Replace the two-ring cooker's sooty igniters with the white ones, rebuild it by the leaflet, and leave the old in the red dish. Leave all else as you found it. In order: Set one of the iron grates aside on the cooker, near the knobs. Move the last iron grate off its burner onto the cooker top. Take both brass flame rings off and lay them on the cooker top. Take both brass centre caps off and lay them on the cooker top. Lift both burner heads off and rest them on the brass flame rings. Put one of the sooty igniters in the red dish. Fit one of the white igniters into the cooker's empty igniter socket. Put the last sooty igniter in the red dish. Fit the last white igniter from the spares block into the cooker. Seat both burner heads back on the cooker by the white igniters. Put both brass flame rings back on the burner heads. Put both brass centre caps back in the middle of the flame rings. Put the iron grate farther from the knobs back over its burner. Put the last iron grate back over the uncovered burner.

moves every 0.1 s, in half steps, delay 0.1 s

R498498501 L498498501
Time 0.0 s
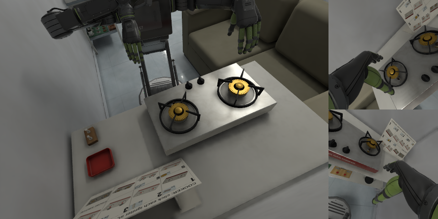C557 R455616409500600500515500401096t515488623i521606624m504606625r487607622l472604602e378575410 L555600385500600500485500599096t515512623i521394624m504394625r487393622l472396602e582599460

R498492501 L498492501
R498478501e500482500 L498478501e499482498
R498464501e500464500 L497462503e500464500
R498456501e500458500 L497454503e500456500
R497460503e500462500 L498460501e500462500
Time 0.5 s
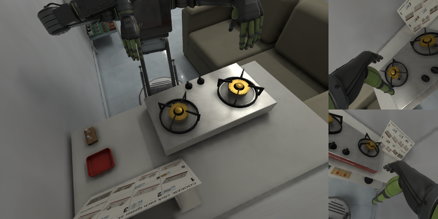C557 R455610409500600500515500401096t515488623i521606624m504606625r487607622l472604602e378571410 L555594385500600500485500599096t515512623i521394624m504394625r487393622l472396602e581594460

R497470503e500470498 L498470501e500470500
hold
L498496501
hold
hold
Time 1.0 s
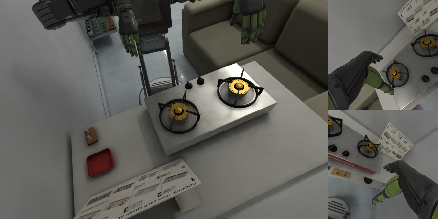C557 R455606409500600500515500401096t515488623i521606624m504606625r487607622l472604602e378565410 L555589385500600500485500599096t515512623i521394624m504394625r487393622l472396602e582588460

hold
B501501502
B509506511
R500498500 B521515527
B532524543
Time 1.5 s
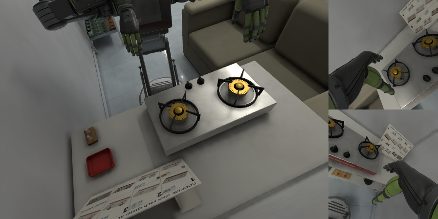C557 R458605408501600499518499402096t515488623i521606624m504606625r487607622l472604602e380565408 L559588386501600500482501598096t515512623i521394624m504394625r487393622l472396602e583588460

B538530552
B540531554
B536527548
B526519535
B513510518
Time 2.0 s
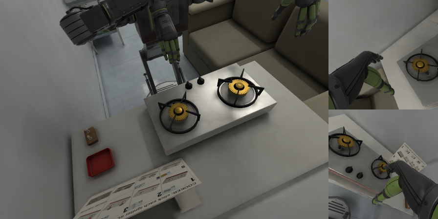C557 R496606391499600500535500407096t515488623i521606624m504606625r487607622l472604602e417565379 L600591389499600500464499593096t515512623i521394624m504394625r487393622l472396602e606588468

hold
hold
hold
hold
hold
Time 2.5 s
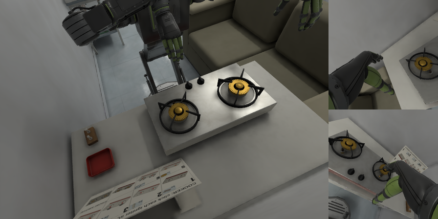C557 R497605392501600499537499407096t515488623i521606624m504606625r487607622l472604602e422565375 L600588392500600500463500593096t515512623i521394624m504394625r487393622l472396602e610588470

hold
hold
hold
hold
hold
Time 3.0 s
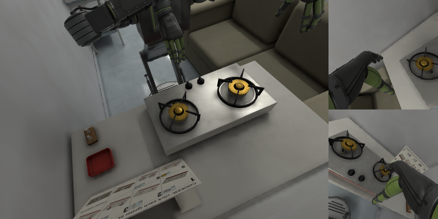C557 R498606392500600500537500407096t515488623i521606624m504606625r487607622l472604602e423565375 L601589391500600500463500593096t515512623i521394624m504394625r487393622l472396602e610588470

E489503
E469508
E450513
E448514
hold
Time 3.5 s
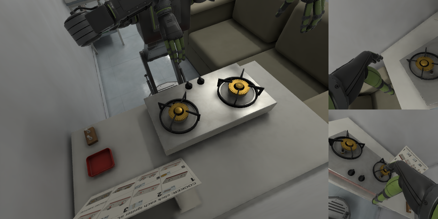C557 R498606391500600500537500407096t515488623i521606624m504606625r487607622l472604602e423565375 L602589391500600500463500593096t515512623i521394624m504394625r487393622l472396602e610588470

hold
hold
hold
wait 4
Lr500504501
Li501500500m501500500r500524499l501512505
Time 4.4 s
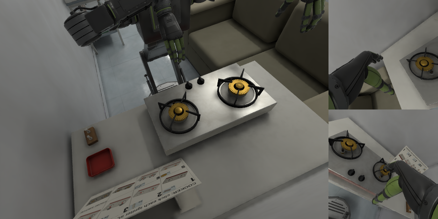C557 R498606391500600500537500407096t515488623i521606624m504606625r487607622l472604602e423565375 L602589391500600500463500593096t515512623i521394624m504394625r487393622l472396602e610588470

Li502500500m502500500r501558481l505543504
Li502500500r502559455l507562480
Lr503537451l505549456
Ll503521459
Ll501502478
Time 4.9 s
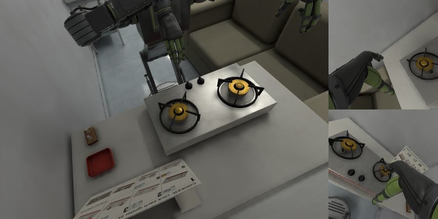C557 R498606391500600500537500407096t515488623i521606624m504606625r487607622l472604602e423565375 L602589391500600500463500593096t515512623i523394624m506394625r490460576l479462574e610588470

Ll500499492
Lr500500498l501500498
Rr500497501 Lr500499496l500500497
Ri501500500m501500500r500476499l501488505
Ri502500500m502500500r501442481l504457504 Lr500500498l500500499
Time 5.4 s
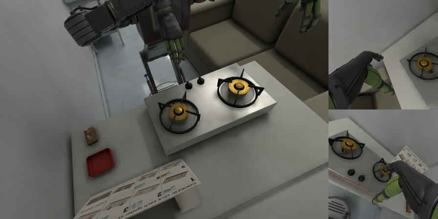C557 R498606391500600500537500407096t515488623i521606624m504606625r487604622l472604602e423565375 L602589391500600500463500593096t515512623i523394624m506394625r490460568l479461560e610588470

Ri502500500r502441455l507438480 Lr500500499
Rr503463450l506451456
Rr501489468l503479457
Rr501499490l500498479
Rr500500498l500500495
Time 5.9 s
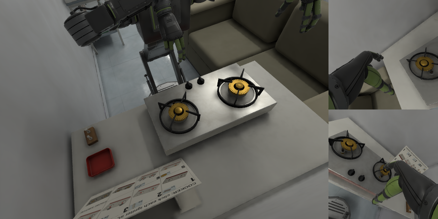C557 R498606391500600500537500407096t515488623i523606624m506606625r490540572l479538568e423565375 L602589391500600500463500593096t515512623i523394624m506394625r490460566l479461560e610588470

R500500502t500501500m500499500r500500498l501500498 L496500501t500499500m500501500
R504502499500504498500r500501496l500501496e506494501 L495504497500504502500
R513506497499508498500t500508501i500489501m500492500r500501496l500501497e514490501 L494510492500508502500t500492501i500511501m500508500
R524514494497512495500t500516501i500485501m500488500e527492500 L491520487499512504500t500485501i500515501m500512500
R535520492498516493500t500515501i501487500m500488500e536486503 L486530482498516508500t500486501i501513500m500512500
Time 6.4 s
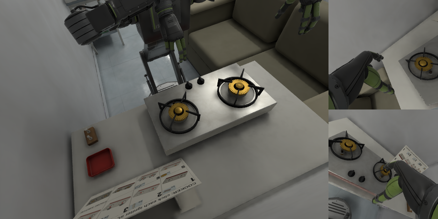C557 R500607391501600499534499406096t515491624i523602625m506604625r490540567l479539560e425564376 L601591390499600500466500594096t515510623i523398625m506396625r490460566l479461560e610589470

R542524490498520491500t500512500i501489500m500488500e544484505 L485538478498518508500t500488500i501511500m500512500
R546524489498520491500t500513500i500488500m500488500e551494502 L483540477498520508500t500487500i500512500m500512500
R548526489498522491500t500514500i500488500m500488500 L482540475498522510500t500486500i500512500m500512500
R548526489499522489500t500512500i500488500m501488500 L482540475498522510500t500488500i500512500m500512500
R546526489497522489500t500510500i500488500m501488500 L483542475498522508500t500490500i500512500m500512500
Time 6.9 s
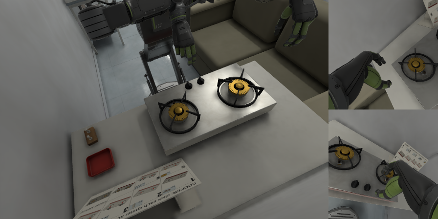C557 R513614388508600497517496401053t515514624i524580625m506583625r490540566l479539560e438562376 L597601384491600500483499599054t515487624i524420625m506417625r490460566l479461560e610595469

R546526491496522491500t500509500i500490500m500488500 L483542475498522508500t500491500i500510500m500512500
R548526491498522491500t500507500i500495500m500495500 L481542477498522510500t500492500i500505500m500505500
R548526489499522489500t500503500i500497500m500495500 L481540477498522510500t500497500i500503500m500505500
R548526489497520489500m500498500 L483540475498520510500m500501500l500499500
R546526489496520491500t500506498i499495499m500495499r500500498l500500499 L482540473496520507500t500495499i499504499m500505499r500500499l500499499
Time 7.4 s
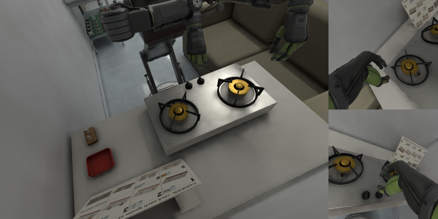C557 R527621385516599493495494400027t515526625i524567625m506569625r490540566l479539560e454567377 L593614377482598501505500600027t515474625i524433625m506431625r490460566l479461560e608602466

R546526489498522491500t500501500i500499500m500499500r500499500l501500500 L482542475498522508500t500498500i500501500m500501500
R548524489497522489500i500501500m500499500r500500501 L482542475498522510500t500494498i500503499m500503499r500500499l500500499
R548524491497522489500r500500501e552540515 L482542475498522510500t500501500i500498500m501500500r500500501l500501500
R548526491496522491500e553538519 L483540475498522508500r500500501
R544528490498520491500e550530523 L483540477498520508500i500498501l500500501
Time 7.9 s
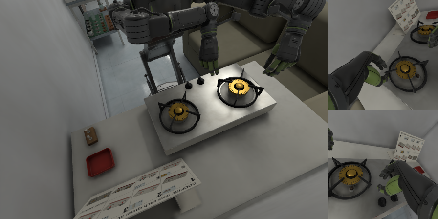C557 R543630381523596487472493404024t515527624i524566625m506566625r490540566l479539560e471576382 L588627368473596504527503596021t515470624i523435625m506434625r490460566l479461559e604609458

R537524493498516491500e542528521 L484540480498516508500
R528522497498512493500e528534513 L487534486499512504500
R515518498499508496500e520528509 L492524492498508501500
R506512500 L495512497
R500506500 L496504501
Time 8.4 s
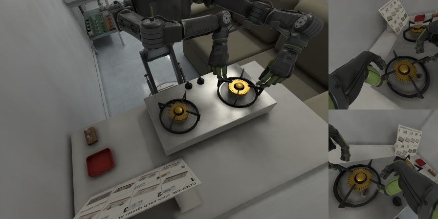C557 R551636379525595483460494409024t515527625i524566625m506566625r490540566l479539560e478582386 L585636364470595507538506592023t515472624i523434626m507434625r490460566l478461560e601613453

L497500503
L498500501
hold
L498498501
hold
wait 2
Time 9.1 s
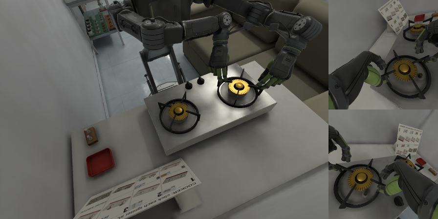C557 R552637379526595483460494409024t515527625i524566625m506566625r490540566l479539560e478583386 L585637364469595506539506592023t515472624i523434626m507434625r490460566l478461560e600613453

hold
L496496501
R495496503 L495494503
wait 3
R498504500e504512501 L496506499
R498512500e500524498 L497516497
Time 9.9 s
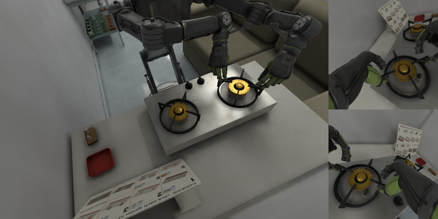C557 R551637379526595483460494409024t515527625i524566625m506566625r490540566l479539560e478583386 L585637364469595506539506592023t515472624i523434626m507434625r490460566l478461560e601613454

R498524500e502534499 L497532497502502500500
R499534498e500538498 L496538499
R498528500e502524500 L498532500
R498516501t500506500i500495500m500495500 L498520501t500496501i500506500m500504501
R497508503 L497508503
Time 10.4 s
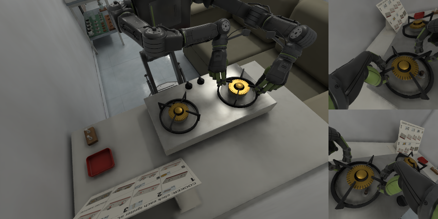C557 R552644378526595483460494409024t515527625i524566625m506566625r490540566l479539560e478590385 L585645363469595508539505592023t515472624i523434626m507434625r490460566l478461560e599616453

R498502501t500506500i500495500m500495500 L498500501t500495500i500506500m500505500
Rt500505500i500495500m500495500 Lt500494500i500506500m500506500
Rt500505500i500495500m500495500 Lt500494500i500506500m500506500
Rt500505500i500495500m500495500 L498498501t500495500i500507500m500506500
Rt500505500i500495500m500495500 Lt500494499i500507499m500506499
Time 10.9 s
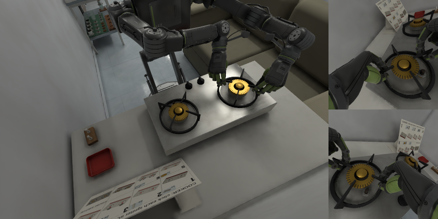C557 R552645378526595483460494409008t515535625i524559625m506558625r490540566l479539560e478591385 L585647364469595507539506592007t515465625i524443626m507442626r490460566l478461560e599617453

Rt500505500i500495500m500495500 Lt500494499i500505499m500506499
Rt500505500i500495500m500495500 Lt500496500i500503499m499502500
Rt500505498i499498499m500499499r500500499l500500499 Lt500495498i499505498m499501499r500500499l500500499
Rt501510496i499496498m499498498r500500497l500500498 Lt501490496i498508497m499503498r500500497l501500497
Rt501513494i498495497m499497497l500500497 Lt501487494i497510496m500505497
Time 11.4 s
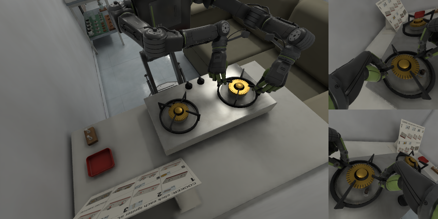C557 R552645378526595483460494409000t515540625i524554626m507552626r490540566l479539560e478591385 L585647364469595507539506592000t515460625i525447626m506448625r490460566l478461560e599617454

Ri499494497r500500497 Lr500500497l501499497
Rt502512496i498492497m500495498r500500497l501500497 Lr500500497l501500497
Rr500500497 Lt501488496r500500497l500500498
Rr500500497l501501498 L498492501r500500497l500500498
R495494503t502512495r500500497l500500498 Lr500500497l500500498
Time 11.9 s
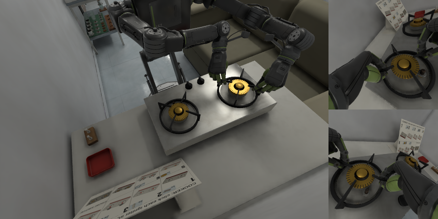C557 R552645378526595483459494409000t515542624i523554625m506551624r490540561l479539555e478591385 L584647364469595508539505592000t516459623i524447626m506451623r490460561l479461555e599617454

Rt502513495l500500498
R496494501i498491497r500501497l500500498 Lr500499497l500499498
hold
hold
R498484501r499501499l500501499 L498482501r499499499l500499499
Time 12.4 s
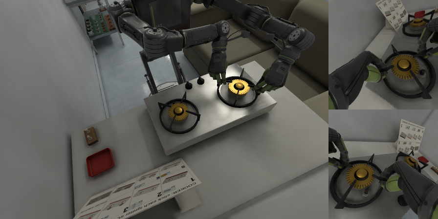C557 R552645378526595483459494409000t515542624i523554626m506551624r490540557l479540552e478591385 L584647364469595507539506592000t516459624i524447626m506451623r491459557l479460552e599617454

R495470503 L498468501
R495452503 L498450501
R496440501r500502499l500501499 L498438501r500498499
R496434501 L497432503
R491436504 L491434504e505466495
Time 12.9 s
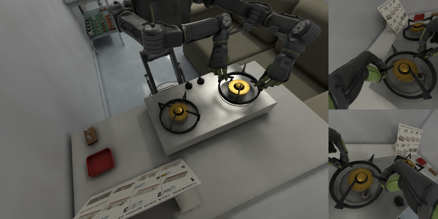C557 R552636378526595482459494409000t515542624i523554626m506551624r490542556l478541551e478586385 L585638363469595507539506592000t516459624i524447626m506451623r490458556l478459551e600613453

R472450512 L473448510e506480501
R450466519e470464486 L452464517e506498510
R432482526e461468482 L434482525
R421490530e455470481 L421490530
R414496532e455452489 L416496531
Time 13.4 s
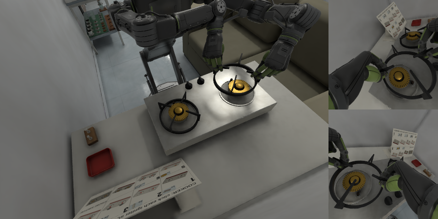C557 R542625382526595482460494409000t515542624i523554626m506551624r490543556l478542551e471577382 L575627367469595507539506592000t516459624i524447626m506451623r490457556l478459551e602610454

R414496532500502502500e457430500 L416498531498500501500
R416496533t501512496e457422508 L418498531
R416496531e459422517 L418498531
R416498531e459436515 L419498529
R421502530e464466505 L423502526
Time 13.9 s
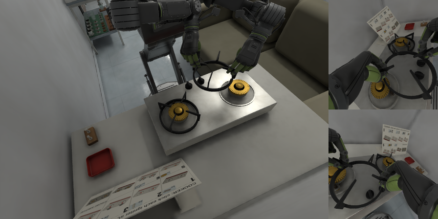C557 R520625390526595481459493409000t515542624i523554626m506551624r490543556l478542551e459559383 L553627375469595506539507592000t516459624i524447626m506451623r490457556l478459551e603613458

R439516522i498490496e479496495 L441516520
R459532515e498514493 L462534513
R480548507 L482548506
R493556504 L496556501
R497548503 L502548500t499489496
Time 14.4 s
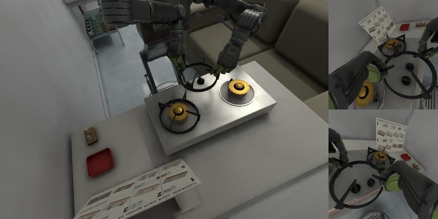C557 R506633395526595481459493409000t515542624i523554626m506551624r490543556l478542551e455557382 L539634380469595506539507592000t516459624i524447626m506451623r490457556l478459551e601618459

R497534503 L502536500
R497516503 L500518500
R497504503
L500498498
R498498501
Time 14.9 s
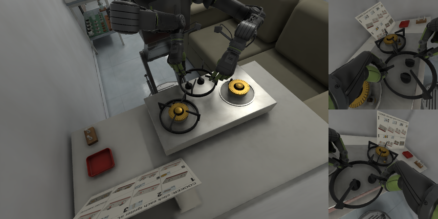C557 R506641395525595481459493409000t515542624i523554626m506551624r490543556l478542551e459563381 L539643380468595506539507592000t516459624i524447626m506451623r490457556l478459551e601622461

hold
hold
R498496501
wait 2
R498496501498500501500t500512495m500497499 L502496500
R499498504 L502498500498502500500
R499500506498500501500 L502500500496502501500
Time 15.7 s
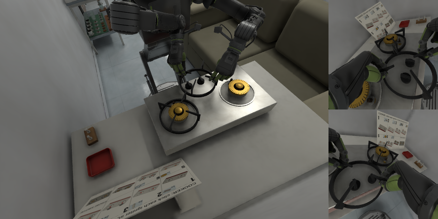C557 R506641395525595481459492409000t515542624i523554626m506551624r490543556l478542551e459563381 L539643380468595506539507592000t516459624i524447626m506451623r490457556l478459551e601622461

R499504506496500501500 L501504502495500503500
R499510504496500501500 L503510503496500501500
R500512502 L504512501
R498510501 L502510499
R498508501t500512496m499495497 L500508498
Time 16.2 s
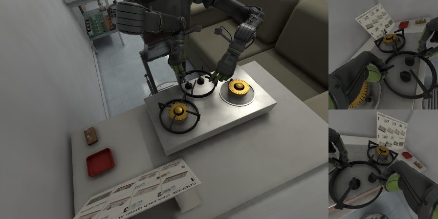C557 R507644396524595478459490409000t515542624i523554626m507550625r490543556l478542551e463565382 L539645381467594504540510591000t516459624i524447626m506451623r490457556l478459551e601624464

hold
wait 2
Rt500506498i499495498m500498499 Lt499495498i499505498m500501499
Rt500500499i500499500m501500500 Lt501500500i500501500m500501500
Rt500498500i500502500m500502500 Lt500502500i500498500m500498500
Rt500496500i500504500m500504500 Lt500504500i500495500m500495500
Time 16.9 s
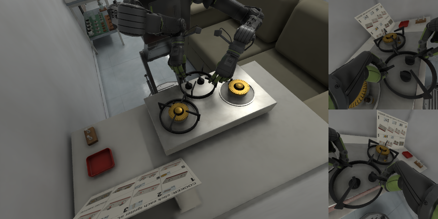C557 R506645395524595478459490409000t515541624i523555626m507551625r490543556l478542551e463566382 L539647381467594504540510591000t517460624i525446626m506451624r490457556l478459551e601624464

Rt500490500i500510500m500512500r500499502l500499501 Lt499510500i501489500m500487501r500501502l500501502
Rt500487500i500513499m500515500r500497503l501498505 Lt499514500i499487499m500484501r500503503l500501504
Rt500490500i500508499m499513500r500498506l500499504 Lt499509500i499491499m500487501r500501505l500501503
Rt500495500m499505500r500499504l501498504 Li499497500m500495501r500501503l501501505
Rl500499504 L496500501r500500502
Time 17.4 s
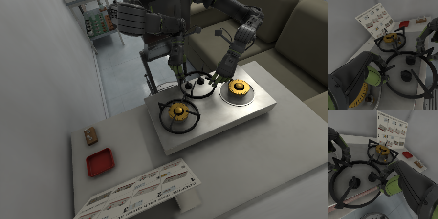C557 R506645396524595478459490409024t515528624i523567625m506567625r490540561l478540555e463566382 L540647380467594503540510591025t515473624i524433625m507433625r490459560l478460555e601624464

R500500500r500500502l501499504 L496502501r500500502l501501504
Rr500500502l500501503 Lr500500502l500500502
Rr500500502l501500502 L498500501r500500502
Rr500500502l500500501 Lr500500502l500500501
Rr500500502 Lr500500502
R498494501r500500502 L498492501r500500502
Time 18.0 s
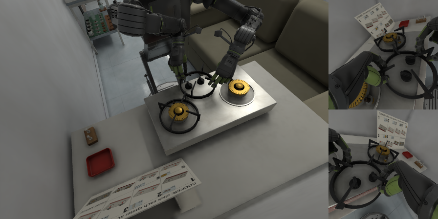C557 R507645395524595478459490409025t515527624i523567625m506567625r490540564l479539560e463566381 L539647380467594504540510591024t515473624i524434626m507434625r490459564l478461559e601624464

R498484501 L498482501
R496468499 L498466501r500501501
R495452497 L496448499
R489446485 L490440489
R474460463 L479450470
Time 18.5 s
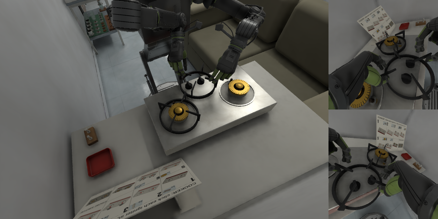C557 R506638395524595478459489409025t515527624i523567625m506567625r490540566l478539560e460562382 L539639380467594503540511591024t515473624i524434626m507434625r490460566l478461560e601622462

R461478441502500499500 L464468448
R451490424 L452486428502500499500
R445496414502500499500 L447496415502498499500
R445500414 L445498412502498499500
R446498417500500498500 L445498414
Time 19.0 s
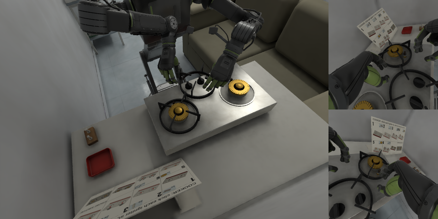C557 R495634375525595480459492409025t515527624i523567625m506567625r490540566l478539560e436558378 L528634362468595505540508591024t515473624i524434626m507434625r490460566l478461560e592618444

R446496419500500498500 L446498417500498498500
R448498419502500499500e409512510 L448500417500498498500
R452504426e427516511 L453504422500500498500
R461510441e449518508 L462510437
R478516466500500500500e470514503 L478514464498498500500
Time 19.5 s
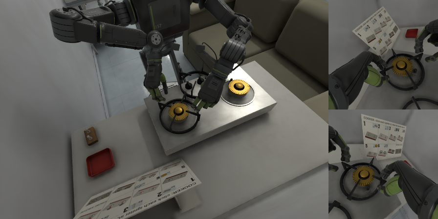C557 R480635352526595482459494409025t515527624i523567625m506567625r490540566l478539560e408563379 L513635338469595508540505592024t515473624i524434626m507434625r490460566l478461560e569611422

R493514488 L493514486498498500500
R502506500 L502508499
hold
R501498502
hold
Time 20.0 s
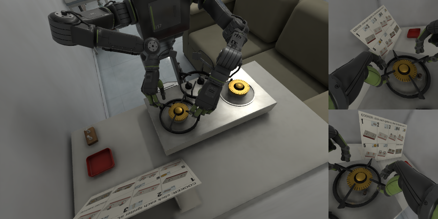C557 R479637350526595482459494409025t515527624i523567625m506567625r490540566l478539560e407564379 L512637336469595507539506592024t515473624i524434626m507434625r490460566l478461560e567612421

hold
hold
L501498502
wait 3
R503496505 L503496505
L505496505
hold
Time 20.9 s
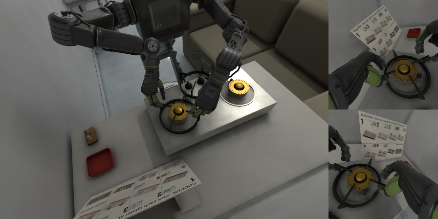C557 R479637350526595482459494409025t515527624i523567625m506567625r490540566l478539560e407564379 L512637336469595507539506592024t515473624i524434626m507434625r490460566l478461560e567612421

hold
hold
R504504501 L501506502
R506512500 L502516500
R507524498 L502530499
R507530498 L502538499
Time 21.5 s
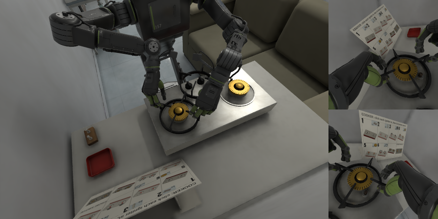C557 R480639350526595482459494409025t515527624i523567625m506567625r490540566l478539560e409566378 L513640335469595507539506592024t515473624i524434626m507434625r490460566l478461560e567614422

R504526501 L502532500
R501516502t500504501i501497501m500497501 L501520502t500496500i500506499m500505500
R499508504t500504501 L501510504
Rt500505500i500496500m500496500 Lt500496500i500506500m500505500
R501500502t500507500i500494500m500495500 L501498502t500497500i500504500m500505500
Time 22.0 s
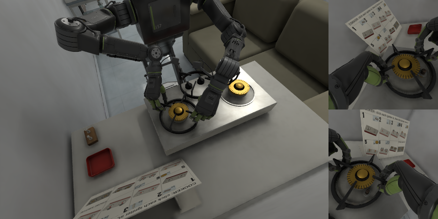C557 R481645349526595482459494409020t515530625i524565626m506565625r490540566l478539560e410569377 L513647335469595507539506592018t515470624i524438625m507437625r490460566l478461560e566617422

Ri500494500m500495500 L501498502t500497500i500504500m500505500
R501498502t500505500i500494500m500495500 Lt500497500i500505500m500505500
Rt500506500i500493500m500495500 Lt500496500i500505500m500505500
Rt500506500i500494500m500495500 Lt500496500i499505500m500505500
Rt500506500i500494500m500495500 Lt500496500i499505500m500505500
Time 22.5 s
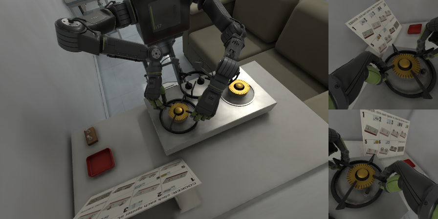C557 R481645349526595482459494409002t515539625i524555626m506556625r490540566l478539560e410569377 L513647335469595507539506592005t515465624i524445626m507445626r490460566l478461560e566617423

Rt500502499i499498499m500495500 Lt500496501i499501500
Rt500507497i498495498m500499499 Lt499496500i500500499
Rt501513495i498493497m500498498r500500497l501501498 Lt499495500
Rt501516494i498491497m500497497 Lt500496499i500504499m500503499
Rr500500497l501501497 Lt501493497i499507498m499505497r500499498l501500498
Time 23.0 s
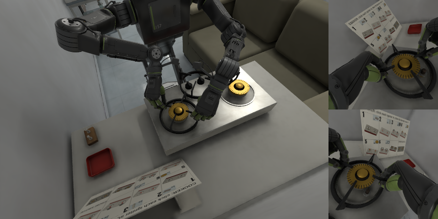C557 R481645349526595482459494409000t515541624i524554626m506552625r490540565l479539559e410569377 L513647335469595507539506592000t515461625i524446625m507449626r490460566l478461560e566617423

Ri498490496r500500497 Lt501491496i498508498m499506497r500500497
Rr500500497l500500498 Lt501490496r500500497l501500497
R501494504i497490496r500500497l500500498 Lr500500497
Rr500500497l500500498 Lr500500497l501500497
Lr500500497
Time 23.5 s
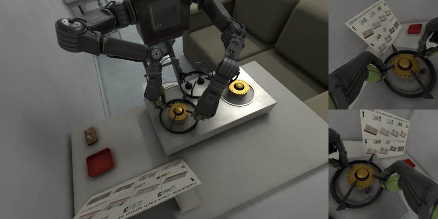C557 R481645349526595482459494409000t515543624i525553626m506551624r490540560l479540555e410569377 L513647335469595507539506592000t515460624i523449626m506451625r490460562l479461557e566617423

R500494502t501513495r500501497l500501498
Li499506498r500500497l500500498
R500490502 L501490502
R501480504r499501499l500501498 L501480502
R501462504 L501462504t501489496r499499499l500499499
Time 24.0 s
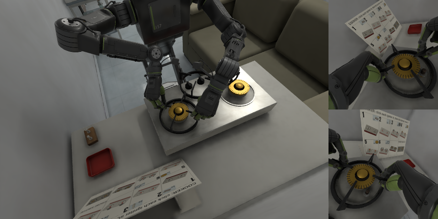C557 R481645349526595482459494409000t515543624i524554626m506551624r490541557l478541553e410569377 L513647335469595507539506592000t515460624i524449626m506451625r491460558l479461553e566617423

R499444504 L501446504t501488496i498507497l500499499e504468491
R501434504r500501499 L501434504t501487496i498508497m500505498l500499499
R501434502 L503432505t502486495m499506497r500499499l500499499
R511442497500496500500e497472514 L514440503500498500500i497508497
R529454491500490500500e509476506 L533456502500492500500i497509497m499506497r500499499l500499499
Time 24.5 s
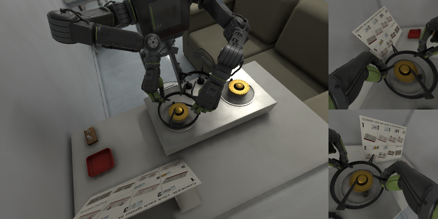C557 R481631349526595482459494409000t515543624i524554626m506551624r490542556l478542551e407562380 L513633335469595507539506592000t515460624i525449626m506451625r490459557l478459552e568609421

R551470486500484500500e528486497 L557472502500486500500
R569486480498480500500 L580486503500482500500
R578494476498478500500 L587494505500480500500i497509496r500498499
R580496475500478500500 L587496505500478500500
R580496477500478500500 L587496505500478500500
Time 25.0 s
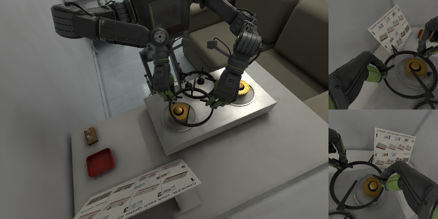C557 R498625343528595487475494403000t515543624i524554626m506551624r490543556l478542551e418560378 L532627335469595502523506597000t515460624i524449626m506452625r490457556l478458551e578607426

R580494477499478498500 L585496505500478500500
R579496474499476498500 L583496504500478500500
R579498474498478500500 L581498504500478500500
R565508479498482500500 L567510504500482500500
R544524488499486498500 L546526505500488498500e515504514
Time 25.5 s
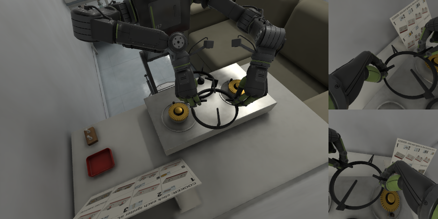C557 R518626337530595493494495400000t515543624i524554626m506551624r490543556l478542551e431563376 L553628335469595496504506600000t515460624i523449626m506452625r490457556l478458551e585607432

R520542495499492498500t501512496i498489496e525524492 L524540504500494498500
R502554499 L506550501
R496550501 L500550502
R495540503 L497540503
R497522503 L499522504
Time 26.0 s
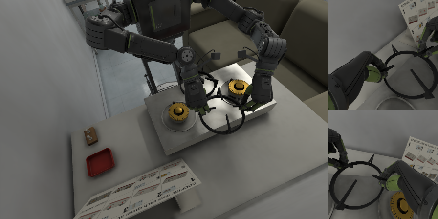C557 R524638335531595495500494400000t516543624i525554626m506551624r490543556l478542551e437569374 L560640335469595494499505600000t515460624i523449626m506452625r490457556l478458551e587612435

R497510503 L499508504
L500498502
hold
hold
hold
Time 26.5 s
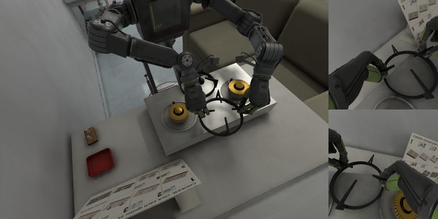C557 R524641335531595494500494400000t516543624i525554626m506551624r490543556l478542551e437571373 L560644335469595494499506600000t515460624i523449626m506452625r490457556l478458551e587614436

R497496503498500500500 L499494504498500500500
R497496505496500499500 L499496506496500499500
R496500507494500499500 L499498506494500499500
R496504507492500498500 L498500508492500498500
R496510507494500499500 L499506506494500499500
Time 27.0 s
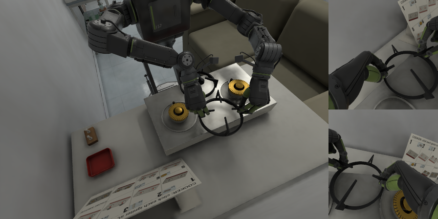C557 R524642335532594491500491400000t516543624i525554626m506551624r490543556l478542551e437572373 L560644335470595491499509600000t515460624i523449626m506452625r490457556l478458551e588616438

R497512505496500499500 L499512504496500499500
R497510503 L500510502
R497504503 L499506504
R498500501 L499500504
hold
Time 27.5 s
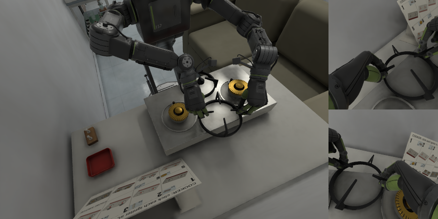C557 R524645336532594489499488401000t516543624i525554626m506551624r490543556l478542551e438574372 L559647336470595489499512599000t515460624i523449626m506452625r490457556l478458551e588618439

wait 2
Rt500506498i498494498m500498499 Lt501493498i499505498m500503498
Rt500501500i500499500m500499500 Lt499500500i500501500m500501500
R497494503t500498500i500502500m500502500 Lt500502500i500498500m500498500
Rt500496500i500504500m500505500 Lt500504500i500496500m500496500
Rt500489499i500510499m500512500r500499502l500499501 Lt500510500i500489500m500486500r500501502l500501501
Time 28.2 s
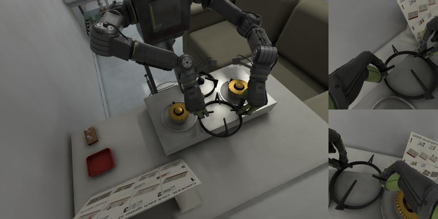C557 R524645336532594489499488401000t516540625i525556627m506552624r490543556l478542551e438574372 L560647336471595489499512599000t515462625i524447626m506451625r490457556l478458551e588618439

R500496502t499485499i499514499m500516501r500498506l501497503 Lt500515499i500485499m500484500r500504503l501503503
Rt499489500i499509499m500511501r500499505l500499504 L498498501t500509500i500489500m500486500r500501505l501502505
Rt499495500i499503499m500504501r500499503l500499503 Lt500503500i500495500m500494500r500501504
R498502501i499499500r500500502l500501504 L496498501r500499505l500500502
R498502501r500500502 L496500501r500501505l500500502
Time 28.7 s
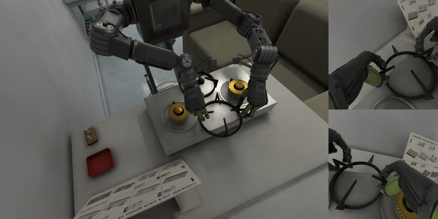C557 R524645336532594489500488401026t515527624i524568625m506568625r490541561l478540555e438574372 L559647336470595489499512599026t515474624i524433626m506433625r490459560l479461555e588618439

Rr500500502 L496498501t500499500
Rr500500502l500500501 L498498501r500500502l500500502
Rr500500502 Lr500500501
Rr500500502l500499501 Ll500500502
R498494501r500500502 L498496501
R498484501l501500501 L498490501l501500501
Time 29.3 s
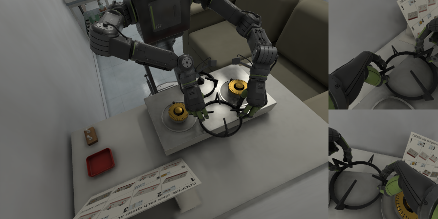C557 R524645336532594489500488401025t515527624i523567626m506567625r490541565l478540558e438574372 L559647336470595489499511599024t515473624i524433626m506434625r490460566l478461559e588618439

R498468501t500489500i500511500m500511500l501500501 L499478504t500511500i500490500m500489500
R498450501t500477500i500523500m500521500 L499466504t500522500i500478500m500479500
R493448502500494502500t500467500i500532500m500527501 L499458504t500532500i500468500m500474501
R484460504499488506500t501475500i500524500m500527500 L499454506t500528499m500473500
R478476507500480508500t500484498 L501456515501500496500
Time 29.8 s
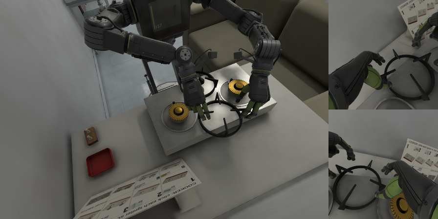C557 R523635336531594489503488401079t515499625i524595626m506591626r490541566l479540559e435569374 L559639336471595489499512599077t515499625i524405627m507410626r490460566l479461559e588615438

R471488509500474510500i500505499 L505466528502502492500i500494499m500490499
R467494510499472512500 L508478543503502488500
R465498510499470514500t500499500 L510488558505502487500
R465498510499470514500e467486508 L512494567508504485500
R467496508499470512500 L516498570508504483500
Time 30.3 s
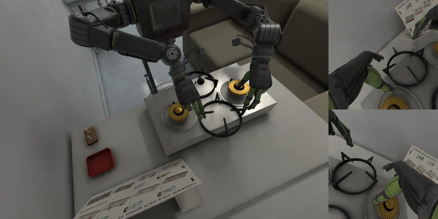C557 R514634338521598496532489406096t515489623i524604625m506604625r490541566l479540559e423564376 L562633349481598492502508600096t515510624i524396625m507396625r490460566l479461559e596612445

R467496508501470513500 L515500572506502483500
R465498510501470515500 L513500571506502483500e529486540
R467498510499470514500 L512500567508504483500
R467498510499470512500 L510502558508504485500
R467498508499472512500e468512502 L508514543505502489500
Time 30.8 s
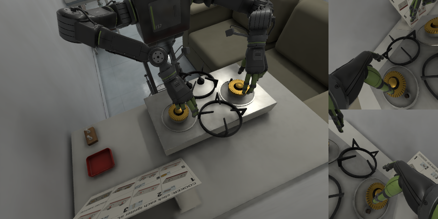C557 R505634341510599499556494417096t515489624i524604625m506604625r490541566l479540559e416562378 L566634366495600498505502600096t515510624i524396625m507396625r490460566l479461559e602609455

R467500508499472512500e469520501 L505526528504500493500
R471510507499476512500 L502530515
R480524505500484508500 L500530506
R488532505501490504500 L500524502
R495528503 L500514502
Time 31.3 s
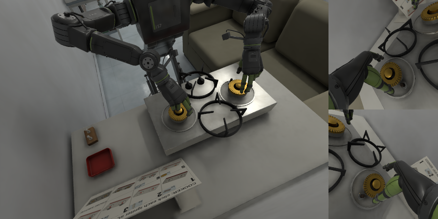C557 R498637342501600500572500431096t515489624i524604625m506604625r490541566l479540559e409565378 L568641371500600500505500600096t515510624i524396625m507396625r490460566l479461559e604611460

R500518502 L500506502
R500510502 L500502502
hold
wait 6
R497496503 L500496502
hold
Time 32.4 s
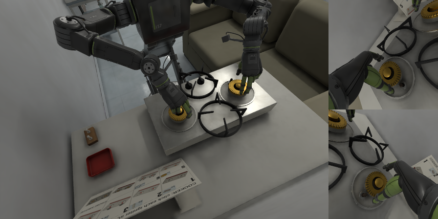C557 R498641342500600500573500432096t515489624i524604625m506604625r490541566l479540559e409568377 L568643371500600500505500600096t515510624i524396625m507396625r490460566l479461559e604612461

hold
hold
R498506501 L500504502
R498514501 L500514502
R496524501 L500524502
R496530501 L500530502
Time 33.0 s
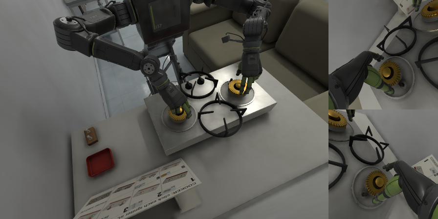C557 R497643342500600500573500432096t515489624i524604625m506604625r490541566l479540559e409569377 L568645371500600500505500600096t515510624i524396625m507396625r490460566l479461559e604614462

R498524501 L500524502
R500514502t500504501i500495501m500495500 L500514500t500493501i500506501m500505500
R500508502 L500506502
Rt500506501i500496500m500495500 L498504501t500494500i500505500m500505500
Rt500505500i500502500m500495500 L500500502500500498500t500501500i500499500m500505500
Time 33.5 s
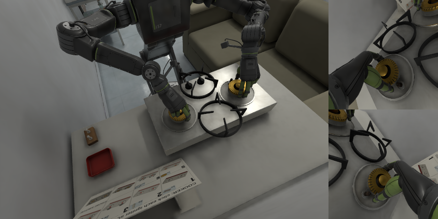C557 R497648342501600500573500432092t515493624i524600626m506600625r490541566l479540559e410572376 L568650371500600500505500600090t515505625i524401626m507399625r490460566l479461559e604615462

Rt500502500m500495500 Li500498500m500505500
R500498502t500498500m500495500 Lm500505500
Rt500507501i500495501m500497500r500500499 Lt500494501i500503500m500502500
R499498504500500502500t500518502i500491501m500494500r500500497l500500498 Lt500485502i499507501m500506500r500500498l500500498
R497498503t500525502i499489502m500489500 Lt500477502i499511502m500510500r500500497
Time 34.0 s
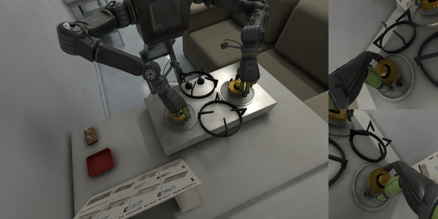C557 R497649342501600500573500432089t515494625i524600626m506596625r490541566l479540559e410572376 L568650371500600500505500600089t515506625i524400626m507404625r490460566l479461559e604615462

Rr500500497l501500497 Lt500477501i499511502m500512500l501500497
Rr500500497 Lr500500497
R498498501500500500500t501523502l501501498 L498496501r500500497l501499498
R498492501r500500497l500500498 L498488501l500500498
R500482502 L498478501r500500497l500500498
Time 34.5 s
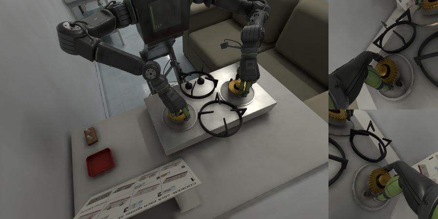C557 R497648342500600500573500432086t515496625i524599626m506595626r490541561l479540555e409572376 L568650371500600500505500600085t515502625i524402626m506404625r491460561l479460555e604615462

R500466502i499491501r500501497l500500498 L498460501
R494454507 L499450506r499500497l500499498
R481456518i499492501r500501498l500501498 L501450521
R466468531 L503462540
R450482545i499492501r499501498l500501498e439510522 L507476564r500499499l500499499
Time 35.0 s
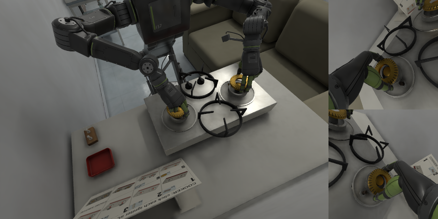C557 R494640344500600500573500432086t515495625i524598627m506595626r490541558l479541553e404568379 L569641374500600500505500600085t515502625i524402626m506404625r490460558l479460553e606611464

R437492556 L510490585
R430496559 L511496596498500501500
R429496561 L513496598r500499499l500499499e521472600
R434500558502500499500 L513500590
R442506550e436542542 L510508577
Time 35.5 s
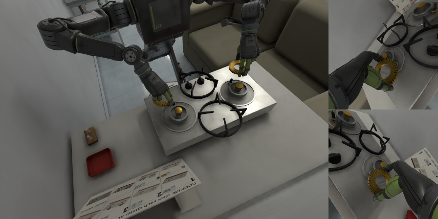C557 R478639357500600499573499432086t515495625i524598627m506595626r490542556l478541551e386572387 L571639395500600499505501600085t515502625i524402626m506404625r490459557l478459552e611607484

R461520532 L506522551r500498499
R479534518 L502536525
R492542508 L502546509
R497542503 L501546502
R500530502t502524502r500501500 L501536502
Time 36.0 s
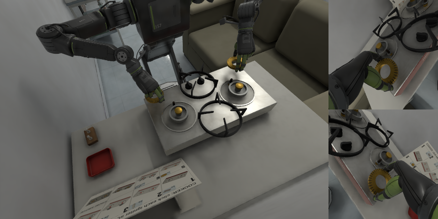C557 R469646365501600500573499432086t515495625i524598627m506595626r490542556l478541551e377581393 L573647407500600499505501600085t515502625i524402626m506404625r490457556l478458551e612604498

R500518502 L500522502
R497508503 L498510501
hold
hold
L500496502
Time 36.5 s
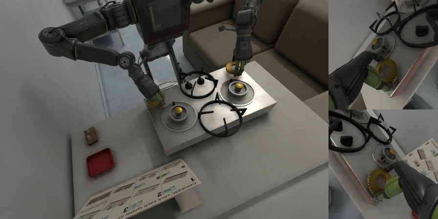C557 R469652365501600500573500432086t515495625i524598627m506594626r490543556l478541551e377583393 L573653407500600499505501600085t515502625i524402626m506404625r490457556l478458551e611606499

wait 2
R500500500500500498500 L499500504500500498500
R502504500501500496500 L499504504
R500508502501500494500 L499510504
R500512502501500494500 L499514504500500498500
R500510500e496514501 L499512504
R500506502500500498500e500512500 L500506502
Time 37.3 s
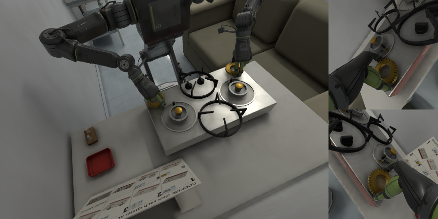C557 R469654365504600501573498432086t515495625i524598627m506594626r490543556l478541551e377584393 L573656407501600500505500600085t515502625i524402626m506404625r490457556l478458551e611606499

R500502502e500506500
Re500504500 L500498502
hold
hold
Rt501518502i499497501m501493500 Lt501484501i499508501m500509500
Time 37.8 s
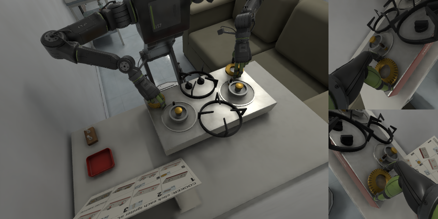C557 R469656365505600502573498432086t515495625i524598627m506595626r490543556l478541551e376586393 L573657407501600500505500600085t515503625i524402626m506404625r490457556l478458551e611607499

Rt500506501i499498501m500498500 Lt500495501i500503501m500503500
Rt500499500i500501500m500501500 Lt500501500i500499500m500499500
Rt500497500i500502500m500503500 Lt500503500m500497500
Rt500497500m500504500 Lt500504500i500497500m500495500
Rt500498500m500503500 Lt500505499i500496499m500493500r500502504l501502502
Li500494498l500501503
R498496501 L498496501i500498499r500502507l501502506
R498486501 L498486501r500500504l500501503
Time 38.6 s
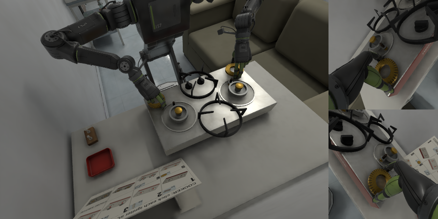C557 R469656365505600501573497432093t515491624i524599626m506599626r490543556l478541551e376586393 L573657407501600500505500600096t515509624i524396625m507396625r490459559l478459553e611607499

R500474502t500507500i500505498m500495499r500497510l501498509 L498472501t500492501i500507501m500506500r500501506l501501505
R500458502t500514500m500489499 L500454502t500485501i500515501m500512500
R500446498t500513500m500488499 L498440500i500514501m500512500
R508444494t500512500m500488500l500500502 L498438493t500490500i500512500m500512500l500500501
R520450486500502502500t500513500m500488501 L496444483500498500500t500489500i500511500m500512500
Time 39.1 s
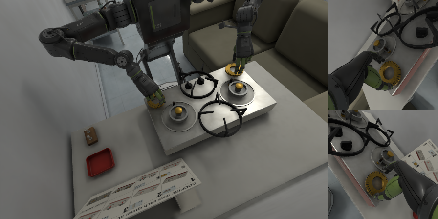C557 R469647365505600501573497432076t515503624i524600626m506589625r490540566l479539560e375584394 L573648407501600500505500600075t515497625i524409626m506406625r490460566l479461559e611604498

R539466468500508502500t500506500i500501500m500499500l500500499 L493462453500494500500t500489500i500511500m500512500
R557482454499510504500t500503500i500500499m500497500l501500500e566468450 L489482427500490502500t500496500i500505500m500506500e494526414
R567494445499512504500t500503500i500492499m500497500e582470444 L487494410500488502500t500497500i500504500m500505500e488524398
R570496443499514504500i500491499e587478449 L489498404500486500500t500498500m500503500
R569496445499512504500i500490499e587484456 L486498408500486500500m500503500
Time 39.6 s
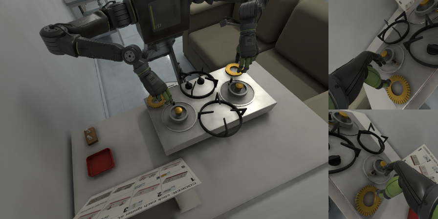C557 R481640355503600501568499427060t515513624i523597626m506580625r490540566l479539560e389577385 L571640392500600500498500600051t515487625i524421626m506420625r490460566l479461559e610608480

R566496450497510503500i500488500e583488463 L486498416500488500500t500496499i500503499m500503499r500500499
R550496463498510501500i500487500 L489502437498490500500t500499500i499500500m500501500r499500500
R533496475t500506499i500498500m500496499r500500499l500500499 L495502464498494500500i500499500
R515496489498504500500t500501500i500497500m501500500r500501500l499500500 L498502485
R504496499t500505500i500497500m500498500r500500499 L499500498
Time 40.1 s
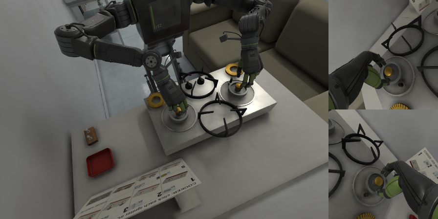C557 R497639343500600501561501421046t515517624i523580625m506577625r490540566l479539560e408574376 L568641372500600501489499599045t515483625i523423625m506423625r490460566l479461560e604612460

R500498500498500500500t500498500m500502500r500500501
Rm500501500l501500500 Lr501500500
hold
hold
hold
R497504503 L500504502
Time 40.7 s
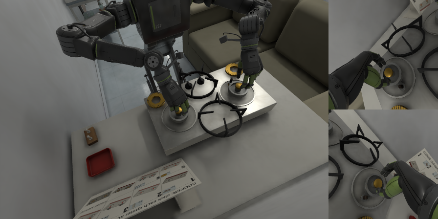C557 R498639342500600500560500420045t515517624i523577625m506577625r490540567l479539560e409574376 L568641371500600500488500599046t515484625i524423625m506423625r490460566l479461560e604612459

R495510503 L498510500
R496520501 L498520500
R496526499 L498526500
R496522499 L500522500
R498514501t500504500i500495500m500495500 L500512500t500495500i500505500m500505500
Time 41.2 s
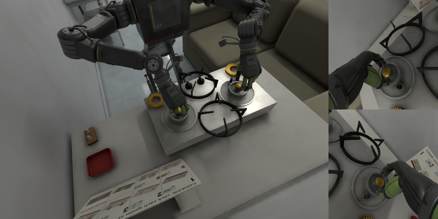C557 R497644342500600500560500420045t515517624i523577625m506577625r490540567l479539560e409576375 L568645371500600500488500599046t515484625i524423625m506423625r491460566l479461560e603614460

R500506502 L500506502
R500502502t500504500i500495500m500495500 Lt500494500i500505500m500505500
Rt500503500i500495500m500495500 Lt500495500i500505500m500505500
Rt500503500i500495500m500495500 Lt500495500i500505500m500505500
Rt500503500i500495500m500495500 Lt500495500i500505500m500505500
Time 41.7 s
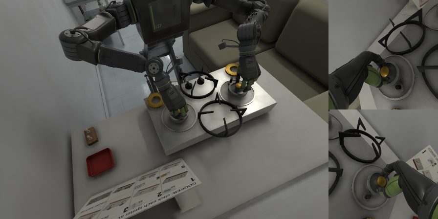C557 R497646342500600500560500420035t515521624i523571625m506571625r490540567l479539560e409577375 L568648371500600500488500599034t515478625i524429625m506429625r491460566l479461560e603615460

Rt500503500i500495500m500495500 Lt500499500i500501500m500505500
Rt500499500i501500500m500495500 Lt500496499i499502499m500502499
Rt500502500i500499500m500499500r500500499 Lt500491498i499504499m500503498r500499498l500500499
Rt500508499i499497499m500499499r500500498l500500499 Lt501485497i499506499m500504498r500500497l500500497
Rt501513498i499494499m500497498r500500497l500500497 Lt501485496m500506498l501500497
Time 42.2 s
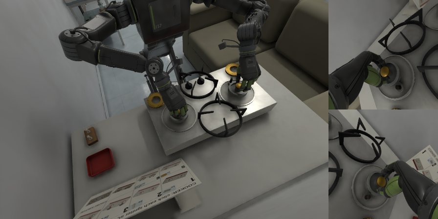C557 R497646342500600500560500420030t515522624i524567626m506566626r490540566l479539560e409577375 L568648371500600500488500599028t515476625i524432625m506433625r491460565l479461559e603615460

Rt501509498i499495498r500500497l501500497 Li499507498r500500497
R498490501t501509498i500494498m500495498r500500497 L500488502m499507498r500500497l501499498
R498482500r500500497l501501498 L500478500l500500498
R495474488t501510498i499494499r500500497l500500498 L507468496r499500497l500500498
R491470471r500500497l500500498 L521464489l500500498
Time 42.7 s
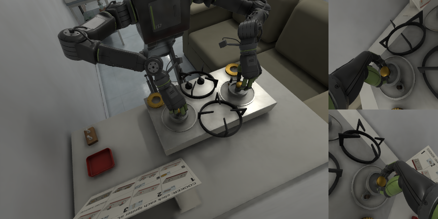C557 R497644341500600500561500420028t515523624i524566625m506566625r490540562l479540556e408577375 L569645370500600500488500599027t515475624i523432625m506433625r491460561l479460555e603614460

R484478447t501511498r500501497l500500498 L547472475r500499497l500499498
R478490424t501512498i499493499m500494499r500501497l500501498 L569486463
R473498417t501513497i499493498l500501498 L578496458r500499498l500499498
R476502422m499494498r500501498l500501498 L578500458
R481512442 L561512470499498498500
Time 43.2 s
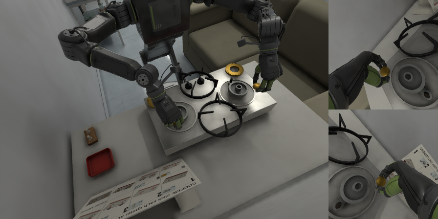C557 R492641323500600501561501420027t515523624i524566626m507565626r490541558l478541552e408577375 L585641361500600501488499599027t515475624i523432625m506433625r490459557l478459552e603611457

R486524464t501513497r500501499l500501499 L537528482t500486497r500499499l500499499
R494534484e512516495 L516540494
R497540497e512514495 L504546501498500500500
R500534502r499502499 L500540502t501486497r499498499
R500522502 L500528502
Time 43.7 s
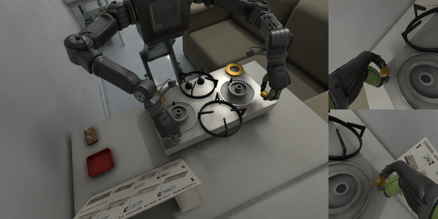C557 R489650316500600501561500420027t515523624i524566625m506565625r490542556l478542551e411582374 L592651357501600500488500599027t515475624i523432625m506433625r490458556l478458551e602613456

R499510504 L498512501
L497502503
hold
L500498502
hold
hold
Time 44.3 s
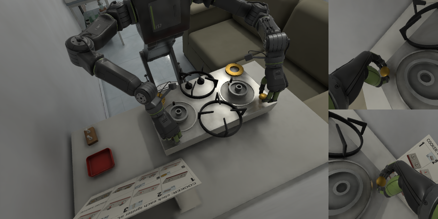C557 R490652316500600500560500420027t515523624i524566625m506565625r490543556l478542551e411583373 L592654357501600500488500599027t515475625i523432625m506433625r490457556l478458551e601615456

hold
R500504500 L497502503
R500510500501500502500 L497508503502500500500
R500512502 L499512504
R500510502 L500512502
R498506501 L500506502
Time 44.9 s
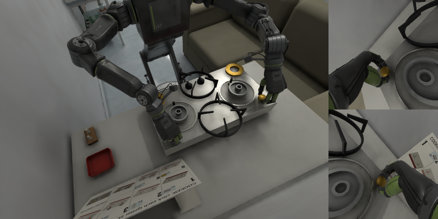C557 R490655316499600501560502420027t515523624i524566625m506565625r490543556l478542551e412584373 L592657358500600501488499599027t515475625i523432625m506433625r490457556l478458551e601616456

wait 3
R500498502
Rt500510498i500495499m500496499 Lt501490498i500505499m500505498
Rt500503500i500498500m500499500 Lt500496500i500502500m500502500
R500496502t500499500i500501500m500501500 L500496502t500501500i500499500m500499500
Rt500497500i500503500m500503500 Lt500503500i500497500m500497500
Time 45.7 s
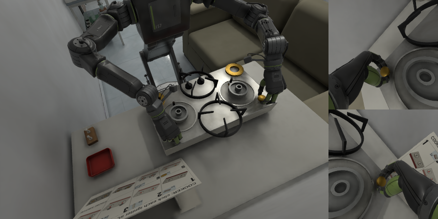C557 R490655316499600501560501420028t515523624i524567625m506565625r490543556l478542551e412585373 L592657358500600501488499599028t515475625i524432625m506433625r490457556l478458551e601617456

Rt500495500i500505500m500505500 Lt500505500i500495500m500495500
Rt500492500i500510500m500511500r500498504l501498502 Lt500509499i500491500m500490500r500502504l500502504
Rt500495500i500508500r500499503l501497503 Lt500506500i500494500m500492500l500501503
Rt500499500r500498507l501498505 Lm500496500r500502507l501502505
R500496502r500500504 L498496501r500500504l500500503
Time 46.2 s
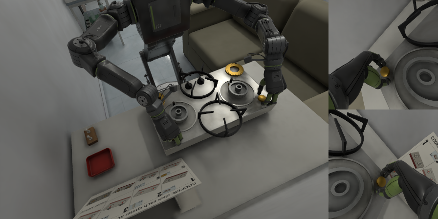C557 R490655316499600501560501420046t515515624i524576626m506576625r490542558l479540553e412584373 L592657358500600501488499599046t514484624i524423625m506423626r490458559l478459554e601616456

R500490502m501500500r500500502l500500503 L498490501t501499500r500500504l500500503
R500482502t500493500i500507500m501507500r500500502 L498480501t501507500i500493500m501493500l500500502
R498470501t500481500i500519500m500519500l500500502 L500466502t500519500i500481500m501481500r500500502
R498460501t500478500i500524500m500525500r500500502 L500454502t500522500i500477501m500475500r500500502l501500501
R499454504t500483499r500500502l501500502 L497448503t500518498l501500501e504474491
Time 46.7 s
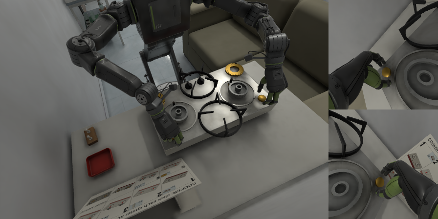C557 R489651315499600501560501420071t515504625i524591626m506590626r490541564l478539558e411582373 L592652357500600501488499599072t515497625i524410626m507410626r490459564l478460558e601614456

R500452506t500490499i500508499 L495448505t500509498m500491499r500501501
R502458515500498500500 L487454509500502500500t500504499i500497499l500501501
R507468529500496500500r500499501 L476464515500506500500
R514480545500492500500 L459476523500510500500
R517488558500490498500 L445488532500512500500i500499500
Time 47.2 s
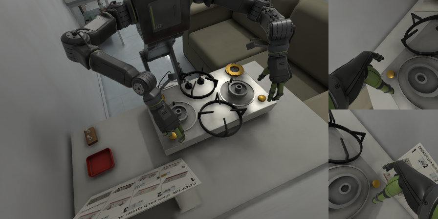C557 R490641319499600501562501421096t515490624i524604625m506604625r490541566l479539559e410578374 L589641359501600501490499599096t515510624i524397625m506396625r490460566l478461559e603610456

R519496566500488498500 L437496538500512500500
R518498568500486500500e495486505 L437498538500512500500l501500500
R517500566500488500500e497488503 L440504535500512502500
R517504558500490500500 L450508529500512502500
R512508542500492500500 L464514520
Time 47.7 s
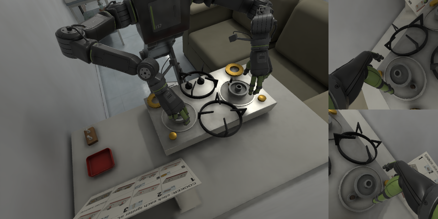C557 R495640336500600500570500429096t515490624i524604625m506604625r490540566l479539559e407575376 L573640368501600500501500600096t515510624i524396625m506396625r490460566l479461559e604611460

R507510529500494500500 L479518511500504500500
R504508516 L490514506
R500506506 L497508503
L500504502
hold
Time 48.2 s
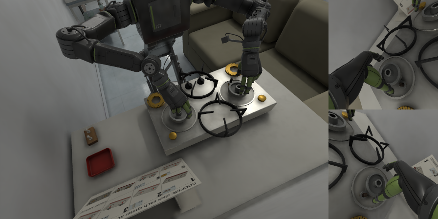C557 R498643342500600500573500432096t515490624i524604625m506604625r490540566l479539559e407576376 L568644371500600500505500600096t515510624i524396625m506396625r490460566l479461559e604614461

hold
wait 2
R498506501 L500504502500502500500
R496516501 L500514500
R496530501 L500528500500502500500
R496536501 L498536500
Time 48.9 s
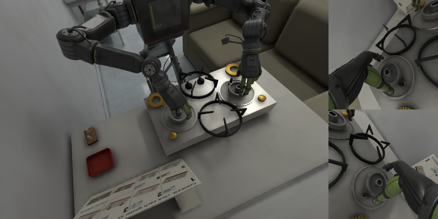C557 R497644342500600500573500432096t515490624i524604625m506604625r490540566l479539559e407577376 L568646371500600500506500600096t515510624i524396625m506396625r490460566l479461559e604614462

R498530501 L500532502
R500518502t500507501i499494501m500495500 L500520502t500493501i500506501m500505500
R500510502 L500510502
Rt500506500i500495500m500495500 Lt500494500i500505500m500505500
R498500501t500504500i500497500m500495500 Lt500496500i500503500m500505500
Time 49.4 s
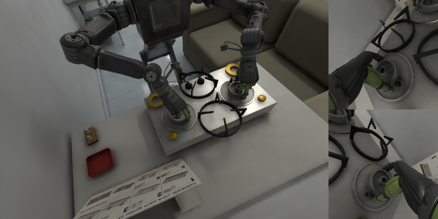C557 R497652342500600500573500432088t515496625i523598626m506599625r490540566l479539559e407581375 L568653371500600500507500600088t515504625i524402626m506401625r490460566l479461559e603617463

Rt500499500i500497500m500495500 L500498502t500501500i500503500m500505500
R500498502i500499500m500495500 Li500504500m500505500
Rt500501500i500501500m500501500 Li500499500m500505500
Rt500511501i500498500m500497500r500500499l500500499 Lt500491501i500502500m500503500
Rt500519501i500493501m500493500r500500497l500500498 Lt500481501i499506501m500507500r500500497l500500498
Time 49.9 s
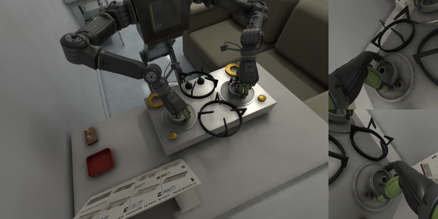C557 R497652342500600500573500432085t515496624i524597626m506595625r490540566l479539559e407581375 L568654371500600500507500600085t515505624i524404626m506406625r490460566l479461559e603617463

Rt501524500i499489501m500488499l501500497 Lt501475501i499511501m500510500
Rr500500497 Lm500512500r500500497l501500497
R500496502t501522500i499488501m500487499r500500497l501501497 L498496501i499512501m500513499r500500497
R500488502r500500497 L498488501l501499498
R500478502r500500497l500500498 L498476501t500478500r500500497l500500498
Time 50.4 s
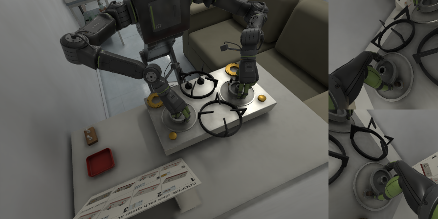C557 R497652342500600500573500432080t515500625i524596626m506595625r490540562l479539556e407581375 L568653371500600500507500600080t515501625i524405626m506406625r490460562l479461556e603617463

R500460502r500501497l500500498 L500456502
R498448501 L499444504r500499497l500500498e505472489
R494446507 L498440508
R486452515r500501498l500501498 L500446516
R466466531e460484519 L503462544r500499498l500499498
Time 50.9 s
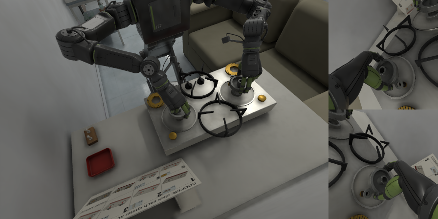C557 R496642342500600500573500432080t515500625i524596626m506595625r490541559l479540553e405577376 L568643371500600500507500600080t515501625i524405626m506406625r490459558l479460553e605612462

R443482548e439492528 L509478572
R429492561t500522500r500501499l500501499e427502536 L511490596502498500500
R426494566e422512542 L511494604r500499499l500499499
R426498564e424516547 L512500602
R430504559502500500500e428520550 L512506594502498500500
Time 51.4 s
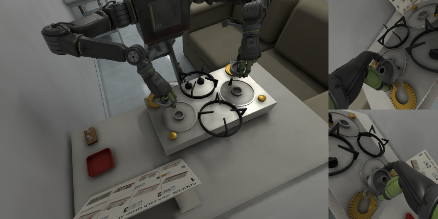C557 R481637355500600499573499432080t515500625i524596626m506595625r490542556l478541551e389576385 L571637391500600500506500600080t515501625i524405626m506406625r490458556l478459551e610608479

R448516543 L508518566
R466528529 L505532536
R485530513 L502536515
R497526503502500500500 L501530504
R500514500 L500518502
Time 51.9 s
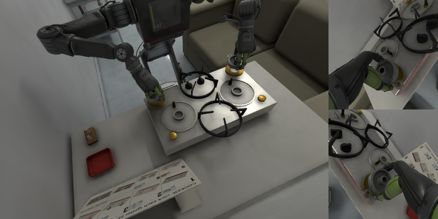C557 R469643365500600499573500432080t515500625i524596626m506595625r490542556l478541551e376581394 L573644407500600501505499600080t515501625i524405626m506406625r490458556l478459551e612604497

L500504502
hold
R499496504
R500498502
hold
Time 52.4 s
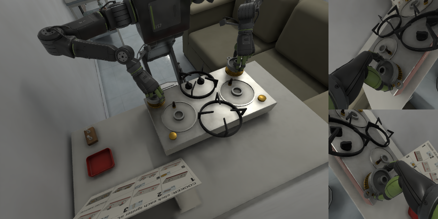C557 R469645365500600500573500432080t515500625i524596626m506595625r490542556l478541551e377582393 L573646407500600501505499600080t515501625i524405626m506406625r490458556l478459551e612604497

hold
hold
R499502504 L500504502496500499500
R499510504499500498500 L501512504
R497520503 L501522504496500499500
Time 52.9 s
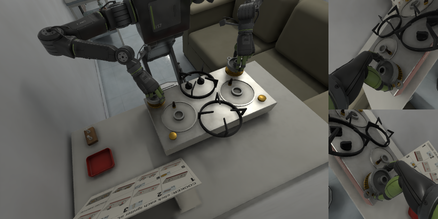C557 R469646365500600500573500432080t515500625i524596626m506595625r490542556l478541551e377582393 L573647406500600500505500600080t515501625i524405626m506406625r490458556l478459551e612604498

R497526503 L501526504
R499522504 L499522504
R499514504 L500514502
R500504502
hold
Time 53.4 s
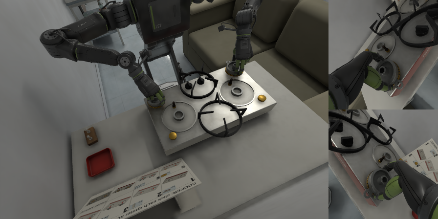C557 R469652365501600500573499432080t515500625i524596626m506595625r490542556l478541551e377585393 L573653407500600498505502600080t515501624i524405626m506407625r490458556l478459551e611606499

hold
Rt500516501i499491501m500491500 Lt501483501i499508501m500509500r500499500
Rt500506500i500497500m500497500 Lt500494501i500503501m500503500r500499500
Rt500499500i500501500m500501500 L500498502t500501500i500499500m500499500r500501500
Rt500497500i500503500m500503500 Lt500503500i500497500m500497500r500501500
Rt500496500i500502501m500505500 Lt500505500m500495500
Rt500492499i499505500m500509500r500499502l500499504 Lt500507499i499495500m500490500r500501504l500501504
Rm500506500r500498506l500499503 Lm500493500l500501503
Rt500496500i500503499r500500505l501498505 Li500496500r500501507l501502505
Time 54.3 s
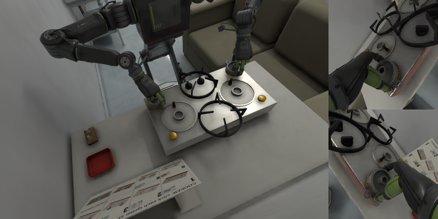C557 R469652365501600500573499432092t515494624i524600626m506601625r490542557l478541552e377585393 L573653407501600498505502600092t515508624i524400626m506400625r490458557l478459552e611606499

R498494501r500499503l500500503 L500494502t500501500l500500503
R498484501r500500502l500500503 L500484502r500500504l500500503
R500472502i500501500r500500502l500500503 L500468502l500500503
R500454502r500500502l500500502 L500448502r500500502l500500502
R500438500r500500502e498474508 L505436503500496500500l501501502
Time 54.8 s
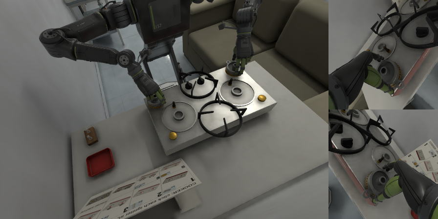C557 R469649365501600499573499432096t515490624i524603625m506604625r490541563l478540557e376584393 L573650407501600498505502600096t515510624i524398626m506396625r490459564l478460557e611605499

R502432500r500500502l501500501 L528444513500488500500
R508436502t500509501i500493500m500493500r500500502l501499501 L552462523502482500500
R531450508t500514501i500489500m500488500 L576478533502474500500
R557468512t500513500i500489500m500488500 L593490540500468500500
R580484518t500510500i500489500m500488500 L599494541500464502500
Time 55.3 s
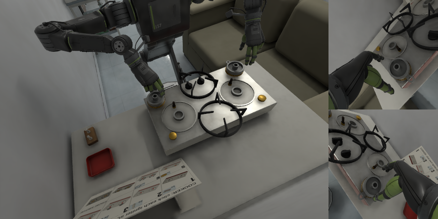C557 R472633366501600499573499432083t515498625i524596626m506597625r490541566l479539559e378577393 L584638411501600499491501600096t515510624i524398626m506396625r490460566l479461559e611597506

R594496521t500511500i500488500m500488500e598460444 L593494540501466502500
R600500521t500514500i500489500m500488500 L577496531502472500500
R599498518i500489500m500488500 L554498524500480500500
R598498520500500500500t500510500i500488500m500488500 L528496513500490500500
R598498522t500509500i500488500m500488500 L509496506500496498500
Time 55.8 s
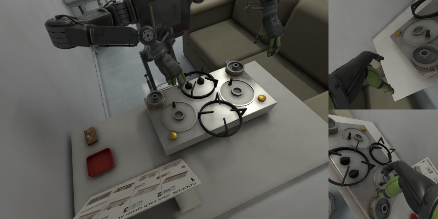C557 R497631371500600500573500432046t515517625i524579626m506578625r490541566l479539560e404568379 L607637420500600500464500593096t515510624i524398626m506396625r490460566l479461559e607588519

R598498522498500500500t500509500i500494500m500495500e612484482
R598498520t500504500i500494500m500495500e609486492
R596498520t500504500m500497500
R596498522t500505499i500496499m500496499r500500499
R598496520t500502500i500499500m500499500r499500500
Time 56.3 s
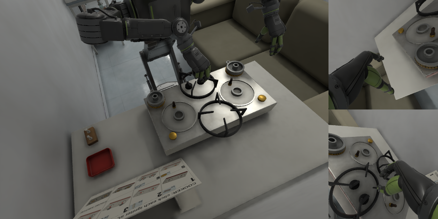C557 R525631377500600500573500432024t515527625i524566626m506566625r490541566l479539560e434565375 L608637421500600500462500593096t515510624i524398626m506396625r490460566l479461559e607588520

R598498520
R598498520
R594500521
R582506518
R564518516e564544518
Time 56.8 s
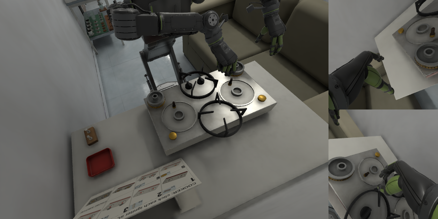C557 R553632382500600500573501432021t515529625i524565626m506565625r490540566l479539560e461568380 L608637421500600500463500593096t515510624i524398626m506396625r490460566l479461559e607588520

R537538509e539570501
R512554503e516580492
R500548500e508566494
R496534501e501554494
R495516503e500536498 Le501498502
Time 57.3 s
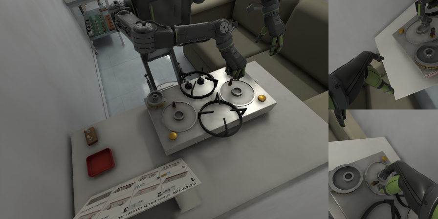C557 R563643384500600500573500431021t515529625i524565626m506565625r490540566l479539560e470587380 L608637421500600500463500593096t515510624i524398626m506396625r490460566l479461559e607587520

R498504501e504518501
Re502516500
hold
hold
hold
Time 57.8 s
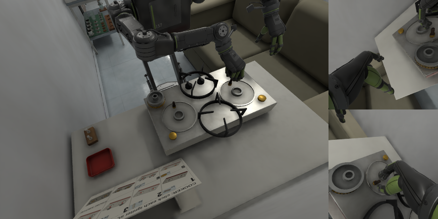C557 R563644384500600500573500431021t515529625i524565626m506565625r490540566l479539560e470590380 L608637421500600500463500593096t515510624i524398626m506396625r490460566l479461559e607588520

R498498501
hold
hold
L496496501
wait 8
R498502501
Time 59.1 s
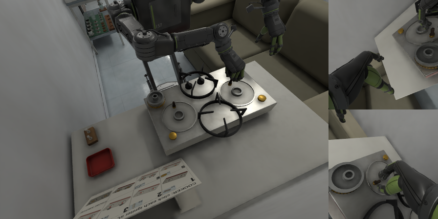C557 R563645384500600500573500431021t515529625i524565626m506565625r490540566l479539560e470590380 L608637421500600500463500593096t515510624i524398626m506396625r490460566l479461559e607588520

R500506500e506514501
R500514500e507528504
R500520502e505530503
R500524502e503522503
R498524501e503518503
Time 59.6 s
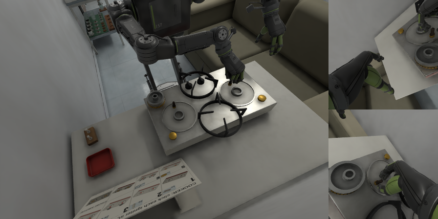C557 R563649384500600500573500431021t515529625i524565626m506565625r490540566l479539560e470594380 L608637421500600500463500593096t515510624i524398626m506396625r490460566l479461559e607588520

R498514501e505512503
R498506501t500506500i500494500m500495500
R498504501
R498502501t500506500i500494500m500495500
Rt500506500i500493500m500495500
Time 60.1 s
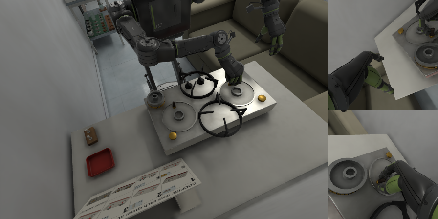C557 R564652384500600500573500431012t515533625i524560626m506561625r490540566l479539560e471597381 L608637421500600500463500593096t515510624i524398626m506396625r490460566l479461559e607588520

Rt500505500i500494500m500495500
Rt500502500i500493500m500495500
Rt500503499i500497499m500499499
Rt501511496i499495497m500496497r500500499l500500499
Rt502519493i498493496m499492495r500500497l500500497
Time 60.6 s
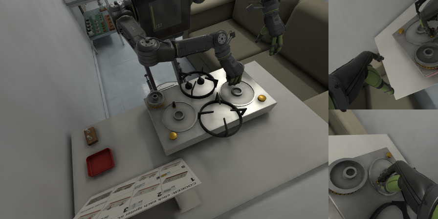C557 R564653384500600500573500431004t515537625i524553626m506557625r490540566l479539559e471597381 L608637421500600500463500593096t515510624i524398626m506396625r490460566l479461559e607588520

Rt501516494i498494497m499492496l501500497
Ri498495498r500500497l501501497
Rr500500497l501501497
hold
Rt502516495m500491496r500501497l500500498
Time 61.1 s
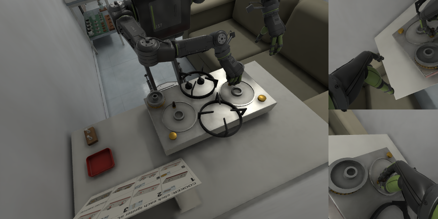C557 R564653384500600500573500431002t515538624i524552625m505558625r490540561l479540555e471597381 L608637421500600500463500593096t515510624i524398626m506396625r490460566l479461559e607588520

R496494499t502517494i499495498m500490496r500501497l500500498
R498492501t502519493i498493498m500489495
R498490500t502521491i498492497m500487494r500501497l500501498
R498488500t503523490i497491496m500486493
R498490501t502519492i498493497m499488493
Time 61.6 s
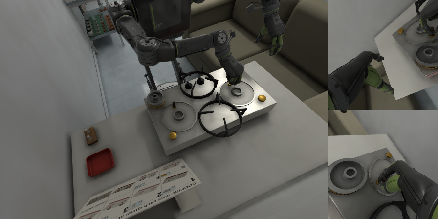C557 R564652384500600500573500431000t515540624i524552625m506558626r490542557l478541552e471597381 L608637421500600500463500593096t515510624i524398626m506396625r490460566l479461559e607588520

R497492503t503515494i498493497m499487493r500501499l500501499
Rt503513495i498493497m499487493
Rr500501499
hold
hold
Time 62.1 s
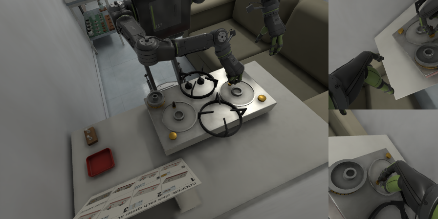C557 R564651384500600500573500431000t514540624i524552625m507558626r490543556l478542551e471596380 L608637421500600500463500593096t515510624i524398626m506396625r490460566l479461559e607588520

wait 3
R496498501
hold
hold
R498486501t503512496i499495498m499489494
R498472501t503510497i499496499
R498452501t503509497
R498438500t503508497i499497499
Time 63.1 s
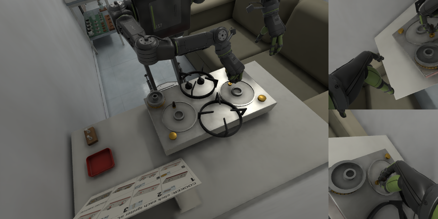C557 R563647384500600500573500431001t515540624i524552625m506558626r490543556l478542551e470593380 L608637421500600500463500593096t515510624i524398626m506396625r490460566l479461559e607588520

R494432499
R487438495500502502500t502508498
R465456483499506504500i499498499m500491495
R440474469496508507500t501508498
R419488459496510509500m500494497
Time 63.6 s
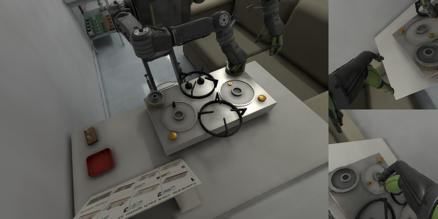C557 R558632382498600499571501429001t517538624i524553625m506556624r490543556l478542551e465585378 L608637421500600500463500593096t515510624i524398626m506396625r490460566l479461559e607588520

R410496455496514509500i499496499
R407500452498514510500e435500478
R409500453497514512500t499510497
R409500453495514511500t499511496i498495498m499493497
R409500453496514509500t499512496
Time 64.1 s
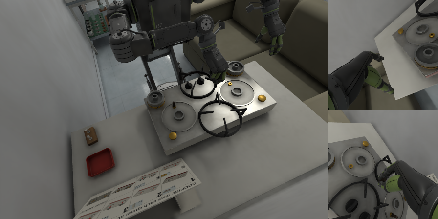C557 R536632370490599496562503422001t517539625i524553626m506556624r490543556l478542551e450583373 L608637421500600500463500593096t515510624i524398626m506396625r490460566l479461559e607588520

R407500452496514509500 L498498501
R407500452495512511500m500493496
R407500452497512512500
R409500451497514512500
R409500453495514511500
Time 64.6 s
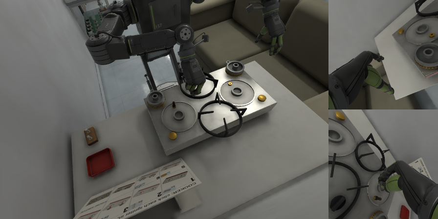C557 R511632356480598494552505414000t516539624i524553626m506556624r490543556l478542551e431582371 L608637421500600500463500593096t515510624i524398626m506396625r490460566l479461559e607588520

R409500453496514509500
R409498453496514509500
R407498450495514511500
R407500450495514511500
R409502453496514509500
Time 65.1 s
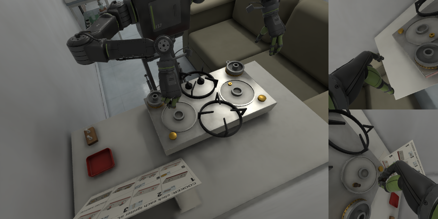C557 R483633341469595494538506408001t516539624i524553626m506556624r490543556l478542551e410582374 L608637421500600500463500593096t515510624i524398626m506396625r490460566l479461559e607588520

R409500453496514509500
R407500450495514511500
R409506453495512511500
R411514453496512509500
R414528456496512509500
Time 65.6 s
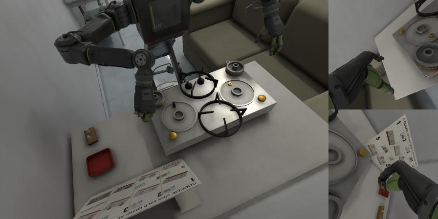C557 R458634327459591495525505403001t516539624i524553626m506556624r490543556l478542551e397583379 L608637421500600500463500593096t515510624i524398626m506396625r490460566l479461559e607588520

R420540457494512509500t498511496m500493497
R421548460496512509500
R422548458496512507500
R421550460496510509500
R421550460494510509500
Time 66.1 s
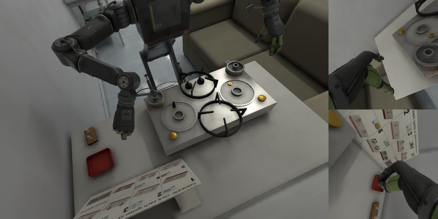C557 R438645316452588497514504401001t515539624i524553626m506556625r490543556l478542551e392588381 L608637421500600500463500593096t515510624i524398626m506396625r490460566l479461559e607588520

R421550460494512509500
R421548460496512507500
R423544460496510507500
R427538463497506505500
R436530468497504503500
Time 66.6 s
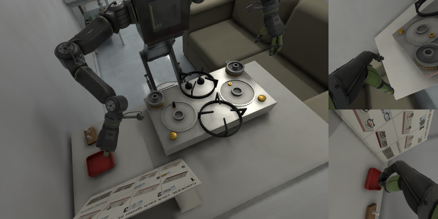C557 R416659305445584499503501400001t515539624i524553625m506556625r490543556l478542551e390594382 L608637421500600500463500593096t515510624i524398626m506396625r490460566l479461559e607588520

R441520471
R454512476
R467508484
R483504492
R494500499
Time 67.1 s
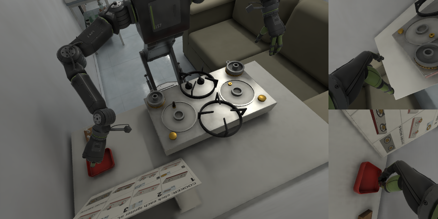C557 R402665297444583500501500400001t515539624i524553625m506556625r490543556l478542551e390597382 L608637421500600500463500593096t515510624i524398626m506396625r490460566l479461559e607588520

hold
hold
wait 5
R506502500
R513508499
R519518499
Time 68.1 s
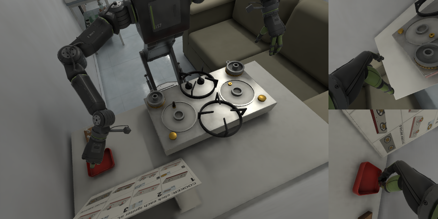C557 R402666296444583499501500400001t515539624i524553625m506556625r490543556l478542551e390597382 L608637421500600500463500593096t515510624i524398626m506396625r490460566l479461559e607588520

R521526499
R519526499
R510524500
R502516500
R500510502
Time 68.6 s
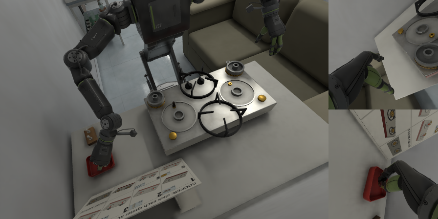C557 R406673296444583500501500400001t515539624i524553625m506556625r490543556l478542551e395601380 L608637421500600500463500593096t515510624i524398626m506396625r490460566l479461559e607588520

hold
hold
hold
Rt499506498i500498499m500497498
R498494501t499500500i500499500m500499500
Rt500498500i500502500m500502500
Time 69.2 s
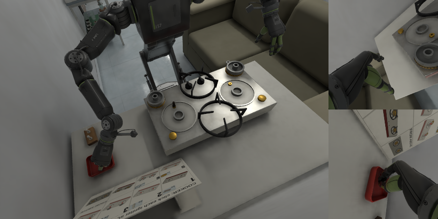C557 R406674296444583500501500400001t515539624i524553625m506556625r490543556l478542551e395601380 L608637421500600500463500593096t515510624i524398626m506396625r490460566l479461559e607588520

Rt500496500i500504500m500504500
Rt500494500i499508500m500507500r500499502l500499501
Ri500511500m500508500r500498506l501497503
Rm500506500r500499504l500499504
Ri499506499m500504500r500499503l501499503
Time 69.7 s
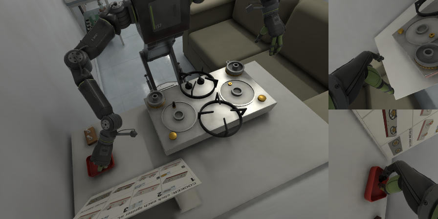C557 R406673296444583500501500400015t515533625i524561626m506564625r490541558l478540552e395601380 L608637421500600500463500593096t515510624i524398626m506396625r490460566l479461559e607588520

Ri499502499r500499505l501500505
hold
R500498500i500497501m500497501r500500504l500500504
Ri500496501m500495501
Rm500495500
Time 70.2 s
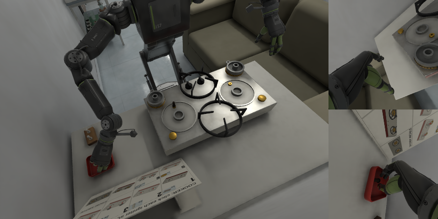C557 R406673296444583500501500400020t515531625i523566625m506567625r490540565l479539559e395601380 L608637421500600500463500593096t515510624i524398626m506396625r490460566l479461559e607588520

R500498502
hold
hold
hold
R500486502
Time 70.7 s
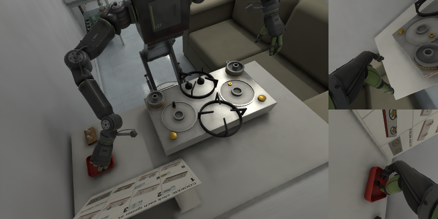C557 R406673296444583500501500400016t515531625i523563626m506562625r490540566l478539560e395601380 L608637421500600500463500593096t515510624i524398626m506396625r490460566l479461559e607588520

R500472502
R499454504
R495442505499500498500t500498500i501502500m500503500
R485448517499502489500
R473462533499504479500t500498500i500502500
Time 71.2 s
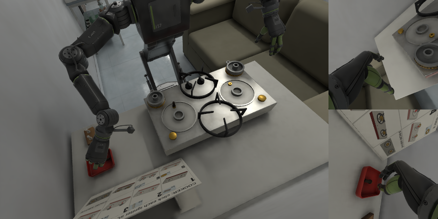C557 R405662297447585499501499400019t515530625i524564626m506564625r490540566l478539560e389596383 L608637421500600500463500593096t515510624i524398626m506396625r490460566l479461559e607588520

R462476544499506471500
R456486553500506467500
R453492556500506465500
R455492557499506463500
R455492557499506463500
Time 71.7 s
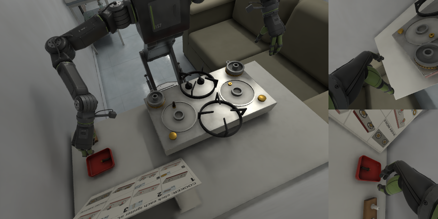C557 R396659309471596500496499400021t515529625i523565626m506565625r490540566l478539560e374594396 L608637421500600500463500593096t515510624i524398626m506396625r490460566l479461559e607588520

R455490555500506465500
R456498553501506469500
R461506550500506475500
R470512538499502485500
R481516526
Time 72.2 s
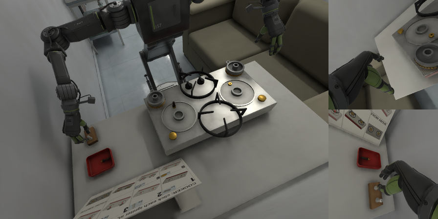C557 R385659324499600500491500400021t515529625i523565626m506565625r490540566l478539560e360593415 L607637421500600500463500593096t515510624i524398626m506396625r490460566l479461559e607588520

R490512514500500498500
R497504505
hold
hold
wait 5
R500502500
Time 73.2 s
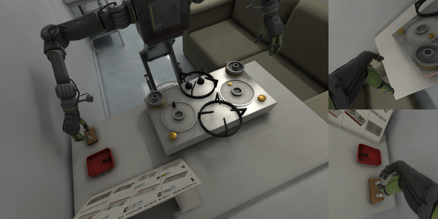C557 R383661326500600500491500400021t515529625i523565626m506565625r490540566l478539560e358593419 L607637421500600500463500593096t515510624i524398626m506396625r490460566l479461559e607588520

R498508500
R496516499
R496522499
R496526499
R498524500
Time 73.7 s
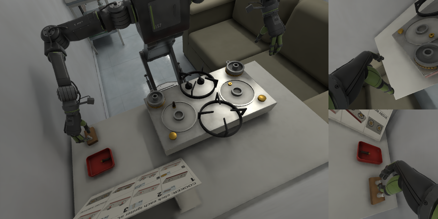C557 R383666326500600500491500400021t515529625i523565626m506565625r490540566l478539560e359593418 L607637421500600500463500593096t515510624i524398626m506396625r490460566l479461559e607588520

R502516500
R501508502t500506500i500494500m500495500
R500504502
Rt500506500i500494500m500495500
Rt500506500i500494500m500495500
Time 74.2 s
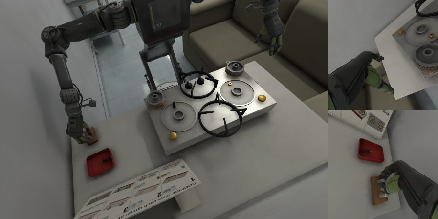C557 R383669326500600500491500400011t515534625i523560626m506561625r490540566l478539560e359593417 L608637421500600500463500593096t515510624i524398626m506396625r490460566l479461559e607588520

R500498500t500505500i500494500m500495500
Rt500505500i500493500m500495500
Rt500501499i500498499
Rt501507497i499496498m500498498
Rt501513495i499495497m500496497r500500497l501500498
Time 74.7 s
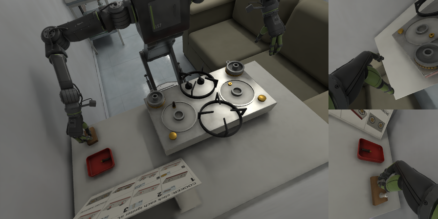C557 R383669326500600500491500400003t515536625i524554626m506556626r490540566l478539560e360593417 L608637421500600500463500593096t515510624i524398626m506396625r490460566l479461559e607588520

Rt502517494i498493497m500494497
Rm500493497r500500497l501500497
Rt501514495r500500497
Rl500500498
R502496500r500500497l500500498
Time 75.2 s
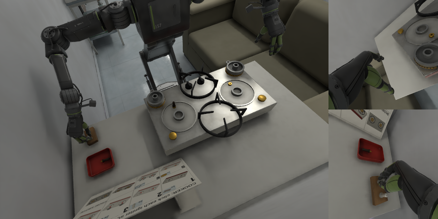C557 R382669326500600500491500400001t515539624i524554625m507557625r490540562l479540556e360593417 L608637421500600500463500593096t515510624i524398626m506396625r490460566l479461559e607588520

R502486500t501512496r500500497l500500498
R500470500i499494498l500501498
R501452502t501511496m499494497r500501497l500501498
R509440504l500501498
R533440510500496500500l500501498
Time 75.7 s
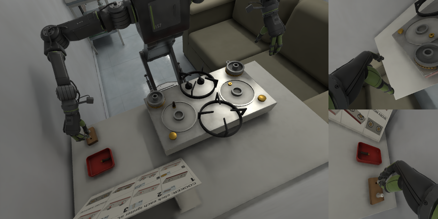C557 R383662326500600500491500400001t515539624i524554626m506557625r490541558l479541553e359593418 L607637421500600500463500593096t515510624i524398626m506396625r490460566l479461559e607588520

R559448519500492500500r499501499
R581456524500488500500t501510497l500501499
R592460529500486500500r499502499
R599462533500486500500
R599462533500486500500
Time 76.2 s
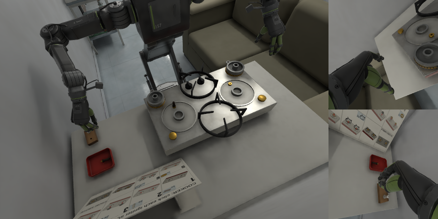C557 R402649332500600499500499400001t515539624i524553625m506556625r490542556l478542551e358592420 L608637421500600500463500593096t515510624i524398626m506396625r490460566l479461559e607588520

R598462530500486500500
R596462530500486500500
R597462532500486500500
R597464532500486500500e526490455 Le498500500
R595464532500486498500e533486450
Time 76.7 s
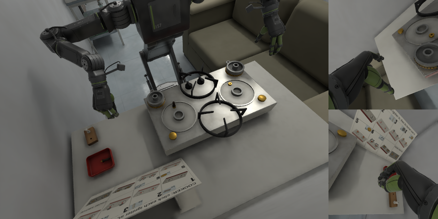C557 R429639341500600498514498401001t515539624i524553625m506556625r490543556l478542551e362592412 L608637421500600500463500593096t515510624i524398626m506396625r490460566l479461559e607588520

R598464530500486498500e538482448
R599476533500484500500
R599482533498484500500
R600490535500486500500
R601494533500486500500
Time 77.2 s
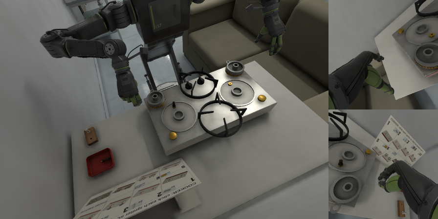C557 R456632350500600497527497404001t515539624i524553625m506556625r490543556l478542551e373588396 L608637421500600500463500593096t515510624i524398626m506396625r490460566l479461559e607588520

R601498533500484500500
R600498535500484500500
R600496535498486500500e587484447
R600496535499486498500
R601496533499484498500
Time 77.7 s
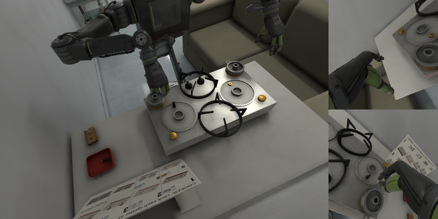C557 R485632359500600497541497409001t515539624i524553625m506556625r490543556l478542551e394585380 L608637421500600500463500593096t515510624i524398626m506396625r490460566l479461559e607588520

R599496535498484500500
R599496535498486500500
R599496535500486500500
R599496535500486500500
R599496535499484498500
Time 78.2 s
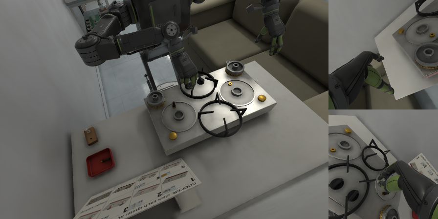C557 R513631368500600497553497415001t515539624i524553625m506556625r490543556l478542551e422583371 L608637421500600500463500593096t515510624i524398626m506396625r490460566l479461559e607588520

R599498533499484498500
R599496533498486500500
R599496535498486500500
R599496535499484498500
R599496535499484498500
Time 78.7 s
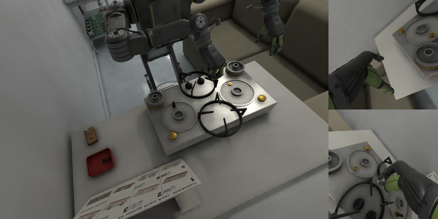C557 R541631377501600496565497424001t515539624i524553625m506556625r490543556l478542551e449582373 L608637421500600500463500593096t515510624i524398626m506396625r490460566l479461559e607588520

R595496532497486497500
R578508526497488497500
R555526520499492498500
R528546511500496498500
R505560503e512544503
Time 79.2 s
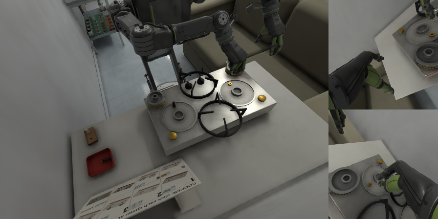C557 R563635385502600495573496431001t515539624i524553625m506556625r490543556l478542551e469584380 L608637421500600500463500593096t515510624i524398626m506396625r490460566l479461559e607588520

R498554500e506552501
R496542501498500500500e505542503
R495524503 Le498502501
R498504501
hold
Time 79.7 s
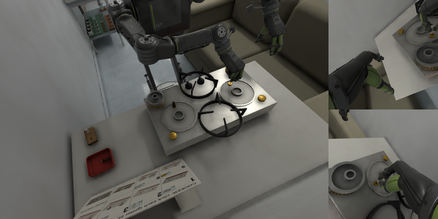C557 R563647385502600495573495432001t515539624i524553625m506556625r490543556l478542551e471595380 L608638421500600500463500593096t515510624i524398626m506396625r490460566l479461559e607587520

R498494500
hold
hold
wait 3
R495496503
hold
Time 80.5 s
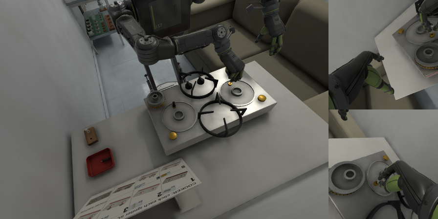C557 R564647384502600495573495432001t515539624i524553625m506556625r490543556l478542551e471595380 L608637421500600500463500593096t515510624i524398626m506396625r490460566l479461559e607588520

hold
R498498500
hold
hold
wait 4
R497502505
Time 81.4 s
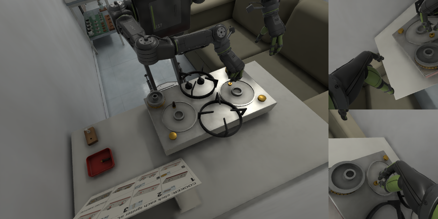C557 R563647385502600495573495432001t515539624i524553625m506556625r490543556l478542551e470595380 L608637421500600500463500593096t515510624i524398626m506396625r490460566l479461559e607588520

R496504509502500499500
R497504505
R498504500
R497506497
R497504497
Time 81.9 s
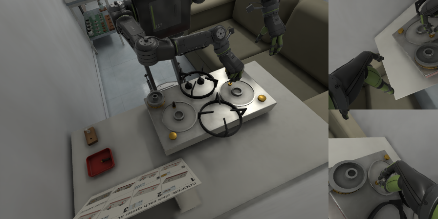C557 R563648385502600496573496432001t515539624i524553625m506556625r490543556l478542551e470596380 L608637421500600500463500593096t515510624i524398626m506396625r490460566l479461559e607588520

R497504497
R497506497
R498504500
R497500503
hold
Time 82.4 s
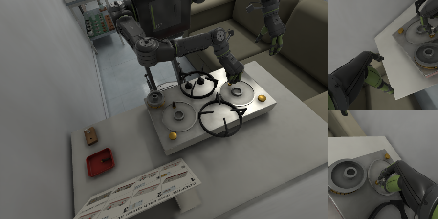C557 R563650385502600496573496431001t515539624i524553625m506556625r490543556l478542551e470597380 L608637421500600500463500593096t515510624i524398626m506396625r490460566l479461559e607588520

R498498501
R498498501
hold
R498498501t501512496i498493497m500493497
R498506501t502517493i497491496m500491495
R498514501t502518493e501516502
R498518501e505530505
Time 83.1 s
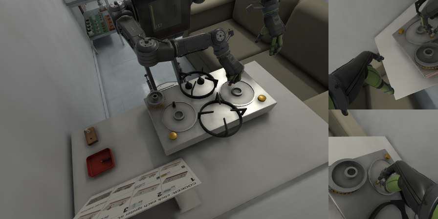C557 R563651385502600496573495431000t515539624i524553625m506556625r490543556l478542551e470598380 L608637421500600500463500593096t515510624i524398626m506396625r490460566l479461559e607588520

R497522503e501528504
R497524503e503522505
R497524503t502518493m500492497
hold
R497524503
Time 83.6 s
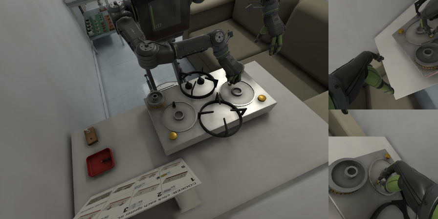C557 R563651385503600495572494431000t515540624i523552625m506556624r490543556l478542551e470601381 L608637421500600500463500593096t515510624i524398626m506396625r490460566l479461559e607588520

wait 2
R497512503
R497500503
R498496501
R498496501
R497494503
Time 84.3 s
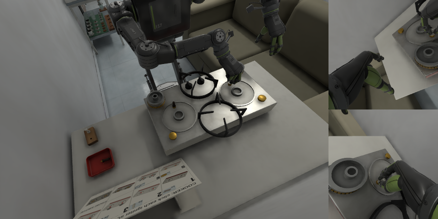C557 R563651385502600496573496431000t515540624i523553625m506557625r490543556l478542551e470601381 L608637421500600500463500593096t515510624i524398626m506396625r490460566l479461559e607588520

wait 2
Rt501513495i499493497m499492496
R498498501t500504499i500498499m500497499
Rt500499500i500501500m500501500
R498496501t500497500i499504500m501504500
R498486501t500495500i500505500m500505500
R500472502t500490500i501511500m500509500r500498504l501498503
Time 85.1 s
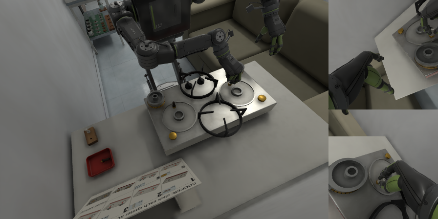C557 R563651385502600496573496431004t515538624i524555625m506559625r490543556l478542551e470600380 L608637421500600500463500593096t515510624i524398626m506396625r490460566l479461559e607588520

R498454501t500492500i500510500m500508500r500499504l500499503
R496440499i499506500m500502500r500498507l501498505
R494432499i499501500l500499503
R488436497r500500504
R466454487500504500500r500500502l500500502
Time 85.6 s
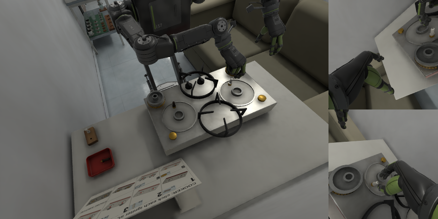C557 R563638385502600496573495432022t515529624i523566625m506566625r490540563l478540556e470593380 L608637421500600500463500593096t515510624i524398626m506396625r490460566l479461559e607588520

R440472477500508500500r500500502e458490479
R417486467502512500500r500500502e435504472
R406494462504514501500l501500502
R402498461504514501500r500500501
R402500461501512502500
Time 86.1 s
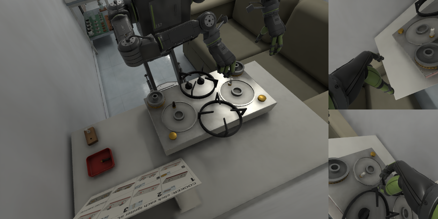C557 R546631378502600497567496426021t515529624i523565625m506565625r490541566l478540558e455590374 L608637421500600500463500593096t515510624i524398626m506396625r490460566l479461559e607587520

R402498461501512502500
R402498461502514500500
R402500461502514500500
R402500461503512503500
R402498461503512503500
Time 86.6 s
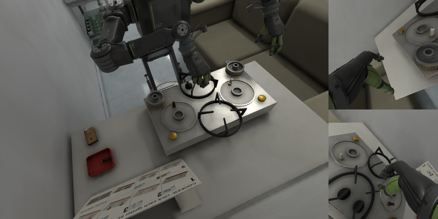C557 R517631366501600498556498417021t515529624i523565625m506565625r490541566l479540559e424591371 L608637421500600500463500593096t515510624i524398626m506396625r490460566l479461559e607587520

R404498462502514500500
R410502465502512500500
R421510470502510500500
R447530481
R473546491500504502500
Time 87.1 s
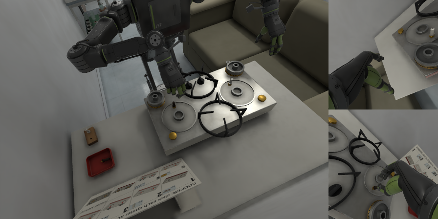C557 R495633357501600500547499412021t515529624i523565625m506565625r490541566l479540559e406592375 L608637421500600500463500593096t515510624i524398626m506396625r490460566l479461559e607587520

R491546496500502502500
R498534500
R498520501
hold
hold
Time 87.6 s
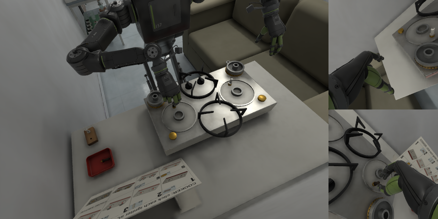C557 R492643355500600500546500411021t515529624i523565625m506565625r490541566l479540559e403597376 L608637421500600500463500593096t515510624i524398626m506396625r490460566l479461559e607587520

R498498501
hold
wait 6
R498502501
R496510501
R496518501
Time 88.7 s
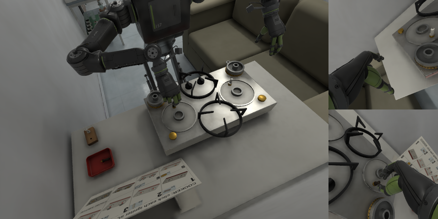C557 R492644355500600500546500411021t515529624i523565625m506565625r490541566l479540559e403597376 L608637421500600500463500593096t515510624i524398626m506396625r490460566l479461559e607587520

R496526501
R497530503
R497526503
R498518501
R498510501t500504500i500496500m500495500
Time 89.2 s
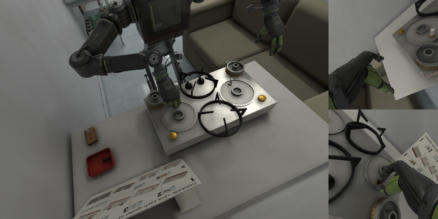C557 R491651355500600500546500411021t515529624i523565625m506565625r490541566l479540559e403600376 L608637421500600500463500593096t515510624i524398626m506396625r490460566l479461559e607587520

R498504501
R498502501t500504500i500496500m500495500
Rt500503500i500496500m500495500
Rt500503500i500496500m500495500
Rt500503500i500496500m500495500
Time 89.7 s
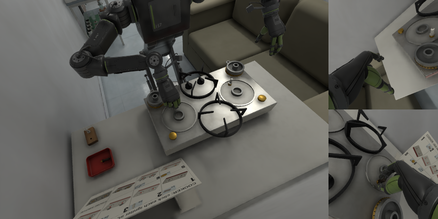C557 R491652355500600500546500411010t515534624i523560625m506558625r490541566l479540559e403601376 L608637421500600500463500593096t515510624i524398626m506396625r490460566l479461559e607587520

Rt500504500i500495500m500499500
Rt500504500i500495500
Rt500499500i500495500
Rt500503499i500498499m500496498
Rt501511497i499496498m499492497r500500498l500500498
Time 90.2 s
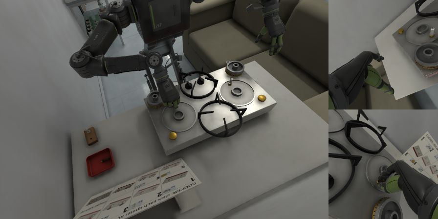C557 R491652355500600500546500411005t515536625i524555626m506558626r490541566l479540559e403601376 L608637421500600500463500593096t515510624i524398626m506396625r490460566l479461559e607587520

Rt502515495i498495497m499491496r500500497
Rl501500497
Rt502516494i498493497m500490495r500500497
R498496501t502516494m500489495r500500497l501501498
R498494500t502517494l500500498
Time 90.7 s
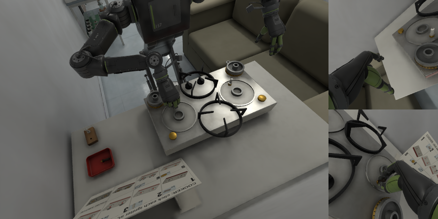C557 R491652355500600499546500411003t515538624i523554625m506557626r490540563l479540556e403601376 L608637421500600500463500593096t515510624i524398626m506396625r490460566l479461559e607587520

R500492502i499492497m499488494r500500497l500500498
R500488502t502520492i498491496m499487493l500500498
R500486500t502522491i498490496m499486493r500501497l500501498
R498492501i497490496m499486493r500501497l500501498
Rl500501498
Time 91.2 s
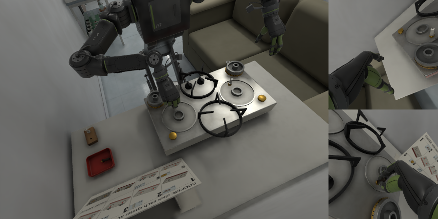C557 R492651355500600499546500411001t515540623i524554625m506557626r490541559l479541553e403601376 L608637421500600500463500593096t515510624i524398626m506396625r490460566l479461559e607587520

Rt503518492i497490496m500484492r500501498
Rt503519492i498490496m501487494l500501499
hold
R498496501t502517493i498491496m500488494r500502499
R498486501t502515494i498492497m500489494
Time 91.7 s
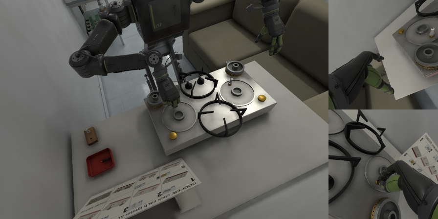C557 R491650355500600500546500411000t515542623i524553625m506556626r490542556l478542551e403600376 L608637421500600500463500593096t515510624i524398626m506396625r490460566l479461559e607587520

R498474501t501513495i498493497m500490495
R489464495500502502500t501512495m499491495
R475460485499504504500t501511496i497494498
R452472468498508510500
R433490455497512514500t501510496m500492496
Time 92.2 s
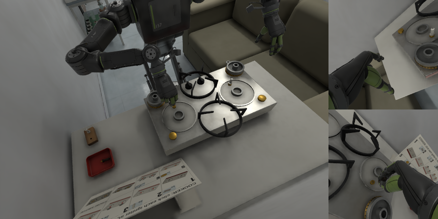C557 R488643353497600499544500410000t516541623i524554625m505556626r490543556l478542551e401597376 L608637421500600500463500593096t515510624i524398626m506396625r490460566l479461559e607587520

R422500450496512516500
R416502448496512517500i499494497
R415502446495514519500
R415504446495514519500t500506498i499496499m501495498
R418506447496514517500
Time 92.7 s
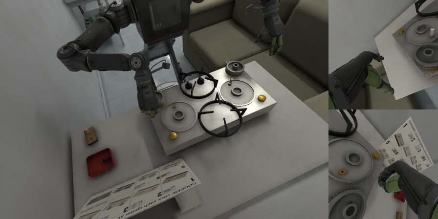C557 R466643338481598497532503405000t517541623i524554625m505556626r490543556l478542551e392594381 L608637421500600500463500593096t515510624i524398626m506396625r490460566l479461559e607587520

R418510447494514517500t499507497i498495498m500494497
R418518447494512517500t499509497m500493497
R420526449496512517500t500510496
R422528450496512517500m500493497
R422532450494512517500
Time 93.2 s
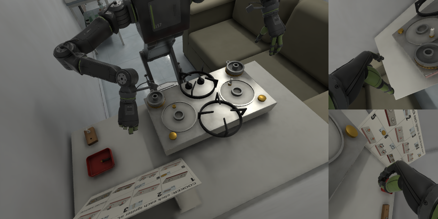C557 R441649322463593497518504402000t517541623i524554625m506556626r490543556l478542551e387595384 L608637421500600500463500593096t515510624i524398626m506396625r490460566l479461559e607587520

R422532450494514517500i498494498
R422530450494514517500
R422532450494512517500
R422532450494510515500
R427528453497510514500
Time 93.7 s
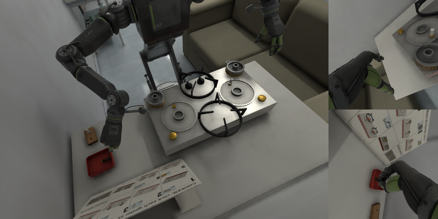C557 R421657309450586498506502400000t517541623i524554625m506556626r490543556l478542551e387598384 L608637421500600500463500593096t515510624i524398626m506396625r490460566l479461559e607587520

R432526456497508512500
R440522460497504505500
R445518466
R459512475
R471506483
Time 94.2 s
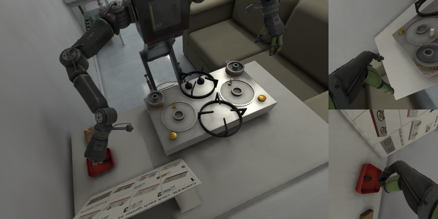C557 R402665297444583500501501400000t517541623i524554625m506556626r490543556l478542551e389601383 L608637421500600500463500593096t515510624i524398626m506396625r490460566l479461559e607587520

R486502490
hold
R500498502
hold
hold
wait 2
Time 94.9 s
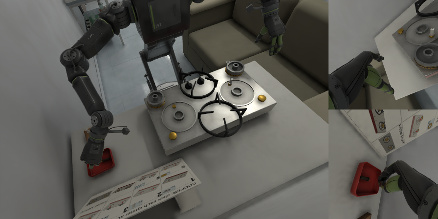C557 R401665295445583499501500400000t517541623i524554625m506556626r490543556l478542551e389602383 L608637421500600500463500593096t515510624i524398626m506396625r490460566l479461559e607587520

hold
R501498502
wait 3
R496502501
R489508501
R481518501
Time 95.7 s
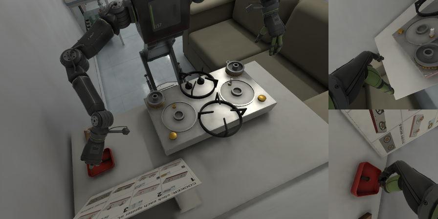C557 R400666295445583499501500400000t517541623i524554625m506556626r490543556l478542551e389602383 L608637421500600500463500593096t515510624i524398626m506396625r490460566l479461559e607587520

R477524501
R484524500
R491524502
R495516503
R498508501
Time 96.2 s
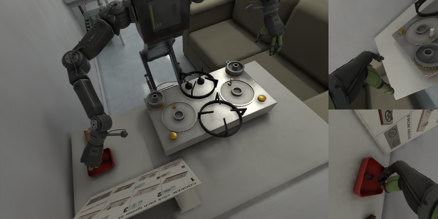C557 R396673295445583500501500400000t517541623i524554625m506556626r490543556l478542551e390604384 L608637421500600500463500593096t515510624i524398626m506396625r490460566l479461559e607587520

hold
R500500502
hold
Rt499509497i499495498m500492496
Rt499507498i499496499m500494497
R500496502t500502499i500499499m500498499
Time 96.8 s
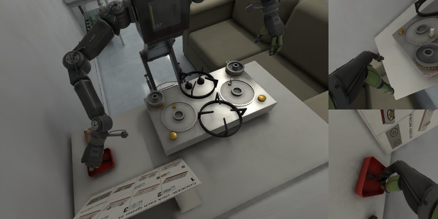C557 R396674295445583499501500400000t517540623i524554625m506556626r490543556l478542551e390605384 L608637421500600500463500593096t515510624i524398626m506396625r490460566l479461559e607587520

R500494502500500502500t500499500i500501500m500501500
Rt500497500i500503500m500503500
Rt500495500i500505500m500505500
Rt499493501i500507500m500507500r500498504l501498502
Ri499506499m500506499l500499503
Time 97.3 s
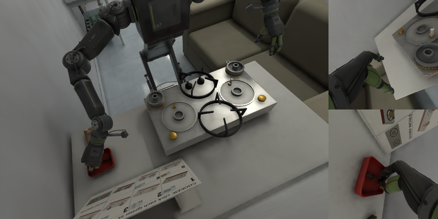C557 R396673295444583499501500400006t517537623i525558626m506559626r490543556l478542551e390605384 L608637421500600500463500593096t515510624i524398626m506396625r490460566l479461559e607587520

Rt499497501i499504500r500498507l501498506
Ri498502499r500499504l500499503
Rt499499500i498500500r500500504l501498503
Ri498499500m501500500r500500502l500499503
Ri498498500m501499500r500500502
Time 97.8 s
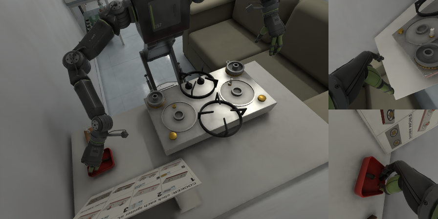C557 R396673295444583499501500400018t516532625i524566625m506565625r490541563l479539556e390605384 L608637421500600500463500593096t515510624i524398626m506396625r490460566l479461559e607587520

Rr500500502
Ri499497500
Ri499496500r500499501
Rm501500501
Ri499495499
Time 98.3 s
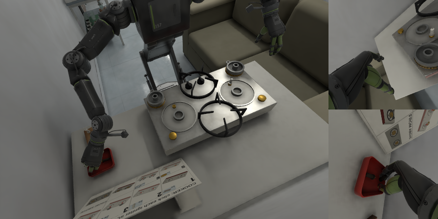C557 R396673295444583499501500400017t515531624i523565626m506562624r490541566l478539559e390605384 L608637421500600500463500593096t515510624i524398626m506396625r490460566l479461559e607587520

Ri500498499
Ri501500500m500499500
Ri501502500
hold
R500490502
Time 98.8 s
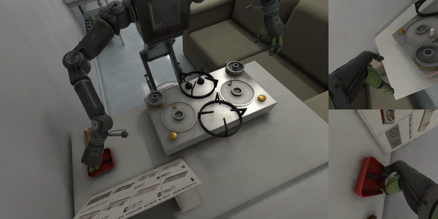C557 R396673295444583499501500400016t515531624i523562625m507562625r490540566l478539559e390605384 L608637421500600500463500593096t515510624i524398626m506396625r490460566l479461559e607587520

R500478502
R500460502
R497444503500500498500t500499500i500501500m499502500
R492444515500502492500t500497500i500502500m499503500
R481458534498506483500m500502500
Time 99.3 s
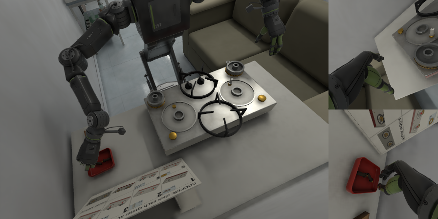C557 R396664296445584499501500400017t515531624i523563625m506563625r490540566l478539559e387602385 L608637421500600500463500593096t515510624i524398626m506396625r490460566l479461559e607587520

R471474552498508475500
R463484567499508469500
R461490573498508465500
R461492573499510463500
R461492573499510463500
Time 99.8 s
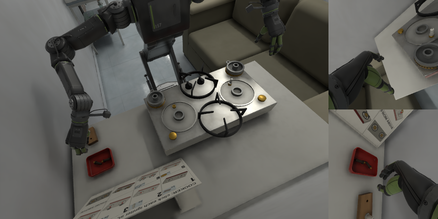C557 R388659312469595500494498400021t515528624i523565625m507565625r490540566l478539559e370596400 L607637421500600500463500593096t515510624i524398626m506396625r490460566l479461559e607587520

R461492573498510465500
R461496573498508468500
R464504569499506471500e464486578
R472512555501504480500e475494560
R482516539e486496538
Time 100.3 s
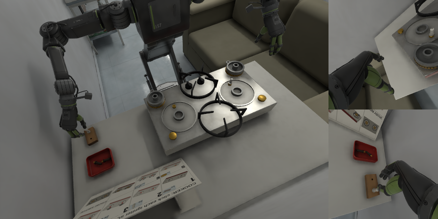C557 R379659331498600500487499401021t515528624i523565625m507565625r490540566l478539559e357591422 L607637421500600500463500593096t515510624i524398626m506396625r490460566l479461559e607588520

R490512522e493498519
R496508509
R500502502500500500500
hold
hold
R500498500
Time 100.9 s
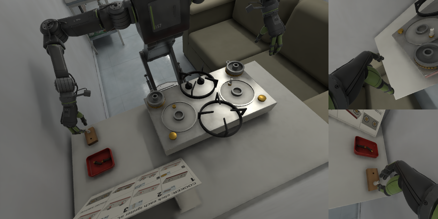C557 R377662335500600500486500401021t515528624i523565625m507565625r490540566l478539559e355591428 L607637421500600500463500593096t515510624i524398626m506396625r490460566l479461559e607588520

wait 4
R500502500
R502508500
R502516500
R501522502
R501524502
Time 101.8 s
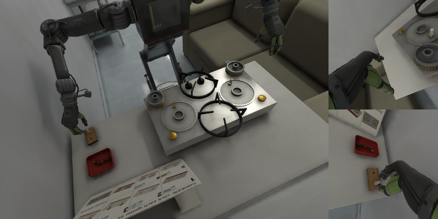C557 R377664335500600500486500401021t515528624i523565625m507565625r490540566l478539559e356591427 L607637421500600500463500593096t515510624i524398626m506396625r490460566l479461559e607588520

R500524500
R500518500
R500508500t500506500i500496500m500495500
R500502500
R500500500i500496500m500494500
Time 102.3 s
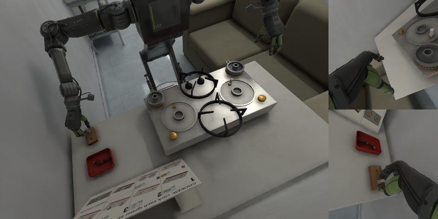C557 R377669335500600500486500401019t515529624i523564625m507564626r490540566l478539559e356591425 L607637421500600500463500593096t515510624i524398626m506396625r490460566l479461559e607588520

R502500500t500505500i500496500m500494500
R502500500t500504500i500496500m500494500
Rt500505500i500496500m500494500
Rt500500499i500495500m500499499
Rt500500499i500495500
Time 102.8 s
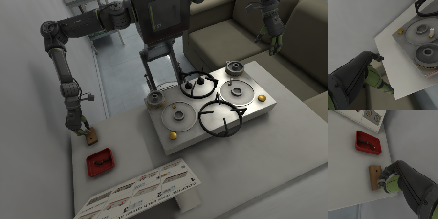C557 R377670335500600500486500401005t515536625i523557625m507555626r490540566l478539559e356591425 L607637421500600500463500593096t515510624i524398626m506396625r490460566l479461559e607588520

Ri500495500
Rt500507498i500499499m499496499
Rt501512497i499498498m499494498r500500497l501501498
Rt501513497m499494498
Rt501511497i499496498m500494498r500500497l501501497
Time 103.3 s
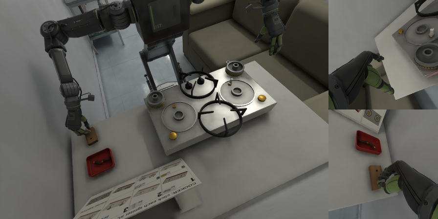C557 R377670335500600500486500401002t515537624i524555625m506554625r490540564l479539558e356591425 L607637421500600500463500593096t515510624i524398626m506396625r490460566l479461559e607588520

Rt501509497r500500497
Rt500509497l500500498
Rr500500497l500500498
hold
R502498499r500500497l500501498
hold
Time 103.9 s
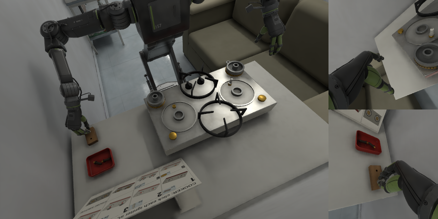C557 R377670335500600500486500401002t516538624i524555625m506554626r491540560l479540554e356591425 L607637421500600500463500593096t515510624i524398626m506396625r490460566l479461559e607588520

Rr499501498l500501498
hold
R500492500
R500482500t499508498r500501499l500501499
R502466500
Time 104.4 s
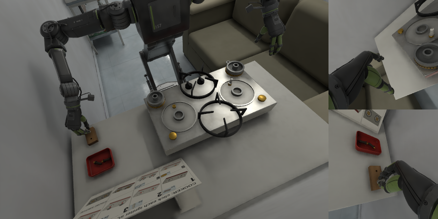C557 R377669335500600500486500401002t516538624i524555625m506554626r490541557l478541552e356591425 L607637421500600500463500593096t515510624i524398626m506396625r490460566l479461559e607588520

R502448500t499508498m500495498r500502499
R516442504500498500500i499497499
R539450508500494500500
R564462510500490500500
R585472513500488500500
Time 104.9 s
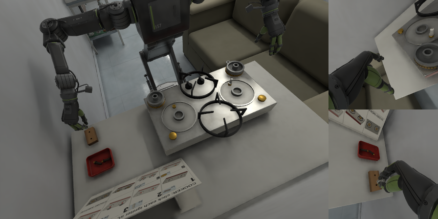C557 R383656336500600499489499401002t515537625i524555625m507555626r490543556l478542551e355590428 L607637421501600500463500593096t515510624i524398626m506396625r490460566l479461559e607588520

R597478516500486500500
R599480518500484500500
R600480519500484500500t500510496i499495498m499494496
R601480517500484500500
R599480516500484500500
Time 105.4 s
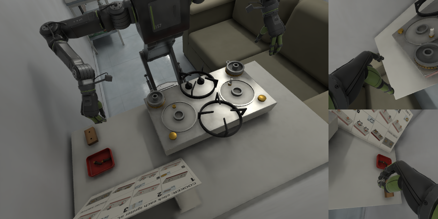C557 R409650341499600499503499400002t516538624i524555625m506554626r490543556l478542551e357591423 L608637421500600500463500593096t515510624i524398626m506396625r490460566l479461559e607588520

R599478516500486500500
R599478518500486502500
R597478518500484502500e532504438
R599480518500484500500e539500435
R599482516500484500500
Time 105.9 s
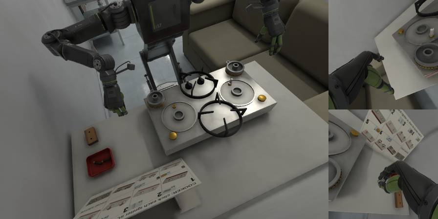C557 R437645345498600498518498402002t516538624i524555625m506554625r490543556l478542551e364593408 L608637421500600500463500593096t515510624i524398626m506396625r490460566l479461559e607588520

R599488518500484500500
R599490518500484500500
R599494518500484500500
R599494518500486500500
R598494520500486502500e577500441
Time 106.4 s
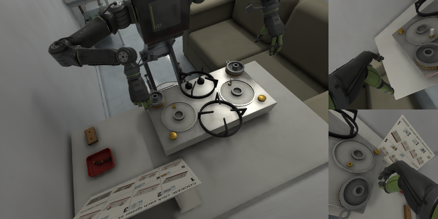C557 R467642351498600498533499406001t516538624i524555625m506554625r490543556l478542551e383595387 L608637421500600500463500593096t515510624i524398626m506396625r490460566l479461559e607588520

R600494519498484501500e586498445
R593498517498484500500e579498456
R579506515500488500500e570502466
R554514513500492500500e553510478
R525522508
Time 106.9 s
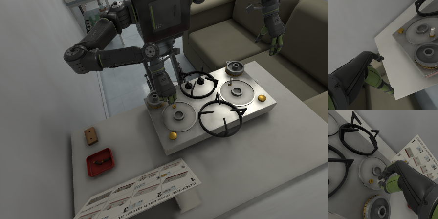C557 R489643354497600497544499410001t516538624i524555625m506554625r490543556l478542551e401595377 L608637421500600500463500593096t515510624i524398626m506396625r490460566l479461559e607589520

R505520503499498498500
R498510500
hold
R498500501500500500500
hold
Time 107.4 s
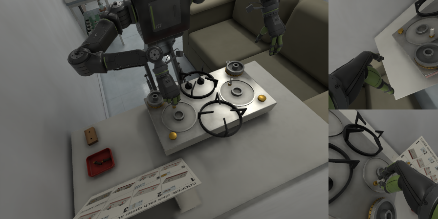C557 R492646355498600496545498411001t516538624i524555625m506554625r490543556l478542551e404597375 L608637421500600500463500593096t515510624i524398626m506396625r490460566l479461559e607588520

hold
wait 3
R495496503
Rt499510497i498495498m500495498
R496496501
hold
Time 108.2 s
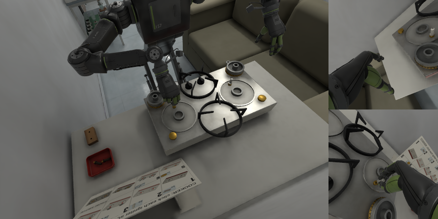C557 R491646355498600497545498411002t515538624i524555625m506554625r490543556l478542551e404597376 L608637421500600500463500593096t515510624i524398626m506396625r490460566l479461559e607588520

Rt499509497m500495498
Rt499507498i499496499m500496499
hold
hold
hold
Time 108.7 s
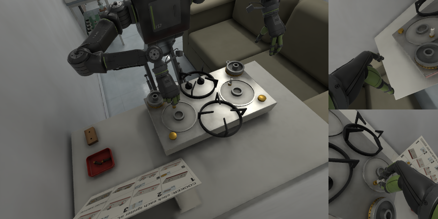C557 R491646355498600497545498411003t515537624i523555625m507555626r490543556l478542551e404597376 L608637421500600500463500593096t515510624i524398626m506396625r490460566l479461559e607588520

hold
R499500504500500502500
R500504506499500506500
R500504506499500506500
R501502504499500506500
R500504502
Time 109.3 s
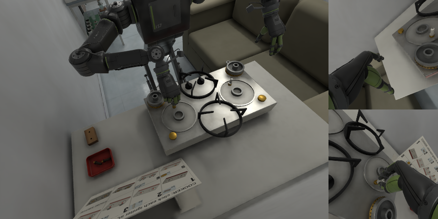C557 R491647356495600496545499411003t515537624i523555625m507555626r490543556l478542551e405597375 L608637421500600500463500593096t515510624i524398626m506396625r490460566l479461559e607588520

R498504500
R496504499
R494504499
R495506497
R497504497
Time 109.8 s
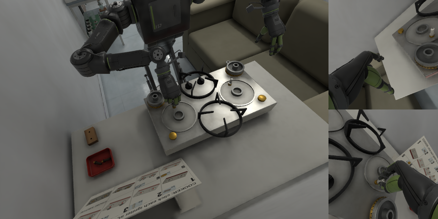C557 R492649356493600496545499411003t515537624i523555625m507555626r490543556l478542551e406598375 L608637421500600500463500593096t515510624i524398626m506396625r490460566l479461559e607588520

R498506501t500508498m499495498
Rt501509497m499494497
R497506503t501510497i499496498
R497506503i499495498m500494497
Rt501510497
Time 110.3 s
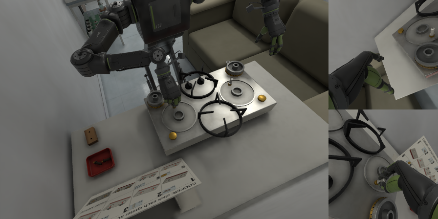C557 R492649355493600495545499411002t515538624i523555625m506554626r490543556l478542551e406598375 L608637421500600500463500593096t515510624i524398626m506396625r490460566l479461559e607588520

hold
hold
R498500501
R498496501
R498496500
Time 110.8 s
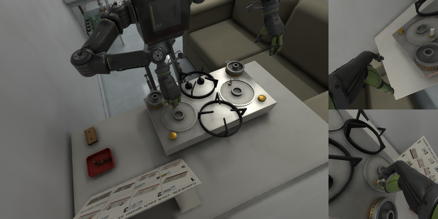C557 R492649355493600495545499411002t515538624i523555625m507554626r490543556l478542551e406598375 L608637421500600500463500593096t515510624i524398626m506396625r490460566l479461559e607588520

R499496498
R498498500
R498500501
R498502501
R498504501
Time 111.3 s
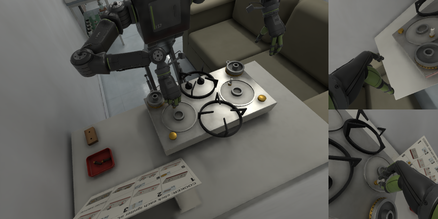C557 R492649355493600496545499411002t515537624i523555625m507554626r490543556l478542551e406598375 L608637421500600500463500593096t515510624i524398626m506396625r490460566l479461559e607588520

R498504501
R498504501
hold
hold
hold
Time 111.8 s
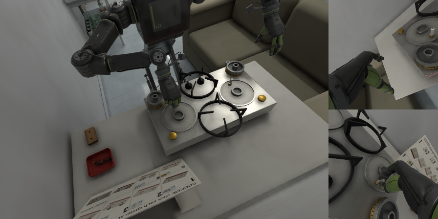C557 R492650355493600496545499411002t515537624i523555625m507554626r490543556l478542551e407599375 L608637421500600500463500593096t515510624i524398626m506396625r490460566l479461559e607588520

R498506500t501516494i498493497m499491495
R498514501t501518493i498492497m499490495
R498516501
R496520501t502518493m499491496 L498498500
R496522501
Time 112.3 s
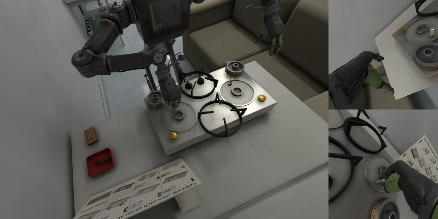C557 R492651355493600495545498411001t515537624i523554625m507554625r490543556l478542551e406599375 L608637421500600500463500593096t515510624i524398626m506396625r490460566l479461559e607588520

R496524501
hold
hold
R496510499
R496500499
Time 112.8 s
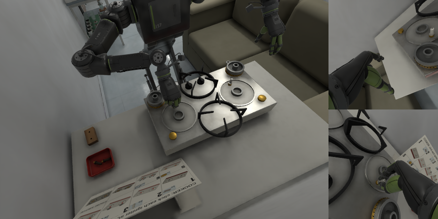C557 R492651355493600495545498411001t515537624i523553624m507553625r490543556l478542551e406599375 L608637421500600500463500593096t515510624i524398626m506396625r490460566l479461559e607588520

R496498499
R498496500
R498494500
Rt501516494i499494497m499493496
Rt502518493i499493497m499492495
Rt502519493m499491495
hold
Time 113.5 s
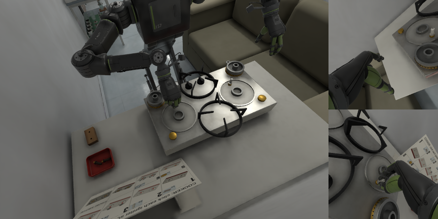C557 R492651355493600496545500411001t515537624i524554624m506553625r490543556l478542551e407599375 L608637421500600500463500593096t515510624i524398626m506396625r490460566l479461559e607588520

hold
R498496500t501510497i499496499m500496498
Rt500499500i499500500m500499500
R498498500t500498500i500502500m500502500
Rt500496500i500504500m500504500
R498496501t500493500i501509500m500512500r500499502l500499501 L494498500
R498490501t500493500i500509501m500511500r500497503l501498505 L488498497500502500500
R498484501t500496500m500507500r500498506l500499503 L481498495500506500500
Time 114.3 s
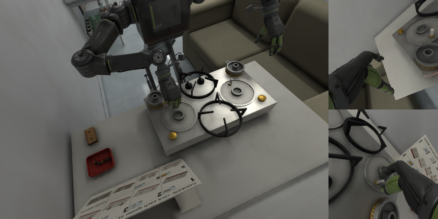C557 R492651355493600496545499411015t515530625i524560625m506561625r490542557l478541552e406599375 L607637421500600500463500593096t515510624i524398626m506396625r490460566l479461559e607588520

R498478501t500497500i500505500m500505500r500499504l501498503 L475498492500510500500
R498472501t500486500i500515500m500515500l501498503 L468500488500512500500
R495468503t500475500i500524500m500525500r500500502 L460500486500514500500
R491470504500498498500t500470500i500534500m500532500r500500502l500500502 L454500485500514500500
R486472505500496498500i500523500m500525500r500500502l500500502 L454500485500514500500
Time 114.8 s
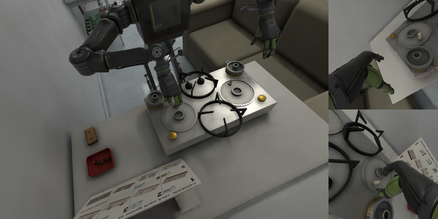C557 R491643355493600495546499411070t515505625i524590627m506590626r490540563l479538557e405595375 L598638417500600500474500597096t515510624i524398626m506396625r490460566l479461559e609591515

R479478509502492499500t500485498r500500502 L452500484500516500500
R474484512502488499500t500493499i500504499r500500502 L453500482500516500500
R468490515502486499500l500501501 L453502482500516500500
R463494518503484497500 L454502485500516500500
R458498519503484497500 L454500485500516500500
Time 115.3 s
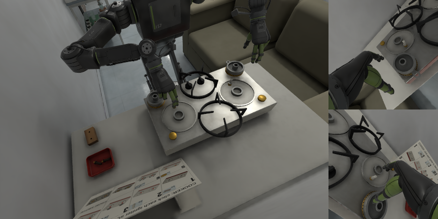C557 R485640358495600497554500416096t515490624i524604625m506604626r490540566l479539559e398594378 L587639413500600500487500599096t515510624i524398626m506396625r490460566l479461559e611596509

R458498519503484497500 L454500485498516500500
R459498517503482497500 L457504483498516500500
R461500517503482497500 L460506486500514500500
R463502516503484497500 L467508490500510500500
R467502517503486497500 L475512492500508500500
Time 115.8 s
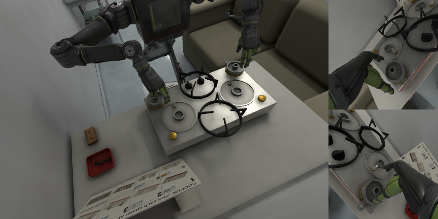C557 R474640362498600498567500426096t515490624i524604625m506604626r490540566l479539560e383594387 L576640408500600500502500600096t515510624i524398626m506396625r490460566l479461559e612601501

R474504514503490497500 L484512496500506500500
R481506510502492499500 L492512498
R488508505 L496510501
R495508503 L500506502
L500502500
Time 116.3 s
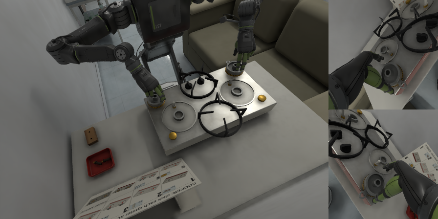C557 R469642365500600500573500432096t515490624i524604625m506604626r490540566l479539560e375594394 L573644407500600500505500600096t515510624i524398626m506396625r490460566l479461559e612603498

R500500502 L500500500
L500500502
hold
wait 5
R500500502
R501500502 L501498502
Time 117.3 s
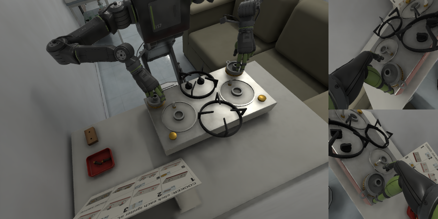C557 R469643365500600500573500432096t515490624i524604625m506604626r490540566l479539560e375594394 L573644407500600500505500600096t515510624i524398626m506396625r490460566l479461559e612604498

hold
hold
hold
R498506501 L500506502
R498514501500498500500 L500516502
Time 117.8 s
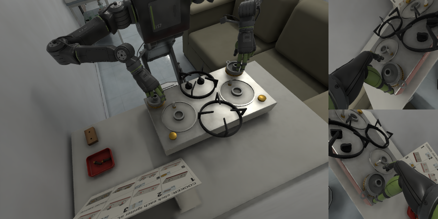C557 R469643365500600500573500432096t515490624i524604625m506604626r490540566l479539560e376595393 L573644407500600500505500600096t515510624i524398626m506396625r490460566l479461559e612603498

R499528504 L500528502
R499536504 L500536500500502500500
R499530504 L500530500
R500520502t500507501i500495501m500496500 L500518502t500493501i500503500m500505500
R500510502 L500508502i500503500
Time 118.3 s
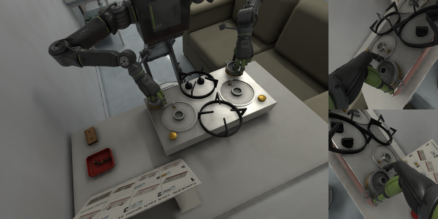C557 R469651365500600500573500432096t515490624i524604625m506604626r490540566l479539560e376597394 L573652407500600500506500600096t515510624i524398626m506396625r490460566l479461559e611605499

Ri500496500m500496500 L500504502t500494500i500500499m500505500
R498500501t500499500i500497500m500496500 Lt500501500i500495498m500505500
Ri500497500m500496500 Lm500505500
Ri500496500m500496500 Lm500505500
Rm500496500 L500500502m500505500
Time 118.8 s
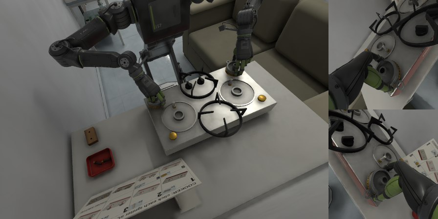C557 R469652365500600500573500432087t515494625i524596626m506597626r490540566l479539560e376598394 L573653407500600499506501600089t515507624i524400626m506405625r490460566l479461559e611606499

Rt500499500i500502500m500496500 Lm500505500
Rm500495500 Lt500496501i500498500m500502500
Rt500504501i500499500m500499500 Lt500491502i500501500m500503500r500500498l500500499
Rt500513502i499492501m500495500r500501498l500500498 Lt500489502m500504500r500500497l500500498
R500498502t500522503i499489501m500491500r500500497l501500497 Lt500489502i500503501m500505500l500500497
Rt500522502i499489501m500489499r500500497 Lt500489501m500507500r500500497
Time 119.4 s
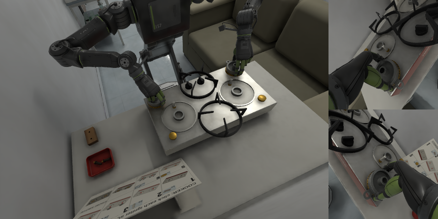C557 R469652365500600500573500432083t515496625i524595626m506594626r490540565l478539559e376598394 L573653407500600500506500600085t515504625i523401626m506406625r491460564l479461558e611606499

Rm500488499r500500497l501501497 Li500503501m500508500r499500497l501499498
Rr500500497 Lt500489501i500504501m500509499l501499498
Rr500500497l500500498 Lt499487501i500505501m500510499r500499498l500499498
Rr500500497l500500498 Lt499486501r500499498l500499498
Lt499484502i499505501m500511500r500499498
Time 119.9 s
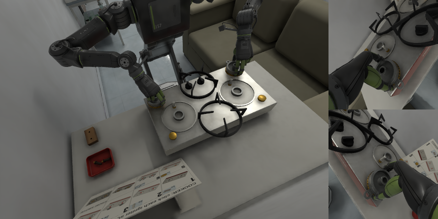C557 R469652365500600500573500432081t515498625i524594626m506594625r490540560l479540555e376598394 L573653407500600499506501600083t515503625i524402627m506407625r490459560l479460554e611606499

R500498502r500501497l500501498 Lt500482501i499505501m500512499r500499498l500499498
R500492500 L500490500
R500482500 L500478502t500480501i500506501m500514499r500499498
R500466500t500518501r499501499l500501499 L498462501t500479501i500507501l500500499
R500454502 L498452501
R502448500 L498444500
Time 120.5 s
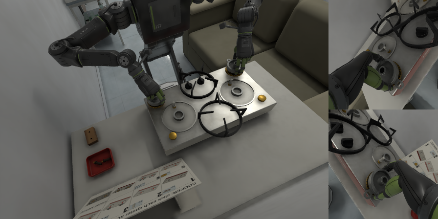C557 R469649365500600500573500432081t515498625i524594626m506594625r490541557l478541552e376597394 L573649407500600500506500600081t515502625i524404627m506407625r490458557l478459552e611605499

R507452498r500502499l500500499 L498446493
R523462483e522484477 L493460471
R541476467e540490463 L491474446
R555488452e555496454 L488486423
R565496444500502500500e566498450 L487494410
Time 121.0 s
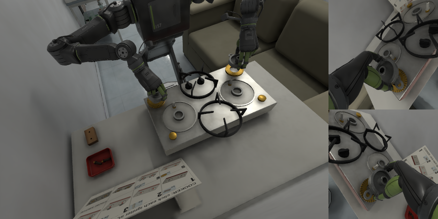C557 R474638361500600500574500432081t515498625i524594626m506593625r490543556l478542551e381593389 L572638401500600500506500600081t515502625i524404627m506407625r490458557l478459552e612606489

R570498443 L486496406
R569496445 L486498408e476512407
R562500451 L486504422
R551504461 L488510439
R531508477498502500500 L492514465
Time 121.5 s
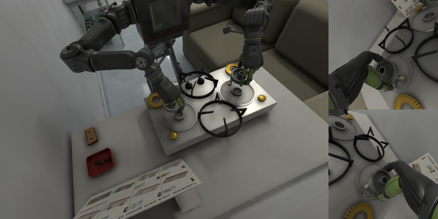C557 R493638346500600501573501432081t515498625i524594626m506593625r490543556l478542551e400593377 L569639376500600501506499600081t515502625i524404627m506407625r490458557l478459552e606611464

R513508491 L497514487
L500508500
R500500502 L499502504
hold
hold
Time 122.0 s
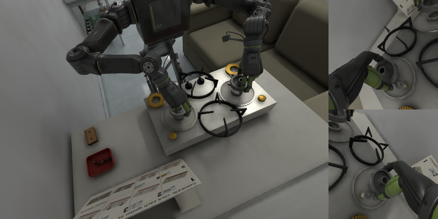C557 R497640342500600501572501431081t515498625i524594626m506593625r490543556l478542551e405594375 L568642371500600500506500600081t515502625i524404627m506407625r490458557l478459552e604613461

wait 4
L500496502
hold
hold
R498496501498500500500
R497500503499500498500 L499500504499500498500
R495504503499500498500 L497504505i498505501r499499499l500499499
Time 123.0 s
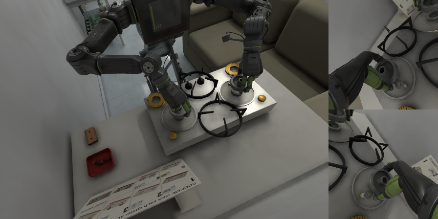C557 R497641342500600500572500431081t515498625i524594626m506593625r490543556l478542551e404595375 L568642371500600500506500600081t515502625i524404627m506407625r490458557l478459552e604613461

R496510501 L497510505498498500500
R498518501 L499516504
R499522504 L500522502
R500522502499498498500 L500524502
R500524502 L498524501
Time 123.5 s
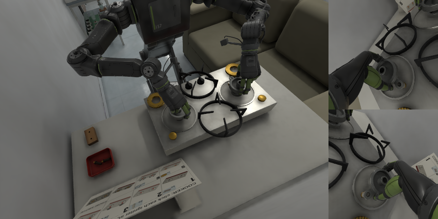C557 R497646342501600499573499431081t515498625i524594626m506593625r490543556l478542551e403597376 L568647371501600498505501600082t515502625i523403627m506407625r489457556l478458551e604615462

R497524503 L497526503
R499520504 L498520501
R500514502 L500514502
R500506502t502518502i499489501 L500506502
R499500504 L500500502
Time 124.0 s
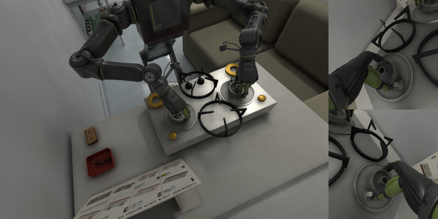C557 R497652342502600499573498432081t515498625i524594626m506593625r490543556l478542551e403600376 L568654371501600499505501600082t514502625i523403627m506407625r489457556l478458551e604618463

hold
hold
R500500502
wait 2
Rt500510501i500494500m500494500 Lt500489501i500503501m500508500
R499498504t500501500i500499500m500499500 Lt500499500i500501500m500501500
Rt500498500i500502500m500502500 Lt500502500i500499500m500498500
Rt500496500i500503501m500504500 Lt500504500i500497499m500496500
Rt500494499i500503501m500510500r500499502l500499501 Lt500505500i500495499m500490500r500501502l500501501
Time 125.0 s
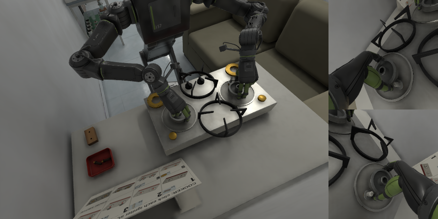C557 R497652342502600499573498431084t515496625i524595626m506595625r490543556l478542551e403600376 L568654371501600498505502600085t515504624i523402627m506406625r489457556l478458551e604618463

Rt500494499i500505500m501510500r500498504l500499504 Lt500505499i500495498r500502503l500501502
Rt500497500i500505499m501506500r500497505l500499503 Li500493498r500502507l501502505
R498494500i500504499m500501500r500499506l501499505 L500496502i501493498r500500505l501501503
R498486500m500499500 L500486502i501494498r500500503l501501505
R500474502t500499500r500501503l500500503 L498470501i500499500r500500502l501501504
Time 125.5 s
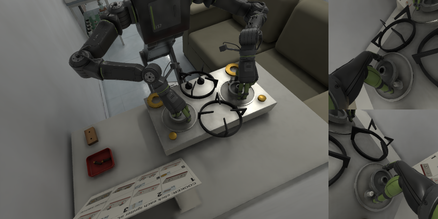C557 R497652342502600499573498432096t515490624i524603625m506605626r490540561l478540555e403600376 L568654371501600499505501600096t514510624i523395625m506396625r490459562l478460555e603618463

R500458502r500500502l500500502 L497452503i500503501r500500502
R495448505r500500502 L498444508r500500502
R479454518 L502448525l500500501
R463466532r500499501l501500501 L505460547r500501501
R445480546501500502500r500499501 L509478570
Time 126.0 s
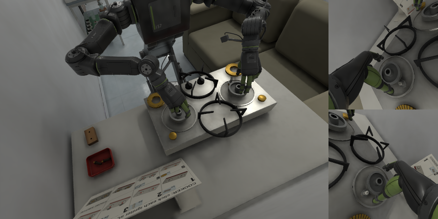C557 R494641344502600499573498432096t515489624i524603625m506604626r490541565l478540558e398595378 L569641375501600498505502600096t515510624i524396625m506396625r490459565l478461559e606612466

R435492556 L513492588501500502500r500501501e526480579
R432498559l500499501 L513498596e524476593
R430500559 L514500594502502500500e518472593
R435504554 L512506585
R445512546504498501500 L509514572
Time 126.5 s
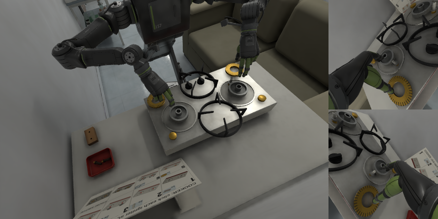C557 R478640358501600499573498432096t515489624i524603625m506604626r490540566l479539560e383594387 L572640396501600499505501600096t514510624i524396625m506396625r490460566l478461559e611607485

R464526530 L507530547
R482536516 L505542522
R493532504 L502538507502500500500
R500522502 L500526502
R500510502 L500514500
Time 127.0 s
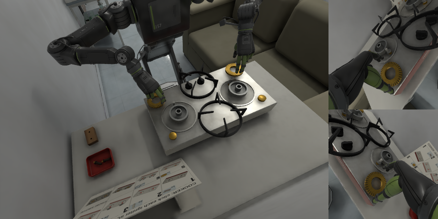C557 R469647365500600500574500432096t515489624i524603625m506604626r490540566l478539560e375596394 L573648407500600500506500600096t515510624i524396625m506396625r490460566l478461559e612604499

R500502502
hold
hold
hold
R498506501 L498504501
R498512501 L498512501
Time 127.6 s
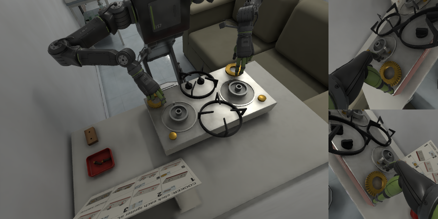C557 R469648365500600500573500432096t515489624i524603625m506604626r490540566l478539560e375597394 L573650407500600500506500600096t515510624i524396625m506396625r490460566l478461559e611605499

R498522501 L498524501
R498530501 L498530501
R498526501 L500524502
R500516502t500504501i500496500m500496500 L500514502t500493501i500506501m501505500
R500508502i500496500 L500508502i500507501
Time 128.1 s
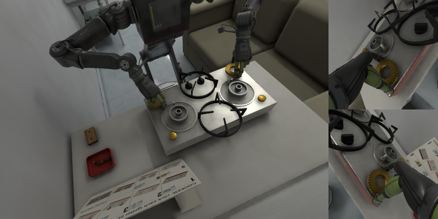C557 R469655365500600500573500432096t515489624i524603625m506604626r490540566l478539560e375599394 L573656407500600500506500600096t515510624i524396625m506396625r490460566l478461559e611607499

Rt500507501i500498500m500496500 L500504502i500506500m500505500
Rt500501500i500505499m500496500 Lt500501500i500499500m500505500
Rm500496500 Lm500505500
R498500501m500496500 Lm500505500
Rm500495500 Lt500496501i500503500m500502500
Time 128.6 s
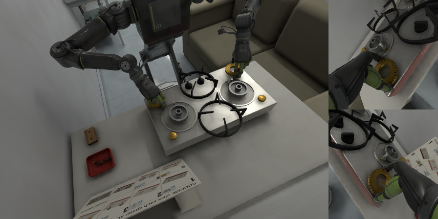C557 R469656365500600500573500432091t515493624i524601626m506598626r490540566l478539560e375599394 L573657407500600500506500600090t515506624i524400625m506402625r490460566l478461559e611607499

Lt500487502i499507501m500506500r500500498l501500498
Rt500502501m500499500 Lt501478502i499510501m500510500r500500497
Rt500511502i500498501m500496500r500500499l500500499 Lt501477502i499511502m500512500l501500497
Rt500520503i500493502m500492500r500500497l501500497 Lt500478501m500513500r500500497
Rt500524502i499491502m500489500 Li499512502r500500497l501500498
Ri499491502m500487500r500500497l501501497 Ll501499498
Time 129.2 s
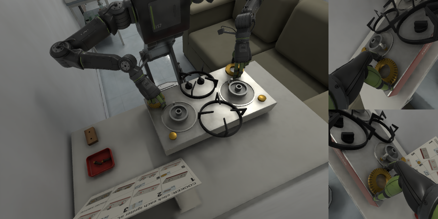C557 R469656365500600500573500432087t515496625i524600626m506596625r490540565l479539559e375599394 L573657407500600500506500600085t515502625i524402626m506403625r490460563l479461557e611607499

Ri499492502r500500497l501501497 Lr500500497l500500498
Rr500500497
Rr500500497l500500498 Lr500499497l500500498
hold
Rr500501497l500500498
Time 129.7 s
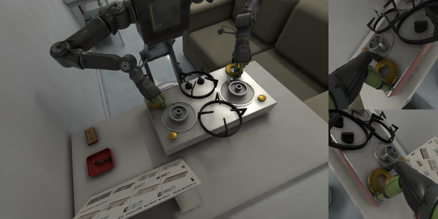C557 R469656365501600500573500432086t515497625i524600626m506596626r490540560l479540554e375599394 L573657407500600499506501600084t515503625i524402626m506404625r490460558l479460553e611607499

R500498502500500502500 L500498500r500499499l500499499
R500492502e503492497 L500490500
R500482502r499501498l500501499e500488498 L500478502
R500466500e498486500 L498462501i499511501r500499499l500499499
R500454502 L498450501
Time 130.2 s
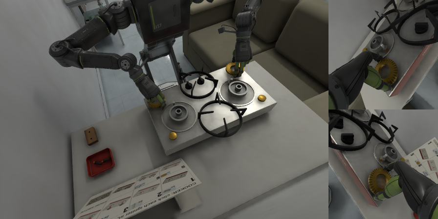C557 R469654365500600500573500432086t515497625i524600626m506596626r490541557l479540552e375598394 L573655407500600500506500600084t515503625i524402626m506404625r490459557l478459552e611606499

R500444502m500487499r500502499l500501499 L498440501
R500444500 L498440501
R510452492 L497448489
R523462483 L495458472
R541476467 L491472444502500500500
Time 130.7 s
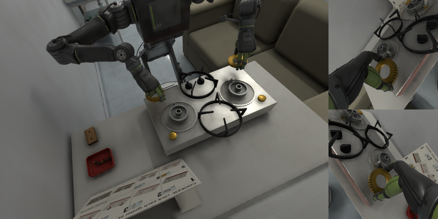C557 R470641364500600500573500432086t515497625i524600626m506596626r490543556l478542551e376594393 L573641405501600500506500600084t515503625i524403626m506404625r490458556l478458551e612604496

R558488450 L489486421
R568496443 L486496408e485524402
R570496443 L486498406e479514402
R567498447498502500500 L485498412
R562502451 L486502422
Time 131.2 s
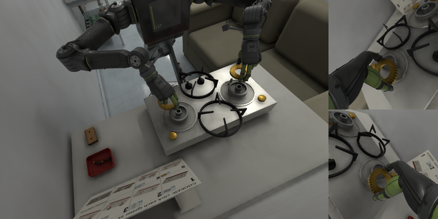C557 R489639348499600501573501432086t515497625i524600626m506596626r490543556l478542551e396594379 L569640380500600502506498600084t515503625i524403626m506404625r490458556l478458551e607611468

R546512464498500500500e553500476 L491514446
R528522480 L495528470499500498500
R512520493 L496530491
R502516500 L498520500
R498508501 L499510504
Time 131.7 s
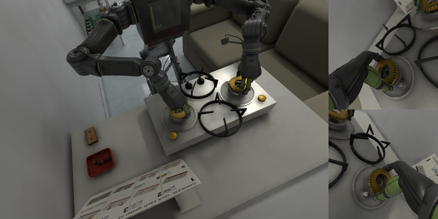C557 R497644342499600501573501432086t515497625i524600626m506596626r490543556l478542551e404595375 L568646371501600501506499600084t515503625i524403626m506404625r490458556l478458551e604614460

hold
L500498502
hold
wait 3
Rt499520502
hold
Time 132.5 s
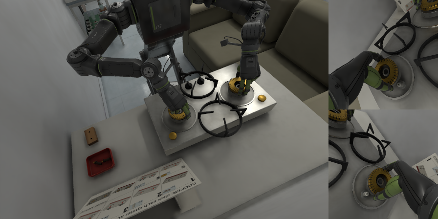C557 R497645342500600500573500432086t515497625i524600626m506596626r490543556l478542551e404596375 L568647371501600501506499600084t515503625i524403626m506404625r490458556l478458551e604615461

hold
hold
R498498501505500489500 L500498502494500507500
R495502503507500479500 L501500504489500512500
R495504503504500483500 L501504504491500510500
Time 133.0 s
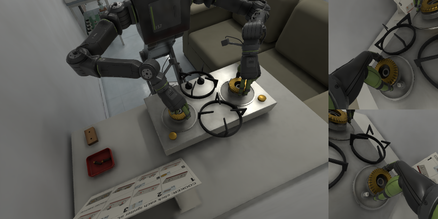C557 R497646342505600503573498432086t514496625i524599626m506596626r490543556l478542551e403597376 L568648371498600498505502600084t515503625i524403626m506404625r490458556l478458551e604615462

R497506503502500490500 L500504502496500507500
R498504501t501520502 L501504502
R494502499 L503500503
R496500499499500504500 L503500505501500496500
R498500501498500510500 L501500504502500492500
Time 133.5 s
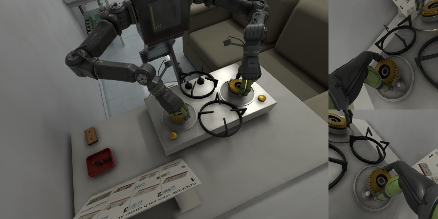C557 R496648342511599504573495432086t515496625i524599626m506596626r490543556l478542551e399599378 L569649371494600496505505600084t515503625i524403626m506404625r490458556l478458551e605617466

R501500504495500511500 L496502501505500489500
R503504505495500511500 L494504500505500487500
R503502505496500507500 L494500500
hold
hold
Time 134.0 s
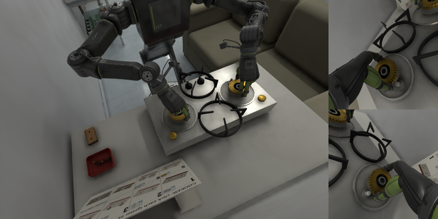C557 R496649342503600501573499432086t515496625i524599626m506596626r490543556l478542551e402598376 L568650371502600499506501600084t515503625i524403626m506404625r490458556l478458551e604617463

hold
Rt501510501i499496501m501494500 L500498502t500489501i499505501m500506500
Rt501500500i501500500m500500501 Lt500499500i500500501m500500501
Rt500498500i500502500m500502500 L500496502t500502500i500498500m500498500
Rt500497500m500503500 Lt500504500i500498500m500496500
R500498502 Lt500505499i500497499m500492499r500501502l500501501
Rm500502500 Lt500505499i500495499r500503503l500500503
L500498502500500498500t500502499m500496500r500501506l500501503
R500494502i500498501 L498496501l501502506
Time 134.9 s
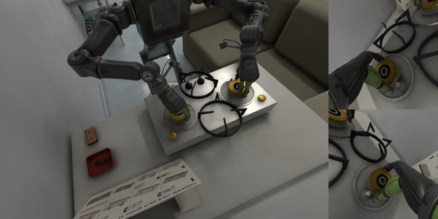C557 R496649342503600501573499432092t515493624i524601626m506599626r490543556l478542551e402599376 L568650371502600499506501600096t515509624i524398625m506396625r490459558l478459552e604617463

R500486502 L498486501r500501503
R498476500t500506500i500495500m501494500r500497510l501497509 L500474502t500491501i500508501m500508500r500500504l501501504
R498464493500502502500t500511500i500492499m501489499 L504458501500498500500t500486501i500513501m500512500
R494460482500504502500t500511500i500492499m500489500 L514452495500496500500i500512500m500512500
R487470460500508502500t500510500i500492499m500488500 L535460482500492502500i500510499m500512500l500500501
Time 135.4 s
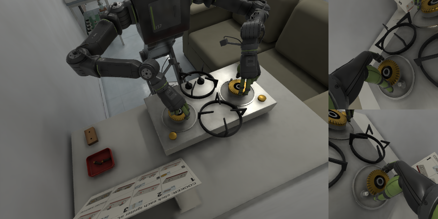C557 R496644341502600501573499431081t515499625i524594626m507594626r490540563l479539558e403597376 L568645371503600499505501600086t514504624i524404626m506402625r490460565l479461559e604615461

R482482438500512502500t500510500i500489500m500488500 L555476468501488502500i500510500m500512500
R480492423498514501500t500510500i500489500m500494500 L572488460501486502500t500498498i500512500m500512500
R478498420498516501500t500508500i500495500m500495500 L577498457500484502500t500491499i500505500m500505500e494488482
R479504429498514501500t500502500i500495500 L571506462500484502500t500489500i500505500m500505500
R482514446498510501500t500502500i500497500 L556516473500488500500t500497500
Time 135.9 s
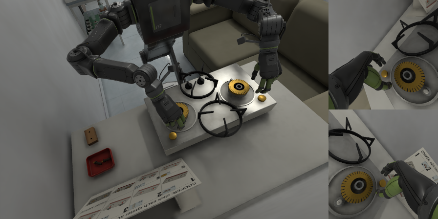C557 R492640324501600501565500424051t515514625i523580626m506580625r490540566l479539560e406595375 L584640362500600500494500600058t515493624i524420625m506419625r490460566l479461560e603611457

R489530470500506502500t500504499m500497499l500501499 L532534485t501492500i499508500m500508499r500500498l500500498
R497538489t501513498i500493499m500493498r500501498l500501498 L512544495498498500500t500498500i500502500m500502500r500500501l501500500
R498532500498502500500t500501500i501500500m499500500r500500501l500501500 L502538500498498500500t501489499i499504499m500504499r500500499l500500499
R498520501i500501500m500502501r500500501l500500501 L500526502t499500500i500497500m500497500r500500501l500500501
R498508501t500494501 L499512504t500501500
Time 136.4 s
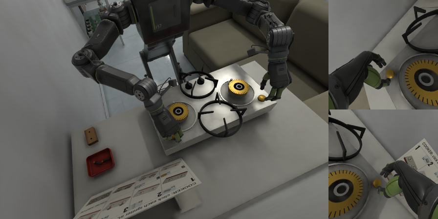C557 R490648316500600500560500420036t515522624i524574625m506574624r490540565l479540559e408598374 L592649357500600500488500599042t515482624i524425625m506425625r490460565l479461559e602614456

Rt500497500 L500502502
R500498502i500501500 Lt500502500
hold
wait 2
R498502501 L500502502
R498510501 L500510502
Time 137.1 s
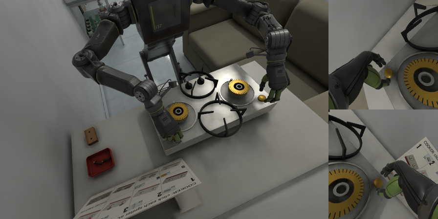C557 R489649316500600500560500420046t515516624i524577625m506577625r490540566l478539560e408598374 L592651357500600500488500599046t515483624i523423625m506423625r490460566l479461560e601614456

R496520501 L500520502
R498524501 L497524503
R498520501 L498520501
R500510502t500505500i500495500m500495500 L500510502500500500500t500495500i500505500m500504500
R500504502 L500506502
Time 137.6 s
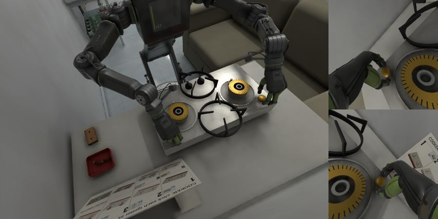C557 R489655315500600500560500420046t515516624i524577625m506577625r490540566l478539560e408601374 L592656357500600500488500599046t515484624i523423625m506423625r490460566l479461560e601617457

R499502504t500505500i500495500m500495500 Lt500495500i500505500m500504500
Rt500504500i500495500m500495500 Lt500496500i500505500m500504500
R498498501t500504500i500495500m500495500 L500498502t500496500i500505500m500504500
Rt500504500i500495500m500495500 Li500505500m500504500
Rt500504500i500495500m500494500 Lt500501500i500506500m500504500
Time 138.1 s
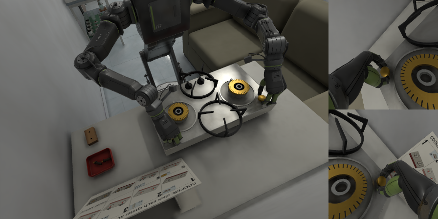C557 R489656316500600500560500420031t515523624i524569625m506569626r490540566l478539560e408601374 L592657357500600500488500599032t515477624i524431626m506429625r490460566l479461560e601617457

Rt500501500i500499500m500499500 Li500501500m500504501
Rt500507498i499498499m500498498r500500499l501500499 Lm500504500
Rt501512497i499496498m500496497r500500497l501500497 Lm500505500
Rt501514496i499494498m500494497 Lt500498500i500502500m500501500
R500496502t501512497r500500497l501500497 L500496502t500493499i500505499m500502499r500500499l500500499
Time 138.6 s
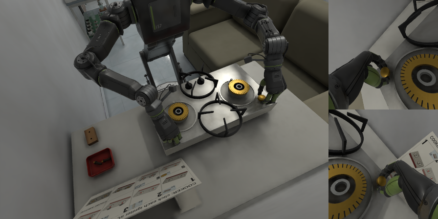C557 R489656315500600500560500420028t515525624i523568625m506567625r490540564l479539558e408601374 L592657357500600500488500599030t515479624i524432626m506435626r490460566l479461560e601617457

R500490502i499493499r500500497l501500498 L499488504t501491499i500505499m500502499r500500497l501500497
R500480502l500500498 L499478504m500503499
R500468502r500500497l500500498 L498464501t501490498i499505498m500504498r500500497l501499497
R500456502 L498452501t501491498r500500497l501500497
R500450502r500501497l500501498 L498444501t501490498m500505498l500500498
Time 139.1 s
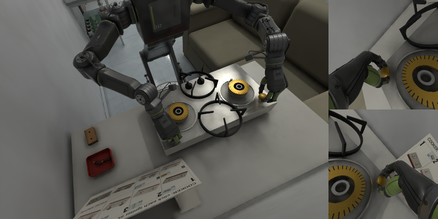C557 R489652315500600500560500420027t515525624i523568626m507567625r490540561l479539555e408600374 L592653357500600500488500599028t515477624i524434626m506434625r490460563l479461557e601616456

R500452506 L495446505t501488498i499506499r500500497l500500498
R505460522 L481456512t501487497i499507499m500505498l500500498e505478497
R511470540r500501498l500501498 L464468522r500499497l500499498
R518482560502500500500 L440480535502500500500l500499498
R522492578 L423494543m499506498r499499498
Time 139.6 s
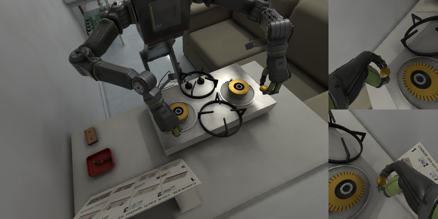C557 R490641320500600500560500420027t515525624i523568626m507567625r490541558l479541552e407595374 L588641360500600500488500599027t515477624i524434626m507435625r491460558l479460553e603611456

R524496584502500500500r499501499 L421500544
R523498580 L426502541r499499499l500499499
R518498560 L448506528
R511500538502500500500 L471508516
R505500520 L488504507i499507498r500498499
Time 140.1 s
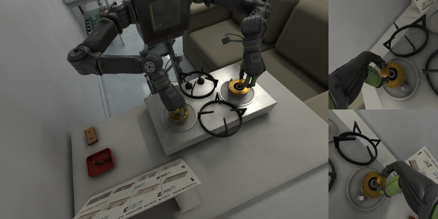C557 R496641340500600501560500420027t515525624i523568626m507567625r490542556l478541551e406594374 L569642370500600500488500599027t515477624i524434626m506435625r490458556l478459551e603613459

R500498508502498500500 L495500503
L498498501
hold
hold
R500498502 L500498502
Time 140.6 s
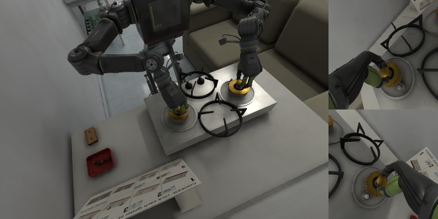C557 R497641342500600502560502420027t515525624i523568626m507567625r490542556l478541551e406594374 L568643371500600501488499599027t515477624i524434626m506435625r490457556l478459551e603614459

R500500502502500499500 L500500502500500502500
R497502503 L500502502501500502500
R495506505503500497500 L501506502501500502500
R497512505 L500510502
R497514503 L500514502
R500510502 L500512500
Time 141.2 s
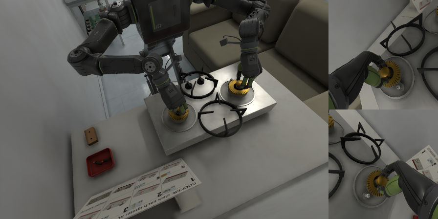C557 R496643342501600504560502420027t515525624i523568626m507567625r490542556l478541551e405596375 L568644371498600501488498599027t515477624i524434626m506435625r490457556l478459551e603614459

R500506502 L500506500
R500504502 L498502501
hold
hold
hold
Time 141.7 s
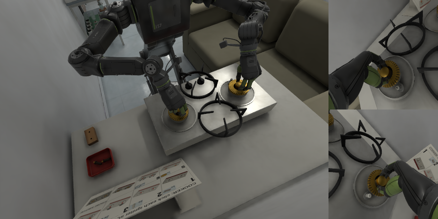C557 R496645342502600504561502420027t515525624i523568625m507567625r490542556l478541551e405597375 L568646371498600501488499599027t514477624i524434625m506435625r490457556l478459551e603615460

hold
Rt500506499i500497499m500497499 Lt501494499i499503499m500502499
R500498502t501500500i500500501m500499500 L500498502t501500500i500500501m500501500
Rt500498500i500502500m500502500 Lt500502500i500498500m500498500
Rt500496500i500505500m500505500 Lt500504500i500496500m500496500
R500498502t500493500i500511500m500510500r500499502l500499501 Lt500508500i500488499m500489500r500501502l500501501
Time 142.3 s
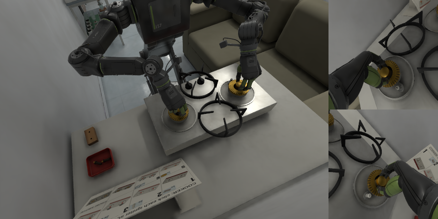C557 R496645342502600504560502420030t515523624i523568626m507567625r490542556l478541551e405597375 L568646371498600501488498599030t514479624i524434626m506434625r490457556l478459551e603615459

Rt500493500i500512500r501497503l501497503 Lt501507500i500486500m500490500r500504504l501503503
Rt500496500i500511500r500499506l501498505 L500498502t501502500i500486500m500491500r500501505l501502505
Rt500499500r500500504 Li500492499m501494500r500501503l500501503
Ri500499500m500502501r500499503l500500502 L500498502r500499505l500500502
R500490502i500497500r500500502l500500502 L500490502i500501500m501497501l500499503
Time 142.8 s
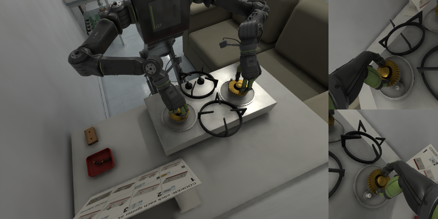C557 R496645342502600504561502420048t515516624i523581625m507576625r490540561l479539556e405597375 L568646371498600501488498599049t515484624i523418625m506422625r490459561l479461555e603615460

R500480502i500496500r500500502 L498480501i500505501
R500472502r500500502 L498472501m500501500r500500502l500500503
R500472502r500500502l500500502 L498472501m499503500
R498480501r500500502 L500482502i500502500r500501501
Rm500499499 L500492502i500501500r500501501l501500501
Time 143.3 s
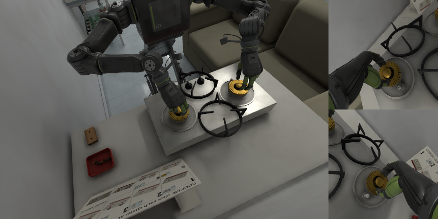C557 R496640343501600504561502420047t515516624i523577625m507578626r490540564l478539558e405595375 L568642371498600501488498599047t515484624i524422625m507421625r490459565l478461559e603613459

R500496500 Lm500501500
hold
R500498502
hold
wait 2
R500486502500502500500 L500488502
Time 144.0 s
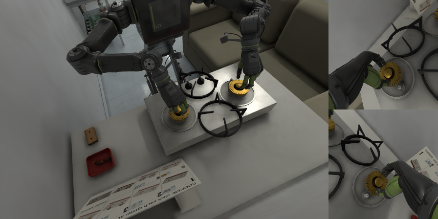C557 R496639342501600504561502420046t515516624i523577625m507577625r490540566l478539559e405594375 L568641371498600501488498599046t515484624i524423625m506423625r490460566l479461560e603613458

R502474500t500506500i500494500m500495500 L500478500t500494500i500506500m500506500
R513470497501508496500t500502500i500499500m500500501 L498468493500500502500t500499500i500501500m500501500
R524474494500518492500t500506500i500497500m500498500r500500499 L494466484499502506500t500494499i500503499m500503499r500500499l500500499
R537484491499526487500i500495500m500495500r500500501 L491472463496504509500t500496500i500505500m500505500r499500500
R544494488499530485500i500495500m500495500e538498489 L487482443494504515500i500504500m500505500r500500501
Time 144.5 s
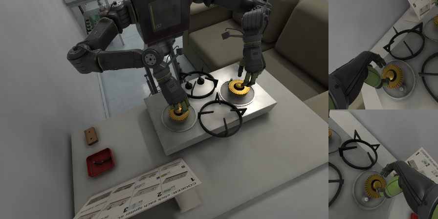C557 R499634342505600504555501416040t515519624i523574625m507575625r490540566l478539559e408592374 L567635369496600501488499599040t515480624i524426625m506425625r490460566l479461560e602611456

R546498489500532484500t500503500i500495500m500495500r500500501 L485492428494504517500t500497501i500503501m500504501r500500501e474498454
R546498489500534484500t500504500i500496500m500496500 L482496421493506519500t500497500i500504500m500504500
R546498489500534484500 L480498421491506518500t500499500i500501500m500501500
R546498489500532484500t500501500i500499500m500499500 L480500423491506518500t500495499i500503499m500503499r500500499
R546500491499532485500t500505499i500497499m500497499r500501499 L484504432492504517500t500498500i500502500m500501500l500500501
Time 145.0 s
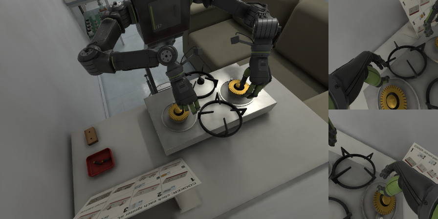C557 R513633338521598501526495404027t515525624i523567625m507567625r490540566l478539559e420593371 L563633349480598497493502600028t515475624i524432625m506432625r490460566l479461559e595611443

R541504492499530487500t500502500i501500500m500499500 L488508448493502513500t500496499m500502499l501500500
R530508495499520489500t500503500i500498500m500498500r500500499 L493510469496502509500t500493499i500504500m500504499r500500497l500500498
R517512498500512494500t500506498i500497499m500497499r500500497l501501498 L495510488t500499500i500501500m500501500r500500501l501500500
R506510500t500499500i500501500m500501500r500500501l501500500 L497504497t500502501i500499500m500499501r500500501l500500501
R500504502 L500500502
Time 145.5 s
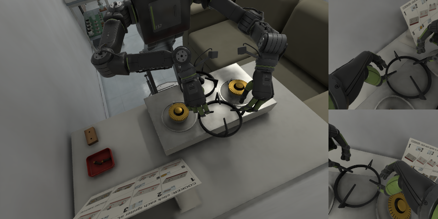C557 R523635335531595495503494400019t515530624i524564625m506565625r490540565l478539559e430596370 L560636336469595494496505600018t515469623i524436625m506436624r490460565l479461558e587612436

Rm500502501r500500502
Rl500500501 L500498502t500501500
hold
hold
R500506502500502498500 L498508501
R501514502 L497520503
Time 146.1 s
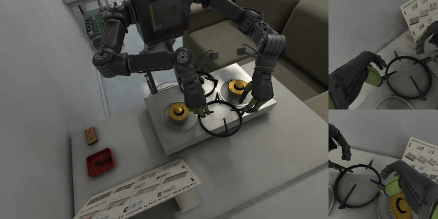C557 R523636335531595495502494400024t515527624i524566625m507566625r490540566l479539560e431597370 L560636336469595493496506600024t515472624i524434625m506434625r490460566l479461560e587613436

R501528502 L497534503
R501536502 L500542502498502500500
R500532502 L500536502
R500518502t500504500i500496500m500495500 L500524502500500500500t500495500i500505500m500505500
R500508502 L500510502
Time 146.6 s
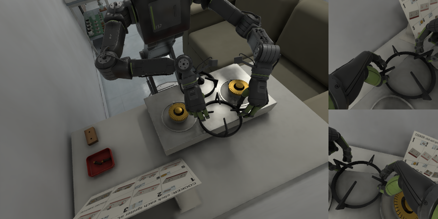C557 R524644335531595495502494400024t515528624i524566625m507566625r490540566l479539560e431601371 L559646336469595493497506600023t515472624i524434625m506434625r490460566l479461560e587617437

R500502502i500495500m500495500 L497504503t500495500i500505500m500505500
R498500501t500503500i500495500m500495500 Lt500496500i500505500m500505500
Rt500503500i500495500m500495500 L500498502t500496500i500505500m500505500
Rt500503500i500495500m500495500 Lt500496500i500505500m500505500
Rt500503500i500495500m500495500 Lt500496500i500505500m500505500
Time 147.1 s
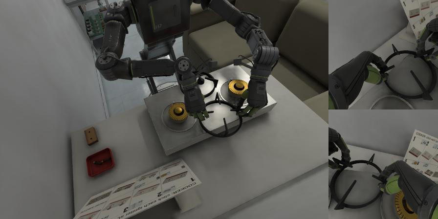C557 R524645335532595495502494400010t515533624i524558625m507557625r490540566l479539560e431602371 L559647336469595493497506600007t515465624i524442625m506443626r490460566l479461560e586618437

Rt500503500i500495500m500495500 Lt500496500i500505500m500505500
Rt500503500i500495500m500495500 Lt500496500i500505500m500505500
Rt500504501i500496500 Lt500495500i500504500
Lt500498499i500502499m500501499
Rt500505500i499499500 Lt500493497i499504498m500503498r500500498l500500499
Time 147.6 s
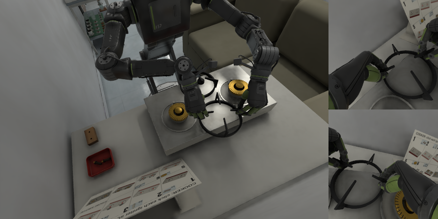C557 R524645335531595495501494400000t515538625i524553626m507551626r490540566l479539560e431602371 L559647336469595493497506600000t515461625i524448626m506449626r490460566l479461560e586618437

Rt500503499i499497499m500498499 Lt501487495i498506497m500505497r500500497l501500497
R500496502t500507497i498494498m499496498r500500498l500500498 L500494502t501486495i498506497m500505497
R500486502t500508497r500500497 L500484502i498507497m499505497r500500497l501499497
R500474502t500509497i499493498m499496498l501500497 L500472502r500500497
R500454502t501510497m500496499r500500497l501501497 L499454504l500500498
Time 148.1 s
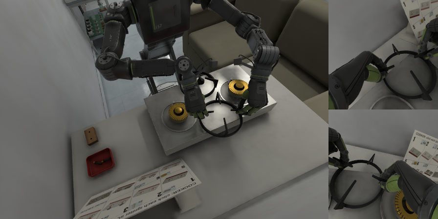C557 R524644335531595495501494400000t515539624i524551626m506549625r490540564l479539558e431601371 L559646336469595493497506600000t515458624i524448625m506451624r490460562l479460556e586618437

R497438503t501512496i498493497m500495498r500500497 L499438504r500500497l500500498
R497432503t501513496i497492497r500500497l500500498 L497430503l500500498
R493434502t501515495m499495497r500500497l500500498 L493434502500502500500e501462488
R480448507500504500500i498492497l500500498 L479448501500506500500r500499498l500499498
R462462513500510498500i498490496r500501497l500501498 L461462501500510500500
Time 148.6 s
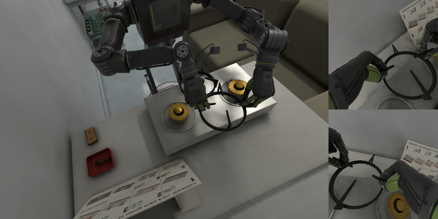C557 R523629335532595495501494400000t515540624i524552626m506547624r490540560l479540554e431594370 L559631336469595493497506600000t515458624i524448625m506451624r490460559l479460553e587611435

R439478520500516498500m500495497l500501498 L438478501500516500500
R423490526500520500500 L422488499500522500500r500499499l500499499
R416496531502522500500i496491497r499501498l500501499 L414494499500524500500
R418496531502522500500 L412496499500522500500
R421496530500522500500 L414496499500522500500t502489496r499499499
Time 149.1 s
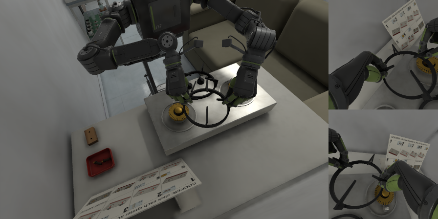C557 R504626341531595489483494402000t515540624i525551626m506547624r490542557l478541552e419592371 L540627336468595499515506599000t515458624i524448625m506451624r490459557l478458551e581608429

R422496530500522502500 L416496500500522502500
R423498528501522502500 L415498502500522502500
R427500527502522500500 L419502501500522500500
R445514523502516500500 L438514501498516500500
R465530516500510502500 L460528503498510500500
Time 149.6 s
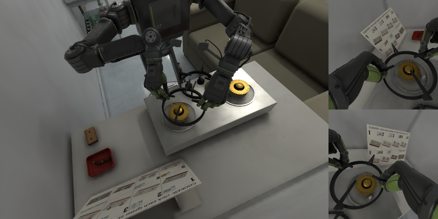C557 R483626348528595483463494407000t515540625i524551626m506547624r490542556l478542551e405592375 L517628335469595506535506594000t515458624i524448625m505451624r490458556l478458551e570608422

R485546509 L483544504
R499554506 L500552502500502502500e497524505
R501546502502500500500 L503546503e500518506
R501530502 L501530502
R499512504 L501512504
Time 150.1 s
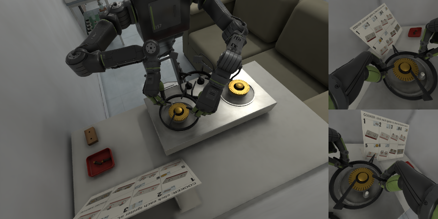C557 R480639348527595483460495408000t515540625i524551626m506547624r490542556l478542551e401597376 L513641335468595506538506592000t515458624i524448625m505451624r490458556l478458551e567614422

R499502504 L501502504
hold
hold
R501496504
hold
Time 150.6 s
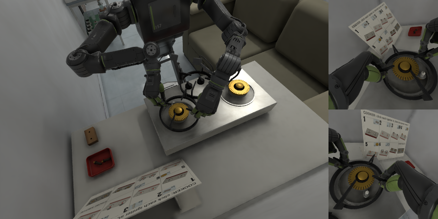C557 R480641349527595483460495408000t515540625i524551626m506547624r490542556l478542551e401599377 L513643335468595506538506592000t515458624i524448625m505451624r490458556l478458551e567615422

hold
hold
hold
L503494505
R501494504
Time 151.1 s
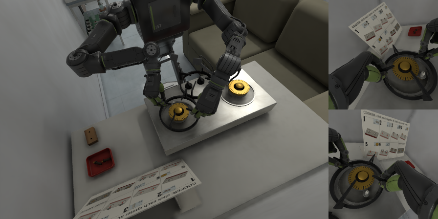C557 R480641349527595483460495408000t515540625i524551626m506547624r490542556l478542551e401599377 L513643335468595506538506592000t515458624i524448625m505451624r490458556l478458551e567615422

hold
hold
hold
R499496504498500501500
R499498504 L501498504498500501500
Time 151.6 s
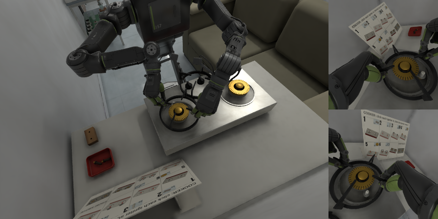C557 R480641349526595482460494408000t515540625i524551626m506547624r490542556l478542551e402599376 L513642335468595506538506592000t515458624i524448625m505451624r490458556l478458551e567615422

R500500502495498503500 L501502504495498503500
R500504502495496503500 L503506505495498503500
R499510504 L501510502495498503500
R499514504498500501500 L501516502t501489496m500505497r500499499
R500512502 L501514502
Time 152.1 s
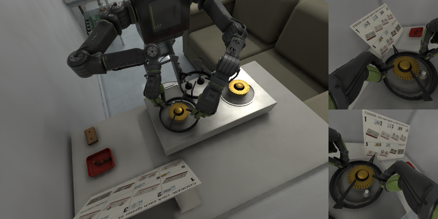C557 R480643349525595480462491408000t515540625i524551626m506547624r490542556l478542551e401599377 L513645335466594503536511593000t515458624i524448625m506451624r490458556l478458551e568618424

R501508504 L503508503
R501502504
hold
Lm500504498
Rt500514495r500501499
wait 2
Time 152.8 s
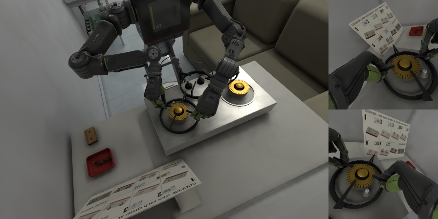C557 R480645348525595479461490408000t515539625i524551626m506547624r490543556l478542551e402601377 L513647335466594502536511593000t516459624i524448625m506451624r490457556l478458551e568620425

R500496502t500507498i499495499m500498499 L501498502t500495498i499504499m499502499
Rt501500500i500501500m500499500r500499500 L501496502t499500500i500501500m499500500
Rt500498500i500502500m500502500 Lt500502500i500498500m500498500
Rt500496500i500504501m500505500 Lt500504500i500494500m501496500
R501496504t500491499i499513499m500514500r500499502l500499501 Lt500511500i500489500m501487501r500501502l500501501
Rt500485499i501518498m500519500r500499504l500499504 Lt500514500i500487500m500485500r501503503l501502505
Rt500492499i500514498m500514501r500499507l500499503 Lt500509501i500491500m500487501r500502506l500501503
R501496502i500506500l501499505 Lt500504500m500494500r500501504l501502503
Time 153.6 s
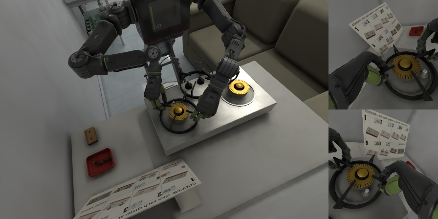C557 R480645349525595480462490408022t516527624i524565625m506563624r490541559l478540554e402601377 L513647335466594502536511593020t515471624i524436625m507437624r490459558l478460554e568619424

R501488502t500502500i500500501r500500504l501499504 L499488504i500499500l501502503
R501476502i500498500r500500502l501499504 L499474504r500500502
R503458505r500500502l500500502 L501454504r500500502l500500502
R506446510i500499500r500500502 L504438507r500500502
R517452531l500500501 L513444524r500500502l500500501
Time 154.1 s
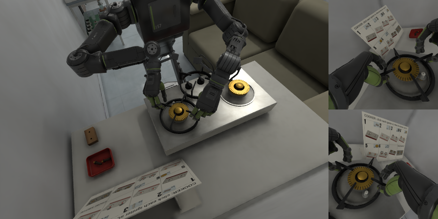C557 R480637349525595480462490408024t516527624i524566625m506566625r490540565l478539559e402597376 L513639336466594502536511593024t516473624i524434625m507433625r490460563l478461558e569616423

R530470555e539466483 L524458543500502500500r500500502l500500502
R544484573502502499500 L539478565502502499500r500500502
R550492582 L550492580
R550498589502502500500e591426483 L553498587502502499500
R550498589502502500500e601394492 L552498591
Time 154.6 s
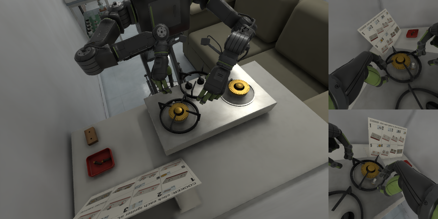C557 R490633366526595481461492408024t516527624i524566625m506566625r490540566l478539560e415593372 L523633351467594503537510592024t516473624i524434625m507433625r490460566l478461560e580617431

R547496586502504500500e610412507 L552498591504502499500
R548500588e614432516 L550500589504502499500
R546500581502502499500e605432526 L547500584502502499500
R541504574e596434536 L545504577502502499500
R526508552e570456532 L532510555
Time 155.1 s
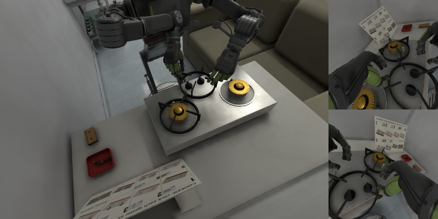C557 R504634390526595481459493409024t516527624i524566625m506566625r490540566l478539560e445570375 L537634374469595505538507592024t516473624i524434625m507433625r490460566l478461560e596620451

R514512528502500500500e540480520 L515514532502502499500
R503510511e516488510 L503510511
R498504501e504486507 L498504501
Re501490504
hold
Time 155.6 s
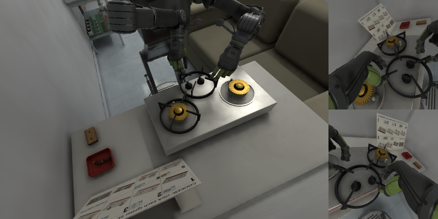C557 R507636395526595482459494409024t516527624i524566625m506566625r490540566l478539560e457562380 L540636380470595507539506592024t516473624i524434625m507433625r490460566l478461560e600621459

hold
hold
hold
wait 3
R496500501 L494498500
R494500499
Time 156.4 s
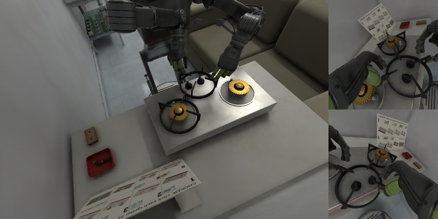C557 R507636395526595482459494409024t516527624i524566625m506566625r490540566l478539560e457562381 L540636381470595507539506592024t516473624i524434625m507433625r490460566l478461560e601621459

hold
L496498499
hold
L498498501
R498502501 L498504501
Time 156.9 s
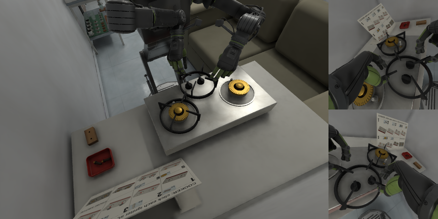C557 R507636395526595482459494409024t516527624i524566625m506566625r490540566l478539560e456562380 L540636380470595507539506592024t516473624i524434625m507433625r490460566l478461560e600621459

R498510501500500498500 L495512503
R496524499 L493528502
R496536499500498498500 L494542500
R498534501 L494540500500500502500
R498524501i500499500m501499500 L496528501i500501500e500506508
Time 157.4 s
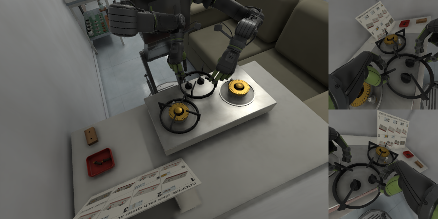C557 R507642395527595483460495409024t516527624i524566625m506566625r490540566l478539560e457565379 L539642380469595507539506592024t516473624i524434625m507433625r490460566l478461560e600624460

R496512501t499504500i500495500m501496500 L498514501500500500500t499496500i500505500m500504500
R498504501i500495500m500495500 L500504502
Rt500504500i500494500m500495500 L498502501i500505500
Rt500504500i500494500m500495500 Lt500497500i500505500m500504500
Ri500494500m500495500 Lt500497501i500505500m500504501
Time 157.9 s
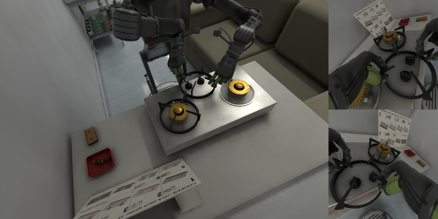C557 R507646395527595483460495409014t515531624i524560626m506561625r490540566l478539560e459568379 L539647380469595507539506592016t515469624i524439625m507437625r490460566l478461560e600625462

Rt500504500i500494500m500495500 Lt500497501i500505500m500504501
Rt500504500i500494500m500495500 Lt500496500i500506500m500505500
Rt500504500i500495500m500495500 Lt500494500i500506500m500506500
Rt500504500m500495500 Lt500494500m500506500
Rt500504500 Lt500495500m500506500
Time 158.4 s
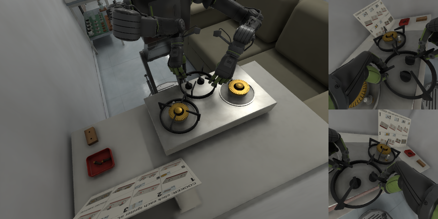C557 R507646395527595483460495409002t515537624i524553626m506554625r490540566l478539560e459568379 L539647380469595507539506592003t515464625i524447626m507444625r490460566l478461560e600625462

R498500501t500504500 Lt500498499i499502499m499501499
Rt500504499i499495498m500499499 Lt501493497i499504498m499502498r500500499l501499499
Rt501508497i498492497m499497498r500500497l500500498 Lt501489496i498506498m499503498r500500497l501499497
R498490501t501513494i497490496m499494496l501500497 L498490501t501488496i498507498m500504498
R498478501m499495497r500500497 L498478501r500500497l501500497
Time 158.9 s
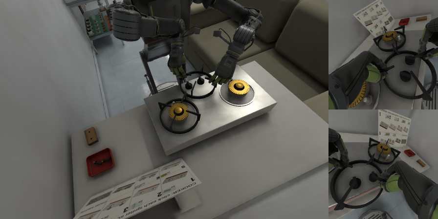C557 R507646395527595483460495409000t515539624i524551626m506550625r490540565l478539559e459568379 L539647380469595507539506592000t515460624i524449625m506449624r490460565l479461559e600625462

R498462501t501513495r500500497l501501497 L498460501t501488496i498508497m500504498r500500497l501500498
R496446501r500500497 L498442501i498509496l500500498
R498434501m500496499r500500497l500500498 L498432501t501487495r500500497l500500498
R500432502r500500497l500500498 L500430500l500500498
R512442495 L512440495r500499497l500499498
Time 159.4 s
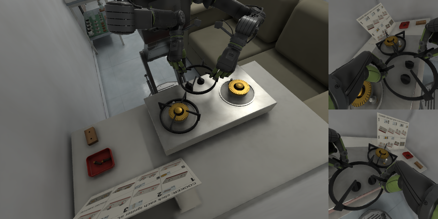C557 R507635395527595483460495409000t515540623i524551626m505548623r490540560l479540555e455561380 L539636380469595507539506592000t515459624i524449625m506451624r490460560l479460555e600621459

R532458487r500501497l500501498 L532458489
R554476480 L554476482
R570490476 L570488476r500499498l500499498
R577496472m500497498r500501499l500501498 L577496474
R579496470 L579496472
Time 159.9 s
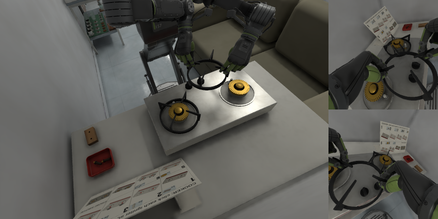C557 R518626391526595483460495409000t515540624i524550626m506547624r490541557l478541552e457557382 L550627376469595507539506592000t515459624i525449625m506451624r490459557l478459552e602615457

R577496472499498498500 L577494474i497509497r499498499
R577494472r499502499e543542502 L577494474500500500500
R577494472497498497500e546568497 L577496474
R575498471e549572502 L575496473
R566506475e545550511 L563506477498500500500
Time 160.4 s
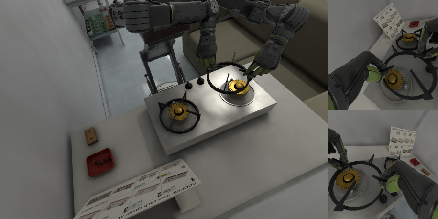C557 R540626382527595483460495408000t515540624i524550626m506547624r490543556l478542551e469567384 L573627368468595507539506592000t515459624i524449626m506451624r490457556l478459551e602612455

R548520483e536536513 L546520482
R527536492e522548503 L525536492
R508550500e515560498 L507550498
R498550501500498500500e507558496 L496552501
R496538501e503546497 L496540501
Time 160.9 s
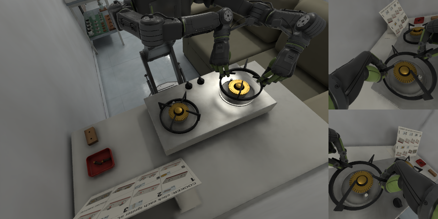C557 R552634378527595483460494408000t515540624i524550626m506547624r490543556l478542551e478581386 L585636364468595506538507592000t515459624i524449626m506451624r490457556l478459551e600613453

R496522501 L496522501
R498508501499500498500 L495508503
hold
hold
L498496501
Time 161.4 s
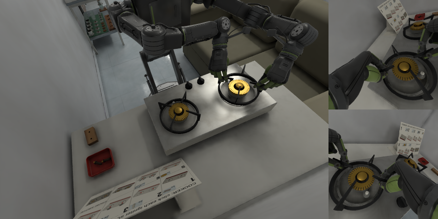C557 R552641378527595482461494408000t515540624i524550626m506547624r490543556l478542551e478588385 L585642364468595506538507592000t515459624i524449626m506451624r490457556l478459551e599616454

R498496501
hold
hold
R498496501498500501500 L495494503498500500500
R498496501495500503500 L495496503496500501500
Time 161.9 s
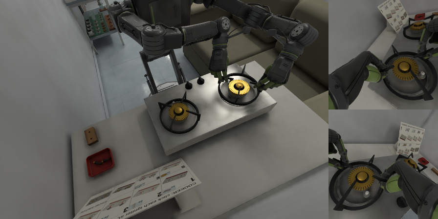C557 R552641378527595482460494408000t515540624i524550626m506547624r490543556l478542551e478588385 L585643364468595506538507592000t515459624i524449626m506451624r490457556l478459551e599616453

R498500501493500502500 L498502501493500504500t502488496i497510496
R499506504491500502500e511518507 L498506501493502504500
R499512504493500502500 L498512501493502502500
R498516501e507524504 L498516501
R496516501e501524502 L495516503e498506500
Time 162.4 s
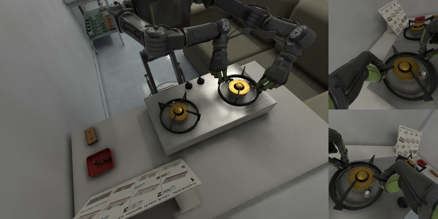C557 R552643378525594477460488409000t515540624i524550626m506547624r490543556l478542551e480590386 L585645363466594501538513591000t515460624i524450626m506451623r490457556l478459551e600619456

R496510501 L496508501
L498500501
R498498501
L497498503
hold
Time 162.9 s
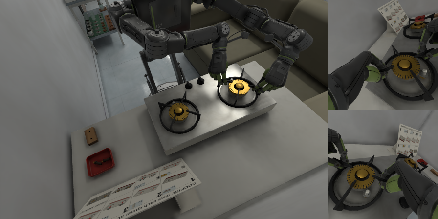C557 R552646377524594476460488409000t515540624i524550626m506547624r490543556l478542551e480593386 L585648363466594501538513591000t515459624i524450626m506451623r490457556l478459551e599620456

hold
R498498501t500506498i499496499m500498499 Lt500494498i498505498m500502499
R498496501t500499500i500499500m500499500 Lt500501500i500501500m500501500
Rt500498500i500503500m500502500 Lt500502500i500498500m500498500
Rt500496500i500504500m500505500 Lt500504500i500495500m500495500
Rt500490500i500514499m500515502r500499502l500499501 Lt500510500i500487499m500488501r500501502l500501501
Rt500486500i500516499m500516501r501496504l501498505 Lt500513500i500485500m500486501r501504503l501503503
Rt500491500i500514499m500512501r500499505l500499504 Lt500508500i500489500m500489501r500501505l501502505
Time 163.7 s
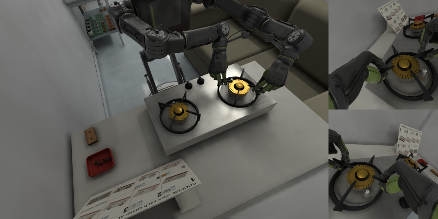C557 R552646377525594477460488409005t515534624i523555627m506554624r490543556l478541551e480593386 L585648363466594501539513591005t515465624i524444626m506446624r490457556l478459551e599620456

R498496501t500498500i500506499r500499503l501498504 L496494501i500496500m500494501r500501504
R498484501i500501500r500501504l501499504 L496488501r500499505l500500502
R496470501i500499500m500501500l501499504 L498480501l500500504
R492452500500498502500r500501503 L500468502m500499500r500500503
R484440498501496502500t500492500i500507500m500509500r500500502 L497456503
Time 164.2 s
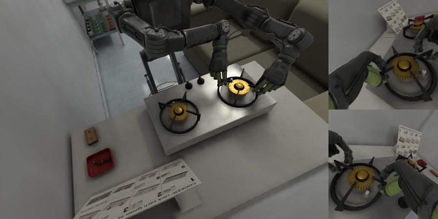C557 R552643378524594476460488409024t515527624i523567625m506566625r490541563l479539558e480591386 L585646363466594501539513591023t515473624i524434625m506434625r490459563l478461557e599619456

R460446496501490504500l500500501 L496450507500498498500r500501502
R434458492502482507500r500499501 L494452517501494496500t500507500i500493500m500493500
R413468487504476509500r500499501e413444460 L492456531501488494500t500508500i500492500m500492500
R401472486503472511500e399424467 L489462545502484492500
R396474487505470512500e387438472 L488466557503480488500
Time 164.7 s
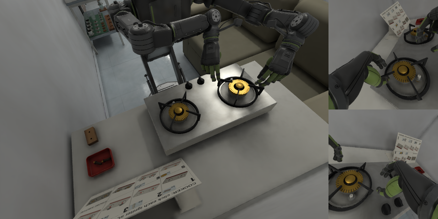C557 R536630375522596482476487404040t515519624i523574625m506575625r490540565l479539560e460575377 L584633368469595500533511594037t515479624i524427625m506427625r490460566l478461559e604615462

R398474487505470512500e379468474 L489468561505478489500
R401476486505470512500e377484482 L489468561505478489500
R401476486505470512500e374486493 L489470561505478489500
R401474486503470511500 L487470561505478487500
R400474488503470511500e367506512 L487468563505478487500
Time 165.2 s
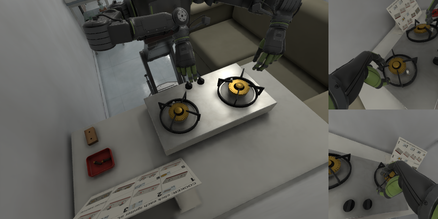C557 R511624372516598490504489401040t515519624i523574625m506575625r490540566l479539560e432570373 L582626383479598497516506599040t515480624i524426625m506426625r490460566l478461559e609610476

R400474488505472512500e367514523 L488468563505478489500
R401476486503472511500 L489470561505478489500
R401474486503470511500 L488468559503478488500
R401474486503470511500 L488468559503478486500
R402474486504470509500 L488472557505480489500
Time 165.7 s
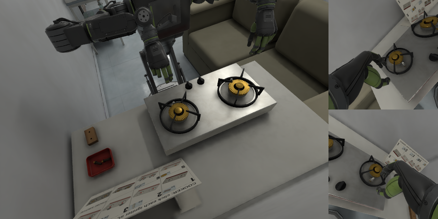C557 R484617368508600496532494405040t515519624i523574625m506575625r490540566l479539560e395573382 L580618400491600497494502600040t515480624i524426625m506426625r490460566l478461559e612603487

R408478488504472509500 L491474551504482491500
R431482489502480509500 L493482535504486493500
R456488493500486506500 L497488522503492497500
R480494497 L500496510502498499500
hold
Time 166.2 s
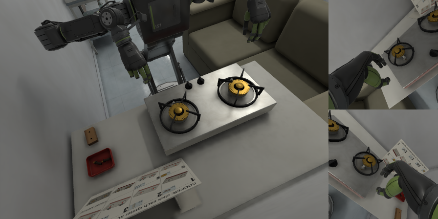C557 R462612365501600500552499415040t515519624i523574625m506575625r490540566l479539560e375579396 L578612411500600499479501598040t515480624i524426625m506426625r490460566l478461559e613599491

hold
hold
hold
R500498502 L498496501
hold
hold
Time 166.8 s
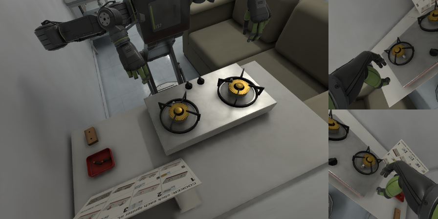C557 R462612365500600500553500415040t515519624i523574625m506575625r490540566l479539560e374579396 L578612411500600500479500598040t515480624i524426625m506426625r490460566l478461559e613599491

hold
hold
hold
hold
hold
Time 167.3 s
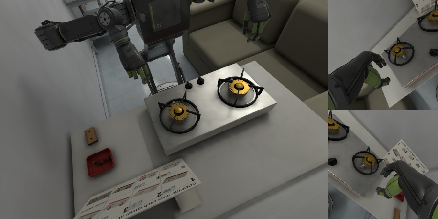C557 R462612365500600500553500415040t515519624i523574625m506575625r490540566l479539560e374579396 L578612411500600500479500598040t515480624i524426625m506426625r490460566l478461559e613599491

hold
hold
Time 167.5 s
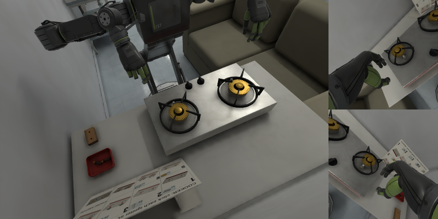C557 R462612365500600500553500415040t515519624i523574625m506575625r490540566l479539560e374579396 L578612411500600500479500598040t515480624i524426625m506426625r490460566l478461559e613599491

hold
hold
R500498502
done
